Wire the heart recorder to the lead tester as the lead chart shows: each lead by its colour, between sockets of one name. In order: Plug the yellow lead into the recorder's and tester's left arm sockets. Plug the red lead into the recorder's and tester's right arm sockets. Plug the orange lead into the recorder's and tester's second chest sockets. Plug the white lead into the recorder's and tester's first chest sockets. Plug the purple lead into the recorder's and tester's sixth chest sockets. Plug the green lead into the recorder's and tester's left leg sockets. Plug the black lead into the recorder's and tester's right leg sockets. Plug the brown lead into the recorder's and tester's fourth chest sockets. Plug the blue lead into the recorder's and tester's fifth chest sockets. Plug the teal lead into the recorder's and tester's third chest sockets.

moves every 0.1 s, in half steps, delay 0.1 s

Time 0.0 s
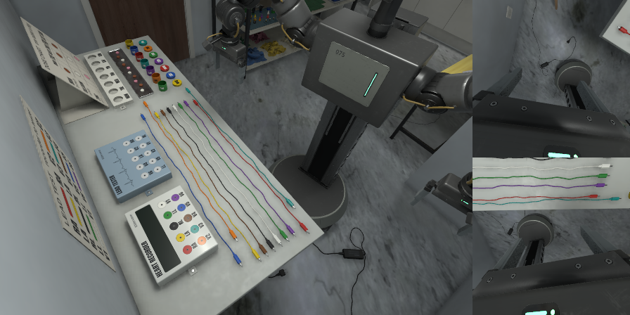C553 R500653459500600500427500569110e507565521 L637658324500600500427500569110e692573350

hold
R500494500 L500494500
R500482500e500482500 L500482500e500482500
R500464500e500464500 L500464500e500464500
R500450500e503452501 L500448500e501452502
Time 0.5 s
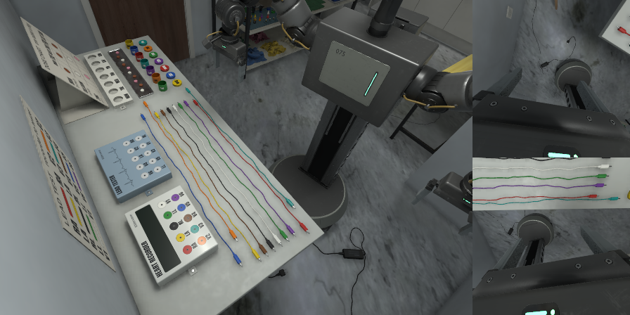C553 R500650459500600500427500569110e507564521 L637656324500600500427500569110e692572350

R501448502e504454503 L501448502e499452503
R501448502e504454503 L500450500e499452503
R500454500e500454500 L500454500e500454500
R500458500e499454498 L500456500e499456498
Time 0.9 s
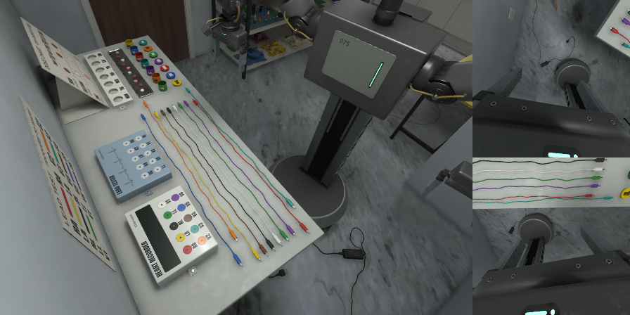C553 R500641460500600500427500569110e507554521 L637646324500600500427500569110e692562351

R500466500e494458497 L500466500e500460496
R500482500e494474497 L500482500e500474496
hold
R500500500
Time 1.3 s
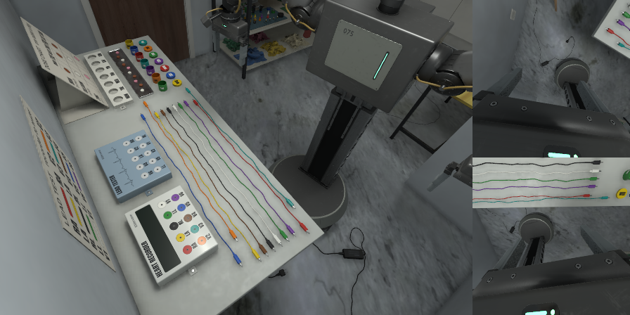C553 R500634460500600500427500569110e507546521 L637639324500600500427500569110e692554350

hold
hold
hold
B502500498
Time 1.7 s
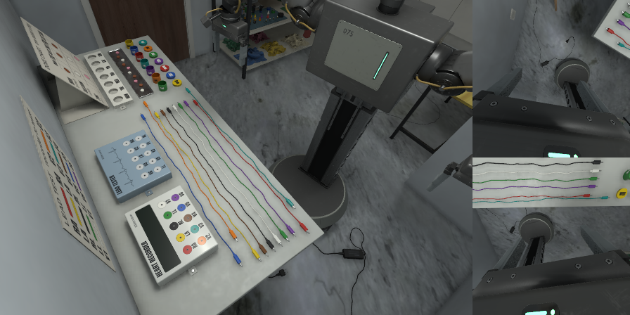C553 R500634459500600500427500569110e507546521 L637639324500600500427500569110e692554350

B512500491
B526500481
B540499471
R487506493 L486506491 B550498463
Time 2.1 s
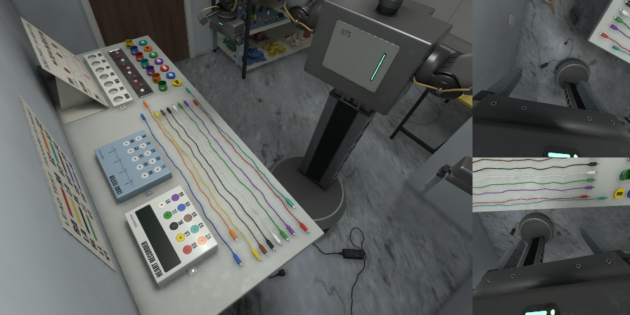C553 R495633460499600499430500571110e504546520 L627639319499600500430500571110e685554345

B556498458
L493500499 B557498459
B554498461
B545498466
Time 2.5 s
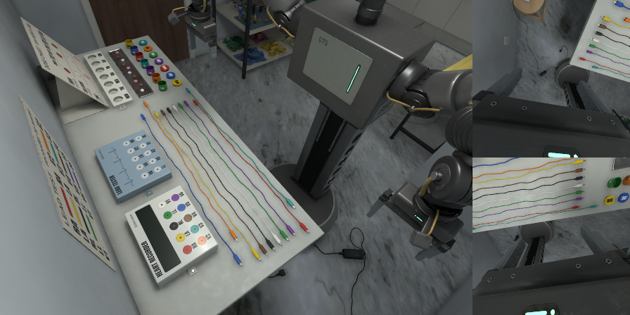C553 R475634459500600500439500579110e494546519 L588640303500600500439500579110e652554323

B534499475
R504498503 B520500487
R507496501 L511496503
hold
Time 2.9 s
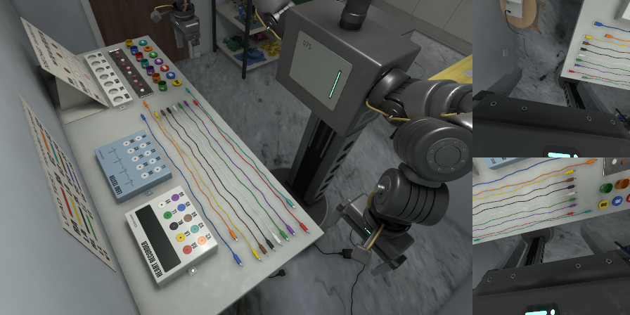C553 R464635460500600500445500583110e486546519 L567640297501600500444500583110e628554311

hold
hold
hold
hold
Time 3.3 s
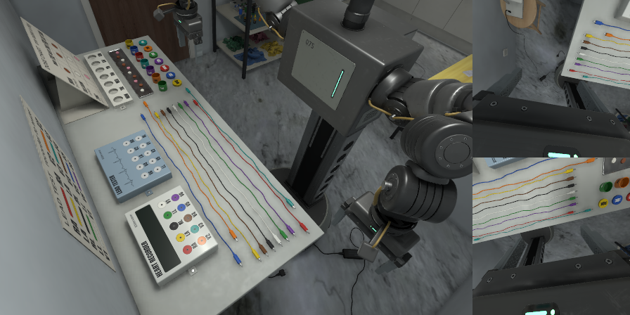C553 R466634461499600500445500583110e486546519 L569639298500600500444500583110e629554311

hold
hold
hold
hold
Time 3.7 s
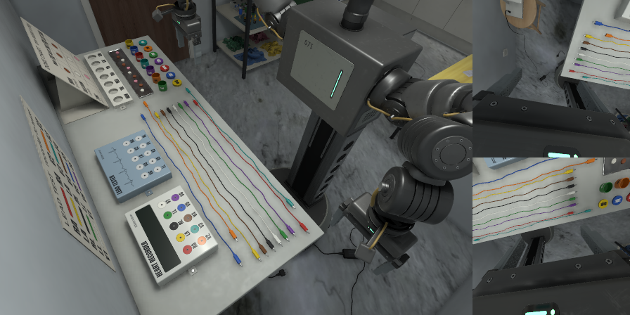C553 R466634461500600500445500583110e486546519 L569639298500600500444500583110e629554311

hold
hold
L501500497501498502500
L508500494502496504500
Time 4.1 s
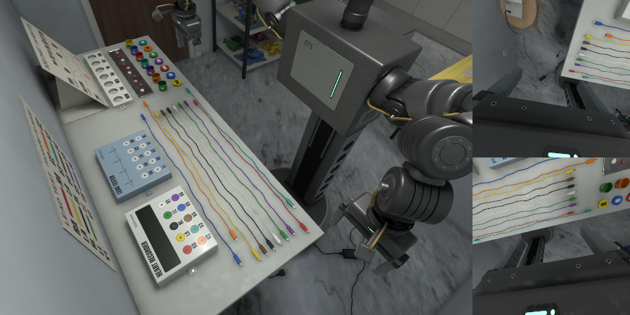C553 R465634461500600500445500583110e486546519 L569639298500600500444500583110e629554311

L512500489503492505500
L516502483505490509500e531514495
L518504477508486511500e542518494
L521508476510484515500e550526492
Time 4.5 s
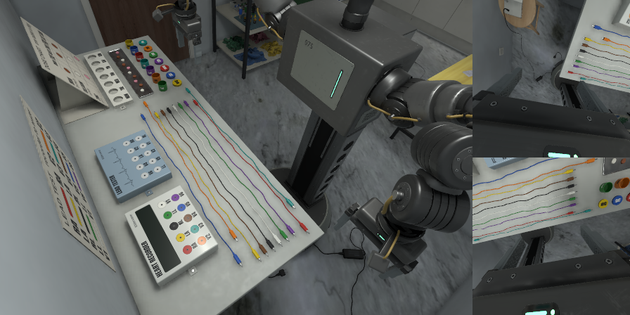C553 R466634461500600500445500583110e486546519 L571640295495600503440495580110e633556310

L525512474511482517500e558536490
L525516471512480519500e563546487
L527522470516478521500e567556485
L525530471519476524500e570566486
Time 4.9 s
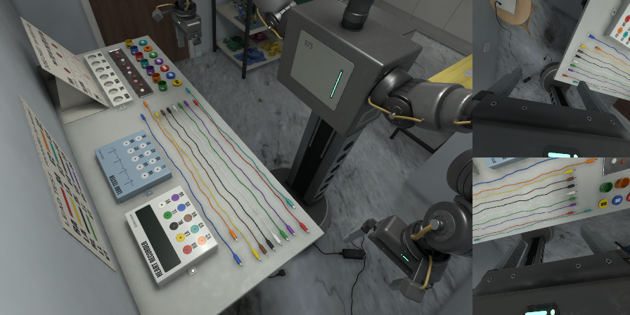C553 R466634461500600500445500583110e486546519 L576642290482598510431481570110e644563308

L522538473522476525500e567578485
L517546476523478526500e562588486
L508556480525480527500e555598485
L496564488528480528500e546610485
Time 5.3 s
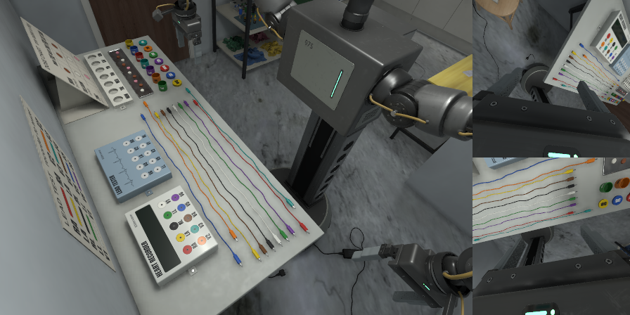C553 R466634461500600500445500583110e486546519 L580651285462590520427458554110e658578305

L480574497531482529500e536624483
L463578508532486531500e517630485
L446582517534490530500e501636479
L425582530533494528500e479638482
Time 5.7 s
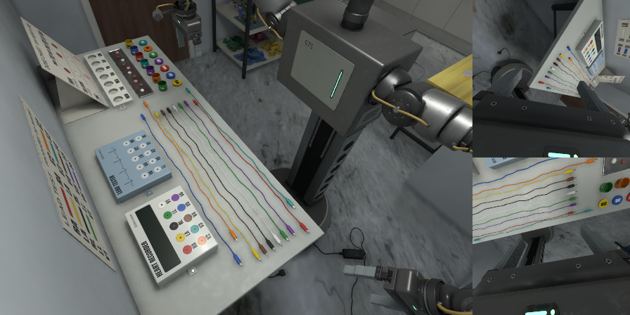C553 R466634461500600500445500583110e486546519 L575665285442574533433433533110e665602302

L405580543533498528500e459632483
L386572557532504526500e435628484
L370564570531508525500e414620486
L356554584529512521500e395608489
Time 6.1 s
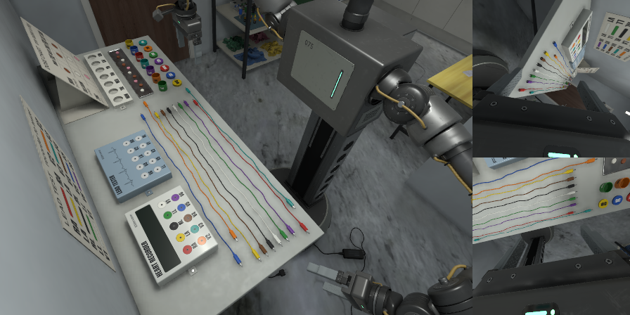C553 R466634461500600500445500583110e486546519 L555681294430553549448416516110e658630299

L348550593524514517500e376596492
L342544600519514510500e364580499
L341538610514516506500e353560504
L342528621511518503500e345542511
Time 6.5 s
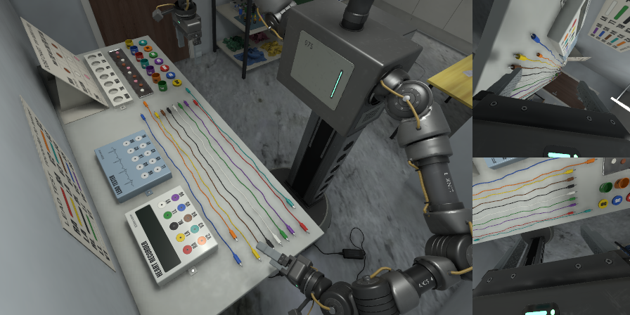C553 R466634461499600500445500583110e486546519 L524691313431536563458409506110e633650297

L348518629504520503500e343524519
L357510633497520499500e342506526
L367502635491520500500e345488531
L380498630486522498500e350472537
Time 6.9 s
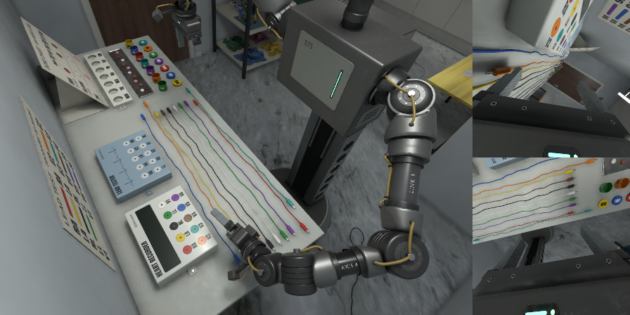C553 R466634461500600500445500583110e486546519 L493694339441534574460409510110e600656300

L393498623475522500500e356456544
L409504599460522501500e368440546
L428512565445520502500e384424542
L445518520433518501500e405414538
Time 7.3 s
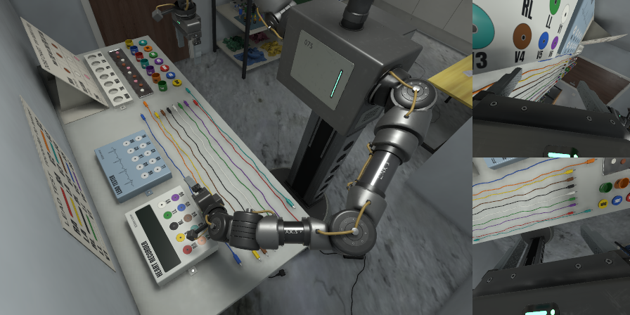C553 R465634461500600500445500583110e486546519 L472695362454549574464414535110e571647308

L459516481428516504500
L458504450426516509500
L446482418423518513500
L492508493502500499500 B500500500
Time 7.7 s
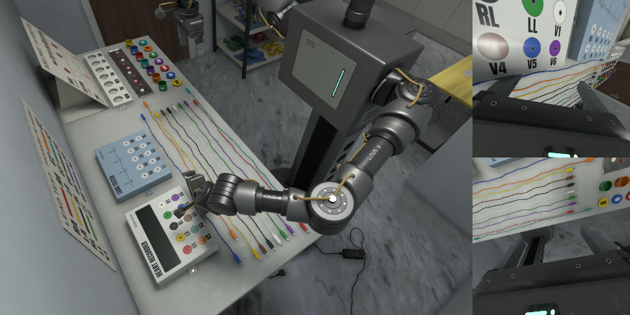C553 R467633462499600499445500583110e487546519 L470701365463578551466438571110e555634316

B501500501
L495502496512506505500
hold
hold
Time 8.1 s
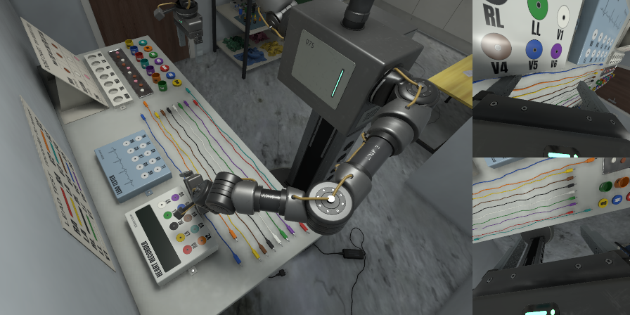C553 R466634461499600500444500583110e486546519 L469701364461575554460434563110e555634316

hold
R497500508
R491498509498504501500 L492498497
R483496511496506500500
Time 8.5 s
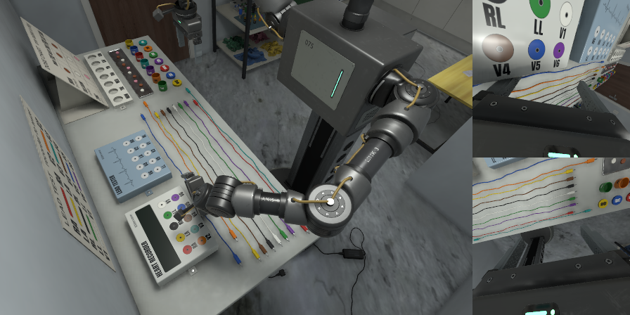C553 R466634461499600500445500583110e486546519 L470702365463576554463435566110e555635316

R475494517492508502500e510508536 L492496497498504505500
R469492527488512502500e515510546
R464490535486514503500e518514556
R461490543484516504500e518522565
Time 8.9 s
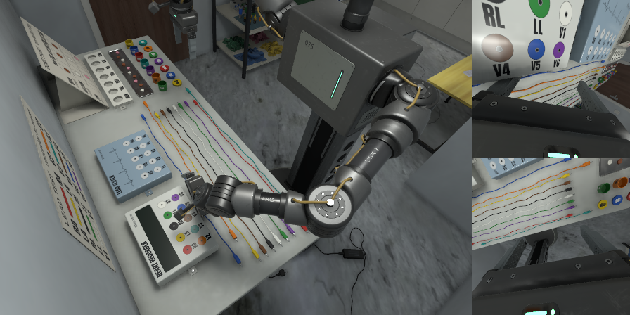C553 R461632466498600493451505587110e488548526 L470702365463576553464435567110e556635316

R456494550481518503500e521530575
R453498556479520502500e522540581
R453504561476522501500e522550586
R454512562473522500500e521562588
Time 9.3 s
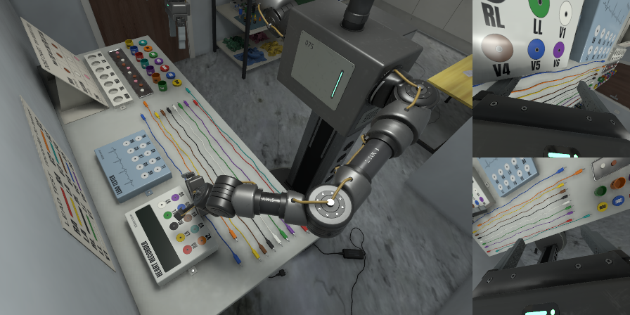C553 R454631474495598481460515590110e492554540 L470702365463576554464435567110e556635316

R455524562470522500500e520574586
R457536556470520498500e516588582
R460548548470518498500e509600574
R460562536469514496500e502612564
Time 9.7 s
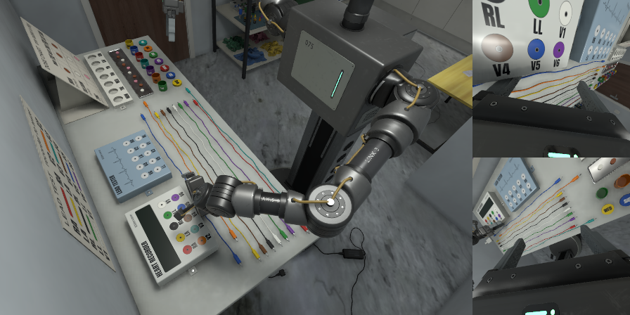C553 R445635487492592463474534590110e496569558 L470702365463576554464435567110e556635316

R465574518468510494500e494620548
R467586497469508493500e484626533
R468596474471504492500e473630517
R471602452473500491500e460632496
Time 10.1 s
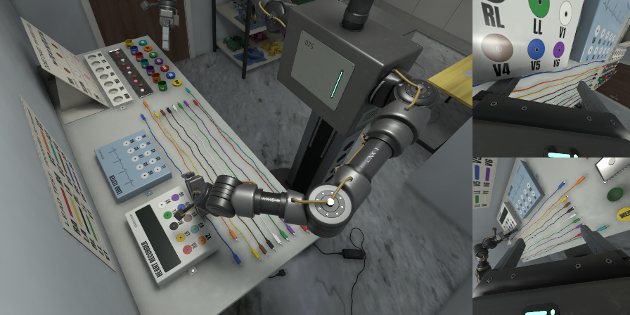C553 R437651491492580441484557580110e495593569 L470702365463576553464435567110e556635316

R473606431477496491500e452628478
R475604409481492494500e444614457
R481604390487488496500e436600438
R486594374491484500500e430584422
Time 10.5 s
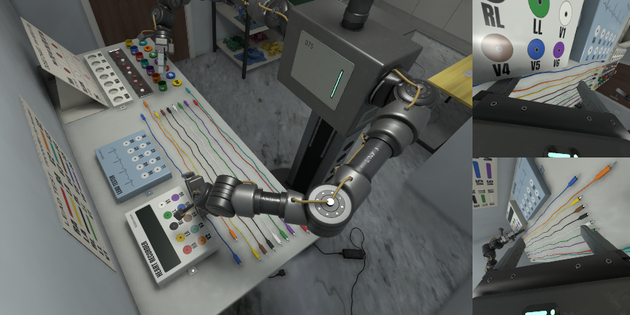C553 R432673476499570429484570570110e485619564 L470702365463576553464435567110e556635316

R494586363496480502500e427566407
R501574360501478506500e429550399
R504564360506476511500e428532388
R504554365510474515500e435514385
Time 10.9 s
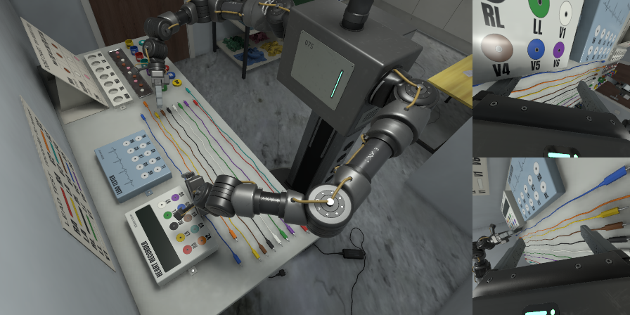C553 R432689448508569428472571565110e471633546 L470702365463576553463435567110e556635316

R501544376514474518500e441496382
R498534388516474521500e448482383
R493524400518474527500e457468387
R488514412520476530500e462456389
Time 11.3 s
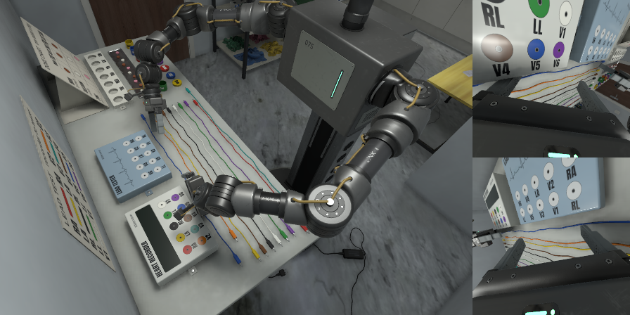C553 R433697423512576437451560564110e458634522 L470702365463576553464435567110e555635316

R482508422519476533500e470448394
R469496419513476534500e480450400
R451482406508472537500e488446403 L494506492
R491510487502500499500e501500502 L491512487502500499500 B500500500
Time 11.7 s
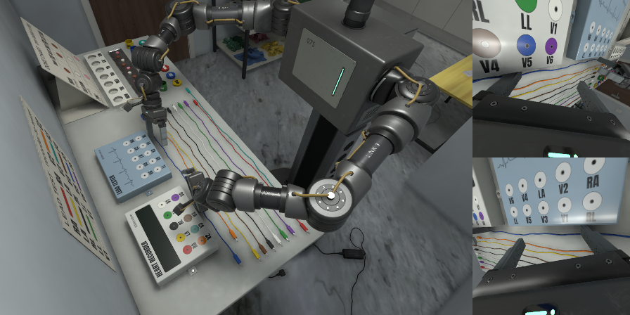C553 R433701418505590456437537568110e453624503 L470700367462576553466435568110e554635316

R490506489491500496500 B500500500
hold
R495508491
R495508491 L493506495
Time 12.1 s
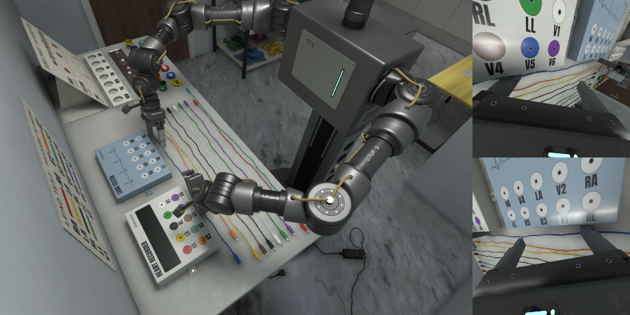C553 R433701418506591459441537572110e452622500 L469701366462576554465435567109e555634316

R493506490491492505500 L493506495
R495500491 L494500497
R497492495 L497490499
R502472499496494505500 L503470501495502503500
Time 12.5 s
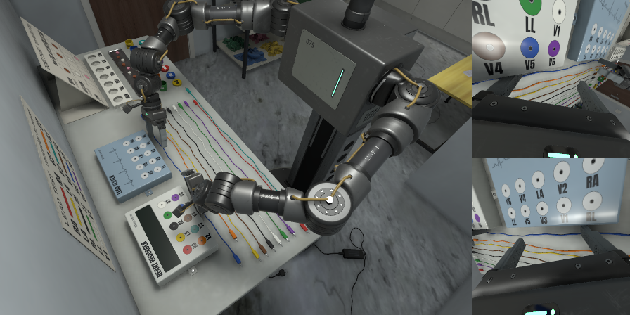C553 R433701418506590457439537570110e453622502 L469701366463576553465435567110e555634316

R505450502496492509500 L507450501486504503500
R503432501497488515500 L506438495478508505500
R498434496501486520500 L502438486469508505500
R485448485502486521500 L490450472464510505500
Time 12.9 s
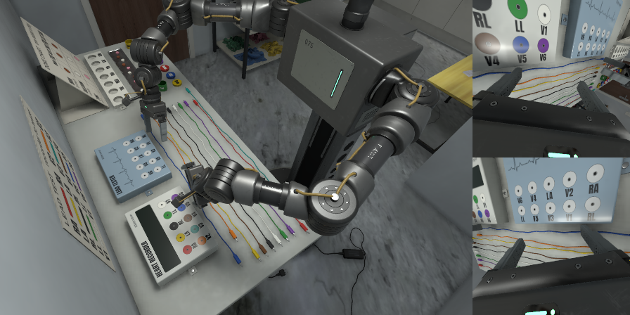C553 R433692418502590456433534566110e453618505 L470691365462580546468442575110e555628315

R476464472502486521500 L478464457462510504500
R470478464504486521500 L473478444462508504500
R467484458505486522500 L470480439463508506500
R464488453505488522500 L471484436463508506500e479452524
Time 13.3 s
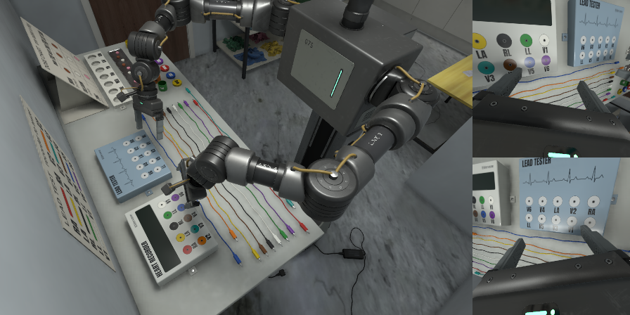C553 R428685413493591458422521559110e452613500 L466685357462589526475463590110e550616318

R465492450503488523500 L470488434463508506500
R463496451502488521500 L468492433462508504500
R462498452504486521500e502490447 L467494432463508503500
R468500460502490517500e503488453 L471496445471506504500
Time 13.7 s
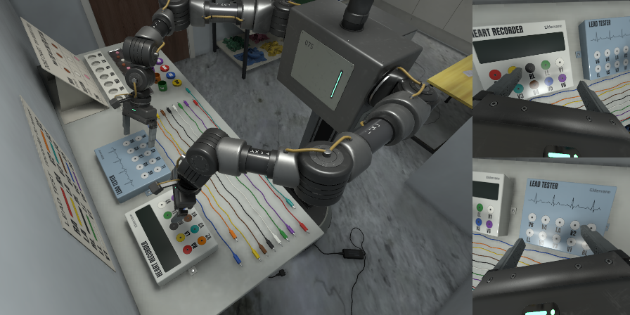C553 R422683404484590459416509553110e452611490 L460682345460591507481484597110e546608323

R478500471502492512500e502496470 L481498458478504505500
R490500485502496508500e502500486 L491498478488502502500
hold
L501500502
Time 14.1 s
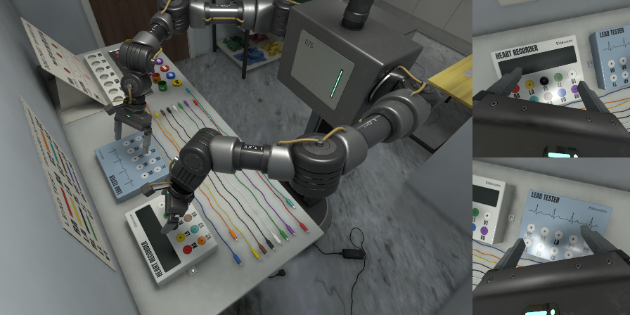C553 R417683397478589460412500548110e453610482 L456682336458591494485500599110e543605326

hold
hold
hold
R502504508504496500460 L510504497498504496460
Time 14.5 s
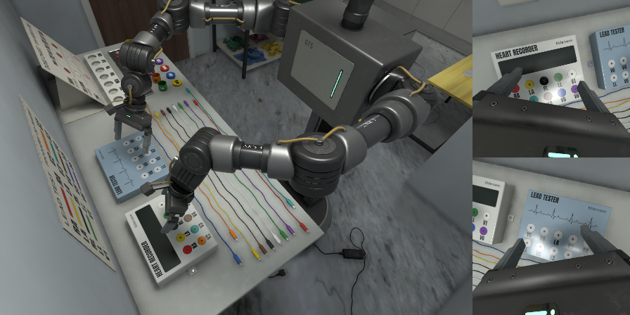C553 R417683398478589460412500548110e453610482 L456682336458591494485500599110e543605326

R504508521509492500460 L521508496495510491460
R505512536519486501460 L535514493492516484460
R507514548525480500500 L547516491490520476460
R509514552530478500460 L555518489488522472460
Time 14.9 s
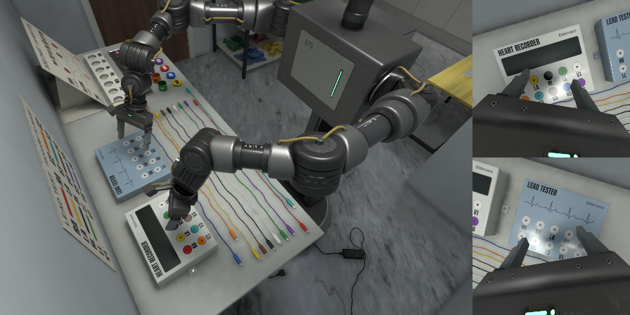C553 R418685403480592466409495541087e453609482 L461684335465593493493505600074e543605326

R511516555532478501460 L557518488488524472460
R511516555532476501460 L560518489488524472467
R509514556532476501469 L559516487488524472500
R509514556532476501500 L559516487487524471500
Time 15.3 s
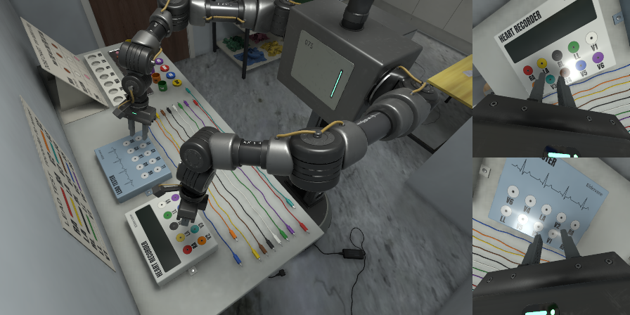C553 R419688412483597481404488527037e453606480 L471687333480597490509512599024e543603328

R510514558532478501500 L560518489487524471500
R509514556532478501500e505484479 L558516490488524472500e490490516
R509514556532476501500e507478478 L560516489488524472500e490484519
R511512555532476501500e508476476 L559514487487524471500e488482524
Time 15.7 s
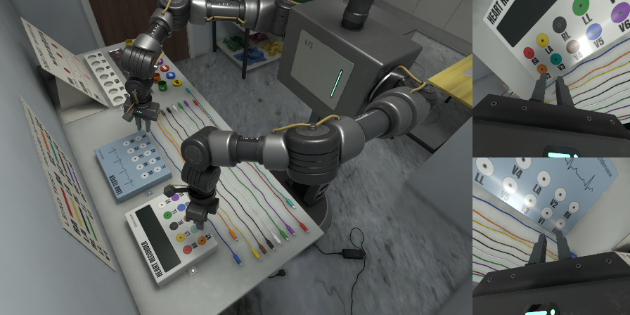C553 R421692425483598503402483505020e454603477 L484691330499599483531517594020e541601330

R511512555530478502500e507484478 L560516489487524471500e489488522
R510512558530478502500 L559514487488524472500
R508512559531478499500 L557514488488524472500
R509512556532476501500 L559514487487524471500
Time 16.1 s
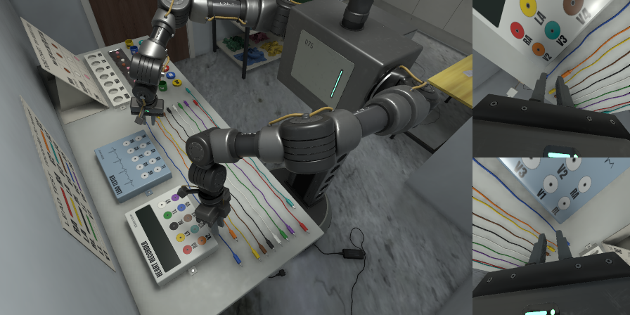C553 R423694437480596521403483485020e455600473 L496694328514595473549517585020e539599334

R509514556532476501500 L560518489487524471500e484502526
R509516556532476501500e507500474 L559518487488524472500e483496529
R508518554532478501500e508496469 L557518488486524473500e485502528
R510520554530478502500e508502469 L557520488486524473500e485512524
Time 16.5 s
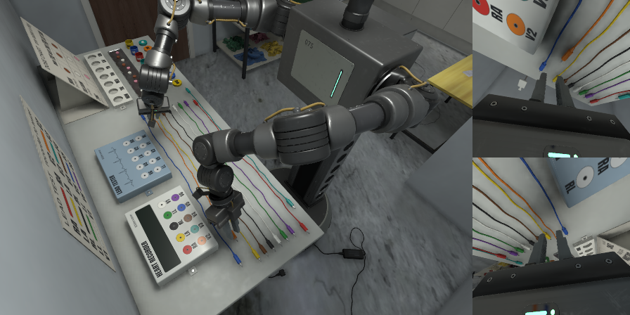C553 R425697448474589538407487466020e456600469 L508697325526589462566512574020e536599338

R509522552530478502500 L555522489488522472500
R507528548530478500500 L547526487489522474500
R502534539528478501500 L539534489490520476500
R500532527521484501500 L525534492493516481500
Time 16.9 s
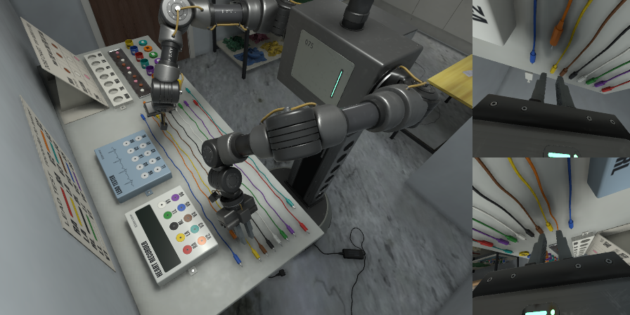C553 R426702458466579551414495450020e457603464 L518702323535579450579505562020e534602343

R498526514514490502500 L511528492494510488500
R498516505507496501500 L504516495496506493500
hold
hold
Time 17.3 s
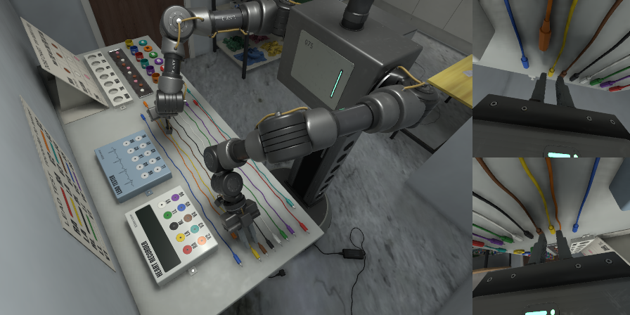C553 R426707461462575555417500444020e458609460 L521707322538574445583500556020e531609346

hold
R497510506 L505510493
R491520514 L510520486
R488526520 L514526479
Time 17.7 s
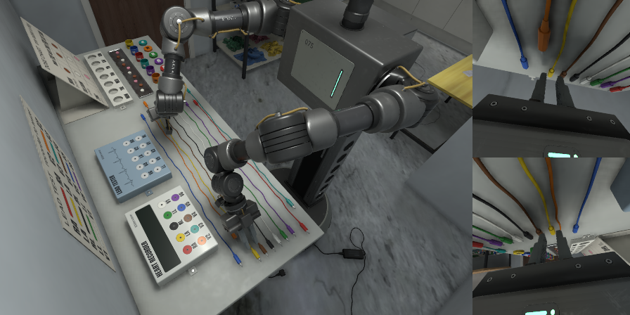C553 R425708461462575555417499444020e458609460 L521708321537574445583500556020e531610346

R487526518 L513526477
R490522514 L511522483
R494516510 L508516489
L504510495
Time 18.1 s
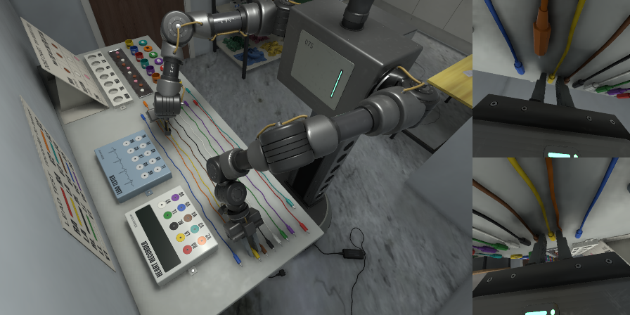C553 R423713465462574555417499444020e457613462 L524713317538574445583500556020e532613343

R497510506
hold
hold
hold
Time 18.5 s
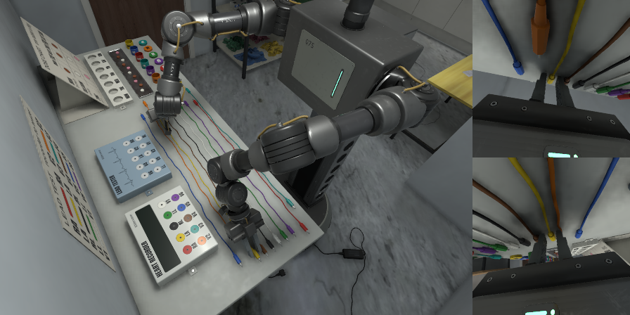C553 R423713465461574555417498444020e457614462 L524713317537574444583500556020e533614343

R498510505501500497480 L502506499500500500481
hold
hold
L499506498
hold
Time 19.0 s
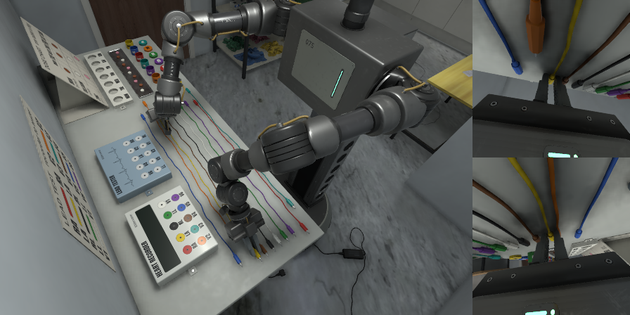C553 R422713465461574554418498443011e457614462 L525713317538574445583500556012e533614343

hold
hold
hold
hold
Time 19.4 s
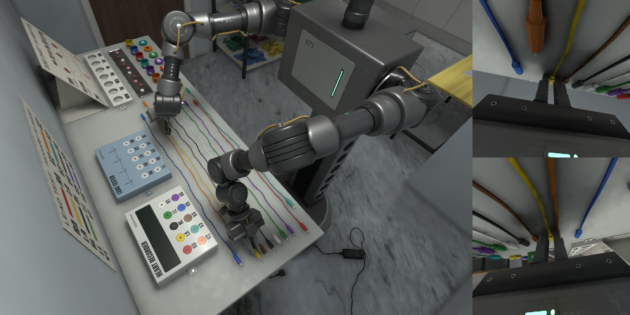C553 R422713465461574554418498443011e457614462 L525713317538574445583500556011e533614343

hold
hold
hold
hold
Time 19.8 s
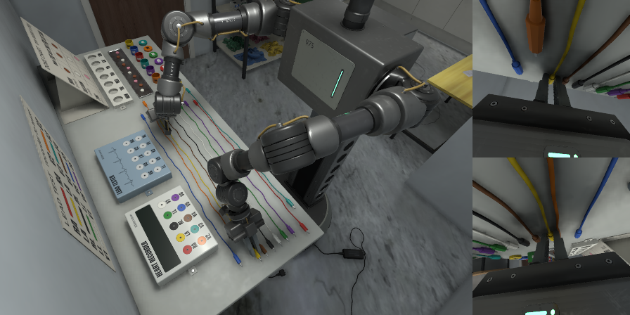C553 R422713465461574554418498443011e457614462 L525713317538574445583500556011e533614343

R498492501496504497500 L494488497503498505500
R496470497491508496500 L488468495504494512500
R490436489480512497500 L484434495508488520500
R487410484475514500500e495414555 L479410495511484526500e539402453
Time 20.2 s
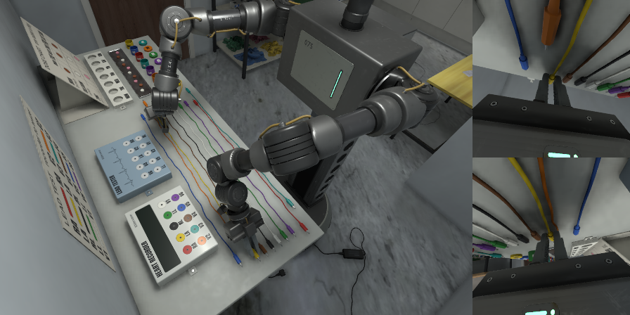C553 R422709465464577552416498446011e456611464 L523709316535577447581503558011e534611340

R481398476470516500500e498410557 L472400490513482529500e550398449
R474402468468518499500e504422555 L463402485514482531500e553408454
R464410460468518499500 L453410479516482530500e553422459
R459414460468518499500 L447412476516482530500
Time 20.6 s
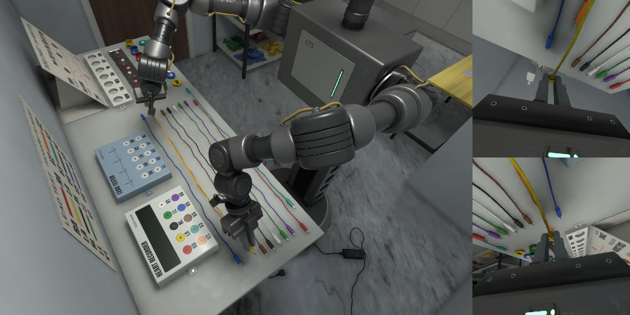C553 R417689459470587539410487458011e456594476 L517690314523588458572514568011e543592331

R458414459468516499500 L444414475514482531500
R458414459469516501500 L447414476512482532500
R456420455469518501500 L442418476515482533500
R454426450469518501500 L437426474515482533500
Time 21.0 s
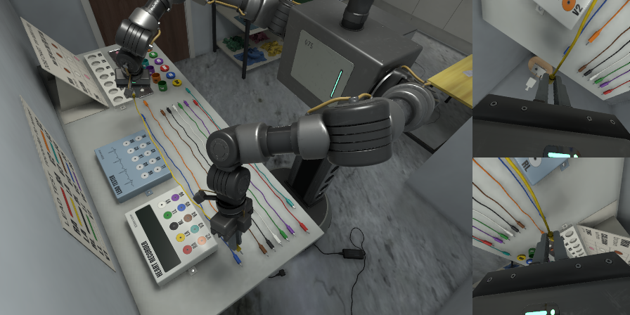C553 R409672451474594522406480473011e457585482 L506672309508595469558521579011e553580324

R448436444466516500500 L429436472514482531500
R444444439468516499500 L423444470512482532500
R444452437469516501500 L419452474514480531500
R449458432469518501500 L418458477515480533500e497506499
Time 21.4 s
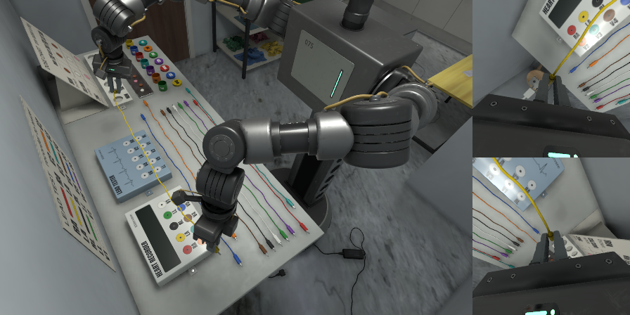C553 R398659439477597503403477489012e458582480 L491659303490597478542524587011e558576321

R454472425467518501500 L415474484513482534500e491514500
R462488418466518500500 L414488491513482534500
R470502416466518500500 L414502500512482532500
R480512418466518500500 L421510508512482532500
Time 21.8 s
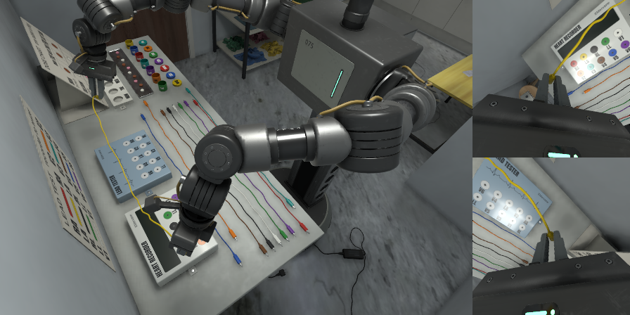C553 R390654424476596484403477507012e459586470 L474655300471595485525522594011e556579322

R505524427466518500500 L441522526511484530500
R533528438464518501500e475524585 L464530544513484529500
R558530447464518501500e473530609 L483536558513484529500
R573534450464518501500e478544606 L494538566513484529500
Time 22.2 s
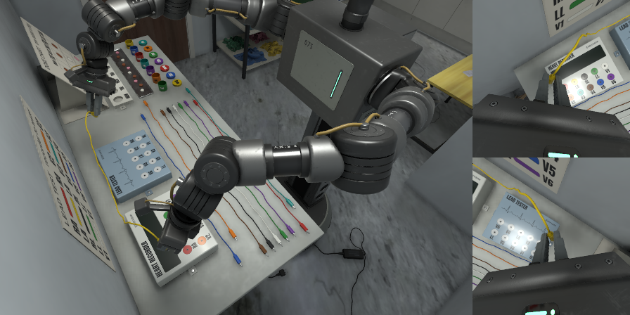C553 R392659409473590465405481524012e456593474 L463659306454588488509518598011e556587318

R575540454464518501500e483554588 L500542565513484529500
R571550459463518499500e488564576 L502550560513486529500
R562564472463518499500e492572572 L508560550513486529500
R554576487463516499500 L515570542512484528500
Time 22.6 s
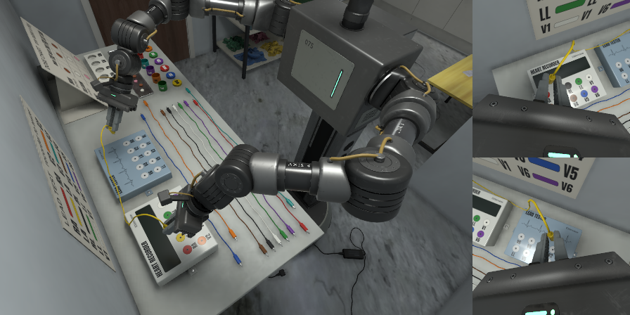C553 R406668400468579448409489540012e453603491 L463669318438578489495510599011e562596310

R544584497468514499500 L517576532511486526500e526570473
R535588502475512500500 L516580523510488520500
R522584502484508499500 L511578512506494512500
R512574501491504500500 L506572503504496507500
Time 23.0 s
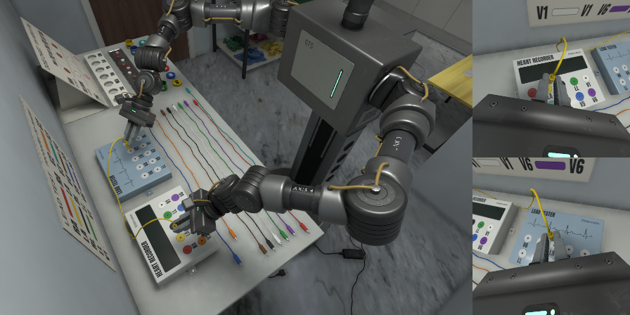C553 R414685400463568437413499550011e453619502 L466684324428568488485501599012e567609304

R503550501 L502550499
R503528501e502514499 L501528502
R501510502e499498494 L501512502
Re500500500
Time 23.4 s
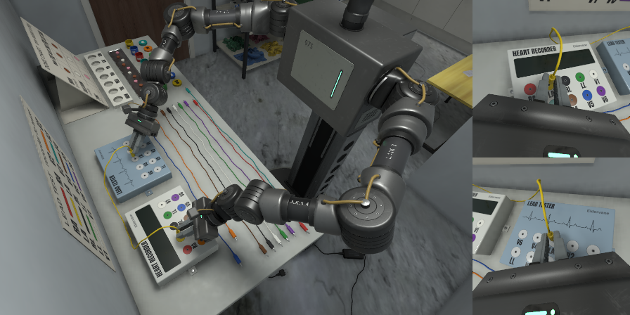C553 R415695400462567436414500551011e453627503 L466693325426567488484500599012e567619304

R500500500 L500500500
hold
hold
hold
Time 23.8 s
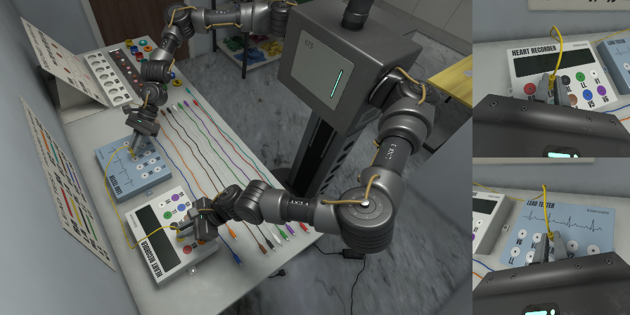C553 R415695400462567436414500551011e453627503 L466693325426567488484500599012e567619304

hold
R502502499 L501504502
R500506500 L501508502
R500510500 L501512502
R500512500 L502514499
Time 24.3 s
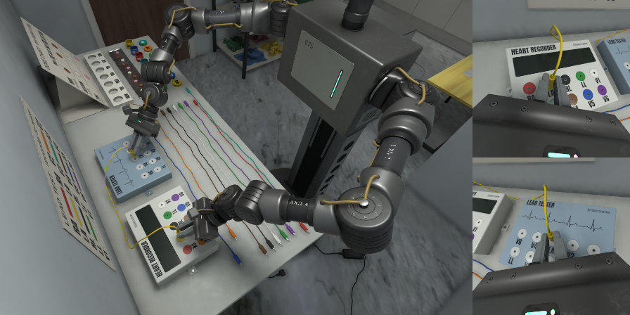C553 R415695400462567436414500551011e453628503 L466694325426567488484500599012e567620304

R500512500 L502514499e498504501
R500512500 L502512499
L500510500
hold
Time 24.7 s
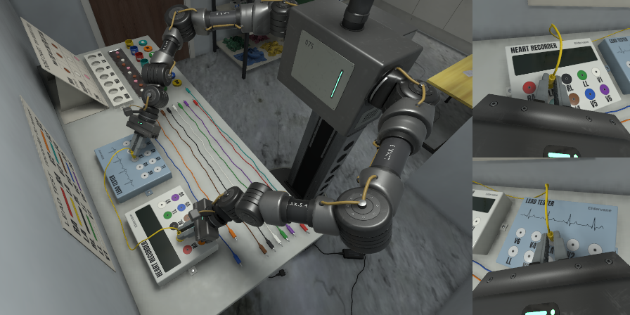C553 R415697400462566436414500551011e454629502 L466696325426566488484500599012e567621304

hold
hold
R500516500 L500516500
R500526500 L500526500
R500532500 L500530500
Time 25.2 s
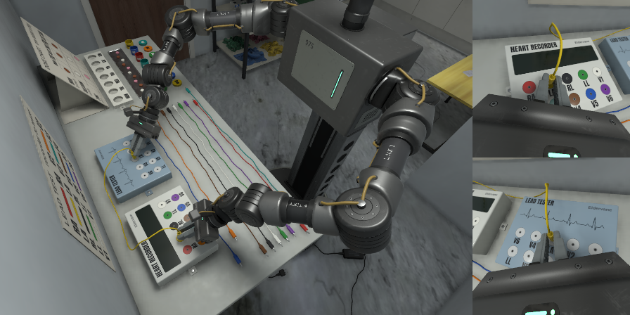C553 R415698400462566435414500551011e454629502 L466697325426566488484500599012e567621304

R500536500e501510488 L500534500
R500536500 L500534500
hold
L500526500
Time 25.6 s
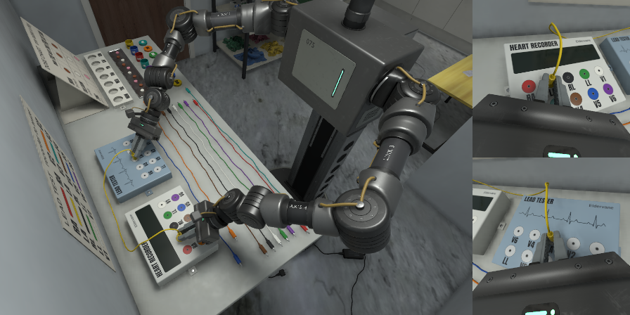C553 R415700400461565435414500551011e454631502 L466698325425564487483500599012e567624304

hold
hold
hold
R499514498 L500516500
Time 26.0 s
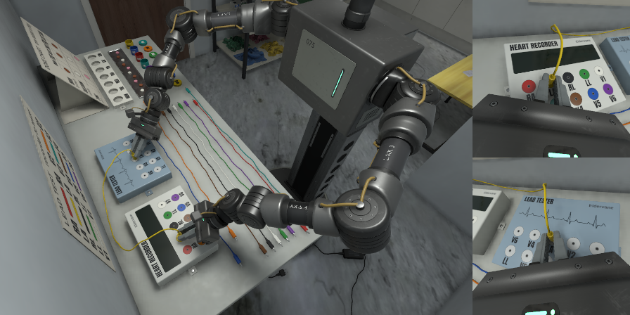C553 R415700400461564435414500551011e454631502 L466698325424564487483500599012e567624304

R499506498504500495510 L500506500501502493510
R499504498505500497509 L500504500501502493508
hold
hold
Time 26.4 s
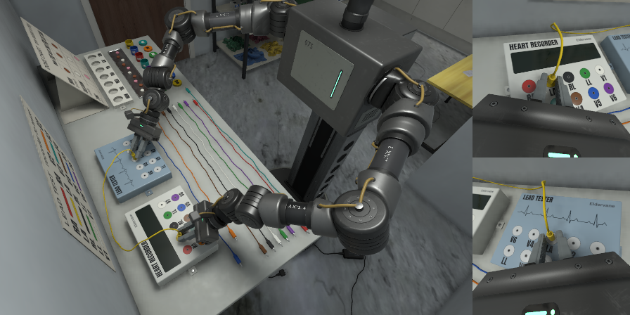C553 R415701400462567436414500551020e454631502 L466699325426566488484500599021e567623304

R504494503 L503496501
R506488508502498499500 L510488502
R509480518504498500500 L518478504498502496500
R517468529509494500500 L535468507495506491500e512456489
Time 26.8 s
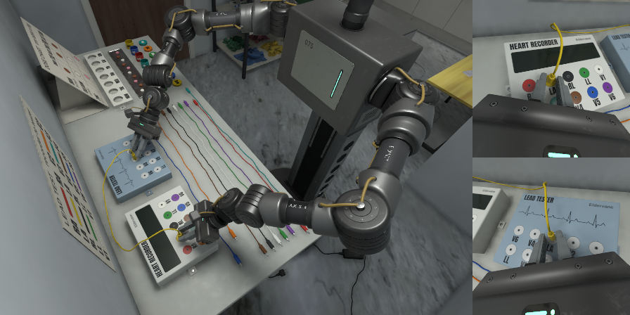C553 R415699400462567436414500551020e454629502 L467698325427567488484500599020e567622304

R526462541513490500500 L548464509493510483500
R533468550522486500500 L560470512491512478500
R537482558528484501500 L566482515488514472500
R537488558530482500500 L569490516486518469500
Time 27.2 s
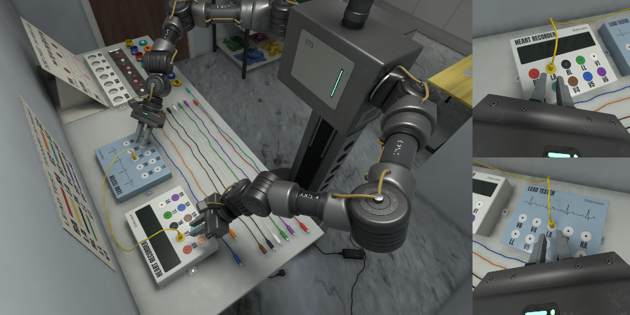C553 R421692409466574442410493544020e454622508 L477691327434575489492507599020e570613302

R538494559531482499500e500456509 L568492514488518468500e495448507
R539492558533480499500e498452505 L568492514487518466500e491444514
R540492560534480500500 L571492515485518467500e488450515
R539494561531480499500 L571496515485518467500e486458516
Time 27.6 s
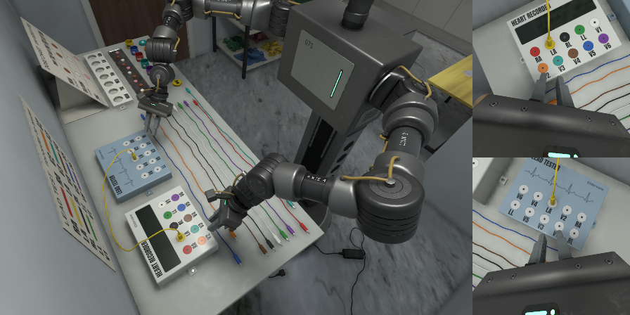C553 R428690421472585455406485529020e454613511 L491689330450586489507517598020e570602303

R539500561531480499500 L571500515487518466500e486462516
R538508559531482499500 L571508515487518466500e478468523
R539512558534482500500 L569514516485518467500
R539512558534482500500 L569516516486518469500
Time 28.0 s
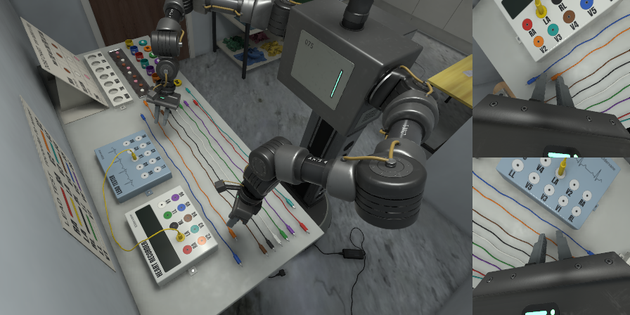C553 R436691433477593471403480513020e454607512 L505690333469594485524522595020e567595306

R539512558532480501500 L569516516488518468500
R539512558531480499500 L571516515487518466500
R539512558531480499500 L570514513485518467500
R538512559533482499500e498478474 L568514514485518467500
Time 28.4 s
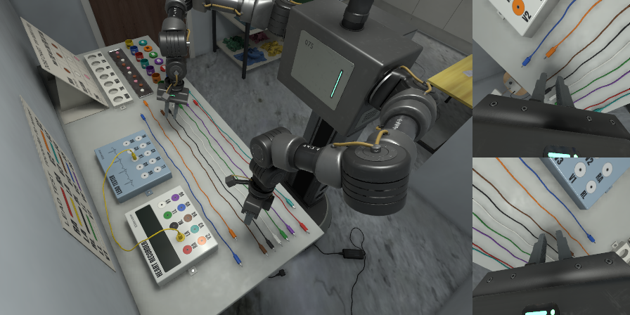C553 R444693445479597489403478495020e454604510 L519693336488597479540524588020e562592311

R538512559534482500500e499468464 L571514515486518469500e460494536
R537512558532482501500e498470462 L570514513486518469500
R539512558532480501500e498476458 L570512513486518469500
R540514560531480499500e500476453 L569514516487518466500e450496555
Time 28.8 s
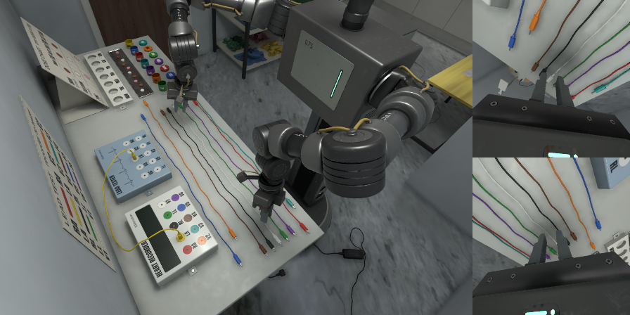C553 R451695457478597507405480478020e454600504 L533695339505595470556522580020e554591318

R538514559531482499500e500482448 L569516516485518467500e446498562
R538516559531482499500e500486439 L569518516486518469500e450512560
R538516559532482501500e501494432 L568516514486518469500e453526556
R537514558532480501500e501506432 L568516514488518468500e450522569
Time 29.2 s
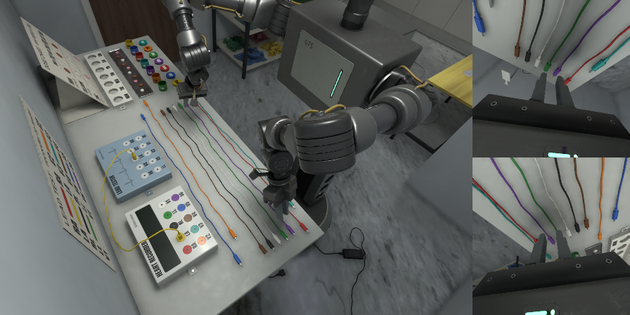C553 R459699469476594525409487461020e454596494 L547699342521589460570515570020e544592329

R538516555531482499500e503514424 L567518512488516468500e451528575
R529524551530482500500e505520419 L557522509487516471500e455542566
R520532543527484500500e504532426 L546530506489514474500
R509532527521488501500 L531532499492510480500
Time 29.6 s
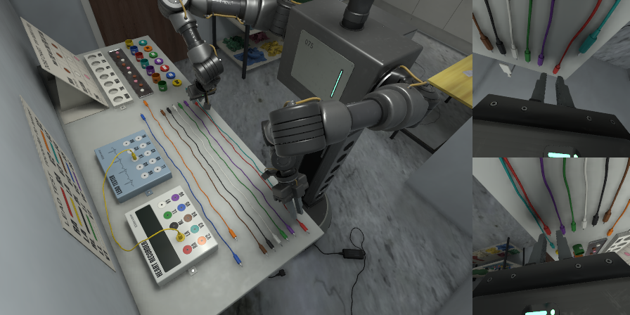C553 R465703480470587540415495448020e454598479 L560703344533579449580505560020e535598342

R502526512513494500500 L516528496494506488500
R500516504 L504516495497504495500
R502506504502498499500 L502506499
hold
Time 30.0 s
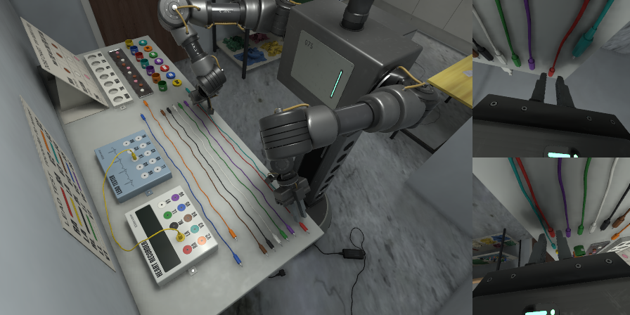C553 R466707483469583546417500444020e455604472 L563707343537574445583500556020e531607347

hold
hold
hold
hold
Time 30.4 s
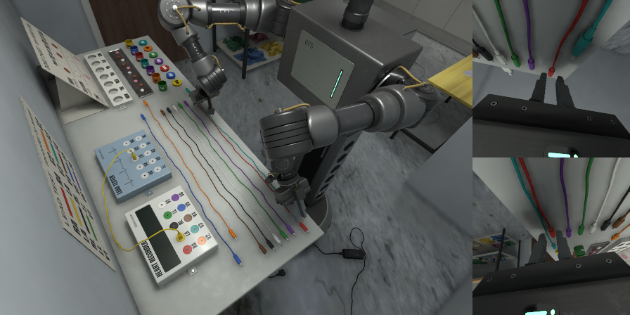C553 R466707483469583546417500444020e455605472 L563707344537575445583501556020e531607347

R499500498
hold
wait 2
R495508507 L503506496
R488516515 L506512490
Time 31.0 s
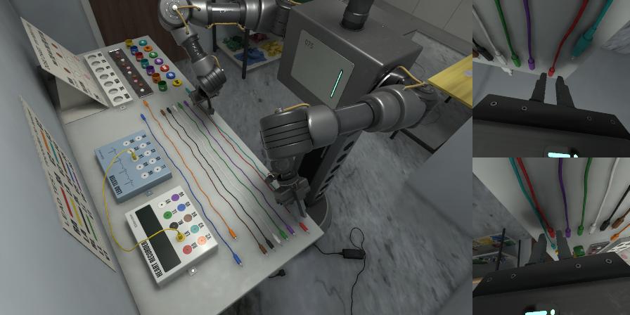C553 R466708483469583546417500444020e455605472 L563707344537575445583501556020e531607347

R483522520 L507516487
R482520518 L508518489
R486514512 L510518488
R488506504 L509516486
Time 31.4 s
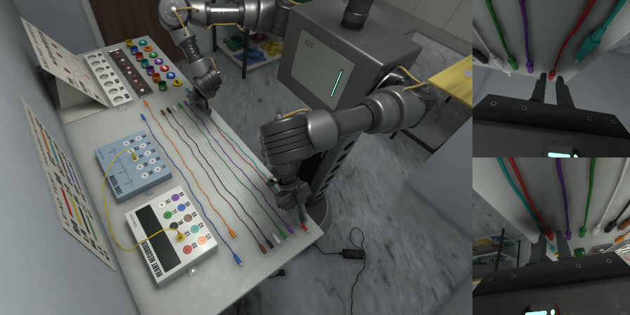C553 R462712486469583546417500444020e454607476 L564711341537574445583500556020e532610345

R491502496 L508514489
R493504495 L505512493
R496508497 L503508496
R498512501 L501506497
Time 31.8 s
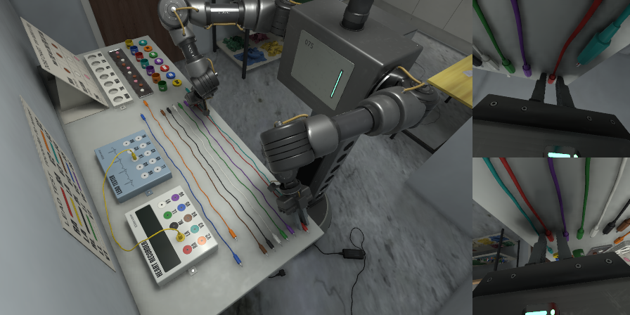C553 R461712486469583546417500444020e453608477 L566713339537575445583500556020e532613343

R500510500 L501508497500500500500
hold
hold
R501506497500500500480 L501508497500500500480
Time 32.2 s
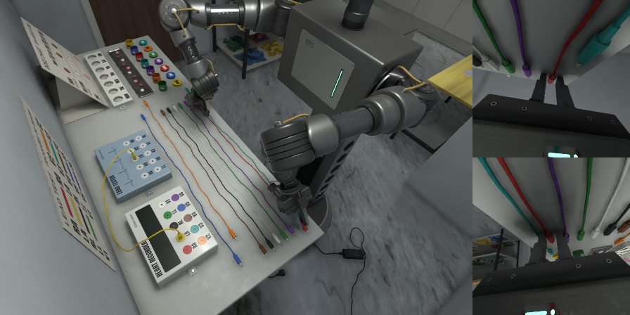C553 R461713486468583546417500444020e453609477 L566713339538574444583500556020e532613343

hold
hold
hold
hold
hold
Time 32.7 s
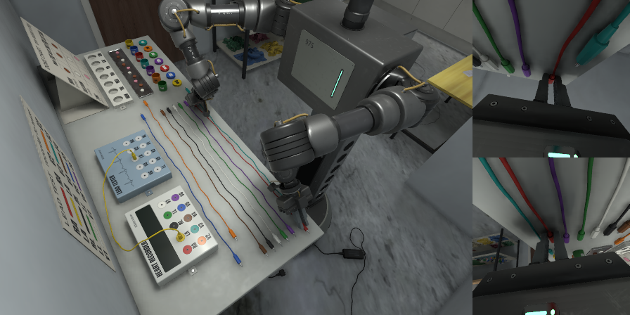C553 R461713486468583546417500444012e454609476 L566713340538574444583500556012e532613343

R495488494495504498500 L492490493503498505500
R487468489488506499500 L484470490506494511500
R476436481481510499500 L472436485507490519500
R470416473475514500500 L462414484509488522500e545384452
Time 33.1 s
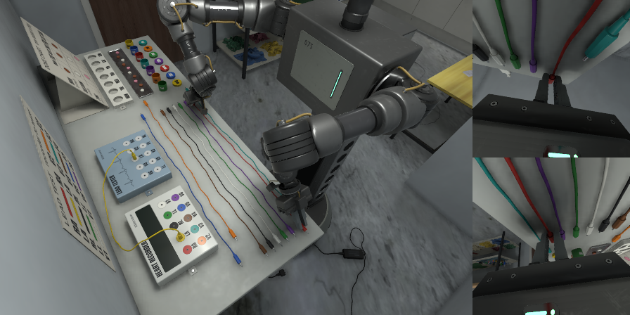C553 R459709484470585543416497446012e453606480 L563710338536577447581503559012e534609341

R459410465470516500500e515406589 L450408477511486526500e563374447
R448414457470516500500 L437414470512484528500
R435422448469516501500 L422422459513482529500
R428430445468516499500 L415430454513482529500
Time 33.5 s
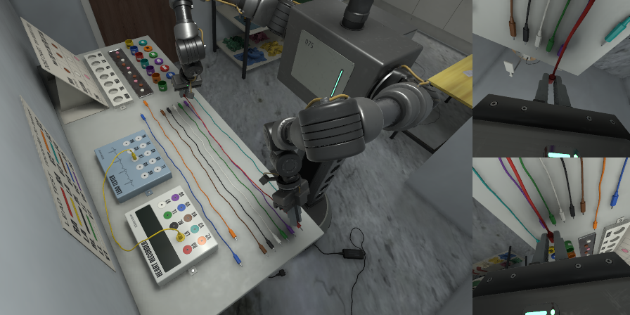C553 R450692477474592528411488457012e456588497 L553692333525586457573512567012e545586330

R424432445468516499500 L412432453513482529500
R424430445469518501500e513494554 L413432455514482531500e573446462
R425430447469518501500e510498540 L414430457512484532500e569466460
R425432447466518500500e508494528 L411430454512484532500e564486458
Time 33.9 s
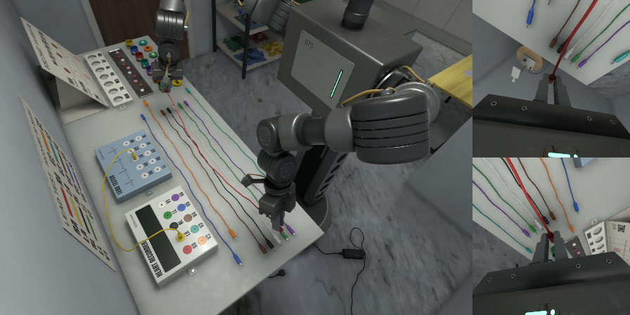C553 R435677465477597510406481472012e459583510 L535678324511594468560519577012e561572320

R422438441466518500500 L410438452513482529500
R419444436467518501500 L406446450514482531500
R417452435467518501500 L402454450512482532500
R412458435466518500500 L395456451513482534500
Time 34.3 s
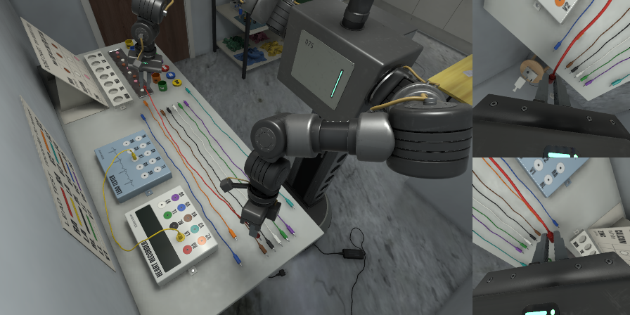C553 R419665453478597490403477489012e460582513 L516665314494597477546523586012e572570314

R411460433466518500500 L393460450513482534500e502528483
R410462432464518501500e490512467 L393462450513482534500e494534485
R416464429465518502500e490514463 L394468452513480534500e486532491
R419470427465518502500e487520457 L395472458513480534500e477530499
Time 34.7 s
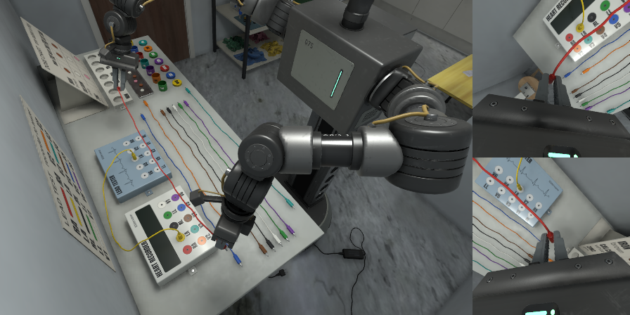C553 R401657440477592470403477507012e458584508 L495657304475596484529523593012e572575311

R429484420464518501500 L391484473513482534500e466536504
R440498416464518501500 L389498490513482534500e463542506
R465518419466520500500 L404518510513480534500
R492536432466520500500 L427536529513480534500
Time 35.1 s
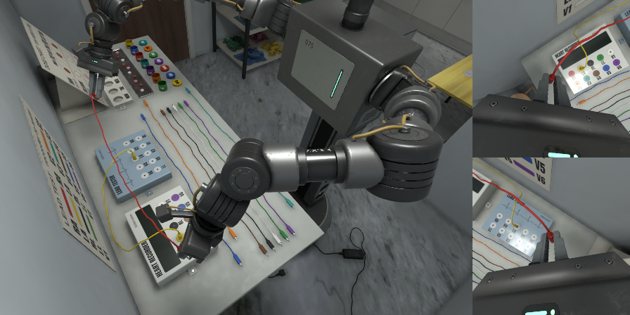C553 R388654424472583452405481524012e456589499 L473654299456589488511518598012e566582311

R531554452464518501500 L466556552513482534500
R560568473464518501500 L498568569515484533500
R569582494463518499500 L518580569515484533500e544570455
R559592505463518499500 L527586556513484529500
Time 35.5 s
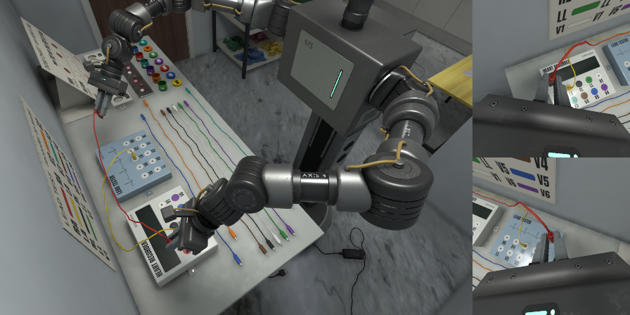C553 R394665415464570438409489540012e454603506 L467666308438578489495510599012e568594306

R544600511468516499500e514586561 L526594536513486525500e523546479
R531602511475512500500e511576539 L521594523510490520500e527584475
R521594510484508499500 L514586513506494512500e519590481
R513580507 L512578505504496507500e513578491
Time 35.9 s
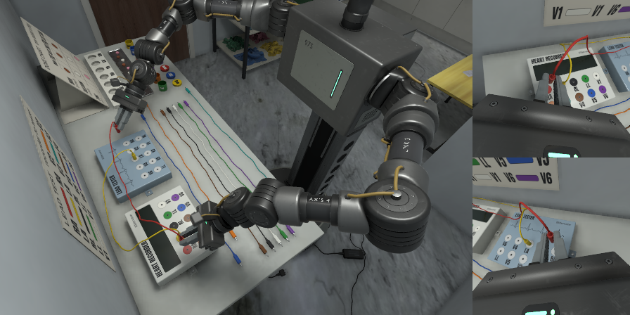C553 R401685417458557430413499550012e456619518 L472684315428568488485501599012e574607300

R507552501 L503552501
R503534501498500501500 L503532501
L499514503
L501504502
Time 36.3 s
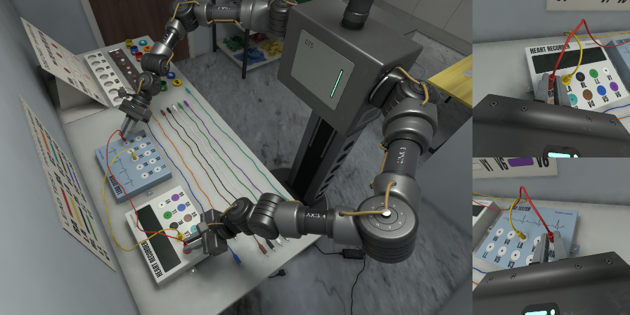C553 R402695417457556429414500551012e456627518 L472694315426566488484500599012e575618299

R502498499
hold
hold
hold
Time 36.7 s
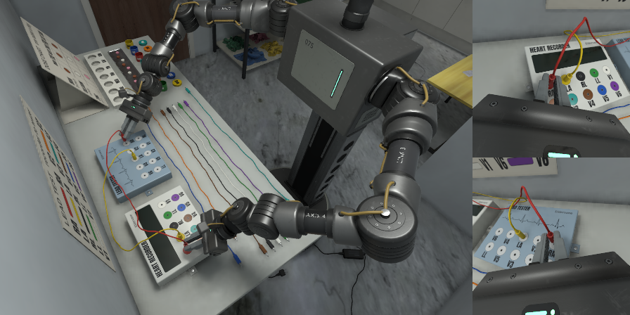C553 R402695417457555429414500551012e456628518 L472694316426567488484500599012e575619299

R501506502 L500506500
R503512501 L500512500
R502516499 L502516499
R500516500 L500514500
R500512500 L502512499
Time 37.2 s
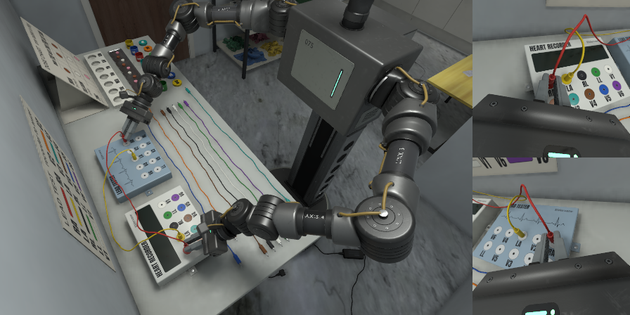C553 R402696417457555429414500551012e456629517 L472695316426567488484500599012e575620299

hold
hold
hold
R500514500 L500516500
R502524499 L500524500
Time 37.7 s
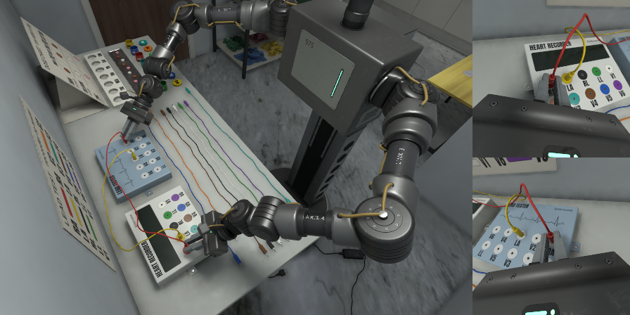C553 R402697418457555428414500551012e457629517 L472696316426566488484500599012e575621299

R501532497 L500532500
R501534497 L500534500
R501534497 L499534498
hold
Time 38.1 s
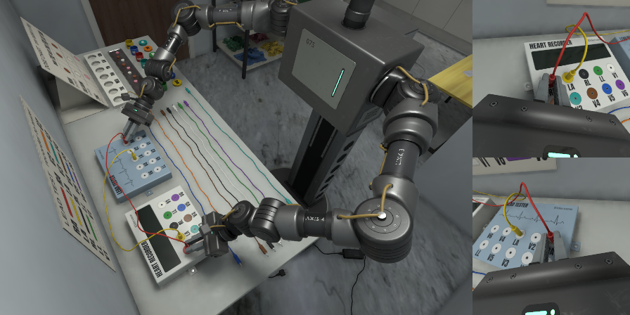C553 R402699418456553428414499552012e457632517 L473698316425565487484500599012e575623300

hold
hold
R502514499 L499514498e494490501
R502506499506498495510 L499506498501500493510
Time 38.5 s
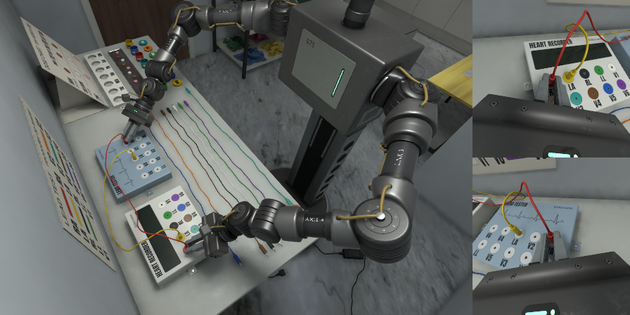C553 R402700418456553428414499552012e457632516 L472699316425564487484500599012e575624300

R502504499504498495508 L500504500501500493508
hold
hold
L500498500500500500500
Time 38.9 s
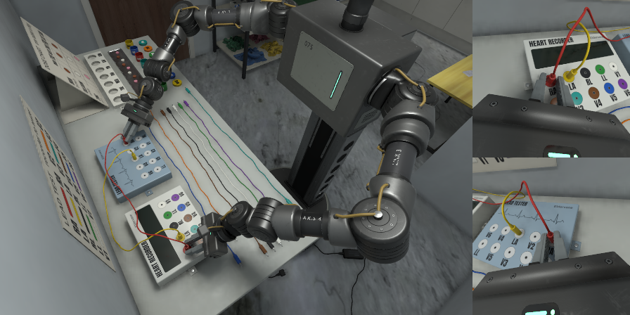C553 R402700418457555428414500551012e457632517 L472699316427567488484500599020e574622300

hold
R500498500 L502498499
R504490507504500498500e499482503 L509490500498504496500
R509480518506498499500 L517478502496506493500
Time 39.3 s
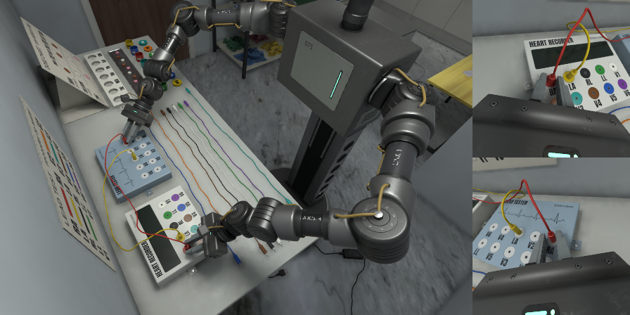C553 R403700417458556429414500551020e457632517 L473699316427567488484500599020e574622300

R517470529513494500500 L529468508494510485500
R522470538521490501500 L536466513492514480500
R520474539525488500500 L534472518489516474500
R518486538530486500500 L531486520487518471500
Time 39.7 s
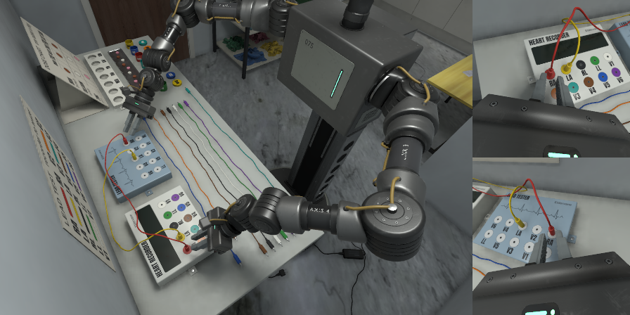C553 R406695424461563433412495547020e457625521 L478692317433574490492506599020e576614299

R516494535532486501500 L526494520486520469500
R516496535532484501500 L524494521486520469500
R517494536532484501500 L527494522486520469500
R517492536533486499500e497458486 L527494522486520469500
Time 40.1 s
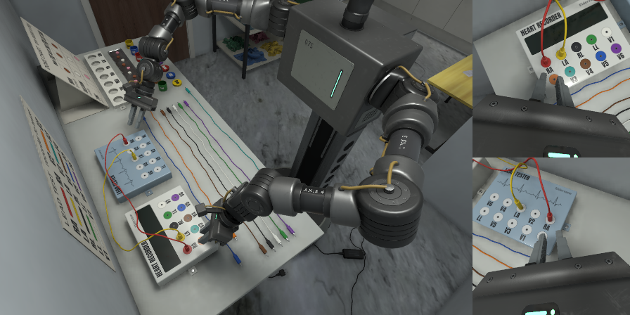C553 R409693431466576444408485535020e457617523 L484691322449585491508516598020e571605302

R517492536533486499500e495458482 L529494521486518469500
R516492535534484500500e494460476 L526494520486518469500
R515494537534484500500e496464479 L525494518488518468500
R513494538534486500500e495466473 L525494518488520468500
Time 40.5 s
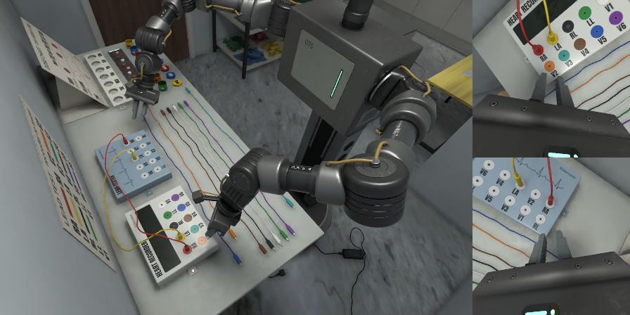C553 R413692438471587459405478521020e456609520 L489690326466593488525521594020e563598308

R509498538534486500500e495472473 L523496518487518471500
R502502539534484500500e495474469 L519504515489516474500
R495506539534484500500e494476463 L513510511491514478500
R489512540537484501500 L506516508490512480500
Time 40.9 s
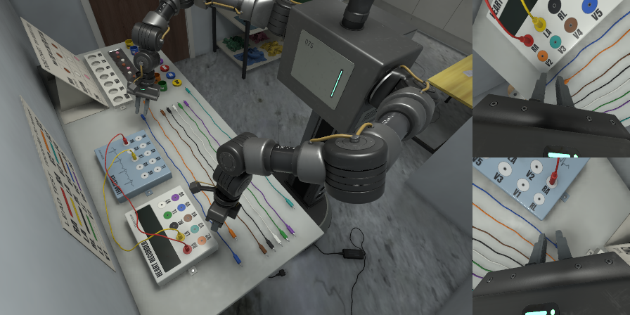C553 R414691447474594477403474505020e455603515 L494690329483597483540522589020e555593316

R486512539537484501500 L505518509491512482500
R487512540534484500500e492504459 L505518509493510481500
R487510540534484500500e493506461 L506518508493510481500
R490512541537484501500 L506518511493512481500
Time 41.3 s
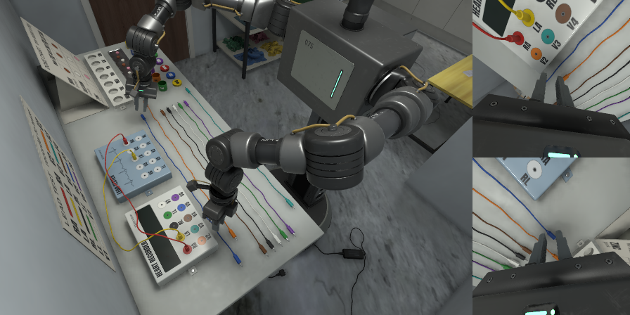C553 R411694455475597498404475488020e454601507 L495693330495598479550521584020e548594323

R489510540537484501500 L507518510491512482500
R493512539535484502500 L509518509491512482500
R498514539535484502500 L514516513491514478500e464508552
R502516542535484502500 L517516516490516476500
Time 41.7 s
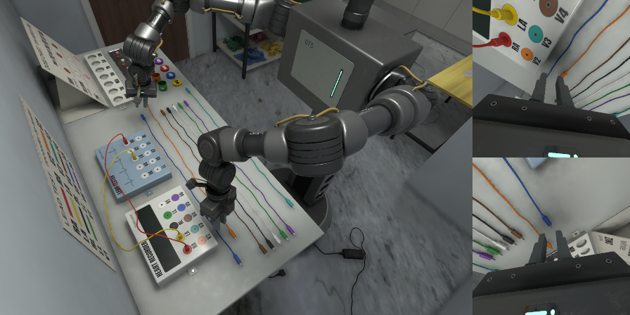C553 R409696463473594518407479471020e453601498 L496697333505596473560518578020e541597331

R502514542535484502500 L518514518489518474500
R503514541536484499500 L520516517489518474500
R504516538536484499500 L519518515488516472500
R503518537535486502500 L517520511486516473500
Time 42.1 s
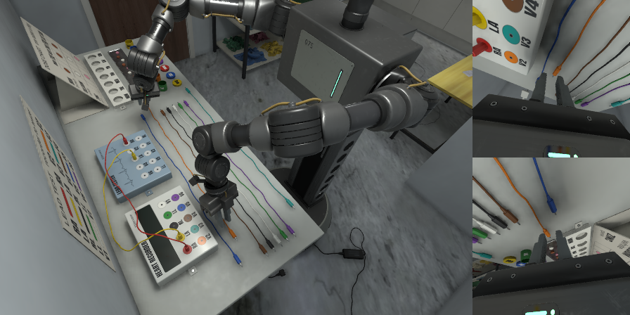C553 R409699471469587537411487456020e453603490 L500700336519592465572512569020e534599342

R501526531532486501500 L515526508486518473500
R498530526530486500500 L513530504489518474500
R498530517523490501500 L509528500491514478500
R498522505514494502500 L504522495492510484500
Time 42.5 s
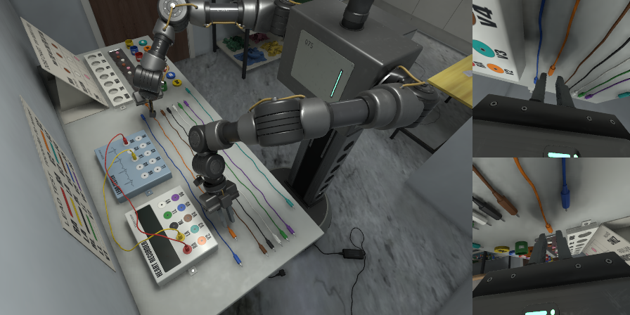C553 R409705477464577552416498446020e453609481 L503705337530584455581503559020e528607355

R498512501507496501500 L503514496
hold
L500500500500500500500
R502498499
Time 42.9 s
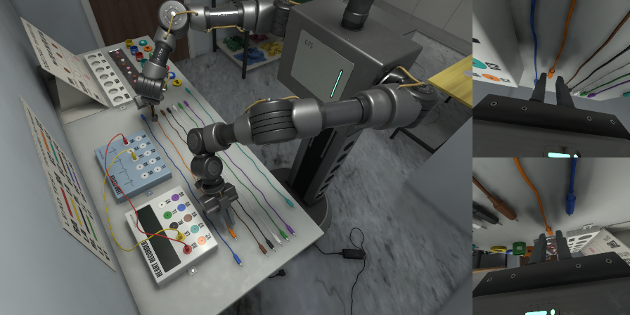C553 R409707478462575555417500444020e453613477 L503708337533581451583500556020e526613360

hold
R500504504 L503504496
R499514516 L507514492
R495522525 L509522486
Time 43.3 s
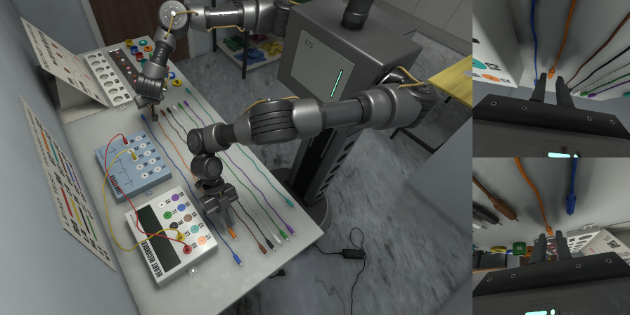C553 R409708478462575555417500444020e453613477 L503708336533581451583500556020e526613360

R487526527 L510526484
R487524523 L510524486
R490520516 L510520488
R495512507 L505512493
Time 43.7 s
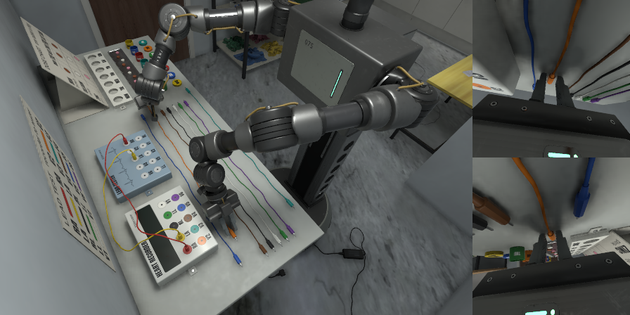C553 R407713483463575555417500444020e453616480 L505713334533581451583500556020e527616358

hold
hold
L501506497
R499506503500500500480 L501506497500500500480
hold
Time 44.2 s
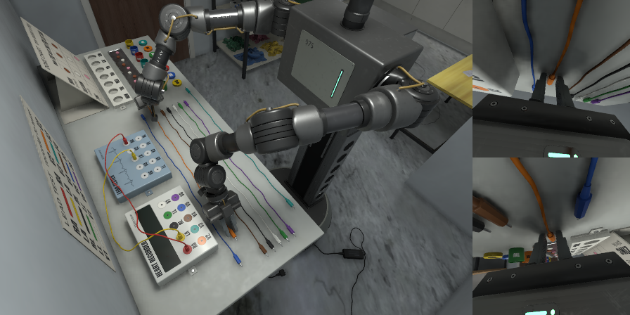C553 R407713483462575555417500444020e453617480 L506713333533581451583500556020e527617357

hold
hold
hold
hold
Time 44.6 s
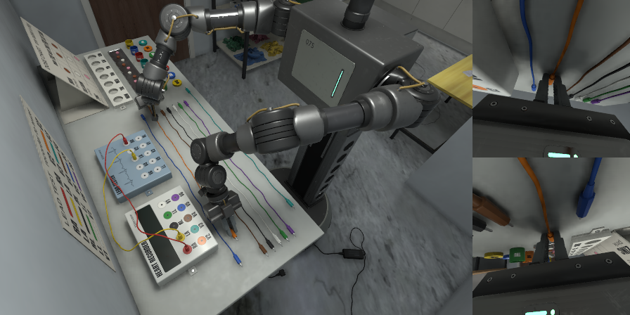C553 R407713484463575555417500444012e453617480 L506713333533581451582501557011e527617357

hold
hold
R495488496496502500500 L496488497503498505500
R493468490489506501500 L491466496506494511500
R491436482481510499500 L486432491508488520500e521418449
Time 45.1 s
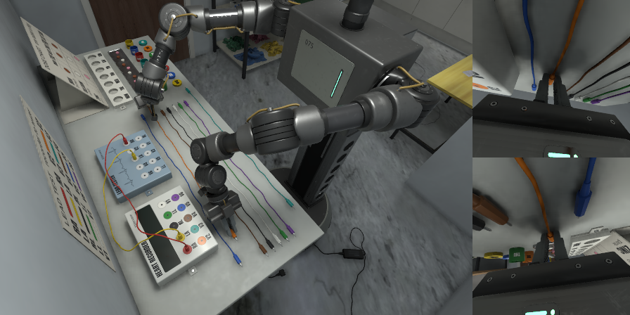C553 R407713484463575554417499444012e453617481 L506713333532582452582501557011e527616356

R492412477475514500500 L487410489512484528500
R491400466470516500500 L484400481514482531500
R486402456468518499500 L477402474514482531500
R479408446465518498500 L468408465514482531500
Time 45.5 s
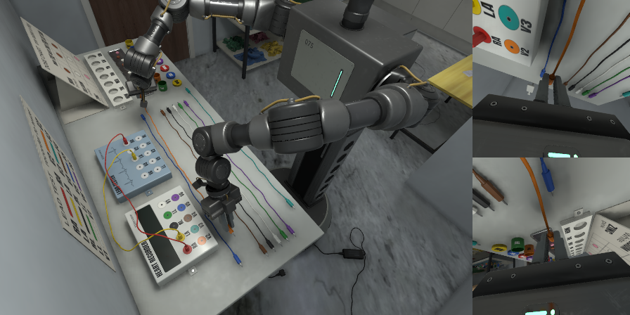C553 R404695478468585543412490454012e453604489 L502695330520590462574512566011e534598343

R476414440466518500500 L466412461516482530500
R475414439466518500500 L465412459517482532500
R477412438466518500500 L467412458515482533500e561446448
R477416433466518500500 L466418457512482532500e555456458
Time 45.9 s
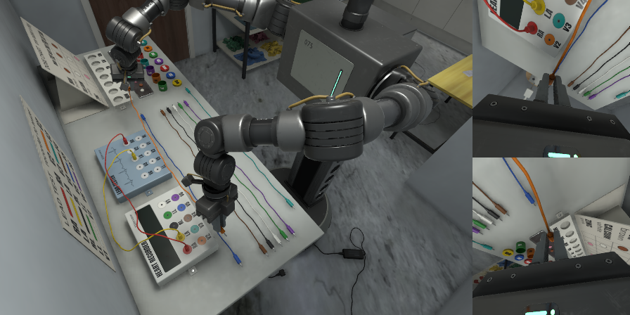C553 R400679467473592528407482467012e454594492 L496679323506596472563518575011e546585330

R474426428466518500500 L462426457513482529500e547468464
R469438424465518498500 L455436453513482529500
R466444418466518500500 L450444452513482529500
R468450413466518500500 L447452451513484529500
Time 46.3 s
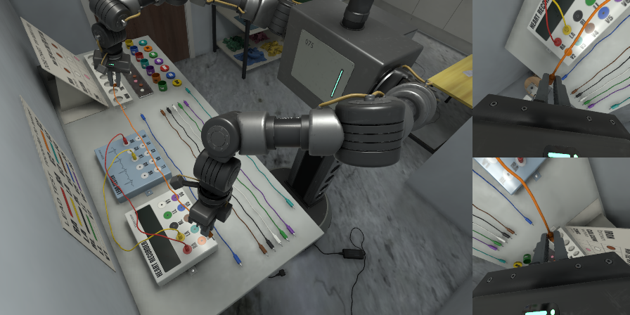C553 R394662451476597505404477487012e456589488 L487662313486597481546523585011e556577323

R469456410464520501500 L446458453512484528500
R473472408464520501500 L443472460510484528500
R477488408464518501500 L439488469510484528500
R479502407466518500500 L437500474512484528500
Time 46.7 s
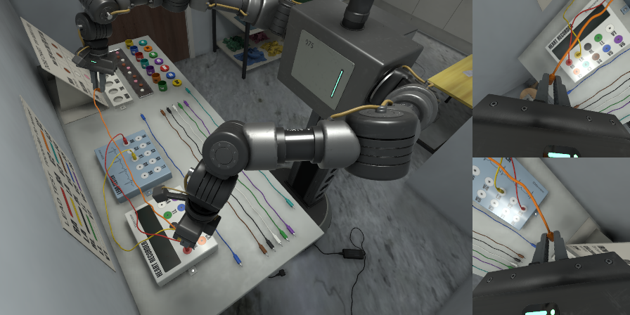C553 R389655435476596487403476504012e457589477 L478655305471595486533523591011e559579319

R484508409466518500500 L442508479511484526500
R503520419466518500500 L461518498510484528500
R526528437466518500500e479536581 L487530523511484530500e543532453
R548536454464518501500 L514536549512484532500
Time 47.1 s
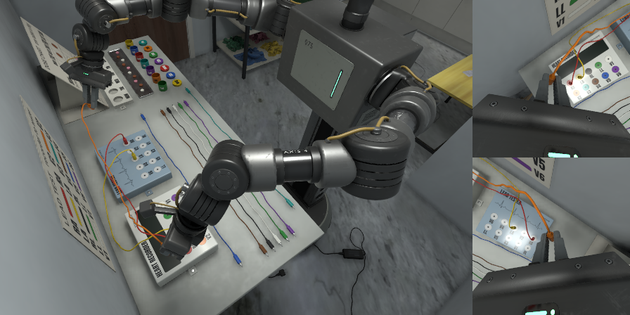C553 R387658415474591467405481523012e456595473 L466657301453588489517521596011e559586315

R565540464464516501500 L531540565515484533500
R567546472466516500500 L539546566515482533500
R564554476468516499500 L541554557515482533500
R554566487468516499500 L543562548515482533500
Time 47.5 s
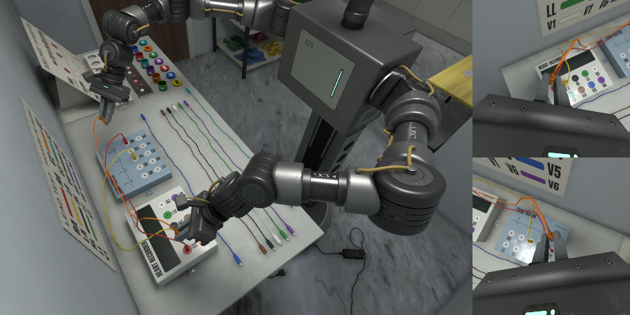C553 R399666408469581450408488538012e452606493 L472666314436576489500514599011e572595303

R545578499468516499500 L546570541517484532500e555578462
R534584509472512499500e512572566 L543574531512486528500
R526586511478510500500 L537578524509488522500
R515580508485506501500 L523578513507492514500
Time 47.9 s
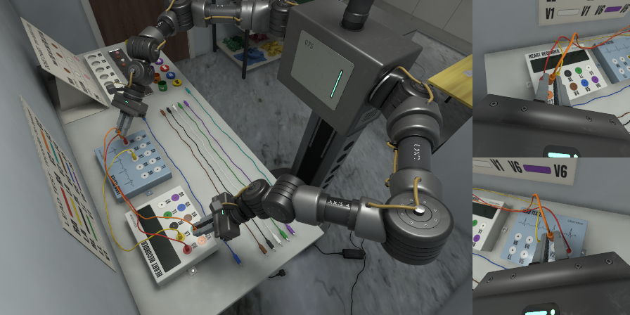C553 R407681408464570439413498549012e453621507 L480680321423563488487503599011e582610296

R508572503 L511572503505496509500
R502550499498502501500 L502550499
R502530499 L500528500
R501512502 L501510502
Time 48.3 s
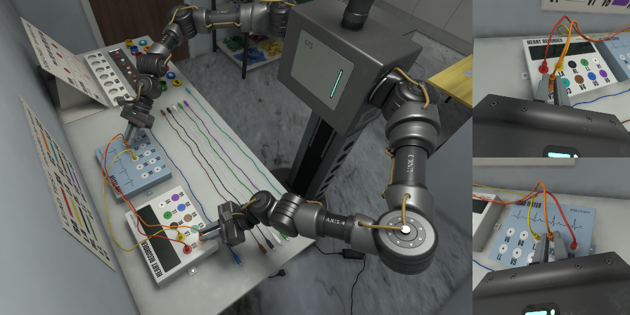C553 R409694408462567436414500551012e455631510 L482693322420559487484500599011e586623295

hold
R501500502
hold
hold
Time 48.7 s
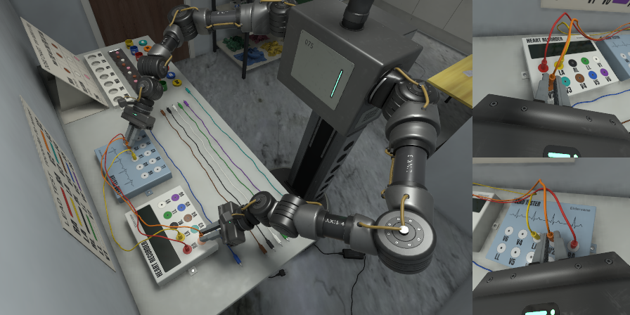C553 R409695408462567436414500551012e455632510 L483693322420559487484500599011e586625295

R499504503 L498504501
R500506504 L499508503
R499510503 L499510503e491502505
R500512500 L500512500
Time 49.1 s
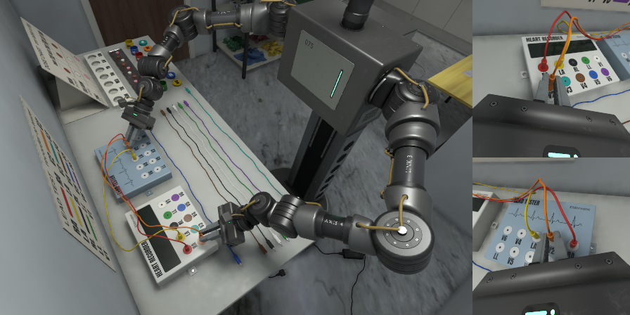C553 R409696409462567436414500551012e455632510 L482695323420559487484500599011e586625295

R500512500 L500512500
R502510499 L501512502
R500510500
L500508500
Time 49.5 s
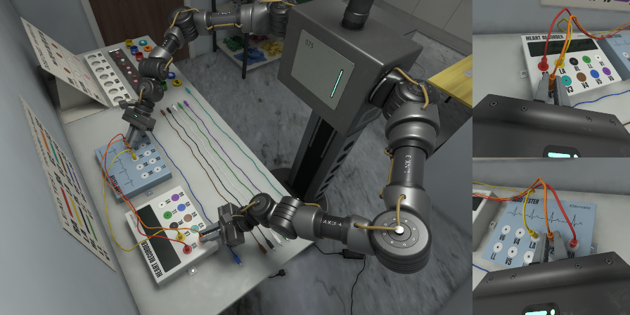C553 R408697409461567436414499552012e456633510 L482696323420558487484500599011e585626296

hold
hold
R500516500 L500516500
R502526499 L500526500
R502532499 L500532500
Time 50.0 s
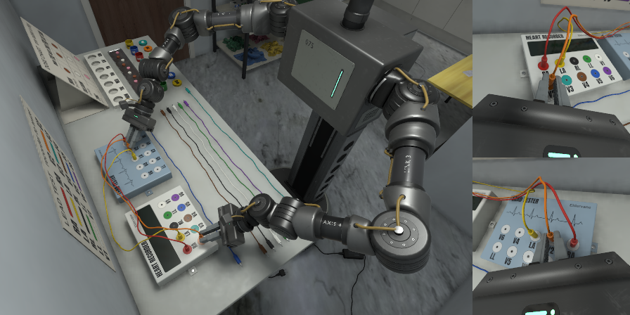C553 R408699409461566436414500552012e456634510 L482697323419558487484500599011e585626296

R500534500 L500534500
R500534500503498496500 L500534500
hold
hold
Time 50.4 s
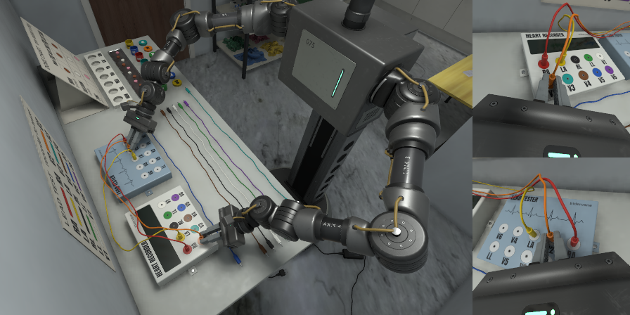C553 R409700409460565435414499552012e456636510 L482698323418556487484500599011e585629296

hold
hold
R500514500 L500516500
R500506500504500495510 L500506500501500493510
R500504500504500495508 L500504500501500493509
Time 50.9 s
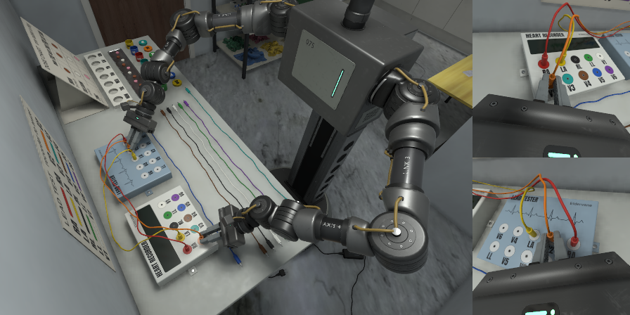C553 R409700409461565435414500551012e456636510 L482698323419557487484500599011e585629296

hold
hold
R503496501
R505488506503498501500e497482504 L510490502499502498500
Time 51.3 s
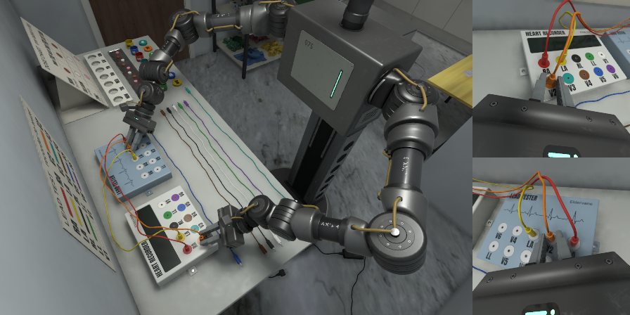C553 R408701409462567436414500551020e456636510 L482699323420559487484500599020e585628296

R510478515507496501500 L520480503496504493500
R517466527513492500500 L532470506495508487500
R525464539518490500500 L540466508492510480500e502440495
R529470543525486500500 L543472509489512474500e492434497
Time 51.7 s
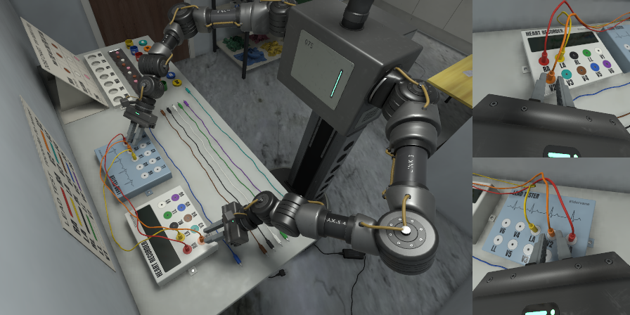C553 R411696413464571439412497548020e455631512 L487695323423563488488503599020e586624295

R530482545531482499500 L540482511487514471500e480438506
R528490544534480500500 L537490510487516471500e478442509
R528494546536480499500 L538492507486516469500
R529490548536482499500 L539492507488516468500
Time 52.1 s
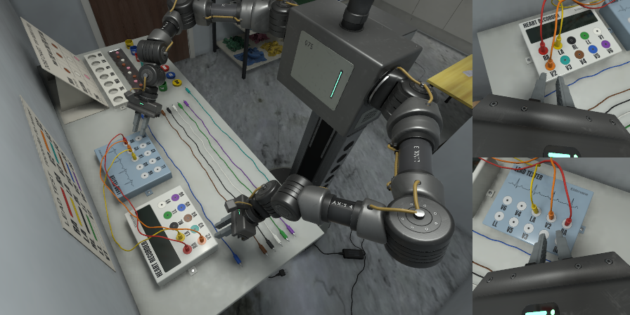C553 R417692422470582451407487536020e455622514 L495691325435576489499514599020e584612295

R532492549536482499500 L540492508487516466500
R528494546536480499500 L540496508485516467500
R528500544534480500500 L539500509485516467500
R524504546534482500500 L539508509487516466500
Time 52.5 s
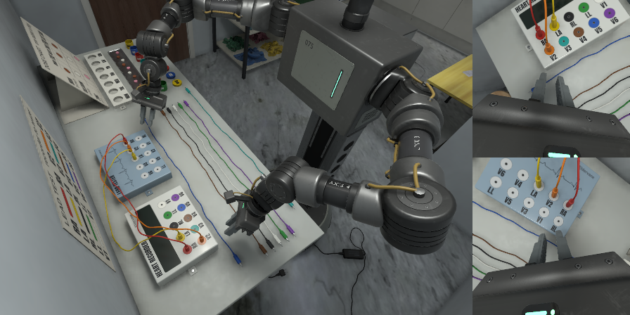C553 R422690431475591468404480519020e454615512 L503689327452587488514522597020e579602298

R524508546534482500500 L539512509487516466500
R525512543534482500500e496480475 L539514509485518467500
R524512542532484501500e496480471 L539514509485518467500
R524512542532484501500e497474472 L540514508485516467500
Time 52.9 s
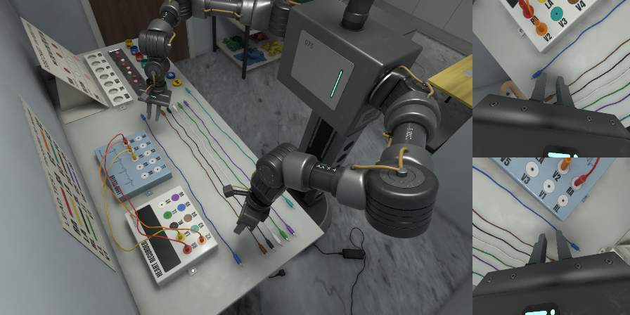C553 R427692440477596486403477502020e453611508 L511692328471594484531525592020e571596303

R522510543531482499500e498468465 L540514508485516467500
R523510544531482499500e498468462 L539512507485516467500
R522510543531484499500e499468460 L538512507485516467500
R523512544532484501500e500468457 L538512507485516467500
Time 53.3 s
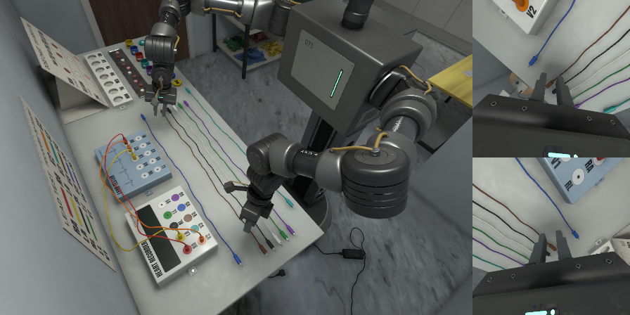C553 R432694449477597505404477485020e453605502 L519694330490597476547525584020e562593310

R523512544532484501500e501470454 L539512509487518466500
R525512543532482501500e502476452 L539514509487518466500
R525514543531482499500e504480446 L539516509485516467500e446498557
R525514543534482500500e503490444 L539516509485516467500e443496568
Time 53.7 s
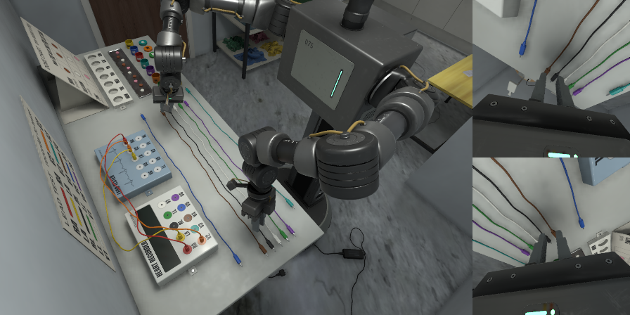C553 R436697458474594523407482469020e453600493 L526697332509594467562520575020e553594318

R524516546534482500500e504496442 L538516507485516467500e447504563
R524518546534482500500e505500436 L538516507485518467500e452518559
R522518543534482500500e506508438 L538518507485518467500e452522563
R518522535531484499500e504524439 L533524503486516469500e452528572
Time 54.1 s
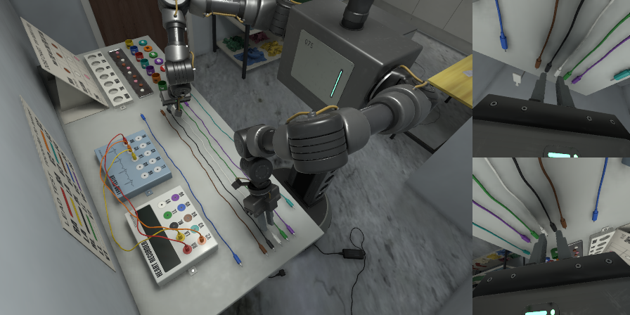C553 R441700467469586540412490454020e454598482 L534700333525586456575512566020e542595331

R513530529530484500500e508530437 L525532500486514469500e454538567
R506530520521488501500e507526444 L514530497490512476500e468542551
R501526511514492502500e508520455 L507526496493510483500
R499514503507496501500e504510478 L504514495
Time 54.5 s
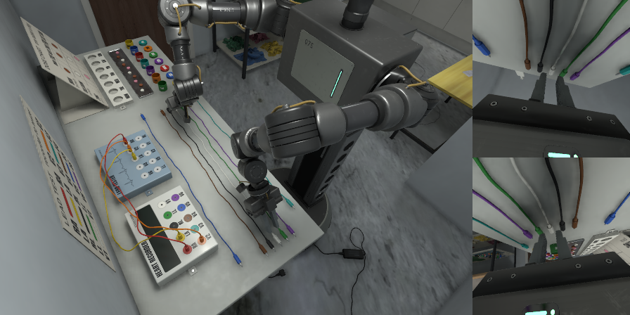C553 R443706473465578552417499445020e455603470 L538706333536576446582502558020e533602343

Re502506490 L504506498498502496500
hold
L501500502
hold
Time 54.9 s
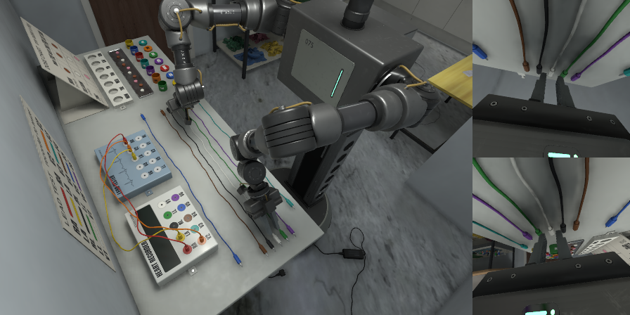C553 R443707473464577553417500444020e456605467 L539707333538574445583500556020e532604346

R497506504 L503506496
R495514512 L510514488
R492522520 L515522481
R487526523 L516526478
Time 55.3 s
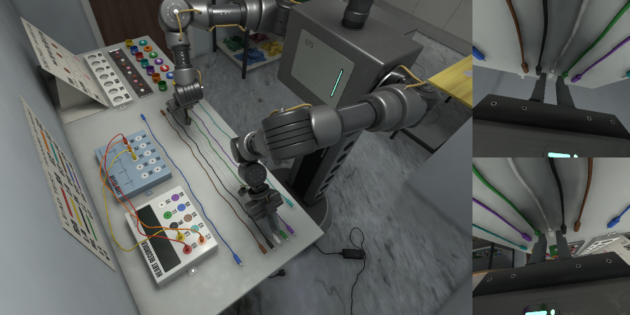C553 R442709474464577553417500444020e456606467 L540709331538574445583500556020e532605345

R488524520 L513524482
R490518512 L510520488
R497512506 L505512493
L503506496
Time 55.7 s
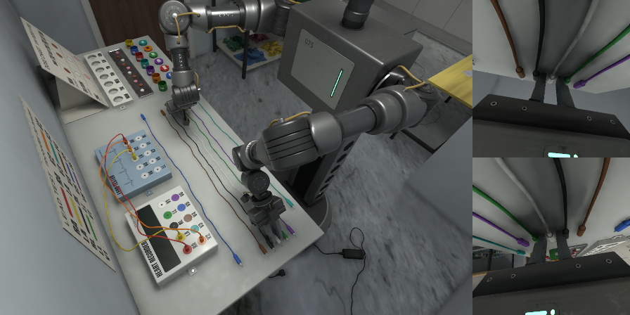C553 R440713477464577553417500444020e455609470 L542713328538574445583500556020e533609342

R500508504500500500480 L503506496500500500480
hold
hold
hold
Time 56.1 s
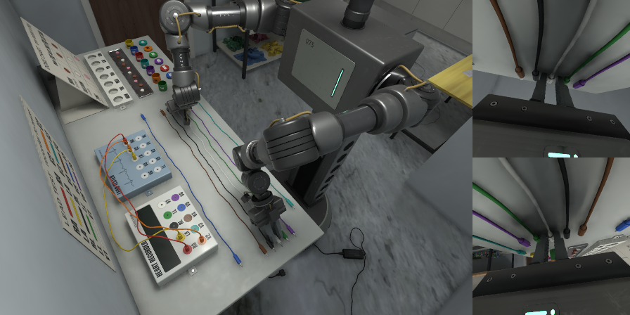C553 R440713478464577553417500444012e455609470 L543713329538574445583500556013e533609342

hold
hold
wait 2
R492490497496502500500 L493488495502498504500
R486468491488506499500 L486468491505494509500
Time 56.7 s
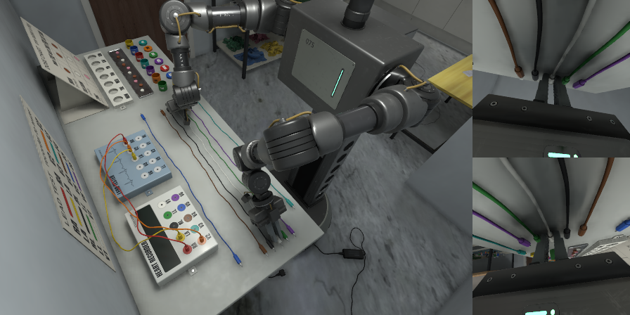C553 R440713478464577553417500444012e455609470 L543713328538574445583500556011e533610342

R482436482481510499500 L477434490507490517500
R480412474475514500500e504412559 L472412490508488520500
R469402467470516500500e509410565 L459402483510486524500
R458408459470516500500e513422563 L447410476511486526500
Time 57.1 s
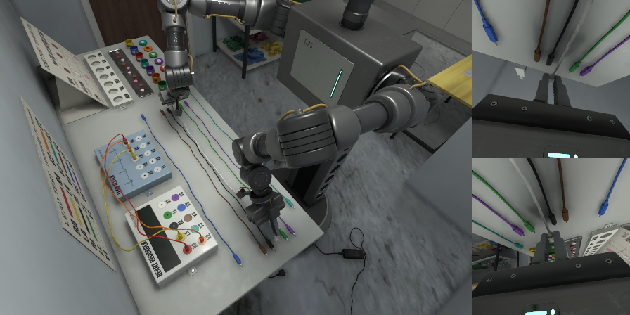C553 R437702475467583546414494449012e454598479 L538702326533580450579506561011e538597335

R446414452468518499500e513440556 L434416469511484526500
R440418446468518499500e513450547 L427420464512484528500
R437420445468518499500e513460538 L426422462512484528500
R439420444466518500500e512466528 L427420464512484528500
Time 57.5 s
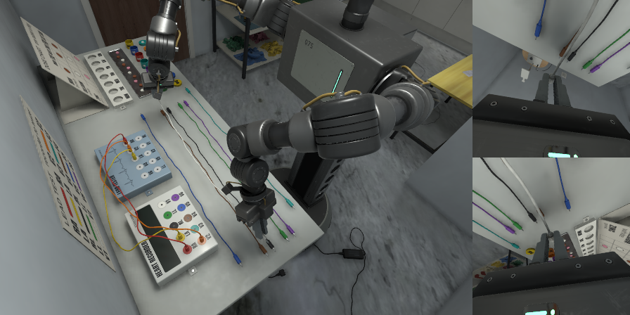C553 R425682464473592528408484465012e457584491 L524682320521590461569515571011e549580328

R438422442467518501500 L424424463512484528500
R435428439467516501500 L419428461512486528500e528470492
R427438434466518500500 L411438459512484528500e516490492
R424444431466518500500e494516485 L405446457510484528500e505510488
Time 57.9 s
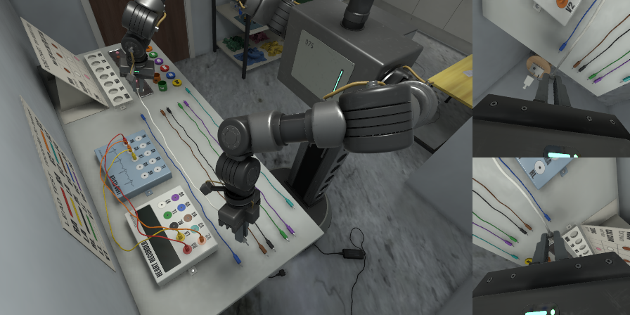C553 R413667452476597509404478481012e459579494 L508667312507595470557521580011e557572325

R420450429464518501500e492520475 L403452456511484530500
R422456428464518501500 L402456459511484530500
R428462422464518501500 L397464468511484530500
R437474418466518500500 L393474481512482532500e462540513
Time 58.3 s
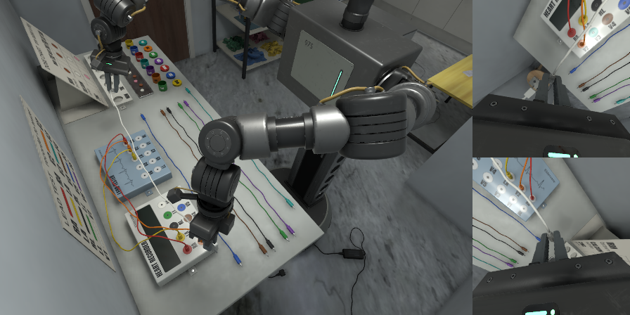C553 R399658439477597491403477497012e458581489 L491658304493597478544523586012e556575324

R448490412466518500500 L387490500514482531500
R459504409467518501500 L387504516514482531500
R484516425469518501500 L400516541512482532500
R510522445470516500500 L418522563513482534500
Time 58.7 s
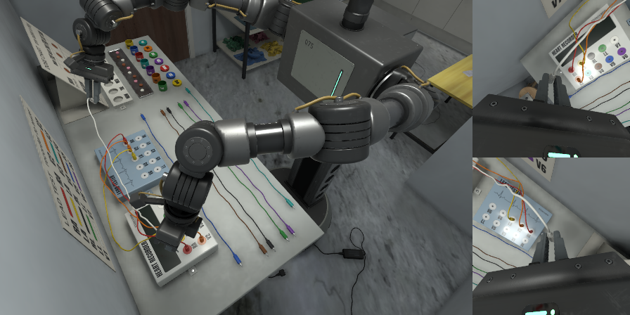C553 R387655419475592469404479516012e457588478 L467656304473595485526522594012e547583329

R540526468471516501500 L440528588513482534500
R560530480473514500500 L455530605513482534500
R570530486475512500500 L463532612515482533500e511530474
R570534488475512500500 L465534611515482533500
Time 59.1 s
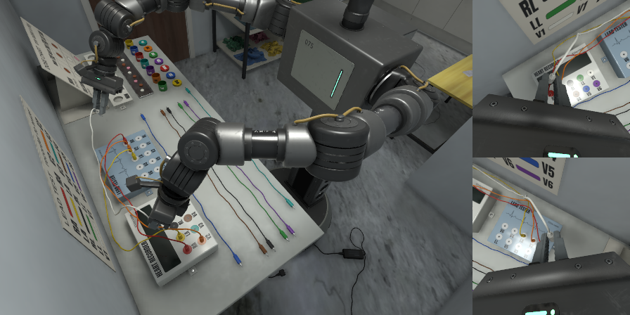C553 R395661413471585456406484530012e454595490 L454661321453588488509518598012e547590325

R567540490475512500500e499540577 L467538605514482531500
R565546495474512498500 L472544598513484529500
R565560504472514499500 L482554586513486529500
R562574515470516500500 L493566573512486528500
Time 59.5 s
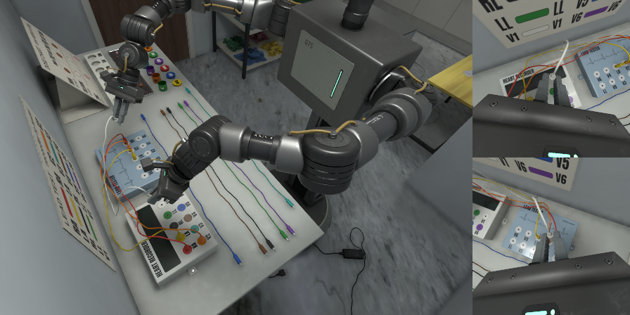C553 R408669412467576445409490541012e453603505 L448669341437577489494509599012e546598324

R553584520470514500500 L500576556512488523500e491570496
R541586519475510500500 L502582542509490518500e493570499
R526582511484506499500 L501580524506494511500e495562503
R512572505491504500500 L502570508501498506500e499554503
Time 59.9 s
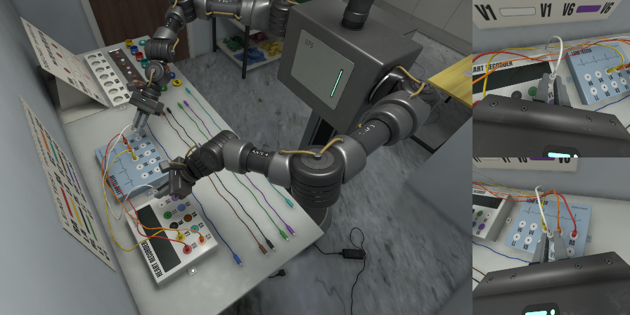C553 R418686415461566435414499550012e456618518 L448685352428568488485501599012e545612323

R504552500 L502550499e501538502
R502530499 L502530499501500502500e501522502
hold
R501504502
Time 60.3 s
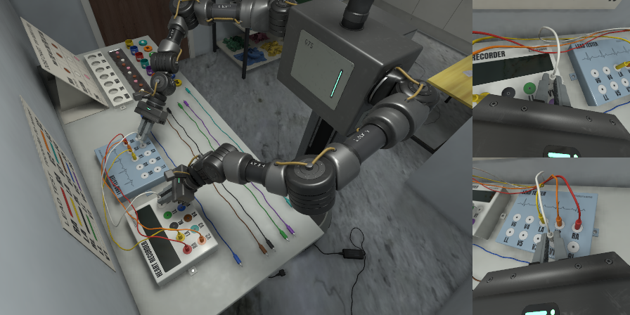C553 R419695415461564434414500551012e457626519 L448694352426567488484500599012e545620324

L500498500
hold
hold
hold
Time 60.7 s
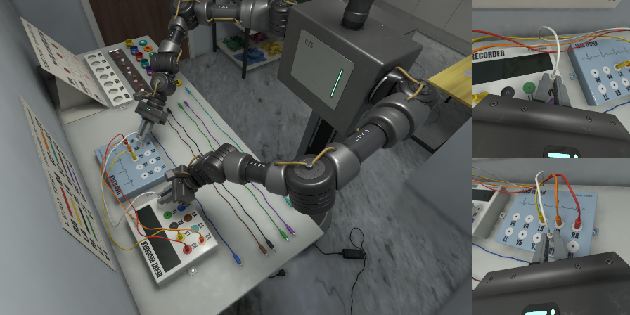C553 R419695416461564434414500551012e457626519 L448694352426567488484500599012e545621324

hold
R502498499
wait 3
R501502502 L500504500
R501506502 L499506498
R500510500 L501510497
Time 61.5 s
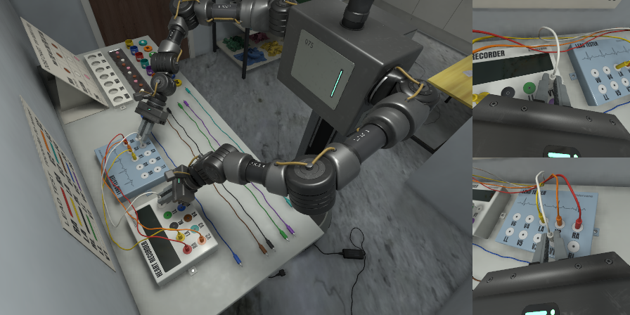C553 R419695415461564434414500551012e457626519 L448694352426567488484500599012e545621324

R500512500 L502512499
R500512500 L502514499
R500510500 L500510500
R502510499 L500508500
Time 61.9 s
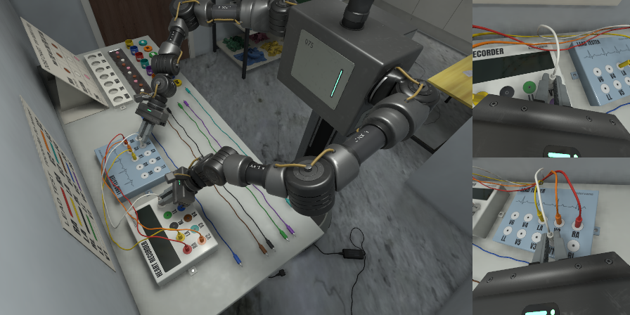C553 R419697416460564434414500551012e457627519 L448696352426567488484500599012e545622324

hold
hold
hold
R502514499 L500514500
R502524499 L500522500
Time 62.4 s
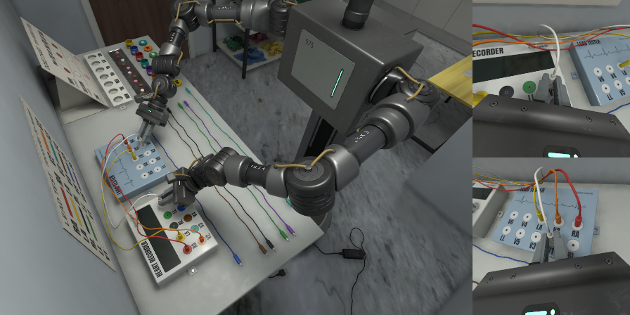C553 R419698416460563434414500552012e457628519 L448697352426566488484500599012e545623324

R502530499 L500530500
R502532499 L500532500
R502532499 L500532500
hold
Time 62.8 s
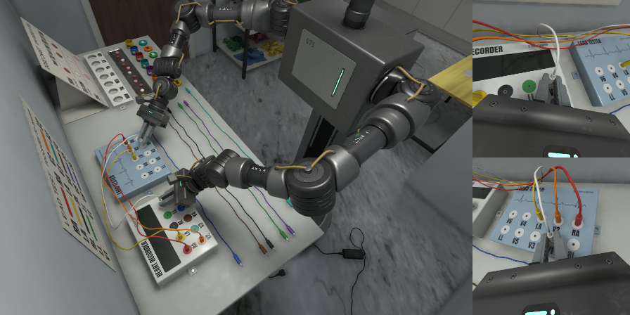C553 R419699416459562433415499552012e457630518 L448698352425565488484500599012e545625324

hold
R502514499 L500512500
R502506499504498495510 L500504500501500493510e495486503
R502504499504498495508e495484496 L500502500502500495508
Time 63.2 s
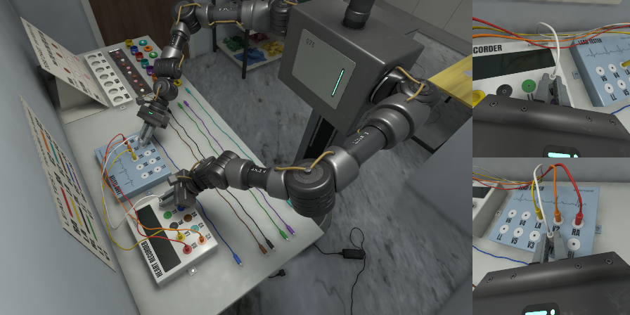C553 R419700416459562433415500552012e457630519 L448699352425565488484500599012e545626324

Re495488491
hold
R503496501 L504496500
R506488508503498501500 L510488502499502498500
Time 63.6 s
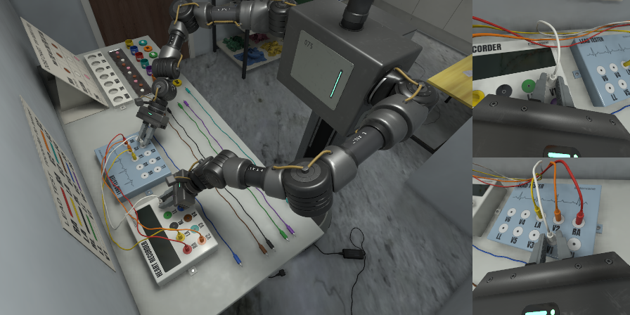C553 R419701415461564434414500551020e456629518 L448699352426567488484500599020e545624325

R510480515506498499500 L517480502497502495500
R517470527512494501500 L535468502494506489500
R524464537518490500500 L551464503493510486500
R528470544525486500500 L564468498491512478500
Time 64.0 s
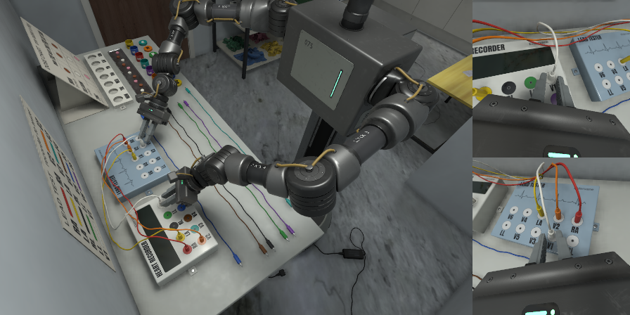C553 R421697418462567436413498549020e457625520 L451696352429569488486502599020e546620323

R528480544530484500500 L571482494488516472500e511446487
R528488544531482499500 L573490493486518469500e506444495
R526492545531482499500 L574492491485518467500
R527492547531482499500 L576492490487518466500
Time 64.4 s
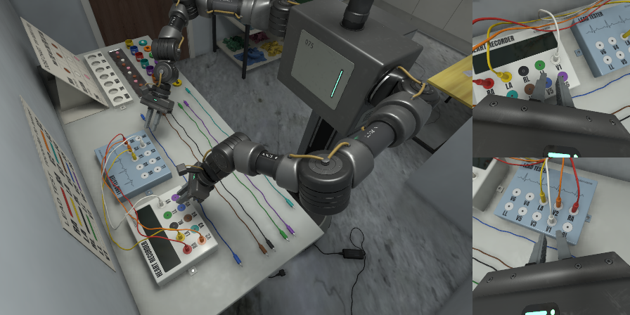C553 R425693426467576444409490540020e457617524 L463691352438577490495510599020e548610320

R528492549534482500500 L579492491487518466500
R528494546534480500500 L579496491487518466500
R528498544534482500500e496466484 L577500492485518467500
R527506547532482501500e495468478 L575508493485518467500
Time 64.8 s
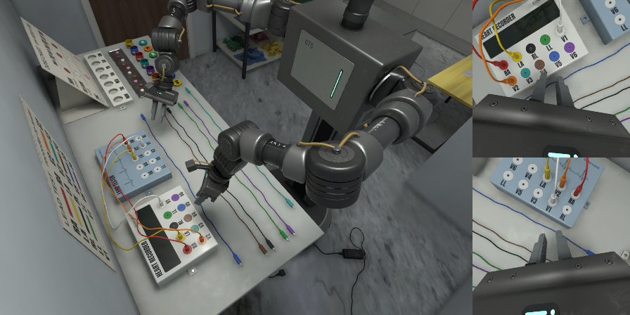C553 R431691437473588460404482523020e457610523 L480689350457590488513519597020e550602319

R527510547532482501500 L575512493485518467500
R527512547534482500500 L577516492487518466500e493480513
R528512546533482499500 L577514492487518466500
R528510544531482499500 L575514493488518468500
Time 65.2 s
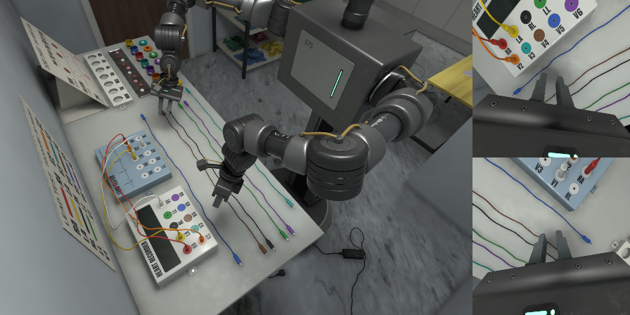C553 R437692446476594477403477507020e456605519 L495691348476596483530524592020e549597321

R528510544532482501500 L575514493486518469500
R526510545532482501500 L575514493485518467500e482476530
R526510545534482500500 L577512492485518467500e480470535
R527510547534482500500 L574512491485518467500e479482533
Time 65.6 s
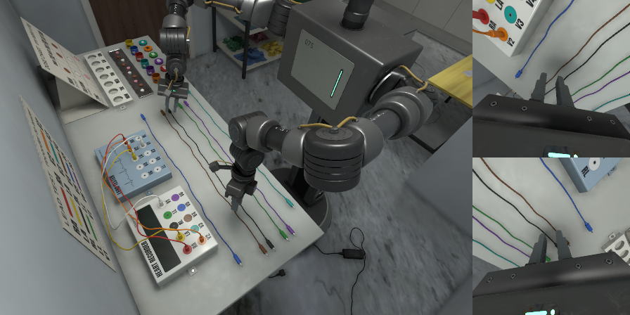C553 R442694455478597495403477489020e455602514 L510694347494597476546524585020e547594324

R526510545532482501500e494482454 L575512493485518467500e477488534
R528512544531482499500e496476448 L576514490487518466500e476488540
R528514544533482499500e495482444 L576516490486518469500e475498538
R527516547534482500500e495488439 L574516491486518469500e475514534
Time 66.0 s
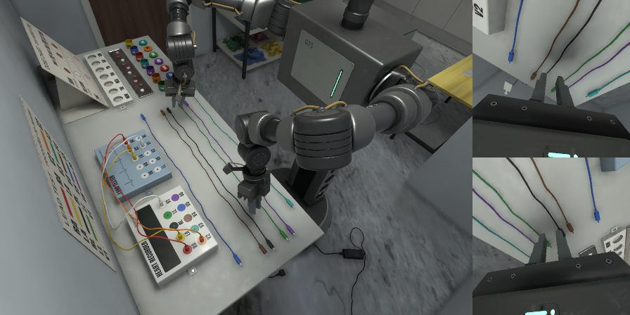C553 R447697465476596514406481472020e454599505 L525696345512593466562519576020e543591331

R527516547532482501500e496492432 L575516493486518469500e474522536
R526516545532482501500e498498431 L572516492486518469500e469514548
R527516543532482501500e500504426 L572518492488518468500e467518553
R520522539531482499500e502510418 L563524492487516471500
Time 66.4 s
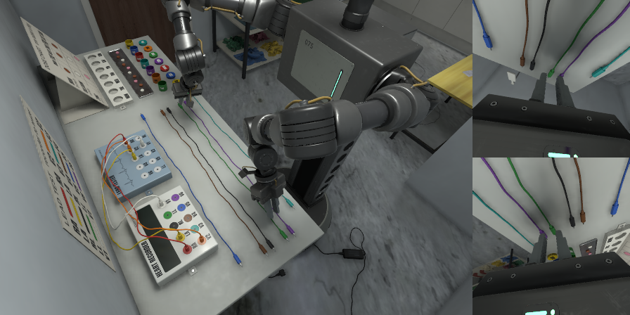C553 R452700474473591532411489457020e454597492 L541700343526586455574512566020e537594339

R512528532530484500500 L549530490489514474500
R505532522523488501500 L531532491492510480500
R501528511516492501500 L514528493495506487500
R498516505 L505516497
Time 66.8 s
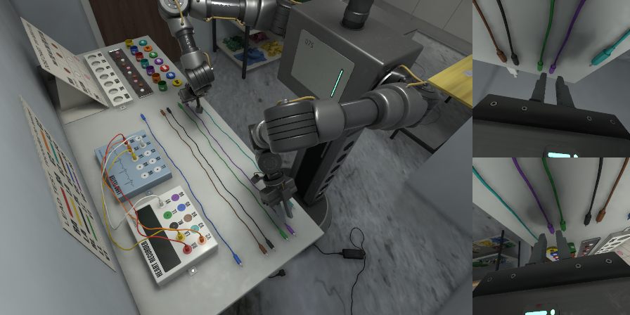C553 R455705481468583546416498445020e454602478 L551705341536576446582502557020e532602346

R502506504502498499500 L502506499499502498500
R501500502
hold
hold
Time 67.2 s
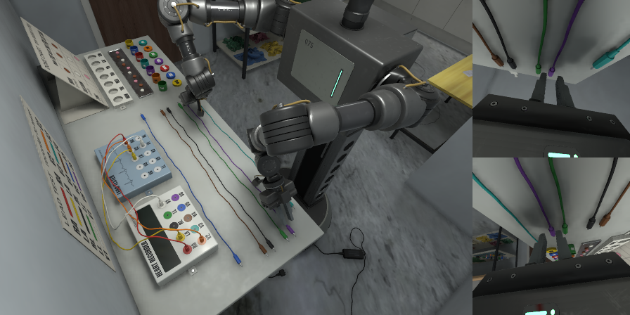C553 R455707482467581548417500444020e454605476 L551707341537574445583500556020e531605347

hold
hold
R500500500
hold
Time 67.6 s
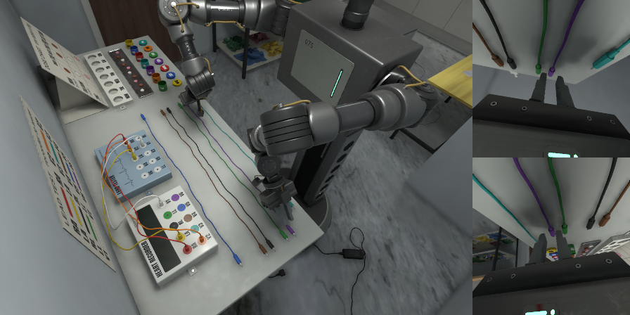C553 R455707481467581548417500444020e454605476 L551707341537575445583500556020e531605347

hold
R495510507 L503510494
R490520514 L510520488
R485526519 L512526485
R487526518 L511524483
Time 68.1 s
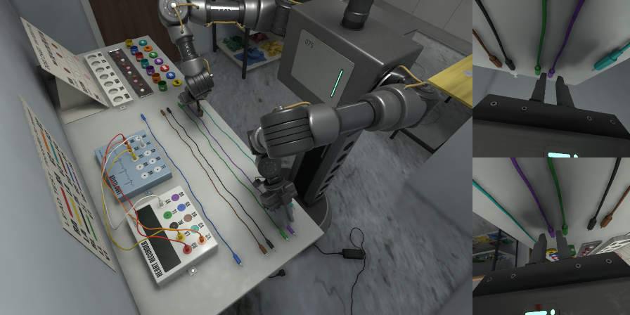C553 R454709482467581548417500444020e454606478 L552709340537575445583500556020e531606346

R490522514 L509522486
R494516510 L506516490
R498508505 L503508494
hold
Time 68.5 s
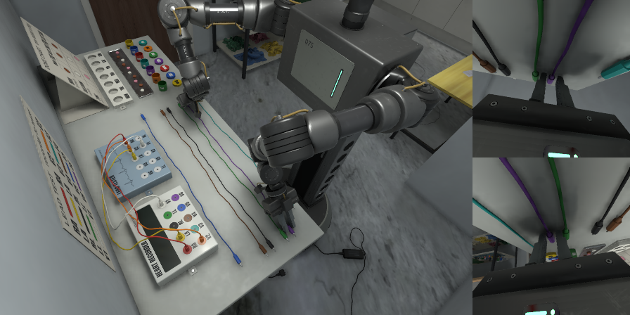C553 R452713485467581548417500444020e453609480 L554713337537575445583500556020e532610345

R498508505502500499481 L503506496500500500480
hold
hold
hold
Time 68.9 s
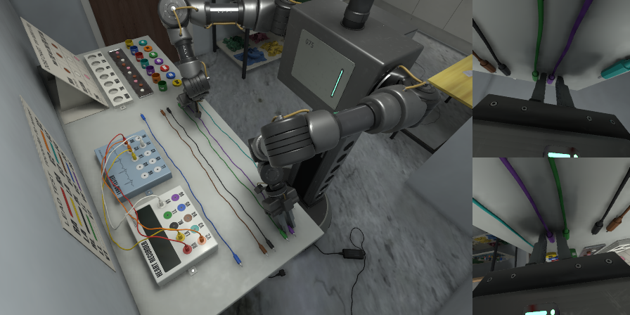C553 R452713485467581548417500444017e453609480 L554713338537575445583500556015e532610344

R499508503
R499508503500500500500
hold
hold
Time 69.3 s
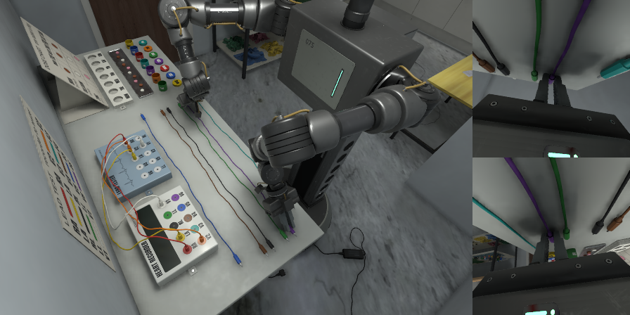C553 R452713486467581548417500444012e453610480 L554713337537575445583500556011e532610344

R494490497497502499500 L494488492500498504500
R488470490491506500500 L486468490502494508500
R479436482484510499500 L475436486505492513500
R475414473479512499500e509412561 L466414486509490518500e539394462
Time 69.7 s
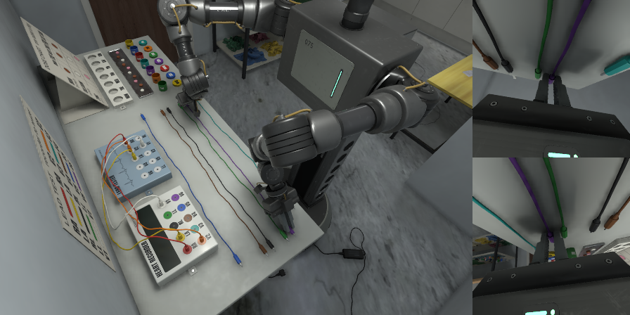C553 R451711485468582547416498445012e453607483 L553711336536576446582502558011e533607342

R463406463475512500500e515410564 L453406479510486524500e552384457
R454414454473514500500e518424561 L442414471510486524500
R440420446472514499500 L429420463510486524500
R431428441472514499500 L421426457510486524500
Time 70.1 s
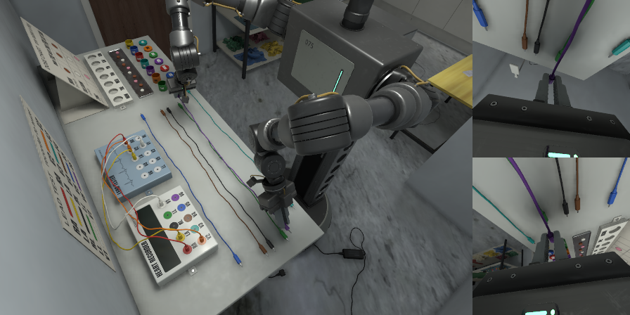C553 R444693478471589535412490454012e455590495 L544693332528584454576510565011e543586334

R429428442472514499500 L419428457511486526500
R431428441471516501500 L419428457511486526500
R433428440473516500500 L420430458511486526500
R430430439473514500500e509476500 L418430455511484526500
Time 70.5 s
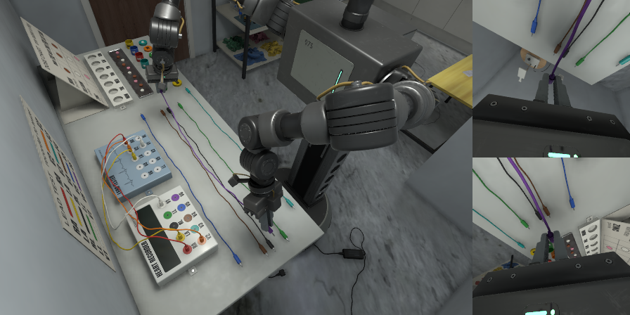C553 R430679466476595520408483466012e458582503 L528678324518591463566517573011e554573327

R424438436470514500500e506482490 L412438453511484526500e529490478
R421446431470516500500 L405446452511484526500e518504479
R417454428471516501500 L403454452510486528500e505510488
R416456426471516501500e490520463 L400456451510486528500e497512495
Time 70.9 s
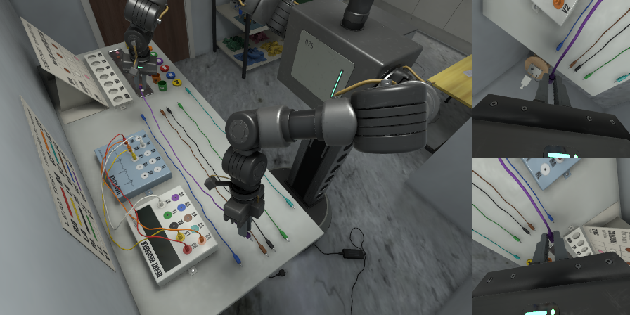C553 R415666453478597503404479480012e459579501 L510665314505596472554521581011e560571323

R418460425469516501500 L401460452510484528500e488526495
R420462424469516501500 L397462454510484528500e478532500
R427470416469516501500 L394472465510484528500
R441480404470516502500 L391482480510484528500
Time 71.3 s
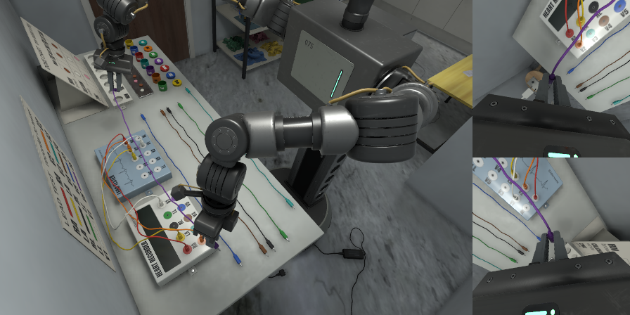C553 R401658440478597488403477493012e458582491 L493658306491597478542523588011e558575322

R459496395469516501500 L388496502513484529500
R476508389469518501500 L389506521513484529500
R504518399469518501500 L410518549511484530500
R533524408469518501500 L435524574511482530500
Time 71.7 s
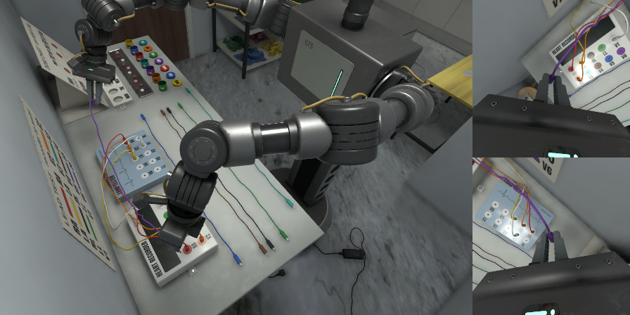C553 R389655417475592468403478512012e457589477 L468655303472595486526522594011e548583328

R560526419469516501500 L460526595511482530500e518516470
R577526426469516501500 L475528612513484529500
R583528430468516499500e488542547 L481530616513486529500
R583532430468516499500e491542530 L483532615513486529500
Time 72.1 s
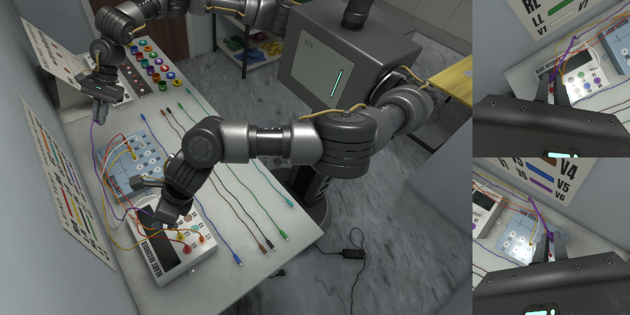C553 R399660400470583453406482528012e454597484 L458660320455588488509518598011e550588324

R581538431468514499500 L483536610513484529500
R578544437470514500500 L489542605515484528500
R570556452470514500500 L502554596514486527500
R564572467470514500500 L513566586511486526500e488560499
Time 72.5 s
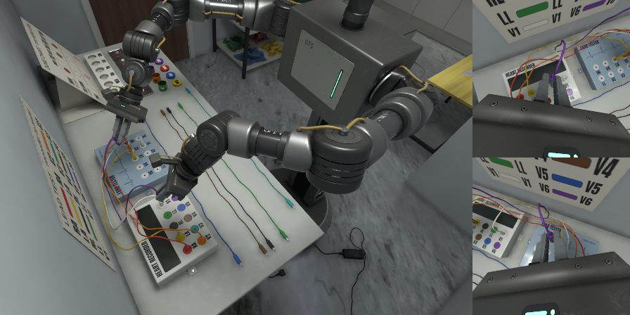C553 R415667387465572440409490541012e452607488 L454667342439579489495510599011e549595322

R552586479475512500500 L518576569510488524500e487566500
R540588486479510499500 L516580553507490519500e490570503
R525584492487506500500 L514582531506494512500e493566499
R512574496493504499500 L506572512504496507500
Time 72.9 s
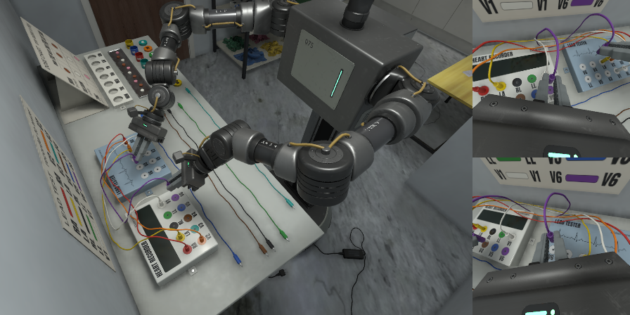C553 R425683382459561432413498550012e452623490 L457681357428569488486502599011e546608322

R504550498 L504550503
R503530501498500501500e503516496 L503530501
R501512502 L502512499
hold
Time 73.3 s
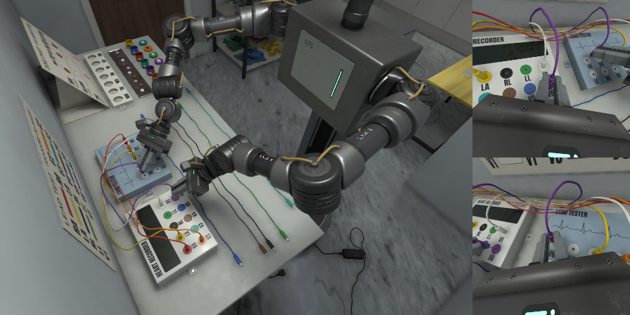C553 R427694381458559431414500552012e454631490 L458693359426567488484500599011e546617322

hold
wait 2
R502502499 L498502501
R503506501 L498506501
R503512501 L501510502
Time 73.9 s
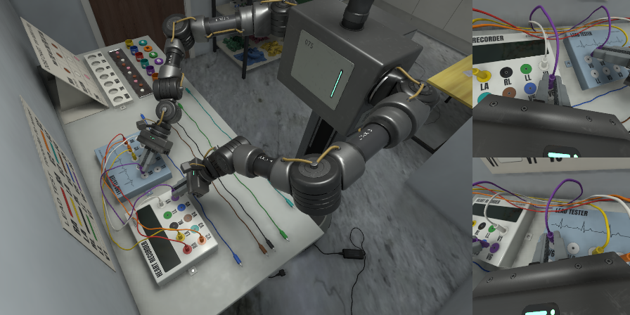C553 R427695381458558430414500551012e454631490 L458693359426567488484500599011e546618322

R501514502 L500512500
R500512500 L500512500
R500510500 L500512500
R500510500
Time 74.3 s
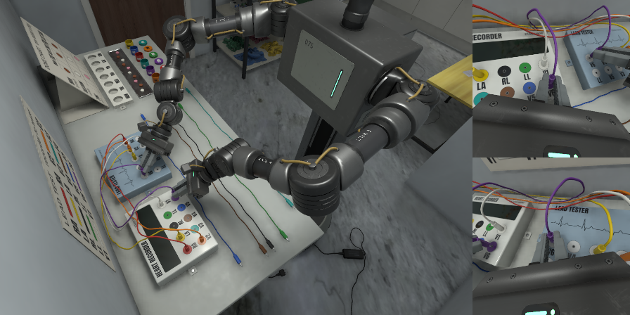C553 R427697381458558430414500551012e454633490 L458695359426567488484500599011e546619323

hold
hold
hold
R500516500 L500516500
R500524500 L500524500
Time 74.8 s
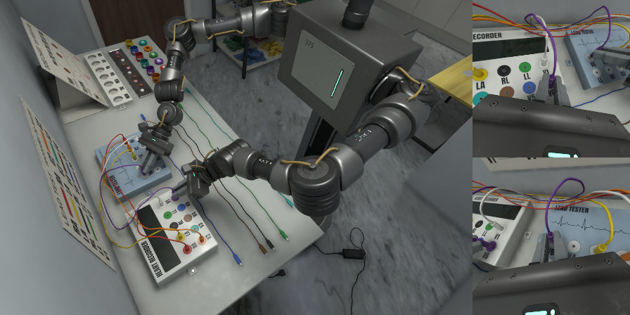C553 R427698381458558430414500551012e454633490 L458696359426566488484500599011e546620323

R499532498 L500530500
R499534498 L500534500
R499534498
hold
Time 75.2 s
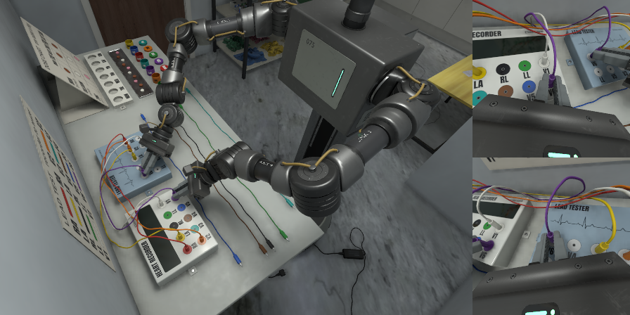C553 R427700381457557430414499552012e455636489 L458698359425565487483500599011e546622323

L500524500
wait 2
R499516498 L500514500e494490505
R499506498504498495510 L500506500501502493510e495486503
R500504500504498495508 L500504500501502493509
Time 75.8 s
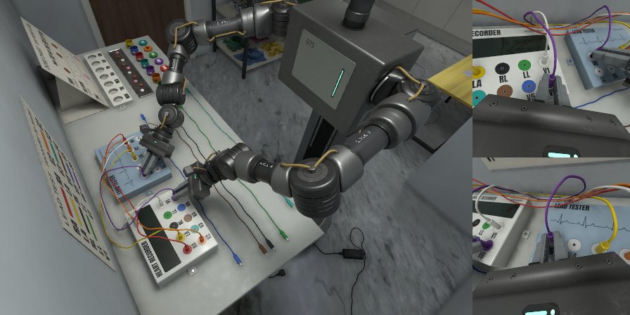C553 R427700381457556429414500552012e455636489 L458698359425564487483500599011e546622323

hold
R501496497 L500496500
R503494501 L503494501
R506488508503500501500 L510486502499500498500
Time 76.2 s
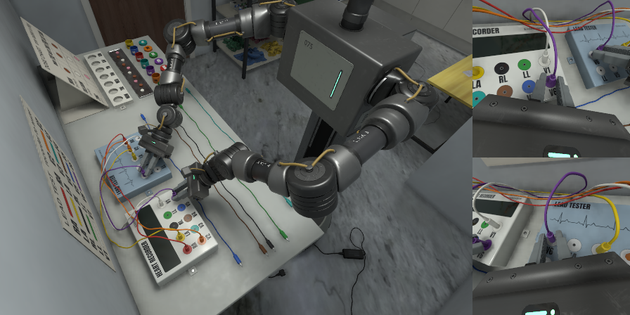C553 R427701381459558430414500551020e454635489 L458699359426567488484500599020e546621323

R509482518504498500500 L519478501498502496500
R515472533512494501500e492460524 L532470501494506489500
R520468548518492500500e492448524 L546466498493510483500
R522470559525488500500 L555468494491514478500
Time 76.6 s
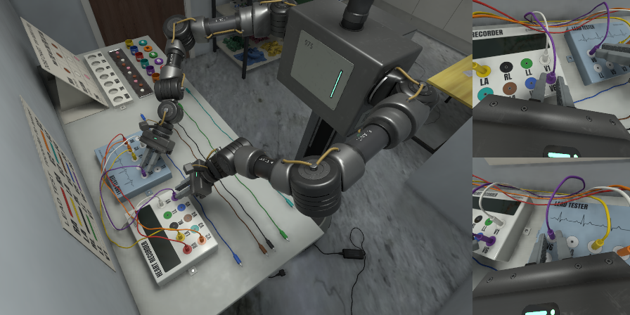C553 R429697384460561432413498549020e453631492 L461695359429569488486502599020e547617322

R520482564530484500500 L560480489488516472500
R515490569534482500500 L562490486486516469500
R515492569536482499500 L563494483486516469500
R514492570536482499500 L562492481486518469500e505452502
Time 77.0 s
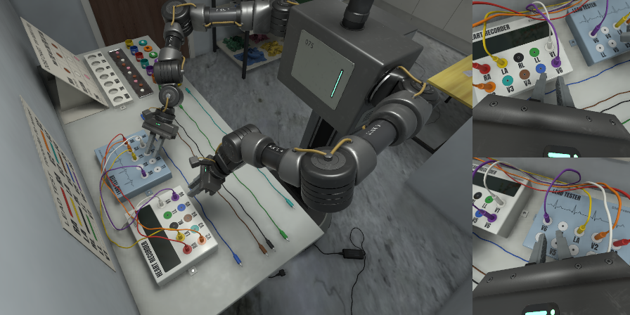C553 R433693397466573441409489539020e452621498 L473690357440579490498511599020e549607320

R515492569537482501500 L564492480485518467500
R517494572537482501500e500452500 L567496481485518467500
R516498570537482501500e502452495 L565500482487518466500
R516506570536482499500 L563508483487518466500
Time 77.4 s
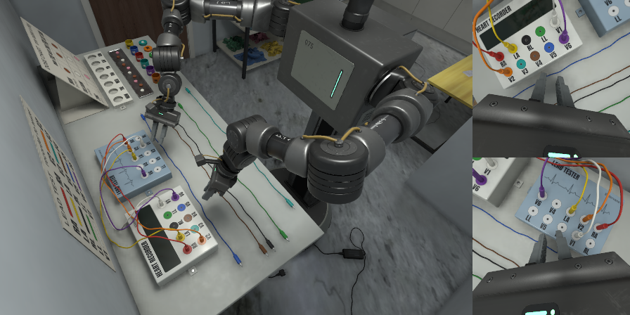C553 R436691411471585456405480524020e452611500 L486688354457589488513520597020e550599320

R516510570538482498500 L563514483485518467500
R516512570538482498500 L563516483485518467500
R516512570537482501500 L563516483486518469500
R516510570537482501500 L563516483486518469500
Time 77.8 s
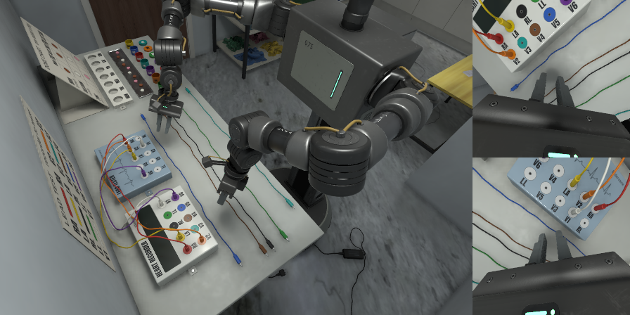C553 R438692423475593472403476509020e453605499 L497690351473595484528523593020e550595321

R516510570537482501500 L563516483486518469500e485490519
R515510569537482501500 L563514483487518466500
R514510570536482499500 L563514483487518466500
R515510569536482499500 L561514484486516469500e481492528
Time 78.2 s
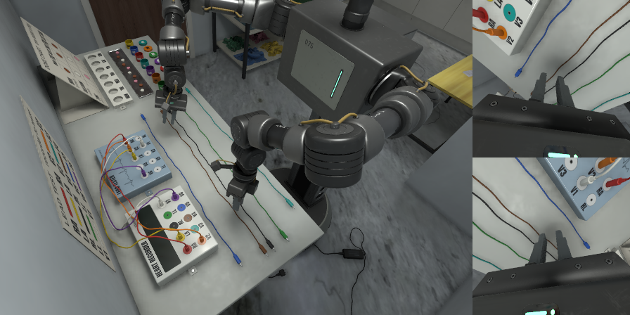C553 R442694439476597495404476488020e453601497 L511693347494597476547524585020e547593324

R515510569536482499500e502480470 L561514484486516469500e478484536
R515512569535482502500e505474461 L563514483486518469500e476492537
R515512569535484502500e503484462 L561514484486518469500e476504533
R517516568537484501500e502494461 L563516483486518469500e474506536
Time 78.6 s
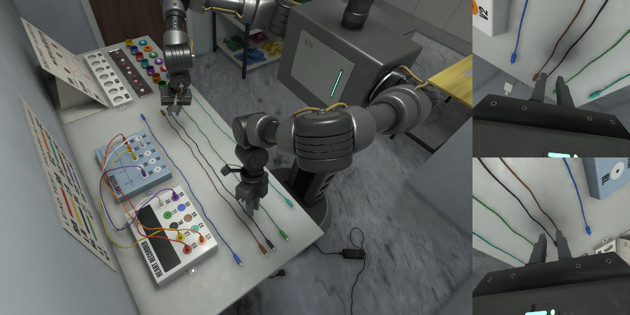C553 R444697453475596515407480470020e453598492 L523696344512594467561519577020e543592330

R516516566536482499500e505492453 L561516484486518469500e469506545
R515516567534482500500e505498453 L560518485486518469500e470514543
R515516567534482500500e504510455 L560518485486518469500e473526534
R510524558532484501500e502522447 L553522484487516471500e476540533
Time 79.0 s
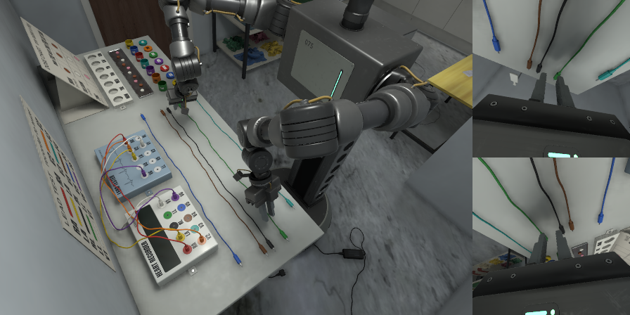C553 R447700467471589535411489455020e454596483 L536700340526586456574511566020e538593338

R506530546530486500500e504524439 L541528483488514472500e476546533
R502530530523490501500e505528448 L525532487492510480500
R499526516514492502500e504530464 L513528491494508488500
R498516505507496501500 L505518497
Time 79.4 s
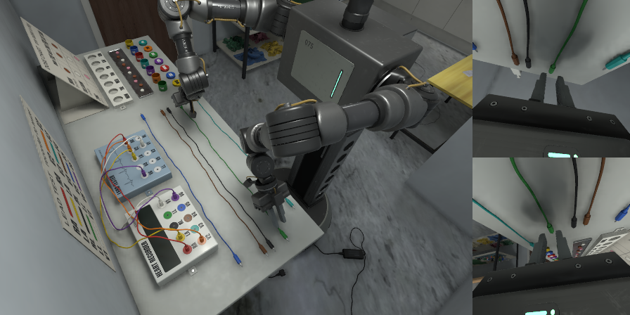C553 R449705477466580549416498445020e455601473 L545705337536576446582502558020e533602344

R499506503
L500500500500500500500
hold
hold
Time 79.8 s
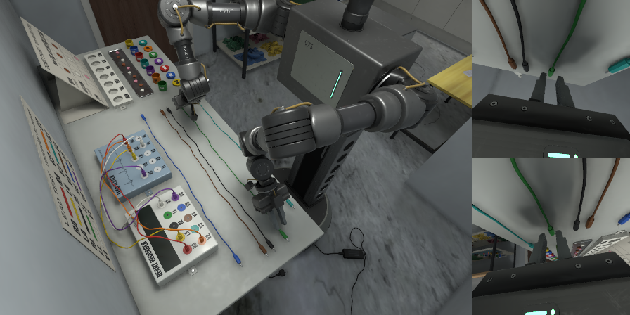C553 R449707478465579551417500444020e455604471 L545707337537574444583501556020e532605346

R497510506 L503510494
R492520515 L509518486
R488526520 L511526483
R488526520 L511526483
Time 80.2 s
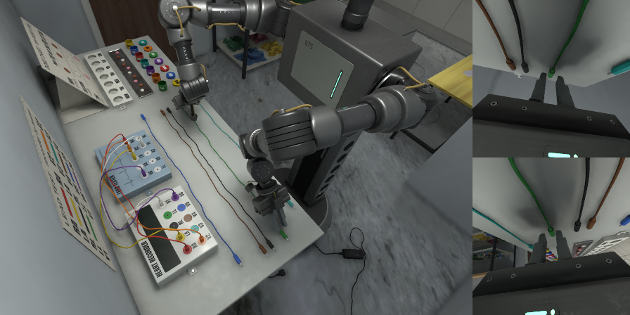C553 R448709479465579551417500444020e455605472 L546709336537574444583500556020e532606344

R490522514 L509522486
R494516510 L507516492
R497508504 L503508496
hold
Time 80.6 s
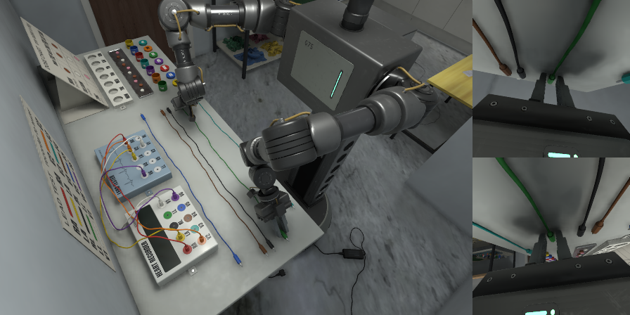C553 R446713482465579551417500444020e454608474 L548713333537574445583500556020e533610343

R497506504500500500481 L503506496500500500480
hold
hold
hold
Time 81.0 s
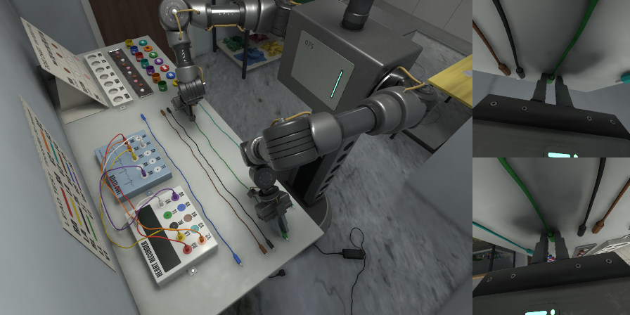C553 R446713482465579551417500444012e454609474 L548713333537574445583500556013e533610342

hold
L498506496500500500500
hold
hold
R492490497496502500500 L493490495503498505500
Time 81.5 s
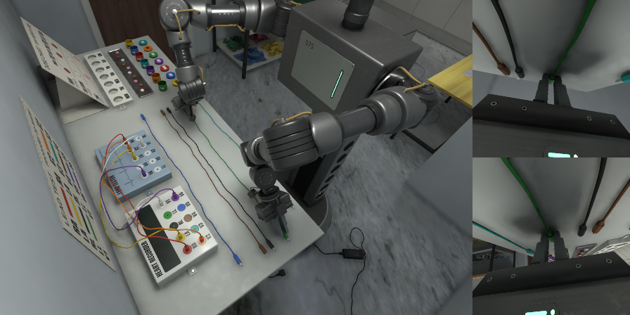C553 R446713482465579551417500444012e454609474 L548713333538574445583500556012e533610342

R486470491491504500500 L485468492503494510500
R482438482484508499500 L476436488506490515500
R478414475479512499500 L468414487508488520500e537400463
R469406467475514500500 L459406481511486526500
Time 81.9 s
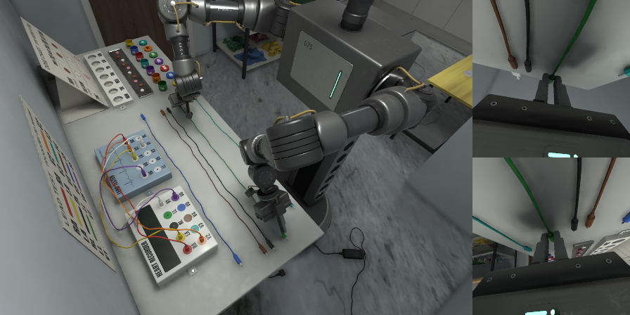C553 R443708480467582547416497446012e454602480 L545707332535578447580504559012e536603338

R457412457475514500500 L446410474511486526500
R445422450474514498500e516438548 L435420466513484525500
R436424443472514499500 L426422462514484527500
R435426444473514500500 L422424459512484528500
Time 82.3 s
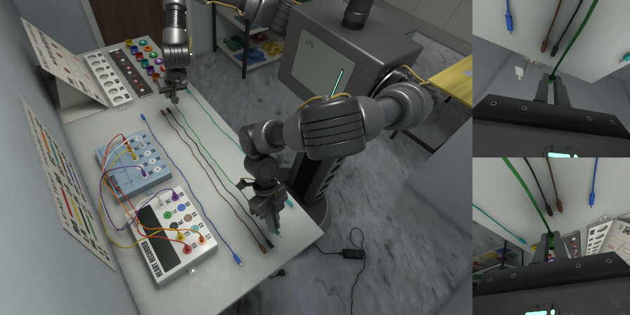C553 R436690472471589535411489456012e456587491 L535689327525587457573512568012e547583330

R436424443473514500500 L423424461510484528500
R436426443473516500500 L423426461510484528500e544458481
R434430442470516500500 L422430459512484528500e537466485
R428438436470514500500 L414438457512484528500
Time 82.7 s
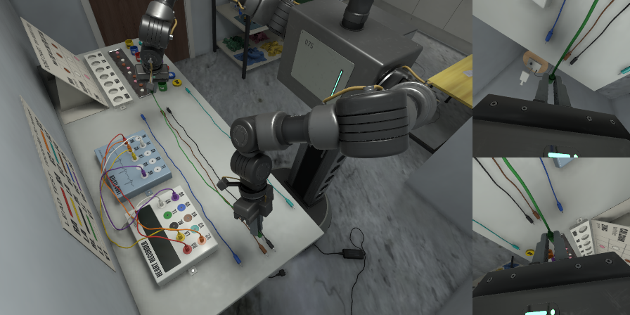C553 R423674461475595520407482469012e459580496 L519674319512594467561519577012e557573324

R424444431471514501500 L409444455513484529500e519506476
R421452426471516501500e494514467 L404452453511484530500
R421456426470516500500 L404456451511484530500
R422460423470516500500 L400458455511484530500
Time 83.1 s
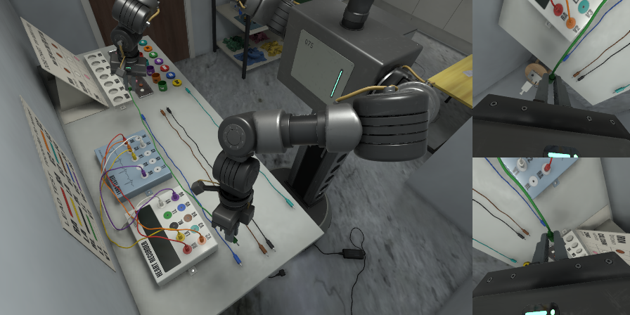C553 R410664449477597506404478481012e459579492 L504663311499597475549522584012e561572321

R425464422470516502500 L399462462512482532500
R439476412470516502500 L396476478512482532500e471542504
R453488401469516501500 L393490490512482532500
R471500393469518501500 L395504507514482531500
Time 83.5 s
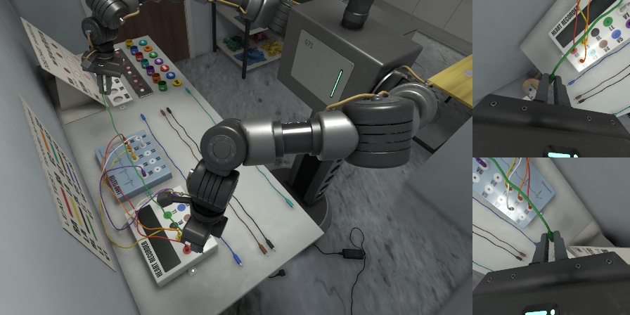C553 R393655431477596486403477499012e458584479 L481654302479596483532524592012e557577321

R493512395467518501500 L402512524513484529500
R525522410467518501500 L425520546510484528500
R559524427468516499500e481522568 L449526567510484528500
R582526437468516499500e482526582 L466528581510486528500
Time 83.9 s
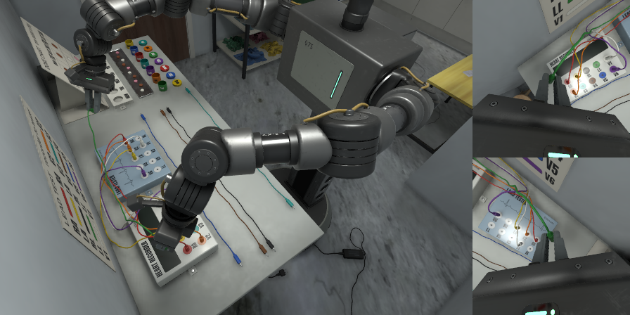C553 R391658410474591468404478515012e457591473 L462656305462592487516520597012e550586324

R595526439468516499500e484534574 L475528585511486526500
R599528439468516499500e487544561 L479532585511486526500
R596528441468516499500e490542541 L476532584513486525500
R590536448468516499500 L480536578513488525500
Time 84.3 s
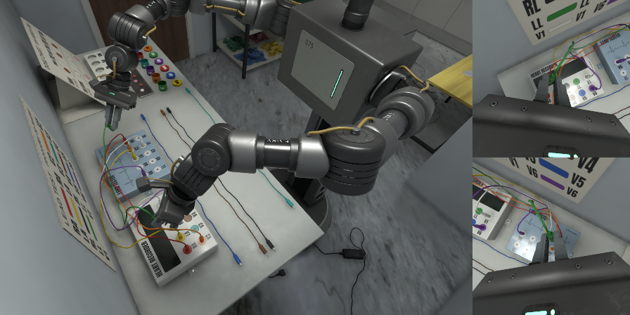C553 R409663397470583452406484531012e454597487 L456662322447584488502515599012e553592319

R591546457468514499500 L486544573510488524500
R584560474470514500500 L496554561510486524500e497554490
R576570485470514500500 L501564554510488524500e502554490
R563580495475512500500 L505574540508490520500e503566489
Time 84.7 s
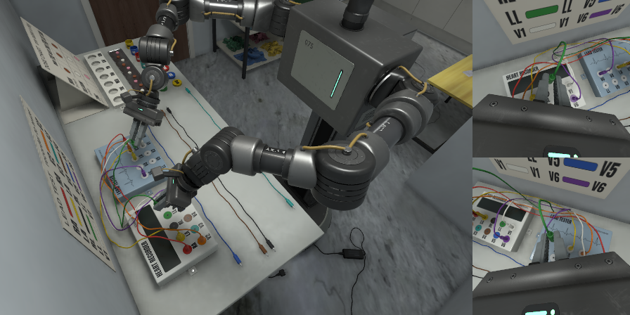C553 R427672389464571439410492544012e452609492 L453671336434575489491507599012e552602317

R549584499479510499500 L507578530507492517500e500568491
R530580500487506500500 L505574518505494509500
R513572500 L504568507503498505500
R504548500 L501548502
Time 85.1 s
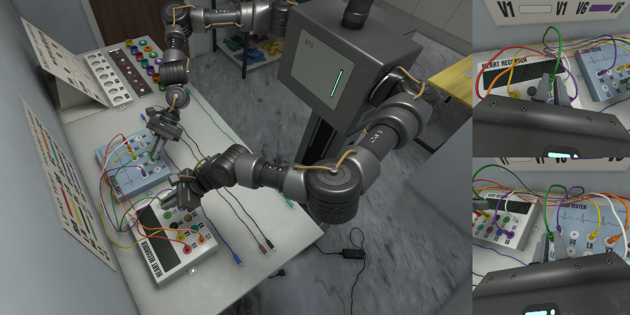C553 R437688388460562433414500551012e453625495 L454686343427567488484501599012e552614316

R502528499e503518496 L502530499
R502512499e500502496 L500512500500500500500
hold
hold
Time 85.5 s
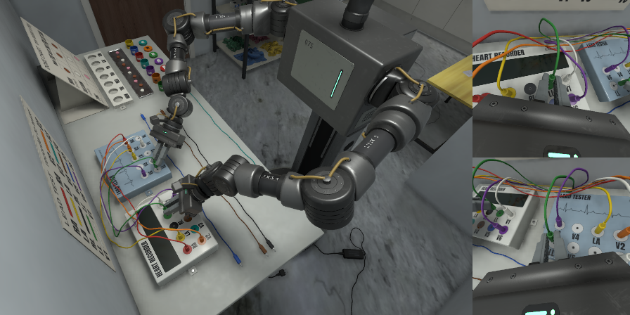C553 R437695388460562432414500551012e453630495 L454693343426567488484500599012e552620316

hold
hold
R500498500500502500500
R501500502
R501504502 L500502500
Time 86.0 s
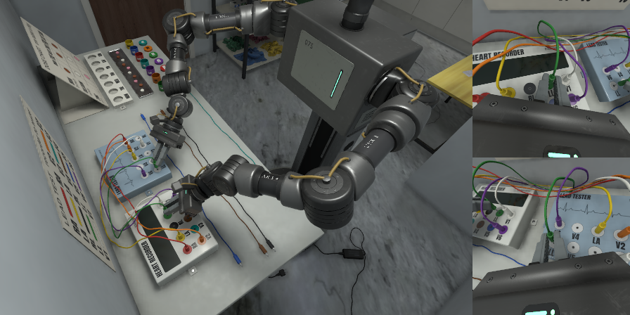C553 R437695388459562432414500551012e453629495 L454693343426567488484500599012e552620316

R501508502 L501506502
R498510501 L501512502
R500512500 L500512500
R500512500 L500512500
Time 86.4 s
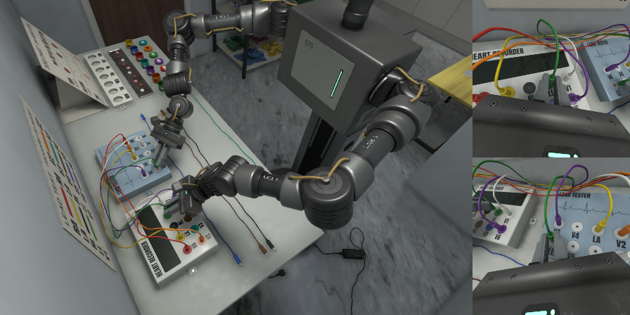C553 R437697388459562433414500552012e453630495 L454694343426567488484500599012e552621316

R500514500 L500510500
L500510500
hold
hold
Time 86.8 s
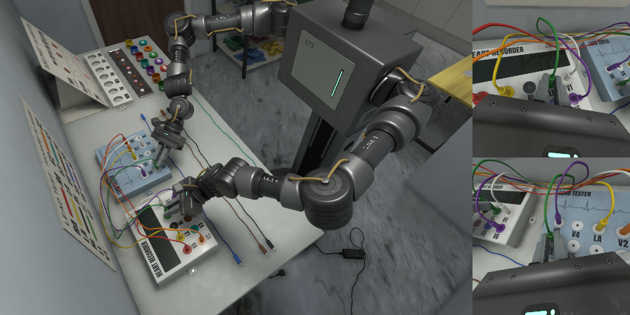C553 R437698388459561432414500552012e454631495 L454696343426566488484500599012e552622316

R500508500 L500508500
R500516500 L500514500
R500526500 L500524500
R500530500 L500530500e495512507
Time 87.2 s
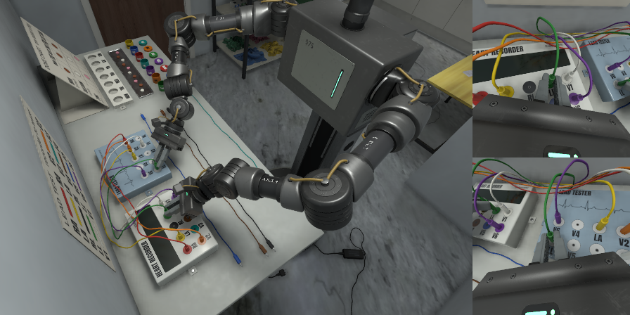C553 R437699388459561432414500552012e454632495 L454697343426566488484500599012e552623316

R499534498 L500534500
R499534498
hold
L500524500
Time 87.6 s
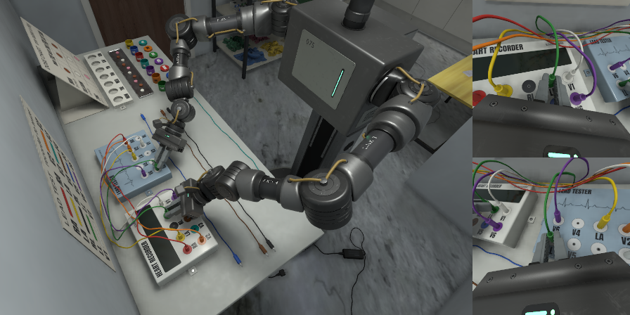C553 R437700388458559431415500552012e454634495 L454698343425564487483500599012e552624317

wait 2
R499516498 L500514500
R499506498504498495510 L500504500501502493510
R500504500504498495508 L500502500502500495508
hold
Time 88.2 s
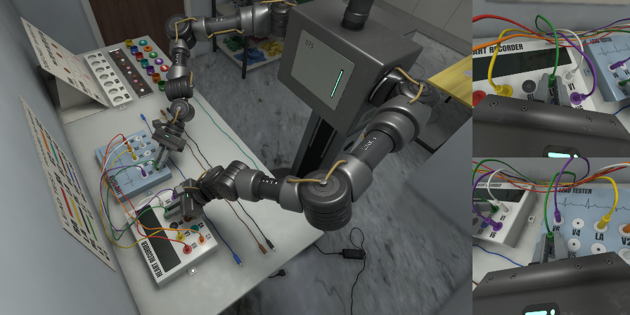C553 R437701388459561432414500552020e454634495 L454699343426566488484500599020e552624317

hold
L504494503499502498500
R506490508503498501500 L510488502498502496500
R508480516507498501500e494470510 L517480502497504495500
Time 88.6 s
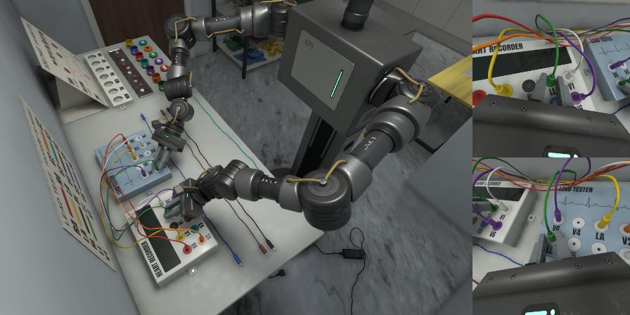C553 R437701388460562432414500551020e454634495 L454698343426567488484500599020e552624317

R512468532512494501500e494454514 L533470503496506488500
R515464542518490500500 L547464503493510483500
R512472550525488500500 L556468500490514476500
R504482552530486500500 L560480498487516471500e500442500
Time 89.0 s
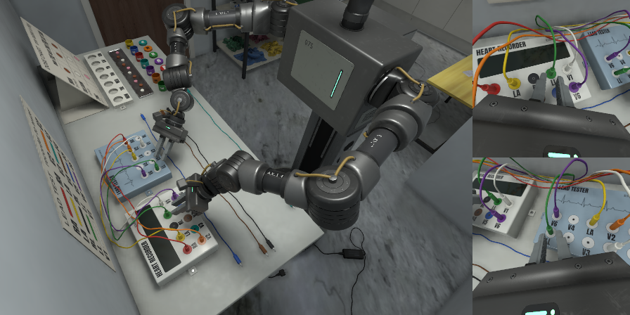C553 R440695394462566435412496548020e453626498 L460693344431571489488504599020e553617315

R500492552534484500500 L559490496485518467500e497444506
R496494554534484500500 L559494496485518467500e496450509
R497492556534484500500 L561492495487518466500
R501492558536484499500 L564492494486518464500
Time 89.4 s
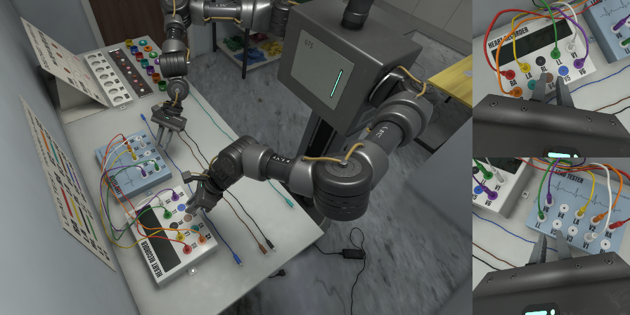C553 R440692406468580449407485535020e452616499 L473690343447584489504515599020e554606315

R500492556536484499500 L562494493484520465500
R500496556536482499500 L561500491485518467500
R498504557536482499500 L555506489486518469500
R498508557537482501500 L554512487488518468500
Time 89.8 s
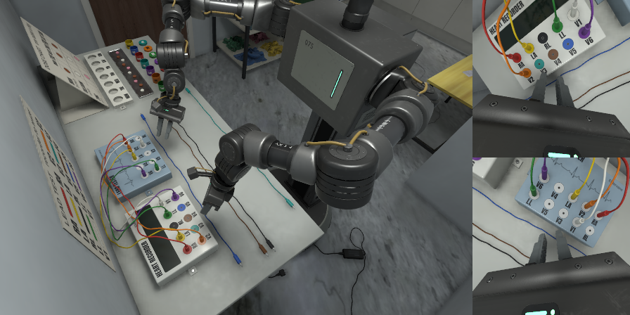C553 R440691417473590466404478519020e452608499 L486689341466593486521522595020e553599317

R498510557537482501500 L552514487488516468500
R497510560537482501500e502472474 L553516486487516471500e485486519
R499510559537484501500 L552516487487516471500
R499508559537484501500 L551514485487516471500
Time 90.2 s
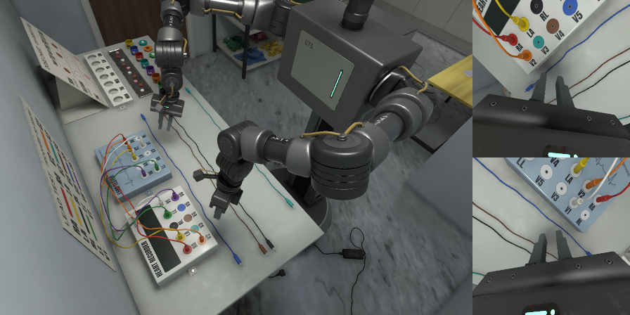C553 R439693428475595483403475503020e453603495 L495691339482597481535524591020e551596320

R499508559537482501500 L551514485487516471500
R497508560537482501500 L551514485487518471500
R499510559537482501500 L551514485487518471500
R499510559536482499500e506484463 L553514486487516471500e475492534
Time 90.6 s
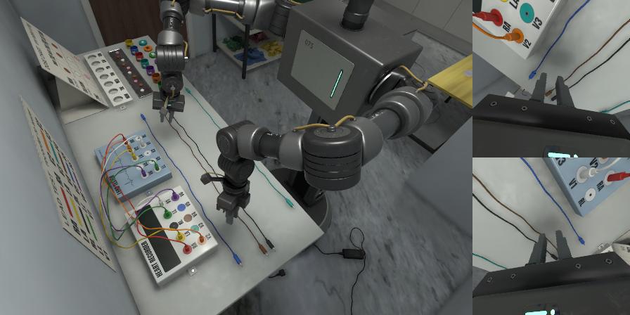C553 R439695441475596507404476483020e453600490 L506694336501596473552523582020e547595324

R499512559536482499500e506478456 L554516487486516469500e474486541
R497512560537484501500e506488456 L554516487486518469500e471494540
R499516559537484501500e504506460 L554516487486518469500e475508534
R500516556537482501500e506504454 L555516489486518469500e473508539
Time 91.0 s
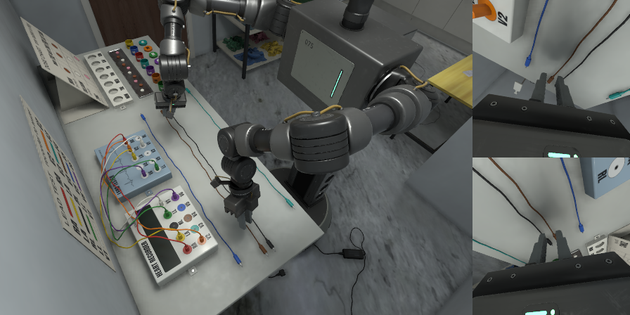C553 R438697452473593525407481468020e454597482 L516697333515592464565518574020e542594330

R500516556537482501500e509500448 L555516489486516469500e469508548
R499516555535482502500e508508451 L555516489486516469500e469514545
R497524551534484500500e506526454 L548524488487516471500
R494530541531486499500 L539532489488516472500
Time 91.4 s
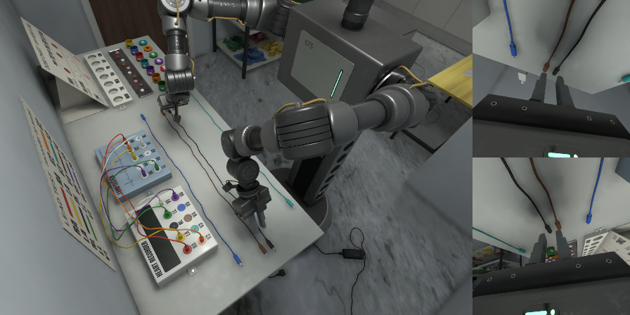C553 R438701465467583545413492451020e456598473 L528701331531582452577508563020e537596339

R493532526525488500500 L522532491491512478500
R496528513516492501500 L512528494494508485500
R499516507507496501500 L505516497496504493500
R501504502503498501500
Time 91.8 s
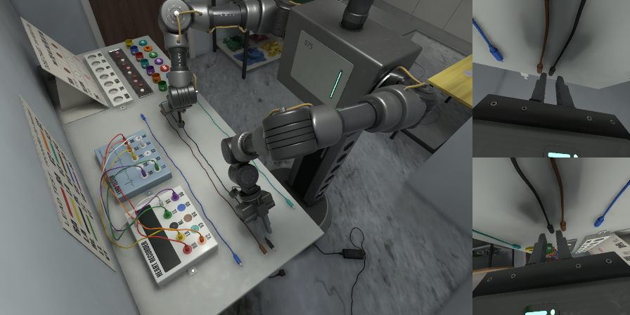C553 R437707469463575555417500444020e456606465 L533707329537575445582500557020e532604344

L502500499
hold
hold
L500500500
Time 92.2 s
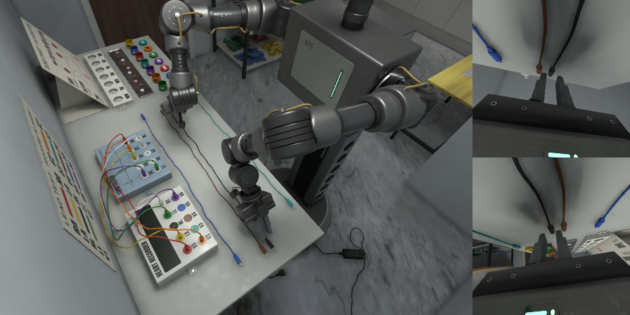C553 R437707470462574555417500444020e457607464 L533707329537574444583501556020e532606345

R501502502 L502502499
R497510506 L506508495
R491518514 L509518486
R487524518 L512526480
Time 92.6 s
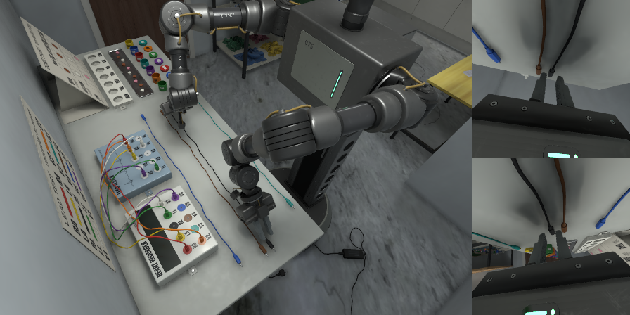C553 R437708470462574555417500444020e456607465 L533708329538574444583501556020e532606345

R487526518 L512526480
R491524514 L510522486
R494516510 L506516490
L504508495
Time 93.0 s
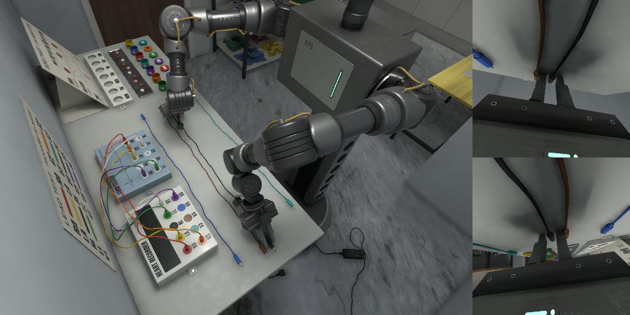C553 R434713473463574555417500444020e456611467 L536713325538574444583500556020e533610342

R498506505
hold
R498506505500500500481 L501506497500500500481
hold
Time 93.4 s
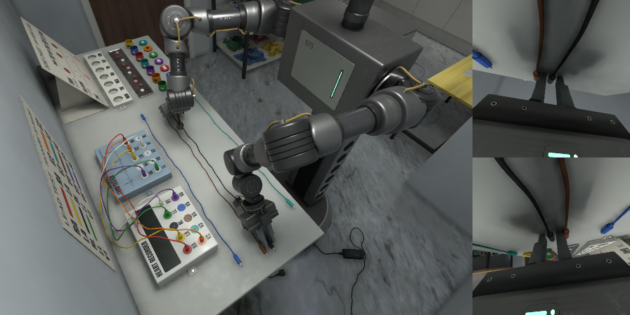C553 R434713473462574555417500444020e456612467 L536713325537574444583501556020e533610342

hold
hold
hold
hold
R494490497496502500500 L493488495503498505500
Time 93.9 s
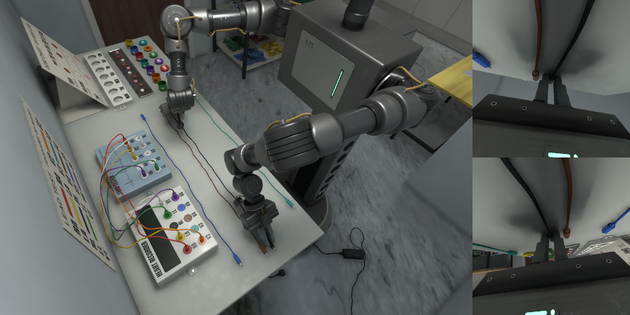C553 R434713474462574555417500444011e455612467 L536713325538574445583500556012e533611342

R489468492488506499500 L487466493506494511500
R483434484479512499500 L479432490507490519500e527422466
R481410476473516500500 L475410491510486524500e540402459
R473400469469516501500 L463400485512484528500e551398455
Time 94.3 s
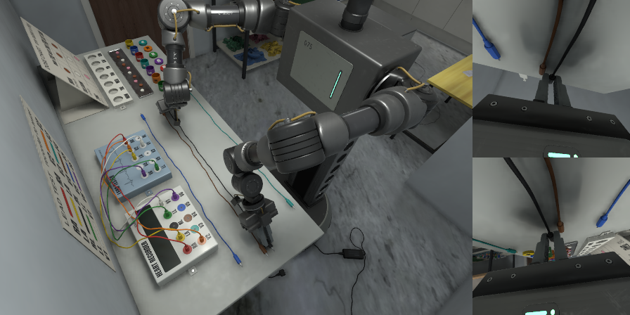C553 R432707472465578551415496447011e455605473 L534707323534578448580504559012e536603337

R462404461468518499500 L450404478513482529500e557410454
R451410453465518498500 L438410471513482529500e559422458
R444414448466518500500 L432414465513482529500e555432467
R443416446466518500500 L431416464514482531500
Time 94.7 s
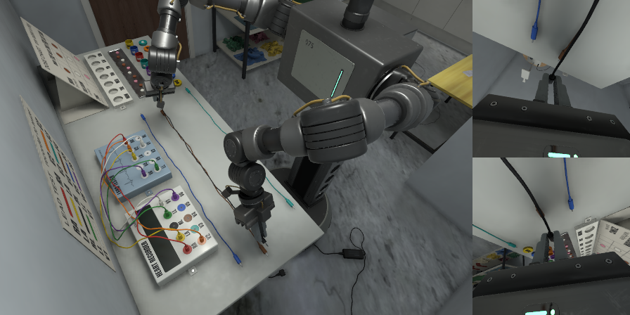C553 R425688465471589536409486460011e456589485 L524687320523588459571514569012e547584329

R443416446466518500500 L431416466514484531500
R442420445464518501500 L428420465514482531500
R440428441464518501500e509476504 L423428465514482531500
R434438438464518501500 L417438462512482532500
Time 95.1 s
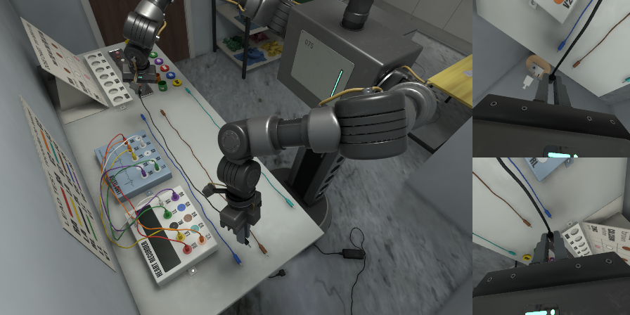C553 R413671454475595517405479477011e458582491 L510671313508595470558520579012e557574324

R430446435466520500500 L412446460512484532500e510510484
R428450431464520501500 L410452461514482531500
R432456430464518501500 L409458464514482531500
R437468427464518501500 L405468473512482532500
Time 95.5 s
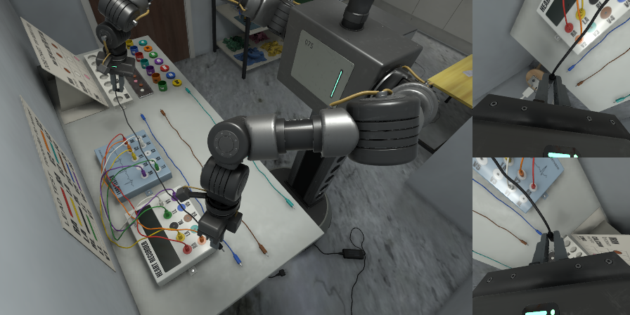C553 R400659441477597497403476495011e458581486 L493659305491597479542523588012e559575321

R446480422466518500500 L400480486512482532500
R454496420466518500500 L401496500513482534500
R465510424467518501500 L404508511513482534500
R493524443469516501500 L423522533513480534500
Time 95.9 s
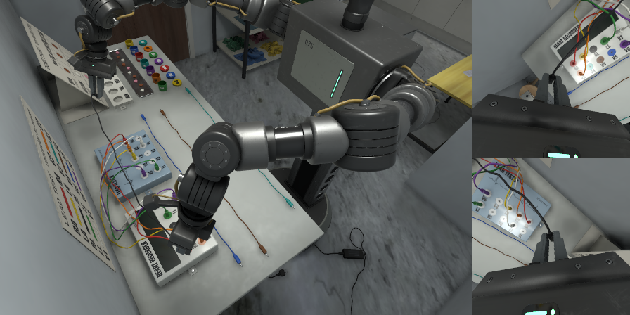C553 R389654425476594477403478513011e458587476 L473654301472595485526522594012e554581322

R524530467469516501500 L444530556513480534500e510534472
R550534492469516501500 L465536579513482534500e523536461
R565538504469516501500 L477540595515482533500e524538463
R571546510470514500500 L485546596515482533500
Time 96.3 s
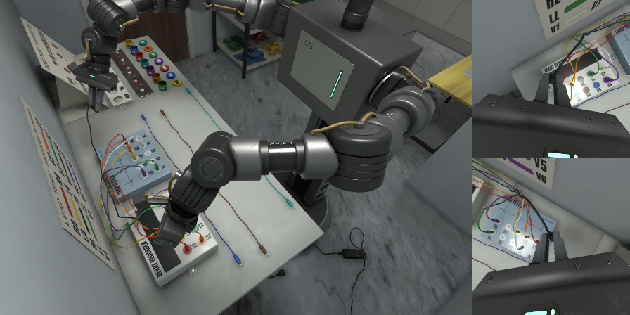C553 R391660417472588461406483529011e454594489 L460660310453587488508518598012e555588318

R569552511470514498500e504552611 L488552585515484533500
R566566518468516499500e510560605 L498562569514484531500
R563578526466516500500 L506570555512486528500
R554586530468514499500 L512576541510488524500
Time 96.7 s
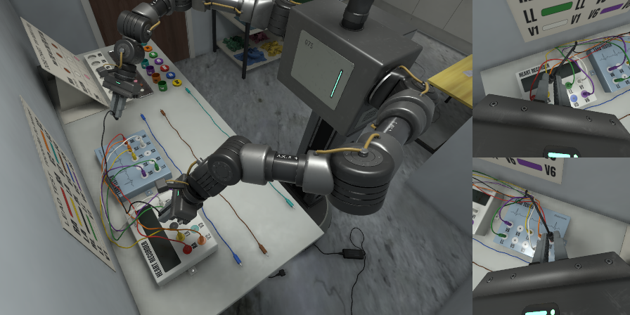C553 R404671419467578447410490542011e454605511 L458670327436576489492508599012e558599313

R542586528472512499500 L513580529510490520500e509574482
R525582518482508500500 L508580516506494512500e504564491
R513572507491504500500 L503572505504496507500e499552498
R505552502 L502552499
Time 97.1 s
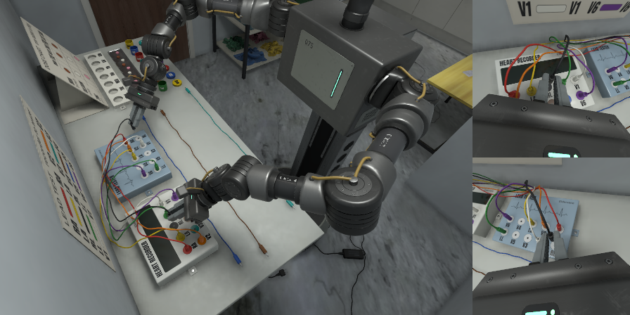C553 R412688425462567437414499551011e458619524 L460686334427567488485501599012e559613309

R503532501 L501530502
R503512501 L501512502
hold
hold
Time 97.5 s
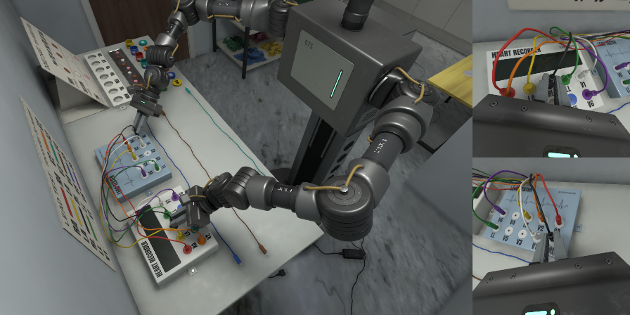C553 R413695425462567436414500551011e458624524 L460693334426567488484500599012e559619310

hold
hold
hold
hold
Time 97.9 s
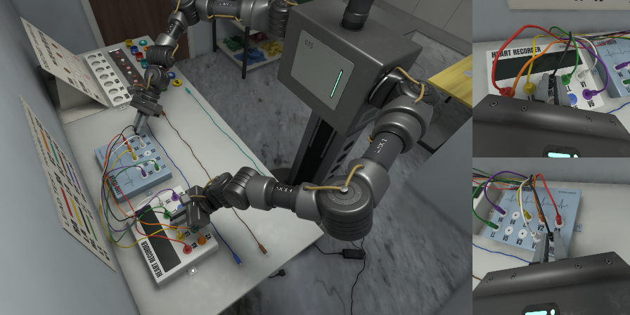C553 R413695425462567436414500551011e458624524 L460693334426567488484500599012e559619310

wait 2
R500502500 L502502499
R501506502 L502506499
R501512502 L500510500
R500514500 L500512500
R500512500 L500512500
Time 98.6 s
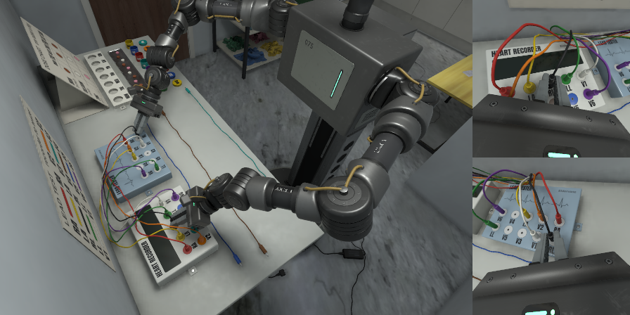C553 R413696425462567436414500551011e458624524 L460694334426567488484500599012e559619310

R503512501 L500512500
hold
hold
L500506500
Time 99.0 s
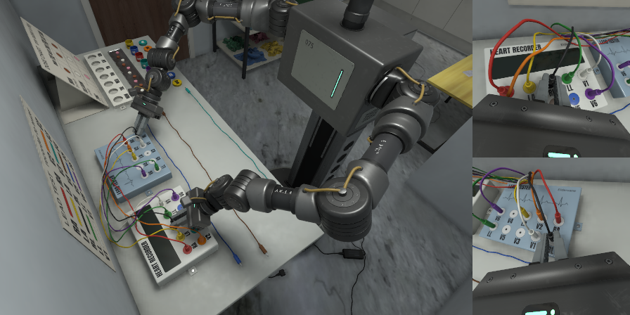C553 R413698425461566436414500551011e458625524 L460696334426566488484500599012e559621310

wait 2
R502516499 L500514500
R503526501 L500524500
R503532501 L500530500
R503534501 L500532500
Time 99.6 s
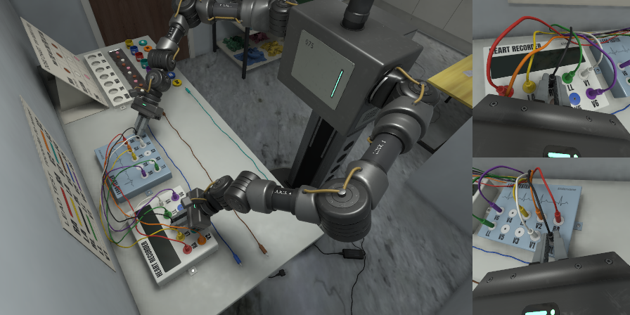C553 R413699425461566435414500551011e458626523 L460697334426566488483500599012e559622310

R502534499 L500532500
hold
hold
hold
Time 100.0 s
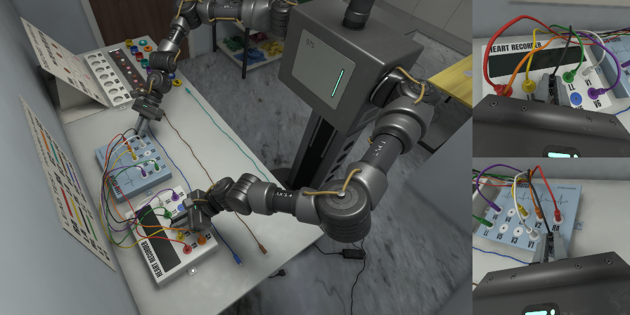C553 R413700425460565435414500552011e458628523 L460698334425564487483500599012e559624310

hold
R503524501 L500522500
R503516501 L500512500
R503508501504500495510 L500504500501502493510
R503506501504500495509 L500502500502502495508
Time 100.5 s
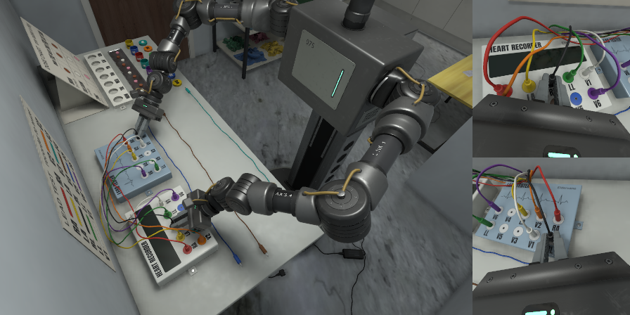C553 R413700425460565435414499552011e458628523 L460698334425564487483500599012e559624310

R501500497
hold
R503494501502498499500 L504496500499500498500
R505488509504496500500 L510488502498502496500e499478498
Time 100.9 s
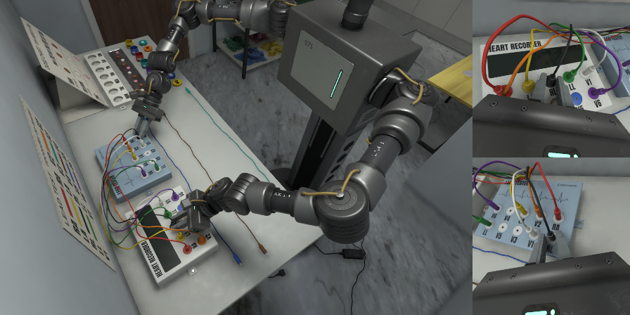C553 R413701425461566436414500552020e458627523 L460699334426566488484500599020e559623310

R508478516509496500500 L518478504497504495500
R515468524516492501500e499462507 L531468504494506488500
R517464529521488501500e498452505 L543464505493510481500
R517470529525486500500 L549470504490514476500
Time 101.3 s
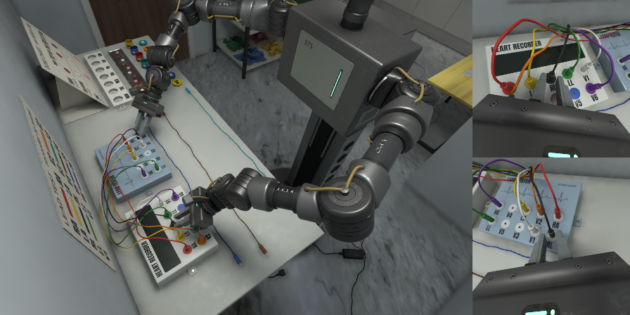C553 R414697428464570439413497549020e458623525 L464695334429569488487503599020e560617309

R515482528528486501500 L552484505487516471500
R512490523528486501500 L549490504485518467500
R511494521527486500500 L549494504487518466500
R512492523527486500500 L553494502487518466500
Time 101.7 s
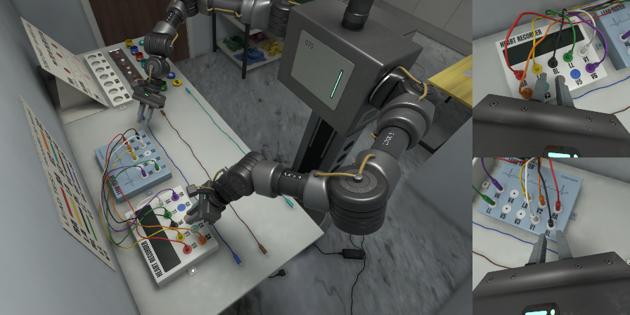C553 R417692433468580449409488539020e457615524 L474690335441580489499512599020e560607309

R512490523527486500500 L555492501487518466500e487456518
R512492523530486500500 L553492502485520467500e482452525
R510494524530486500500 L552494500485520467500e482458525
R512502528531484499500 L549502495485518467500
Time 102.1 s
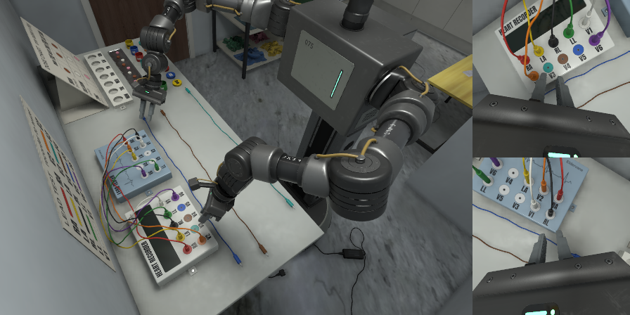C553 R420691438472588462405482526020e456609520 L484689335459590488515520597020e558598313

R514506527531484499500 L547508491486516469500
R515510528534482500500 L544512489486516469500
R515510528534482500500 L543516487489516470500
R515512528537482501500 L542516485489516470500
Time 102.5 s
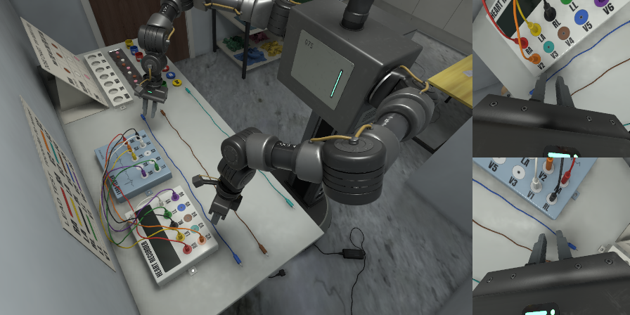C553 R422691443475594477403478513020e455605513 L493689334475595483530524593020e554594317

R516512530537482501500 L542516485487518471500
R515512528534482500500 L542516485487518471500
R514512531534482500500 L543516487487516471500
R514510531536482499500 L543514487487516471500
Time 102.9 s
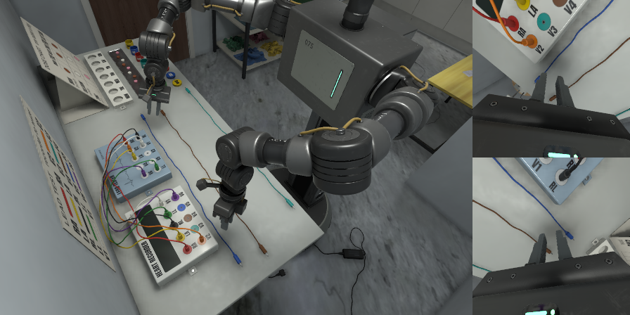C553 R425694449476597499403476492020e453602504 L502693331495597476548523585020e550594321

R514512531537480501500e498488440 L544514489486516469500
R514514527535482502500 L546516489486518469500
R514516527535482502500 L547518491486518469500
R515516528536482499500e503500436 L548518493486518469500e470512538
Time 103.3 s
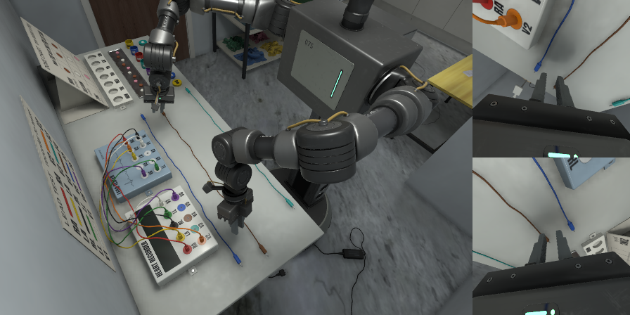C553 R428697456474594520406479474020e453600493 L511696329512594467562519576020e545595327

R515516528536482499500e506496429 L548518493486518469500e466508547
R512516528534482500500e506502429 L547516491486518469500e465506554
R511518526535482502500e510508427 L545518492486518469500e466516552
R508524523535482502500e513516421 L537526492487516471500
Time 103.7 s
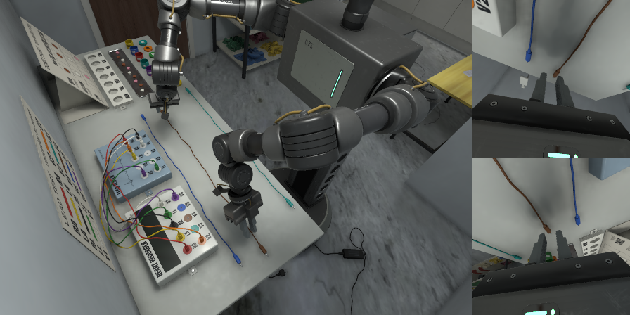C553 R430700461470587539410488458020e454600479 L521700327527586456574511566020e538597336

R505530518534482500500e514530423 L528532492489514474500
R499528512527486500500e511538443 L516530492492510480500
R498524505518490500500e507534462 L508524494494508488500
R498514505e505518479
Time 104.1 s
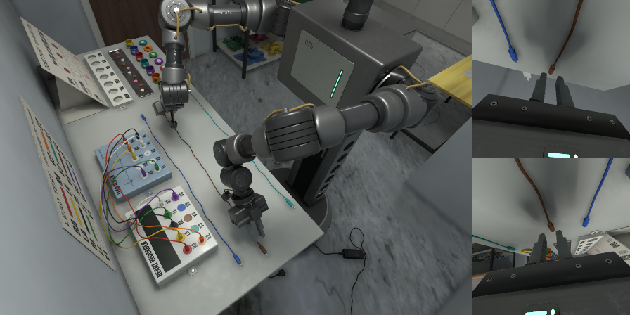C553 R431705465464577553416498446020e456606465 L527705325537576447582501558020e533605344

R501504502503498501500e503504492 L503504501
hold
R502498499
R500500500
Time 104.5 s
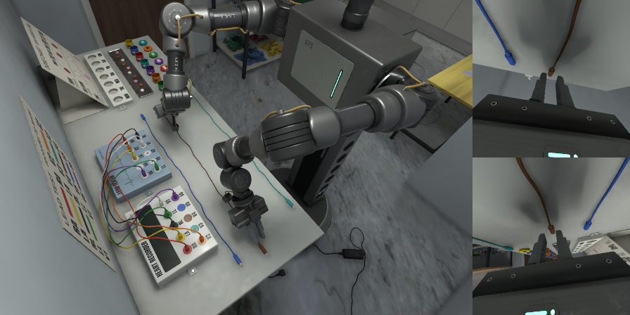C553 R431707466463574555417500444020e457608463 L527707325537574445583501556020e532607345

hold
hold
R499502503
hold
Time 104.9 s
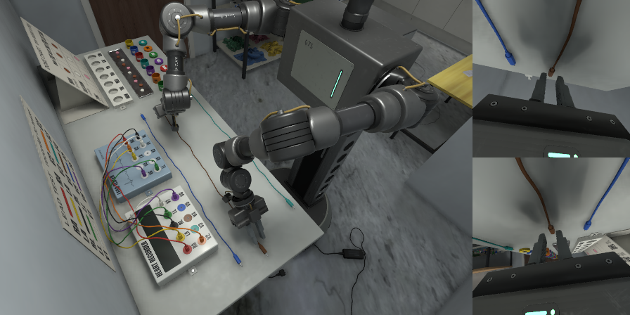C553 R431707466462574555417500444020e457608463 L527707325537574445583501556020e532607345

hold
hold
R495508507 L505510493
R491518514 L510520486
R488526520 L515526481
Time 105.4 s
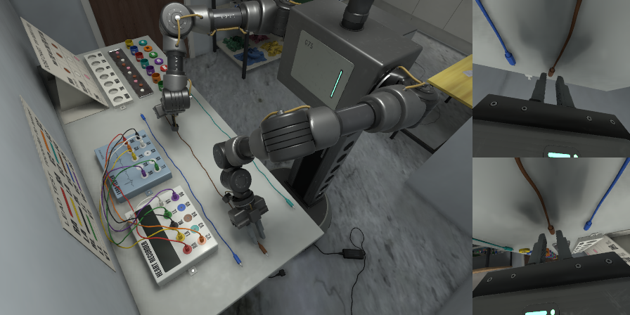C553 R431708466462574555417500444020e457608463 L527708325537575445583501556020e532607345

R488526520 L513526482
R488522515 L510522486
R494516510 L506516490
hold
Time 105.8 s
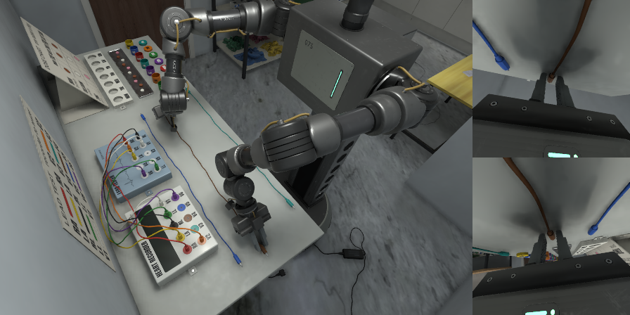C553 R428713470463574555417500444020e456612465 L530713321537574445583501556020e533611342

R499508503
hold
R499508503500500500480 L501504497499500498480
hold
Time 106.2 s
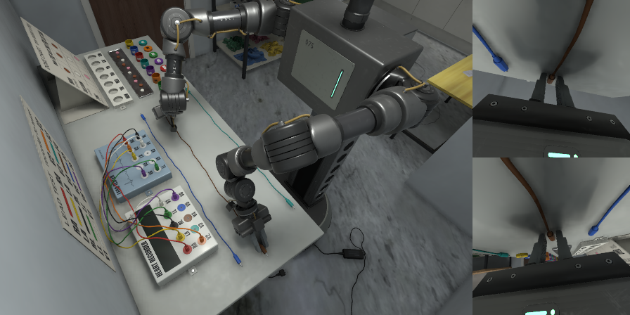C553 R428713470462574555417500444020e456613465 L530713321537575445583501556020e533612342

hold
R496508502
hold
hold
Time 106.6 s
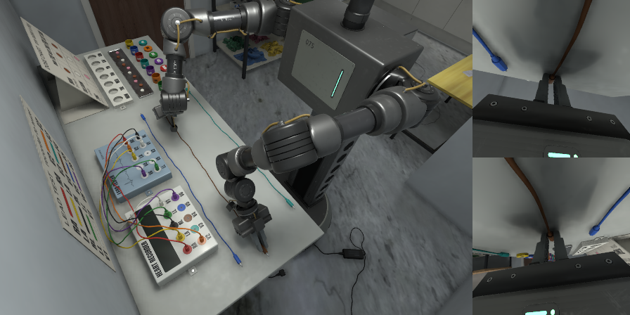C553 R428713470462574555417500444012e456613465 L530713321538574444583500556011e533612342

hold
hold
R492490497496502500500 L495488498503498505500
R490470494488506499500 L489466497506494511500
R486436487481510499500 L481432494507490519500
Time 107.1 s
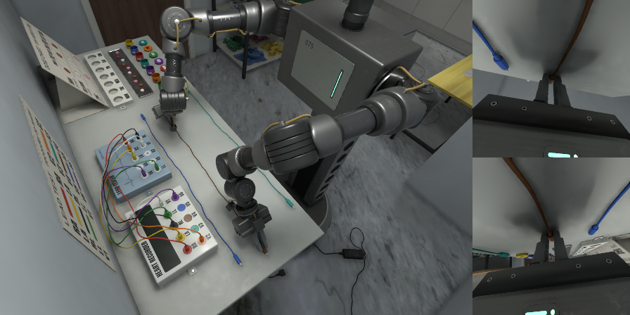C553 R427712470463575554417499445012e456612466 L530712320537575446582502557011e533611341

R485412481475514500500 L476410492510486524500
R476400472470516500500e502412555 L466398486512484528500e548398457
R467402463470516500500 L456402480513482529500
R456408455470516498500 L442406476513482529500
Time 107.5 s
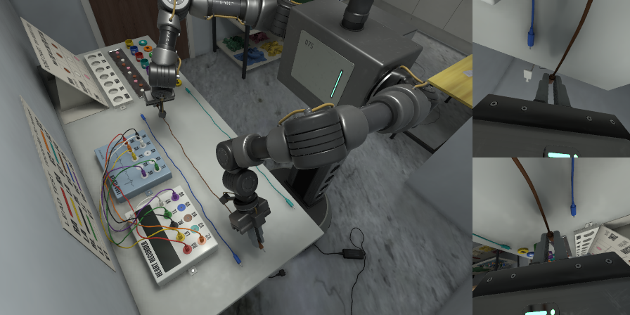C553 R423695465468584543412490454012e455598476 L524694318528584454575511565011e541594333

R450412452468518499500 L435410471513482529500
R447412451468518499500 L434412469513484529500
R448412448467516501500 L432412470514482531500
R447418446467516501500 L431418471514482531500e535462484
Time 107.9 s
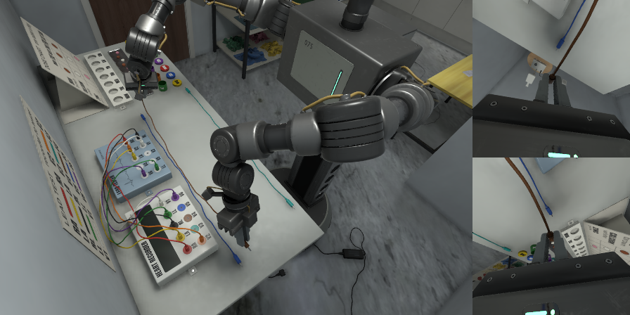C553 R413677456473592527407483468012e457586484 L511676313514593465563518575011e551580327

R442426440466518500500 L424426467514482531500e525472492
R436436434468518499500 L414436466514482531500e514484497
R432446430469518501500 L409444464512482532500
R435454423467518501500 L406452466513482534500
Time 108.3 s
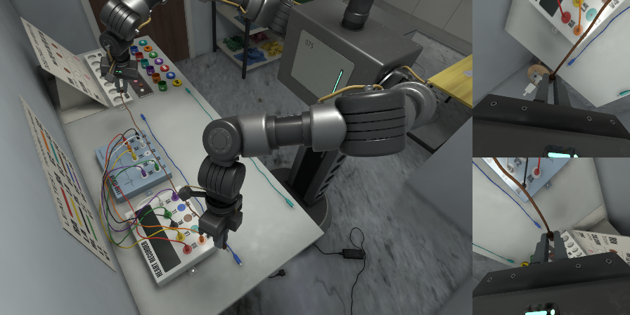C553 R402662443476597509404478485012e458582482 L495661306498597475548523585011e556575325

R442462420466518500500 L405462473513482534500e483530498
R452478412466518500500 L402478486512482532500
R462494405465518502500 L402496497512482532500
R478508406465518502500 L410508513514482531500
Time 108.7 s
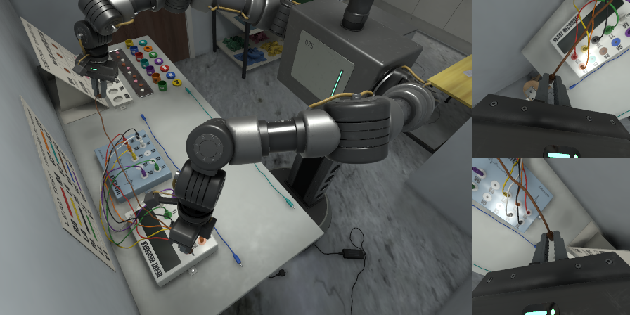C553 R392656428477597491403477500012e459586469 L478654301481596482534524591011e552579325

R497516411464518501500 L427516529514482531500
R528524420466518500500e481520555 L455524553512482532500
R555530428464518501500e473522586 L482532575512484532500
R574530434464518501500 L499534589512484532500
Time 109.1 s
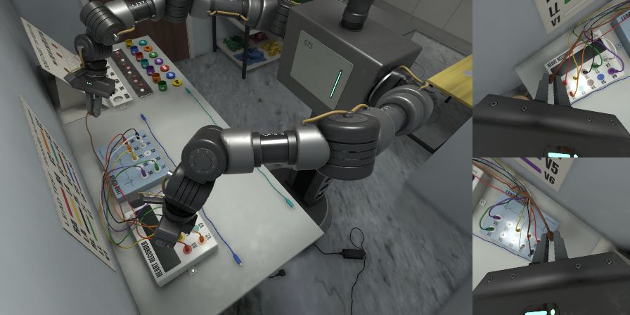C553 R392660408474592470404480520012e458592468 L462658308460591487515520597011e551586323

R580532438463520499500 L505534592514484531500
R580536441463518499500 L507538591516484530500e527540461
R575544445463518499500 L509546586516484530500e520544469
R569558460463518499500 L520558577514484531500e518556470
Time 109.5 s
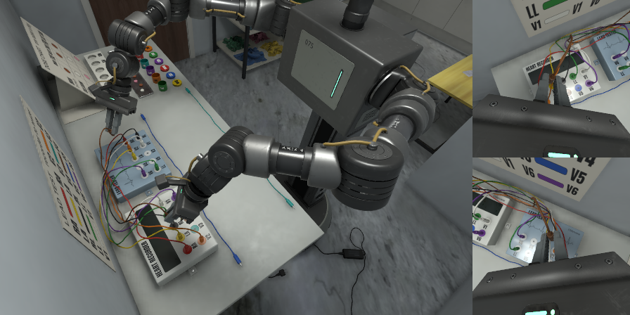C553 R406666397470584454407486535012e453600484 L463664324445583489501514599011e558593313

R561574475466518500500 L531568567513484529500e517570471
R550586488469514501500 L532578553512486528500e518576475
R537590494475512500500 L527584540511488521500
R521584498484508499500 L518580522507492514500
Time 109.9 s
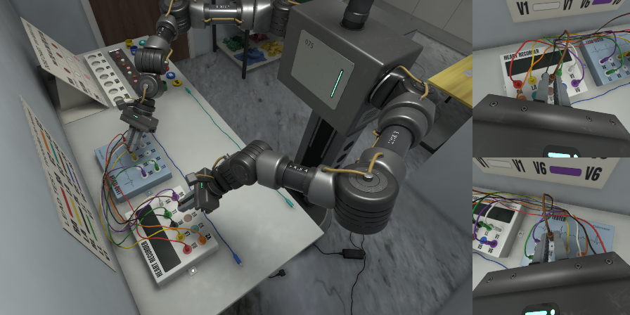C553 R419682391463570439413497549012e452616493 L469680339429570488487503599011e562606308

R509570500491504500500e505548504 L507568510504496507500
R503550501 L503550501
R503530501 L502530499
R503512501 L501512502
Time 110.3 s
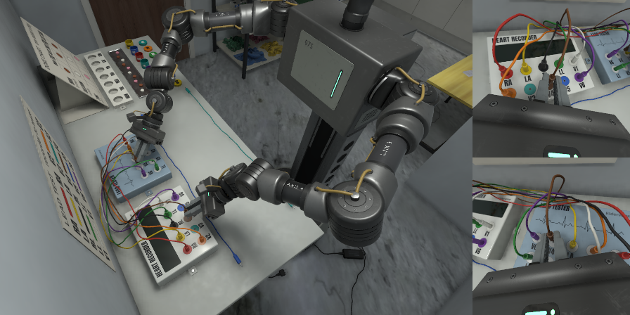C553 R421695390462567436414500552012e453627495 L470692341427567488484500599011e563618307

hold
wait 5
R502498499
hold
hold
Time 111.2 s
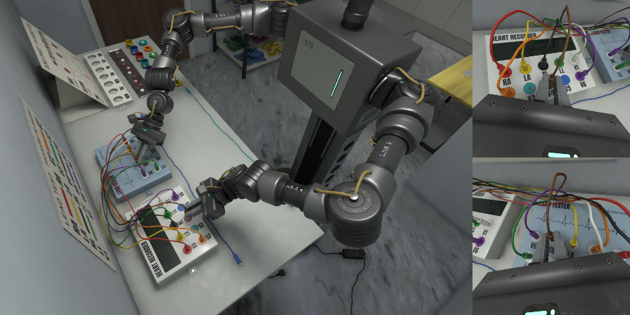C553 R421696391462567436414500552012e453628494 L470693341427567488484500599011e563620307

hold
R500502500 L502504499
R500506500 L502508499
R500512500 L502510499
R500512500 L500510500
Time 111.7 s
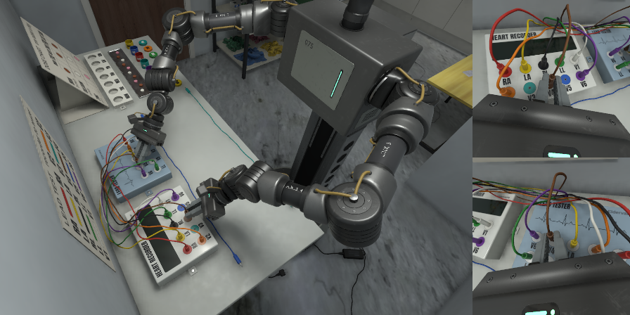C553 R421696390462567436414500552012e453628494 L470694341427567488484500599011e563620307

R500512500 L500512500
R500512500 L500510500
R502510499 L500508500
hold
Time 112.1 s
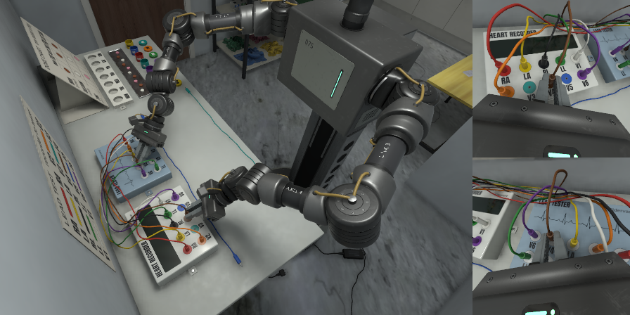C553 R421698391461567436414500552012e453630494 L470696341426567488484500599011e563622307

hold
hold
R502516499 L500514500
R502524499 L500524500e496508505
R502532499 L500532500
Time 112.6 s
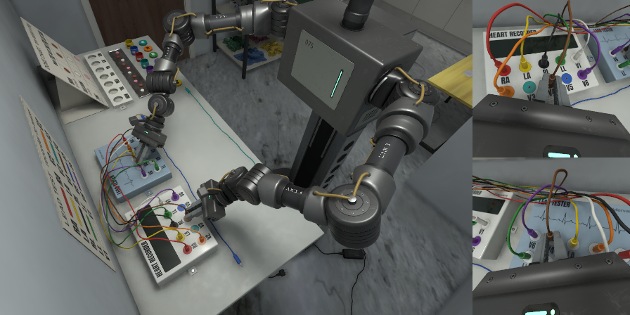C553 R421699391461566436415500552012e453630494 L470696341426566488484500599011e563622307

R502534499 L500532500
R502534499 L500532500
hold
hold
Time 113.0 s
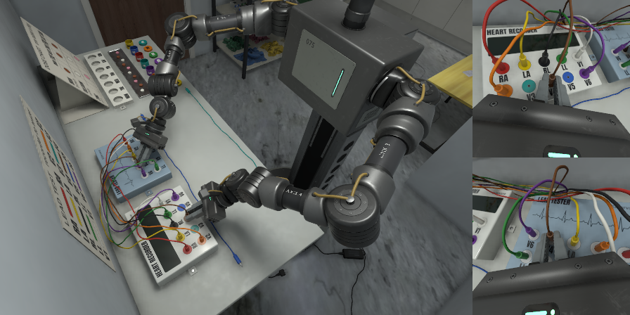C553 R421701391460565435415499552012e454632494 L470698341425565487483500599011e563624307

R502514499 L500514500
R502506499504498495510 L500504500502502495510
R502504499504498495508 L500502500502502495509
hold
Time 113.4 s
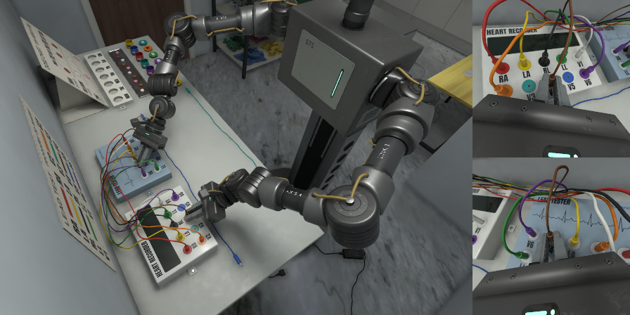C553 R421701391460565435415500552012e454632494 L470698341425565488484500599011e563624307

hold
R503494501 L503496501
R506488508503498501500 L510488502498502496500
R508478516507496501500 L517478502496504493500
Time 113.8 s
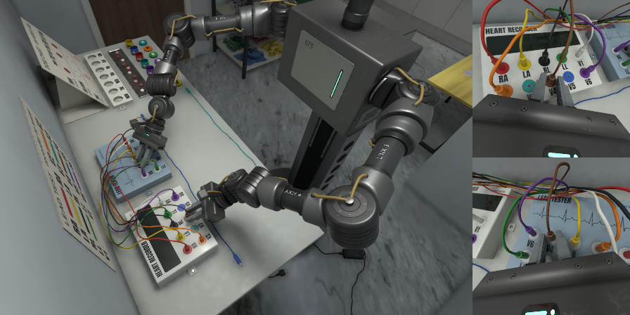C553 R421701390462567436414500551020e454632494 L470699341426567488484500599020e563623307

R516468530513494500500 L529466503493508486500
R519464542520490499500e494446519 L537464501493512481500e499440498
R521470550527484500500e495442512 L537470497491514478500e496442500
R517482554532482501500e497446506 L532484492490516476500e496452505
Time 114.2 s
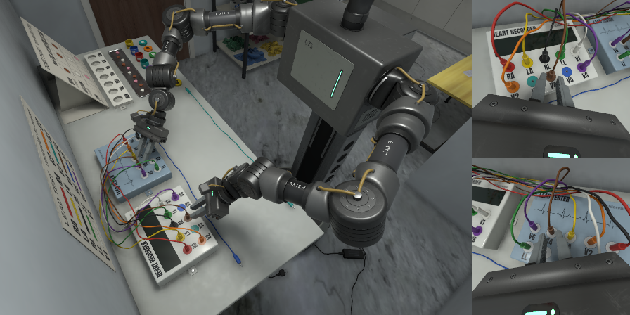C553 R424696396464572440412496547020e453625497 L475693341431572490490505599020e563615306

R515492555534480500500e498454501 L528492490489516474500
R516494557536480499500e497452495 L528494488489516474500
R514492558536480499500 L526492489489516474500
R514492558537480501500 L526492489489516474500
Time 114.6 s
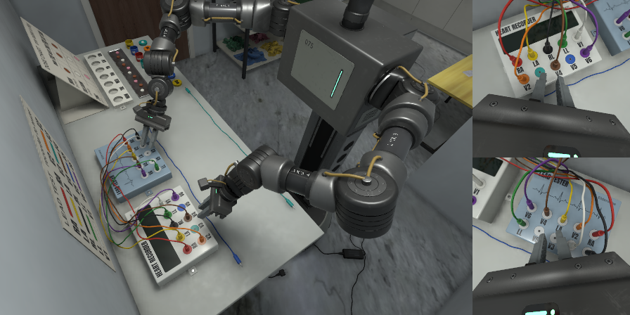C553 R427693407471583453407486533020e452615498 L481690339443582491502513599020e563606307

R514492558537480501500 L528492488489516474500
R509496556538480500500 L528496488489516474500
R498502553538480500500 L525502483488518472500
R486506550536480499500 L523510479487520471500
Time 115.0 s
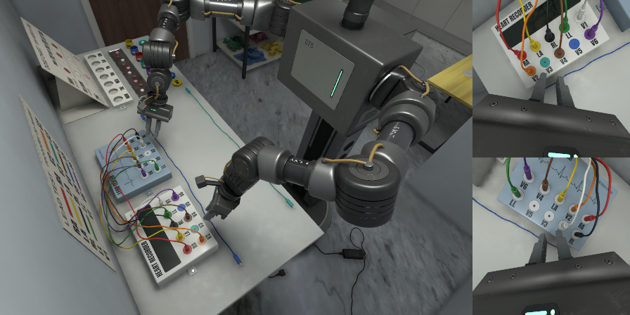C553 R430691419475593471403479515020e452607496 L487689337458590490517519597020e561600310

R476510549536480499500 L521514476487520471500
R470512547536480499500 L521518476486520469500
R468512546535480502500 L520518474486520469500
R467512544535480502500 L522520473485520467500
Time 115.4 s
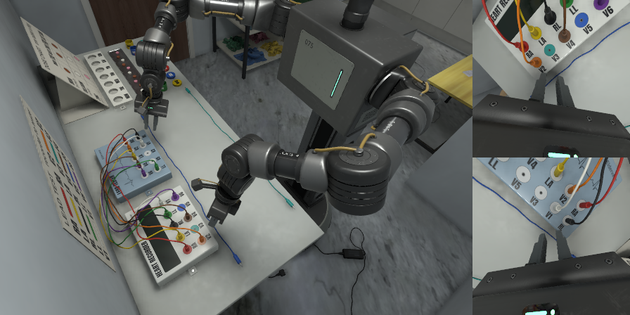C553 R425693428478597492403478496020e453604489 L491691332475596486534522591020e556597314

R467510544534480500500e505490450 L522518473485522467500
R468510546534482500500 L522518473486522469500
R470512547535482502500 L525516474486520469500
R477516550535480502500 L526518475486520469500
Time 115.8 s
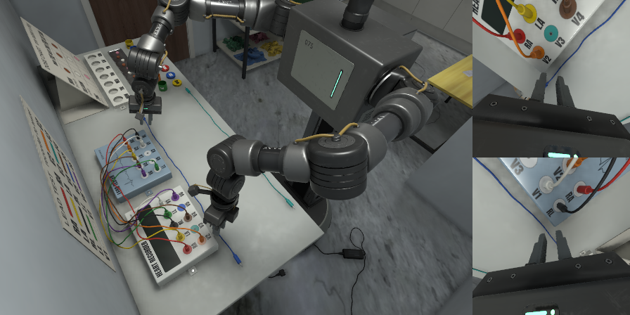C553 R419695436477597509404480479020e454602480 L495694328492598480550521584020e549597321

R482518552535480502500 L526520477485520467500e459508551
R485518553535480502500 L527520479485520467500
R487518552535480502500 L526518480486522469500
R486520550534480500500 L526520480486522469500
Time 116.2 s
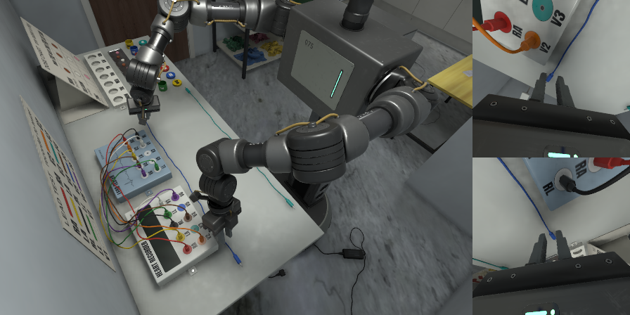C553 R414698448473591531409487460020e455604473 L501699322513594470567514572020e541599330

R488526542532482501500 L523526479484520470500
R488532533530484500500 L519534484485520472500
R491532523522488502500 L511532487488516477500
R495524512514492502500 L505526493493510483500
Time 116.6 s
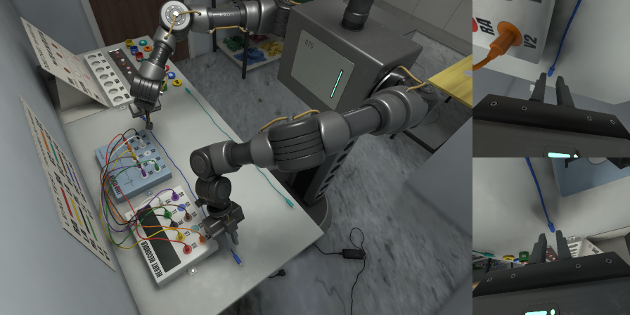C553 R412704457467582547415497447020e456610466 L506704318527587458579505561020e534606340

R500514504 L504514498495506491500
L504504498
hold
hold
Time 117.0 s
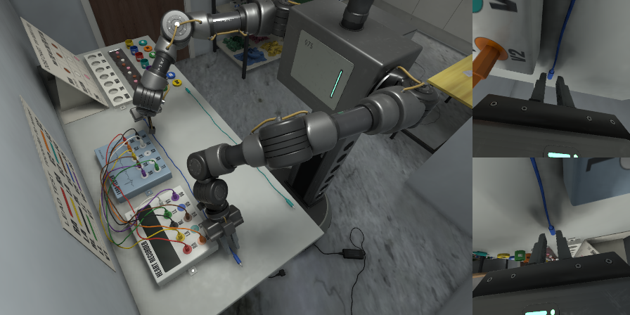C553 R411707458465579551417500444020e457614463 L507707317531583453583500556020e532611345

hold
R495510507 L503510494
R491518514 L510518486
R489526517 L515526481
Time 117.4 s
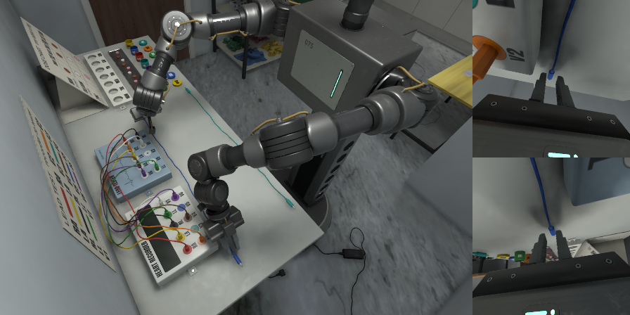C553 R411708458465579551417500444020e457614463 L507708317531583453583501556020e532612344

R486524516 L514526479
R490522514 L511522483
R494516510 L508516489
R498508505
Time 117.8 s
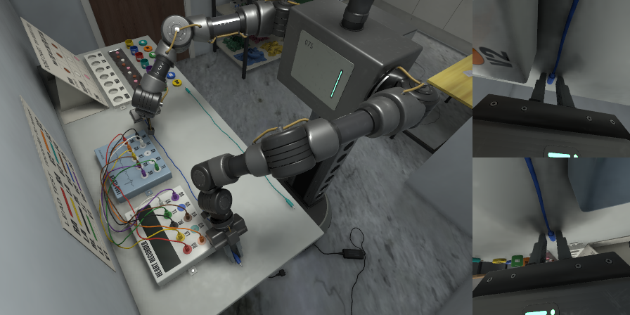C553 R408713462465579551417500444020e456618464 L510713313531583453583501556020e533615341

L502504499
hold
R499506503500500500480 L501504497500500500480
hold
hold
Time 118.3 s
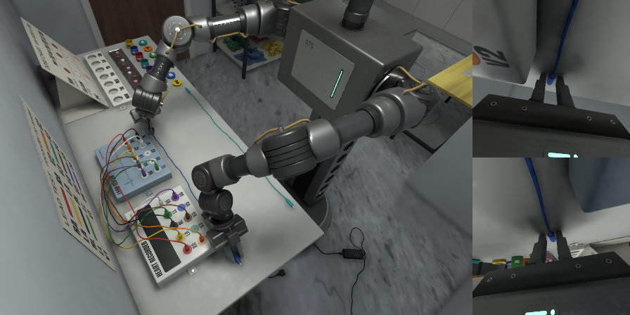C553 R408713462465579551417499444020e456619465 L510714313531583454583501556020e533616341

hold
L497504499
hold
hold
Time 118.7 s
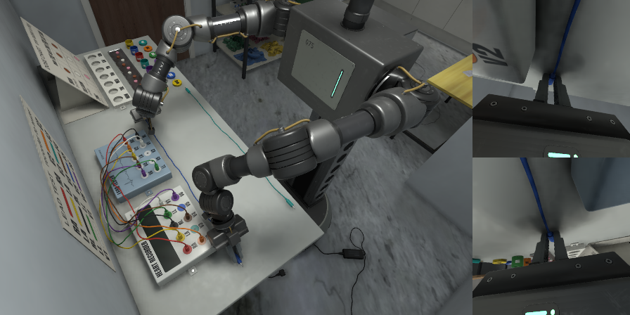C553 R408713462465579551417500444012e456619465 L510714313531583453583501556012e534616341

R496488497496502500500 L495486498502496504500
R495466494490506498500e493462517 L492464497505494509500
R492432489481510499500e492432536 L487432498509490518500
R493408483475514500500 L486408498510486524500e538408451
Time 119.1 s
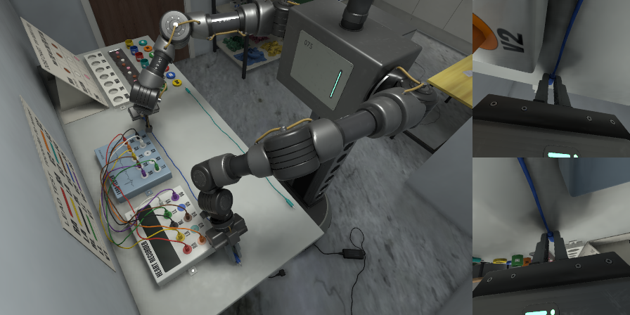C553 R407709461467581548416498446012e456616466 L509709312529585456581503558012e535612339

R492394475470516500500 L480394492513482529500e546402449
R486394469468518499500 L471392488513482529500
R480402465468518499500 L465400484516482530500
R473400457468518499500 L459400481514482531500
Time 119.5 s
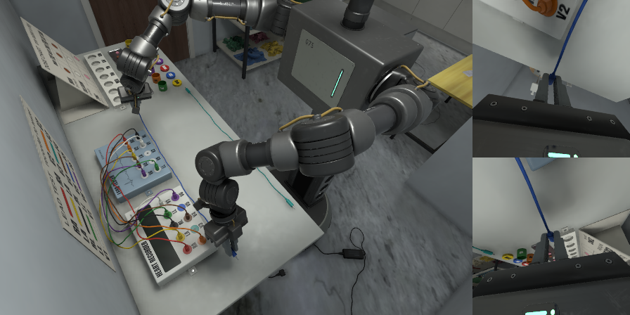C553 R406691457471589536411489456012e455600475 L505691311517592465573512567012e543594329

R473402453468518499500 L456402480514482531500
R474402450466518500500 L453402479514482531500
R470410443466518500500 L446410479514484531500
R464420435466518500500 L435422480513484529500
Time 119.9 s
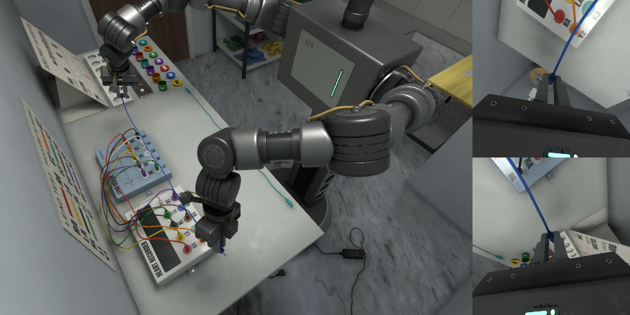C553 R400671448475595518406481471012e456590480 L496671307501597475561520577012e553583322

R461436425466518500500 L426436480513482529500
R462450418466518500500 L418450482514482531500
R465472412466518500500 L414472491512482532500e487508509
R472488407466518500500 L410488500512482532500e479522511
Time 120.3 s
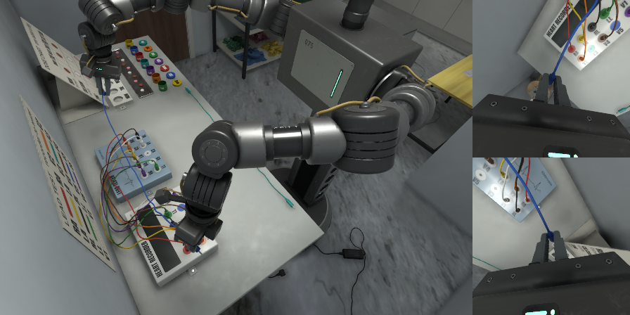C553 R392656432477597495403477491012e458587472 L480656303480597484544523587012e555580322

R481502408467518501500 L412502509511484530500
R491510414467518501500 L421510521514484531500
R517520428466516500500 L443518541513482529500
R543522444468516499500 L466522560511482530500
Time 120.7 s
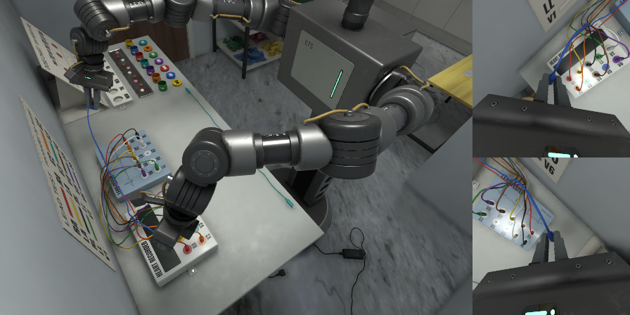C553 R390657413476594476403477508012e460593462 L463657305462592489528523593012e551586324

R565520455467516501500 L483524581511484530500
R579522457466518500500e475540612 L492524592514484531500e534532457
R585524456464518501500 L494526593515482533500e525532466
R588528457466516500500 L493530591515482533500
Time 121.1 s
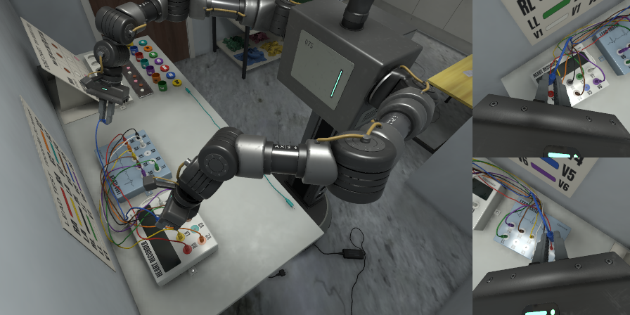C553 R403662404472587459405481525012e454600482 L459662321445583490512519597012e556592316

R584534463466516500500 L497536590515484533500
R581542469465516498500 L501542585514484531500
R577556483463518499500 L513552577514482531500
R571568494464518501500 L522562568514482531500e503574489
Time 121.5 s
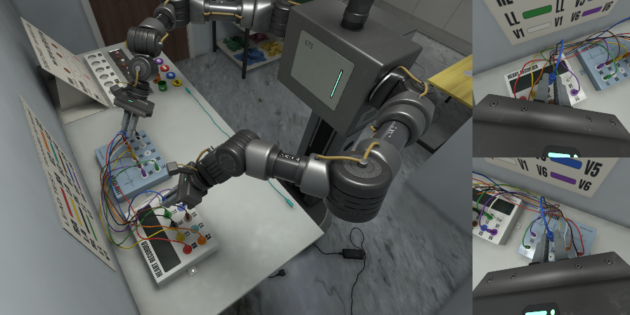C553 R419670396466575444409489540012e452611495 L459670339429570490496511599012e558601312

R561576504469516501500 L523572553512486528500e503578489
R548582506475512500500 L521576541509488522500
R531582504484508499500e512566528 L516578526506492515500
R514570502491504500500 L508570511504496507500
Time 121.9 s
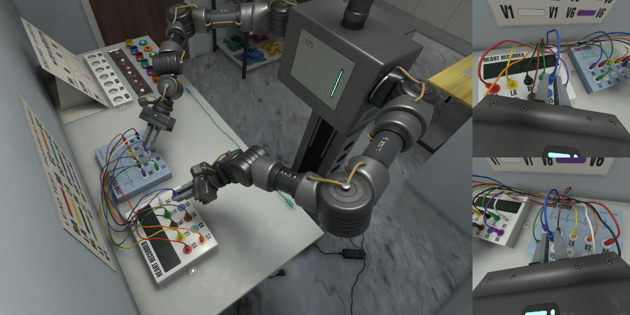C553 R430686397460564434414498551012e454628505 L463684349419557487485501599012e558617310

R505550502496500500500 L503552501
R503534501 L502532499
R501514502 L500514500
L501504502
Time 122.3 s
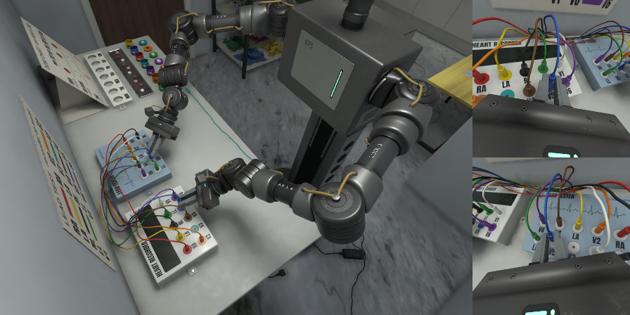C553 R431695397460562432414500551012e456636507 L464693350418556486484500599012e559626311

R500500500
hold
hold
R500504500 L500502500
R499506503 L500506500
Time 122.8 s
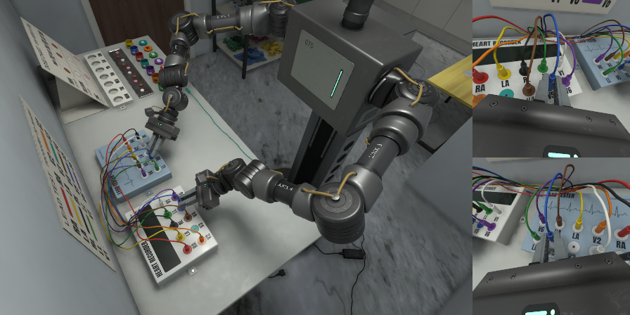C553 R431695397460562432414500551012e456636507 L464694350418556487484500599012e559627311

R499510503 L500510500e498502501
R500514500 L500514500e496500502
R500514500 L500512500
R500512500 L500510500
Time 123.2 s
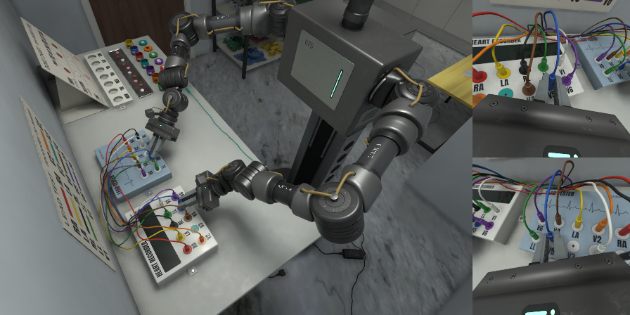C553 R431697397460562432414500551012e456637507 L464696350418556487484500599012e558627311

L500510500
L500508500500500500500
hold
hold
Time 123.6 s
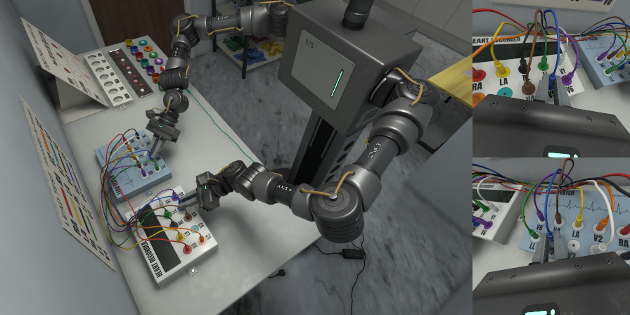C553 R431698397459561432414500551012e456638507 L464696350418555486484500599012e558628312

hold
R500512500 L500514500
R500522500 L500524500
R502530499 L500530500
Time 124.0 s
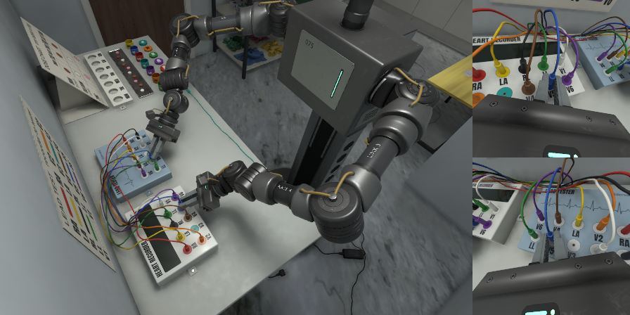C553 R431699397459561432414500551012e456639507 L464697350418555486484500599012e558628312

R502534499 L500534500
R501534497
hold
L500524500
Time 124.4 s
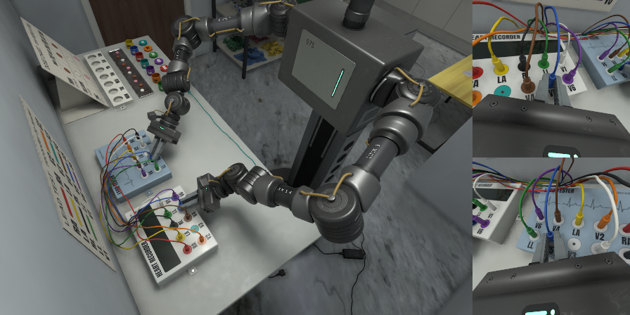C553 R431700397458559431414499552012e457641507 L464699350417553486483500599012e558631312

hold
hold
R502516499 L498514501
R502506499504498495510 L498504501501502493510
R502504499504500495508 L500502500502502495508
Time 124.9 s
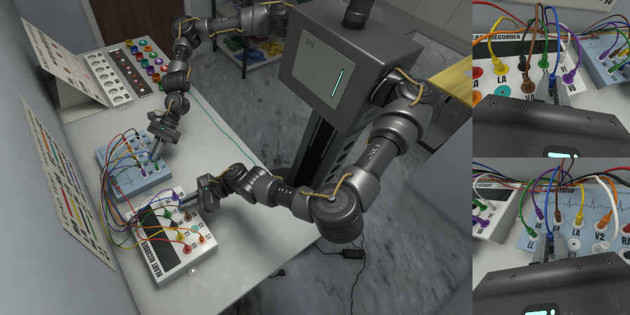C553 R431700397458560432414500552012e457641507 L464699350417554486483500599012e558631312

hold
hold
R500496500 L502496499
R504488507503498501500 L510490502499500498500
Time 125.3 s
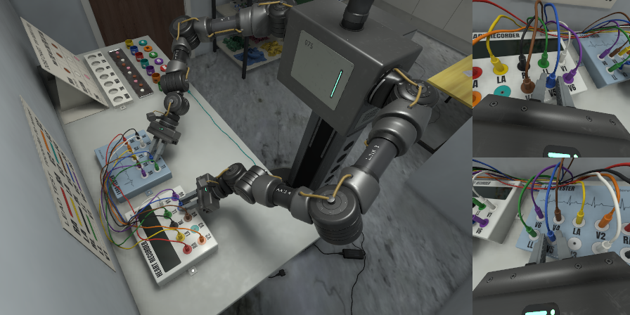C553 R431701397459561433414500552020e457640506 L464699350418555487484500599020e559630312

R509478518504496500500 L521482505497502495500e504478491
R518468535509494500500e495460525 L538470507494506489500e505460488
R522466552516490501500 L550466510493510481500e505450488
R522472563522486500500 L558474512489512474500e496446497
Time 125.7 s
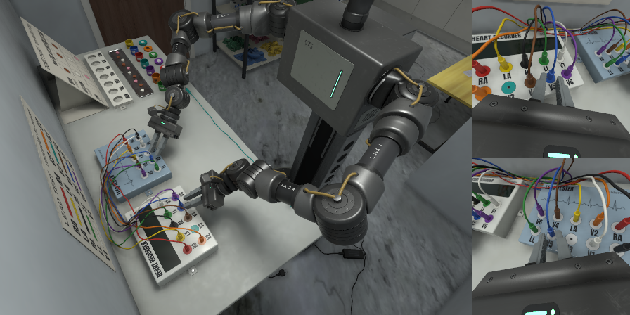C553 R434696402461564434413498549020e456636509 L469695351420559488487503599020e559626310

R519482571527484500500 L563484512486514469500e488446502
R517490577531482499500 L563490512485516467500e483442511
R517492579532480501500 L563492512486516464500e480440517
R517492579532480501500 L565492511486516464500e477440521
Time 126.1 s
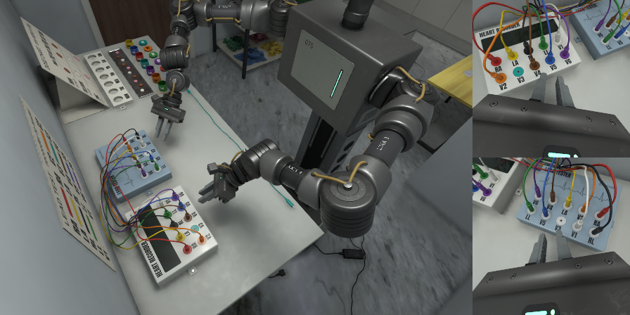C553 R437692417468576443408489537020e456626516 L481691353433573489499514599020e559615310

R517492579533480499500 L567492512484516465500e475440526
R518494578533482499500 L566496511484516465500
R517500579534482500500 L566502513483518464500
R517506577532480501500 L565508511485516463500
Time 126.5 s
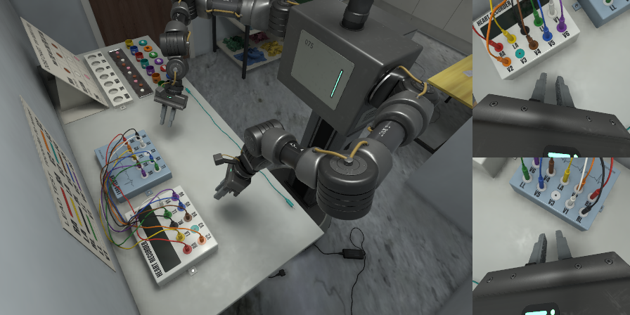C553 R441691432474586457404482521020e457618522 L495690356450586488515522596020e555604314

R517510577531480499500 L563510512486516464500
R518512578531480499500 L566514513486516464500
R518512578533482499500 L566514515484518465500e469468543
R517510577534482500500 L564514514484518465500e465458554
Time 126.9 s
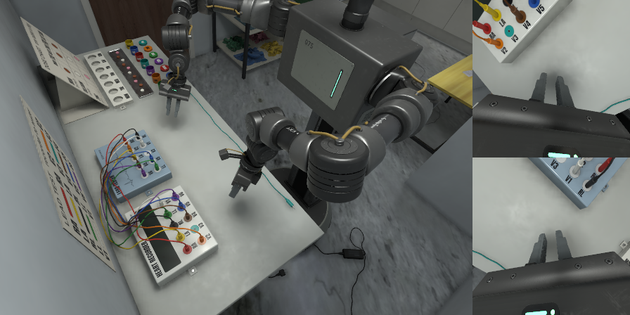C553 R444693448478594473402478504020e458614525 L507692358470594484532526591020e550599320

R517510579532480501500e501476502 L566512513484516465500e465466554
R516510578532480501500e502464499 L563510512486516464500e467478553
R517510577531482499500e500458496 L565510511486516464500e468474560
R517510577531482499500e499460489 L565512511484516465500e466484560
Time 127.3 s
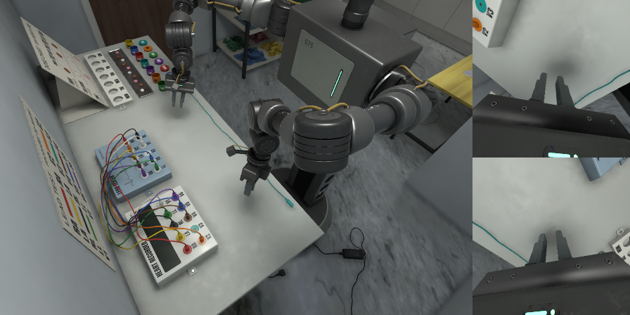C553 R447695464480598492403479486020e458609526 L520694361491597476548525584020e543592330

R517510577532482501500e500470491 L565512511485518467500e467498558
R516512578532480501500e499480489 L564514514487518466500e468504560
R517514577531480499500e497482486 L563514512486516464500e467498571
R517514577531482499500e496488484 L565516511484516465500e465506577
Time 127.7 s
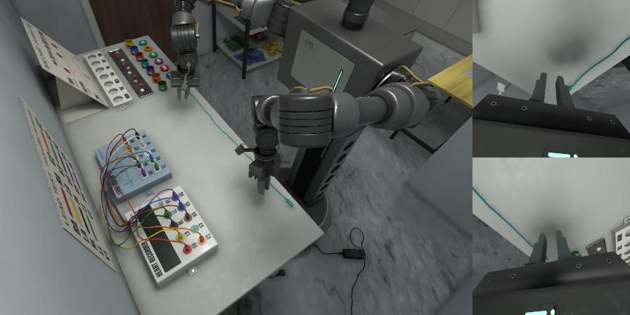C553 R451697479479597510407483469020e458603525 L533697364510594466563520575020e537590342

R517514577532482501500e494500485 L562516511485516467500
R516516575532482501500e492494475 L563516512485516467500
R515518571531482499500e491494469 L560516512485516467500
R511522564530482500500 L554524508485516467500
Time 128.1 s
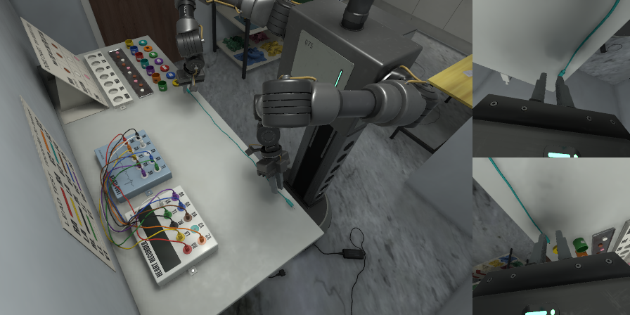C553 R454700495476593528412491454020e458602522 L546700366526585455575511565020e530594356

R510530554527484500500 L544532502489514470500
R502532535519488501500 L529532499491510478500
R498528517512494501500 L513528495493508486500
R498516505
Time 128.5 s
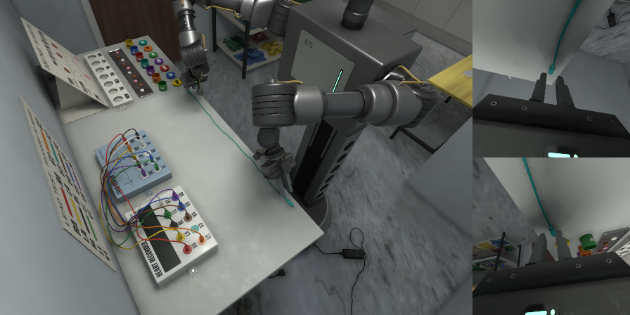C553 R455706504472587540417499445020e456605516 L553706367536576446582502557020e526605366

R501506502503498501500 L502506499
hold
R503498501500500500500
hold
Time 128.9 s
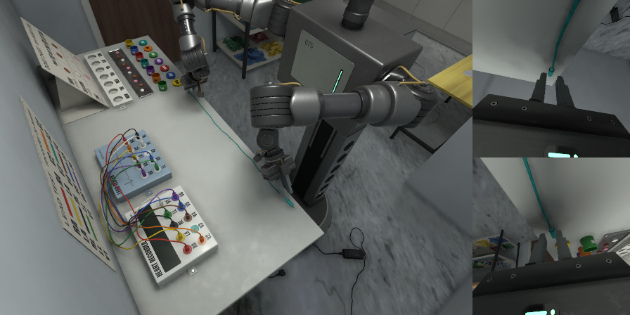C553 R455708505471586541417499444020e455607514 L554707366537574444583501556020e525607368

hold
R496510505 L505510493
R491520514 L508520485
R490526519 L512526480
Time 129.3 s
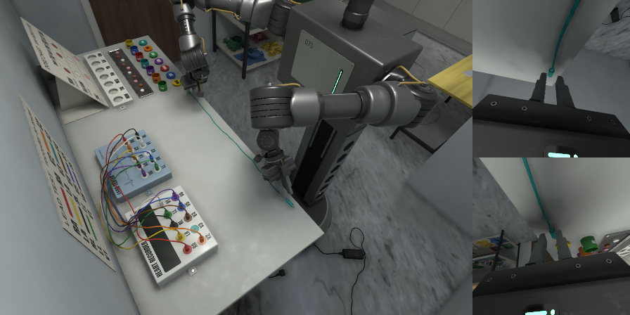C553 R455708505472587541417500444020e455608515 L554708366537574444583501556020e525608368

R489524517 L512526480
R491520514 L510522486
R496516509 L507516492
R497510504 L503508496
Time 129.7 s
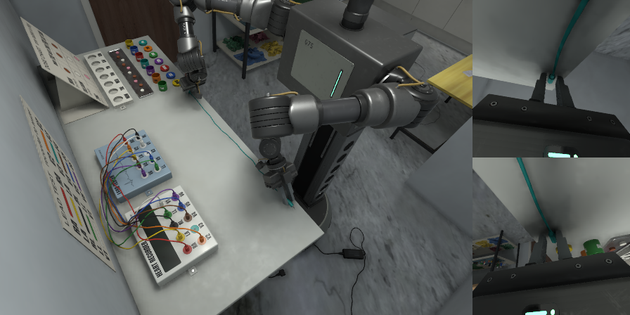C553 R452713509472587541417500444020e456611519 L556713362537574444583501556020e525613365

hold
R499506503500500500480 L503506496499500498481
hold
hold
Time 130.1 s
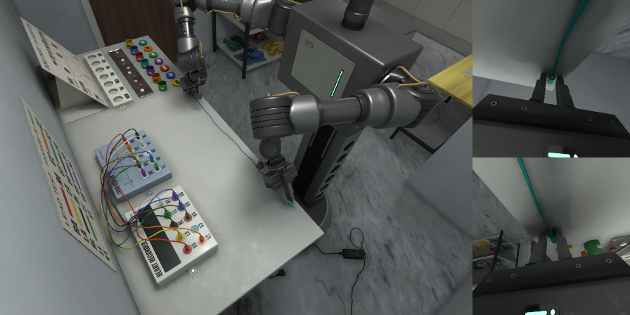C553 R452713509472587541417500444020e456611519 L556713362537574444583501556019e525613365

hold
hold
L498506496501500502500
L498506496
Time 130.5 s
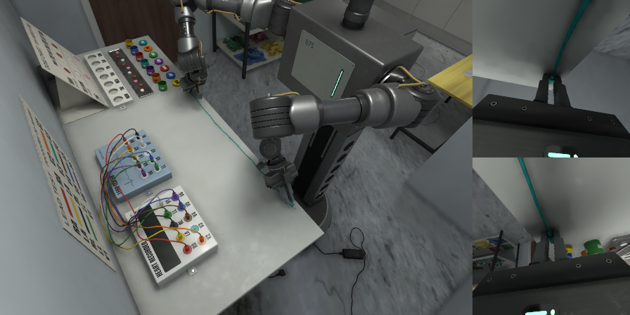C553 R452713509472586541417500444011e456611519 L557713362538574444583500556011e525613365

hold
L498506496500500500500
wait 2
R493490495496502500500 L492488493503498505500
R486470487491504500500 L483468489503496510500
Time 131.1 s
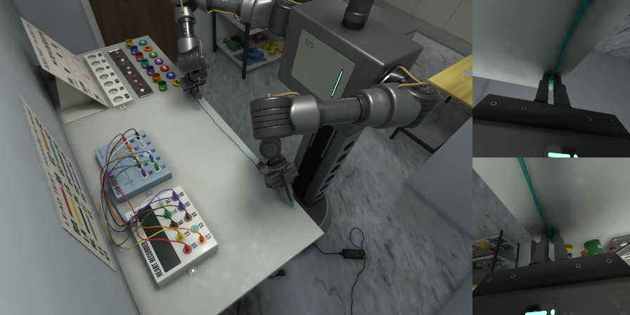C553 R452713509472587541417500444011e456611519 L557713362538574445583500556011e525613365

R478438475484508499500 L472436481506490515500
R473414465479512499500e524438546 L465416476508488520500e530390441
R464408453477514499500e524438542 L453410466511486526500e545380431
R454416443475514500500e521450532 L443416455511484526500
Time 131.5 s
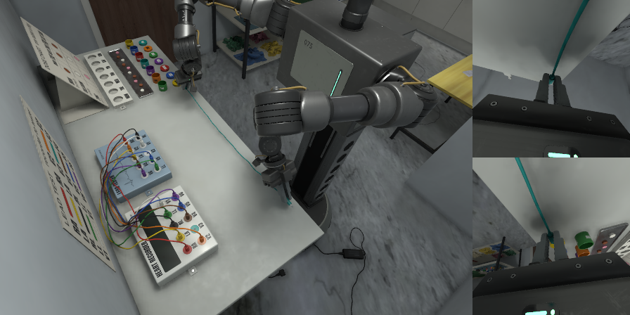C553 R448703505474590534414495449011e459603527 L551702359533580450579506561011e529599356

R443428435473514500500e515462517 L432428447513484525500
R435434428472516499500 L424432440512484528500
R434436426472514499500 L421434440512484528500
R436434425473514500500 L423434439512484528500
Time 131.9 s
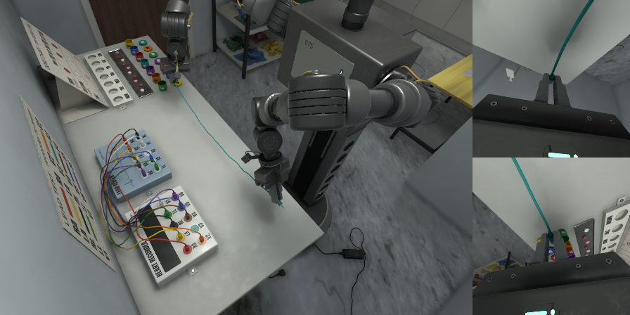C553 R438687492478596519409487460011e463594531 L538687349522589460570514570011e542579341

R437432427471514501500 L423434439512486528500
R434434426471516501500 L423434439510484528500e564460453
R432438425470516500500 L420438438510484528500e556468460
R430444422470514500500 L417444435511484530500e549480463
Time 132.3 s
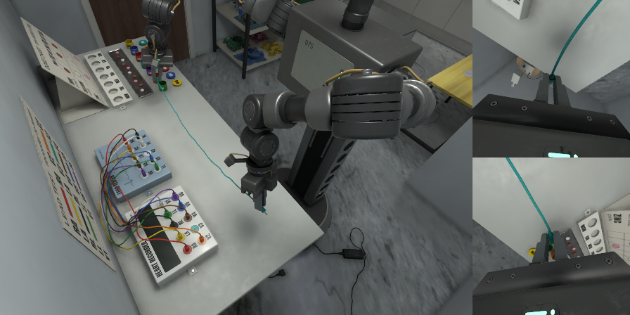C553 R425674477479598503406481472011e462590528 L523673336509595469558520579011e555570329

R427452421471514501500 L413452433511484530500e540504456
R427458416471516501500 L410458432513484529500e531524455
R423460414470516500500 L408462428513482529500e521528462
R423464412469516501500 L408464428511482530500e512522476
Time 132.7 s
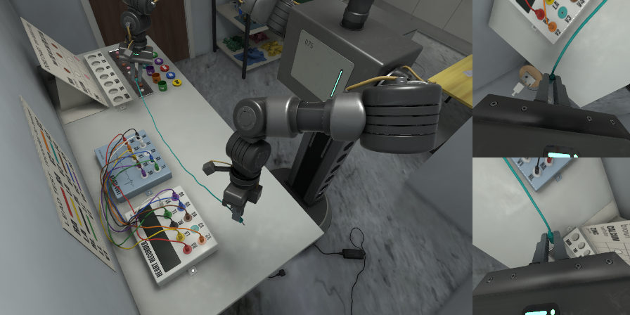C553 R410663461479597485404477487011e460587520 L506663323492597478544523587011e564569321

R423464412469516501500 L408464431511484530500e505520484
R428466414470516502500 L408466435511484530500e496522488
R437472404469516501500 L406474445511484530500e486528494
R451484397469518501500 L407488456510484528500e476534501
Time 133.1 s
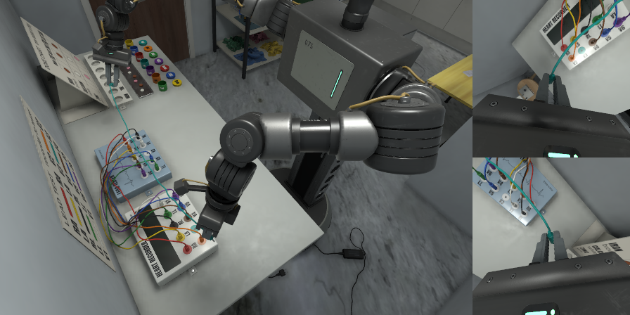C553 R397657445478593470403477501011e457588507 L489656310477596483531523592011e565574317

R467500389469518501500 L410500470511486526500
R483510389469518501500 L418510486511486526500
R514522405469518501500 L440522515509486527500
R546528424469518501500e494548541 L466532543509486527500
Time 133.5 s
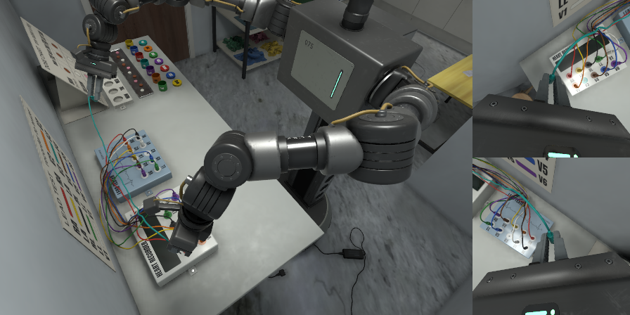C553 R388655421473583452404480519011e454594495 L469654301460591488515519597011e559581317

R578536446467516501500e498552569 L493538569511486526500
R595540457466516500500 L512540584511486526500
R602548467468516499500 L521546588511486526500
R598552472470514498500 L525552582513486525500e526542468
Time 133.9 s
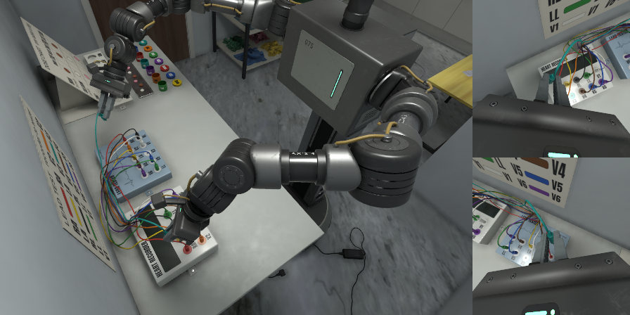C553 R400662408466571439407485534011e453604505 L466661312445583489501514599011e563588311

R588564483470514500500 L529562568513486525500e523552470
R578578498470514500500 L535572558513486525500e523562470
R563586508473514500500 L537578546509488522500e522570473
R548588511479510499500 L534582534507490519500e518576479
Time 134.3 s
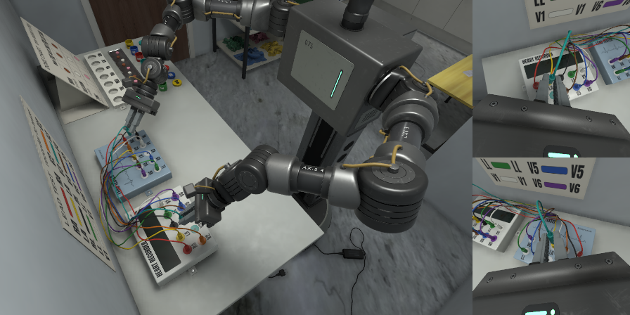C553 R418674404459558429412494546011e455619515 L472673327433573489489506599011e568598305

R530584509487506500500 L520580521506494512500e507570487
R516576505493502499500 L509574509
R503552501 L501550502
R502532499498500501500 L500532500
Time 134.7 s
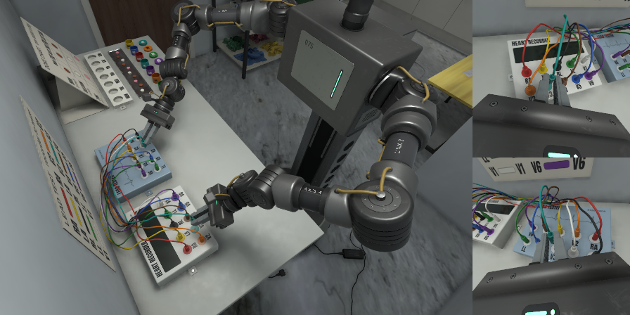C553 R425691406455550426414500551011e457633518 L476689332427567488484500599011e570612302

L502512499
R503504501
hold
R500500500 L500500500
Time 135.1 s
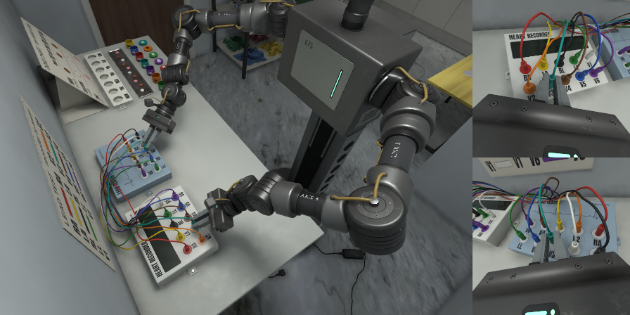C553 R425695406455550426414500551011e458636517 L476693332427567488484500599011e570615302

hold
hold
hold
R500502500 L500502500
R500508500 L500506500
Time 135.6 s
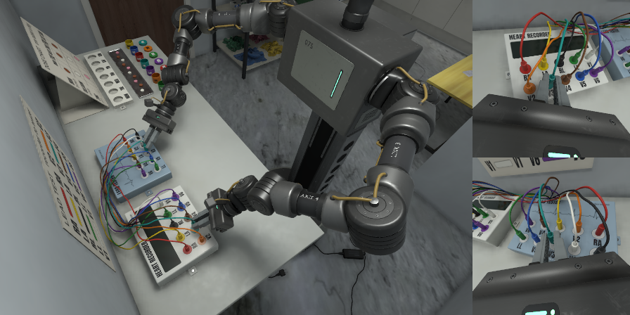C553 R425695406455550426414500551011e458636517 L476693332427567488484500599011e570615302

R500512500 L500512500
R500512500 L500514500
R500510500 L500512500
R500512500 L500510500
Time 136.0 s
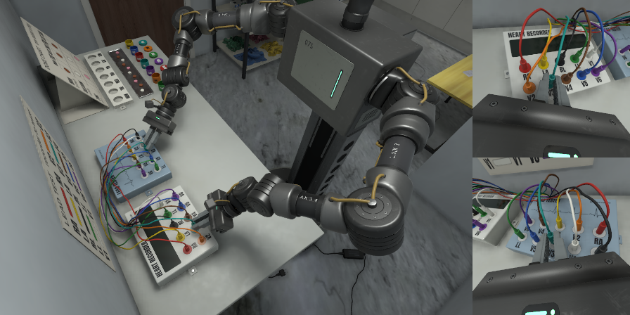C553 R425697406455549426414500551011e458637517 L476695332427567488484500599011e570617302

Re498496496 L500508500500500500500
hold
hold
hold
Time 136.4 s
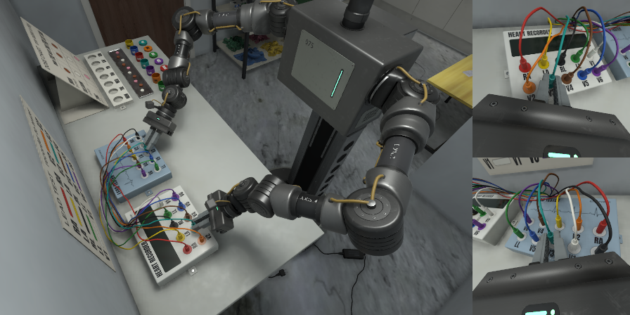C553 R425697406455549425414499551011e458637517 L476696332426566488484501599011e570618302

R500516500 L500514500
R502524499 L500524500
R502530499 L500532500
R502534499 L500532500
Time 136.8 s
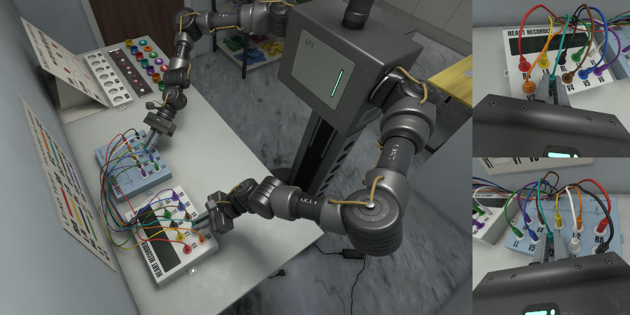C553 R425699406454548425414499552011e458638516 L476697332426566487484501599011e570619302

R502534499 L500532500
hold
hold
R502516499 L497514499e493494504
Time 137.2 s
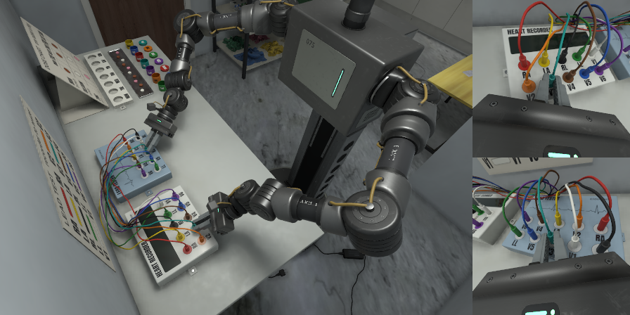C553 R425700406454547425415499552011e458639516 L476698332425565487483501599011e570621302

R502506499506498495510 L497504499502502495510e493484504
R502504499504498495509 L497502499e496486500
L498502501501500497500e497496499
R500498500502500499500
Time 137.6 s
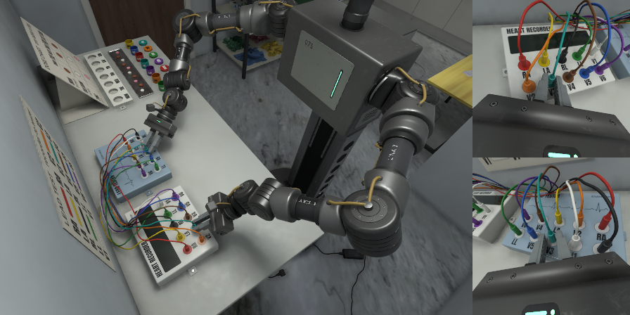C553 R425701406455549425414500551020e458639516 L476698332426566488484500599013e570619302

R501496502 L503498501
R505492506 L509488500
R510484515 L517480502
R519472528 L529466508
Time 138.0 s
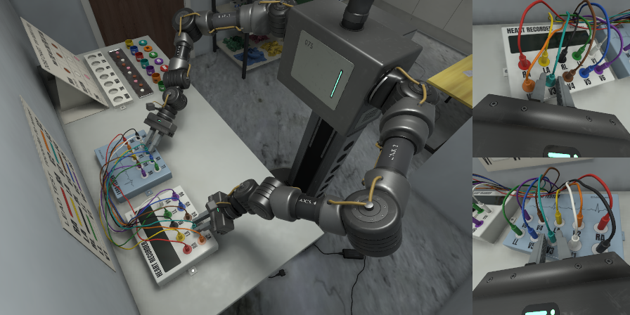C553 R425700407455550426414500551020e458638517 L477698332426566488484500599021e570619302

R530462541500500500540 L543456514500500500539
R546458546 L555450523
R558456546e515472555 L563452535e517458489
R564456545 L567456542e512454498
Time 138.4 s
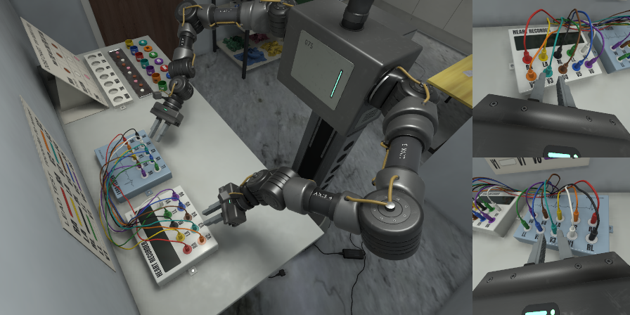C553 R433692415455550426414500551030e460634526 L486689335426566488484500599030e575613299

R567456546 L569458545e499452503
R569458545 L568460548e492448511
R565460543 L565460547
R553468533 L552468536
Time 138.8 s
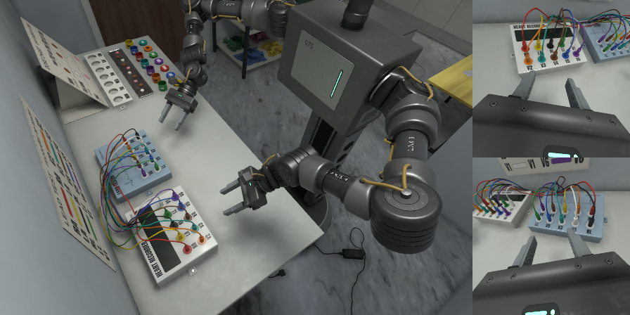C553 R446683424455550426414500551060e464629537 L500680344426566488484500599060e576604299

R537478524 L537478524
R517488511 L517490511
R505496502 L506498503
hold
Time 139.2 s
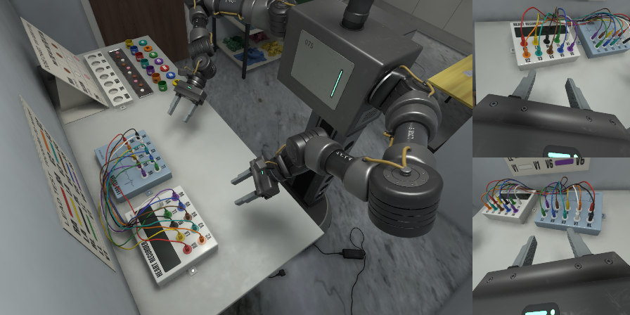C553 R453679429455550426414500551060e467627543 L506676349426566488484500599060e572595303

hold
hold
hold
hold
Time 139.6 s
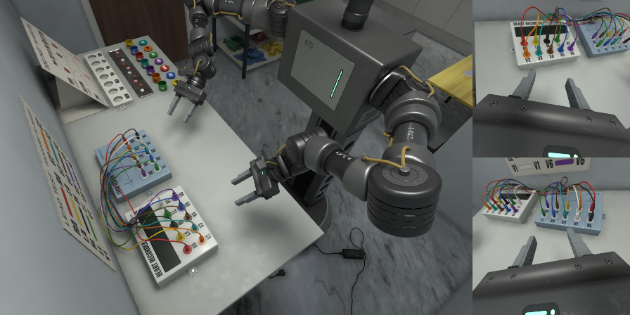C553 R453679429455550426414500551060e467627543 L506676349426566488484500599060e572595303

R500500500
hold
hold
hold
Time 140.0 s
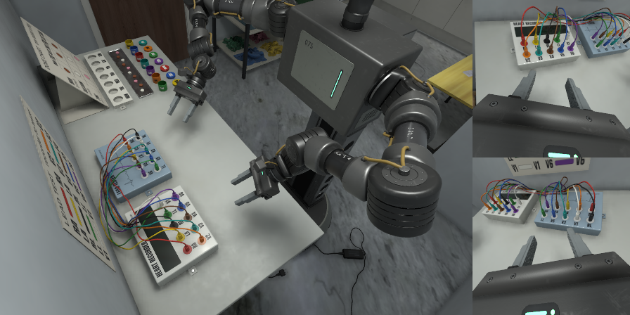C553 R453679429455550426414500551060e467627543 L506676349426566488484500599060e572595303

hold
hold
hold
hold
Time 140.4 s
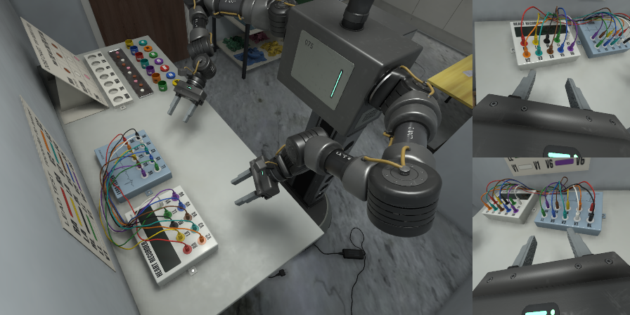C553 R453679429455550426414500551060e467627543 L506676349426566488484500599060e572595303

done
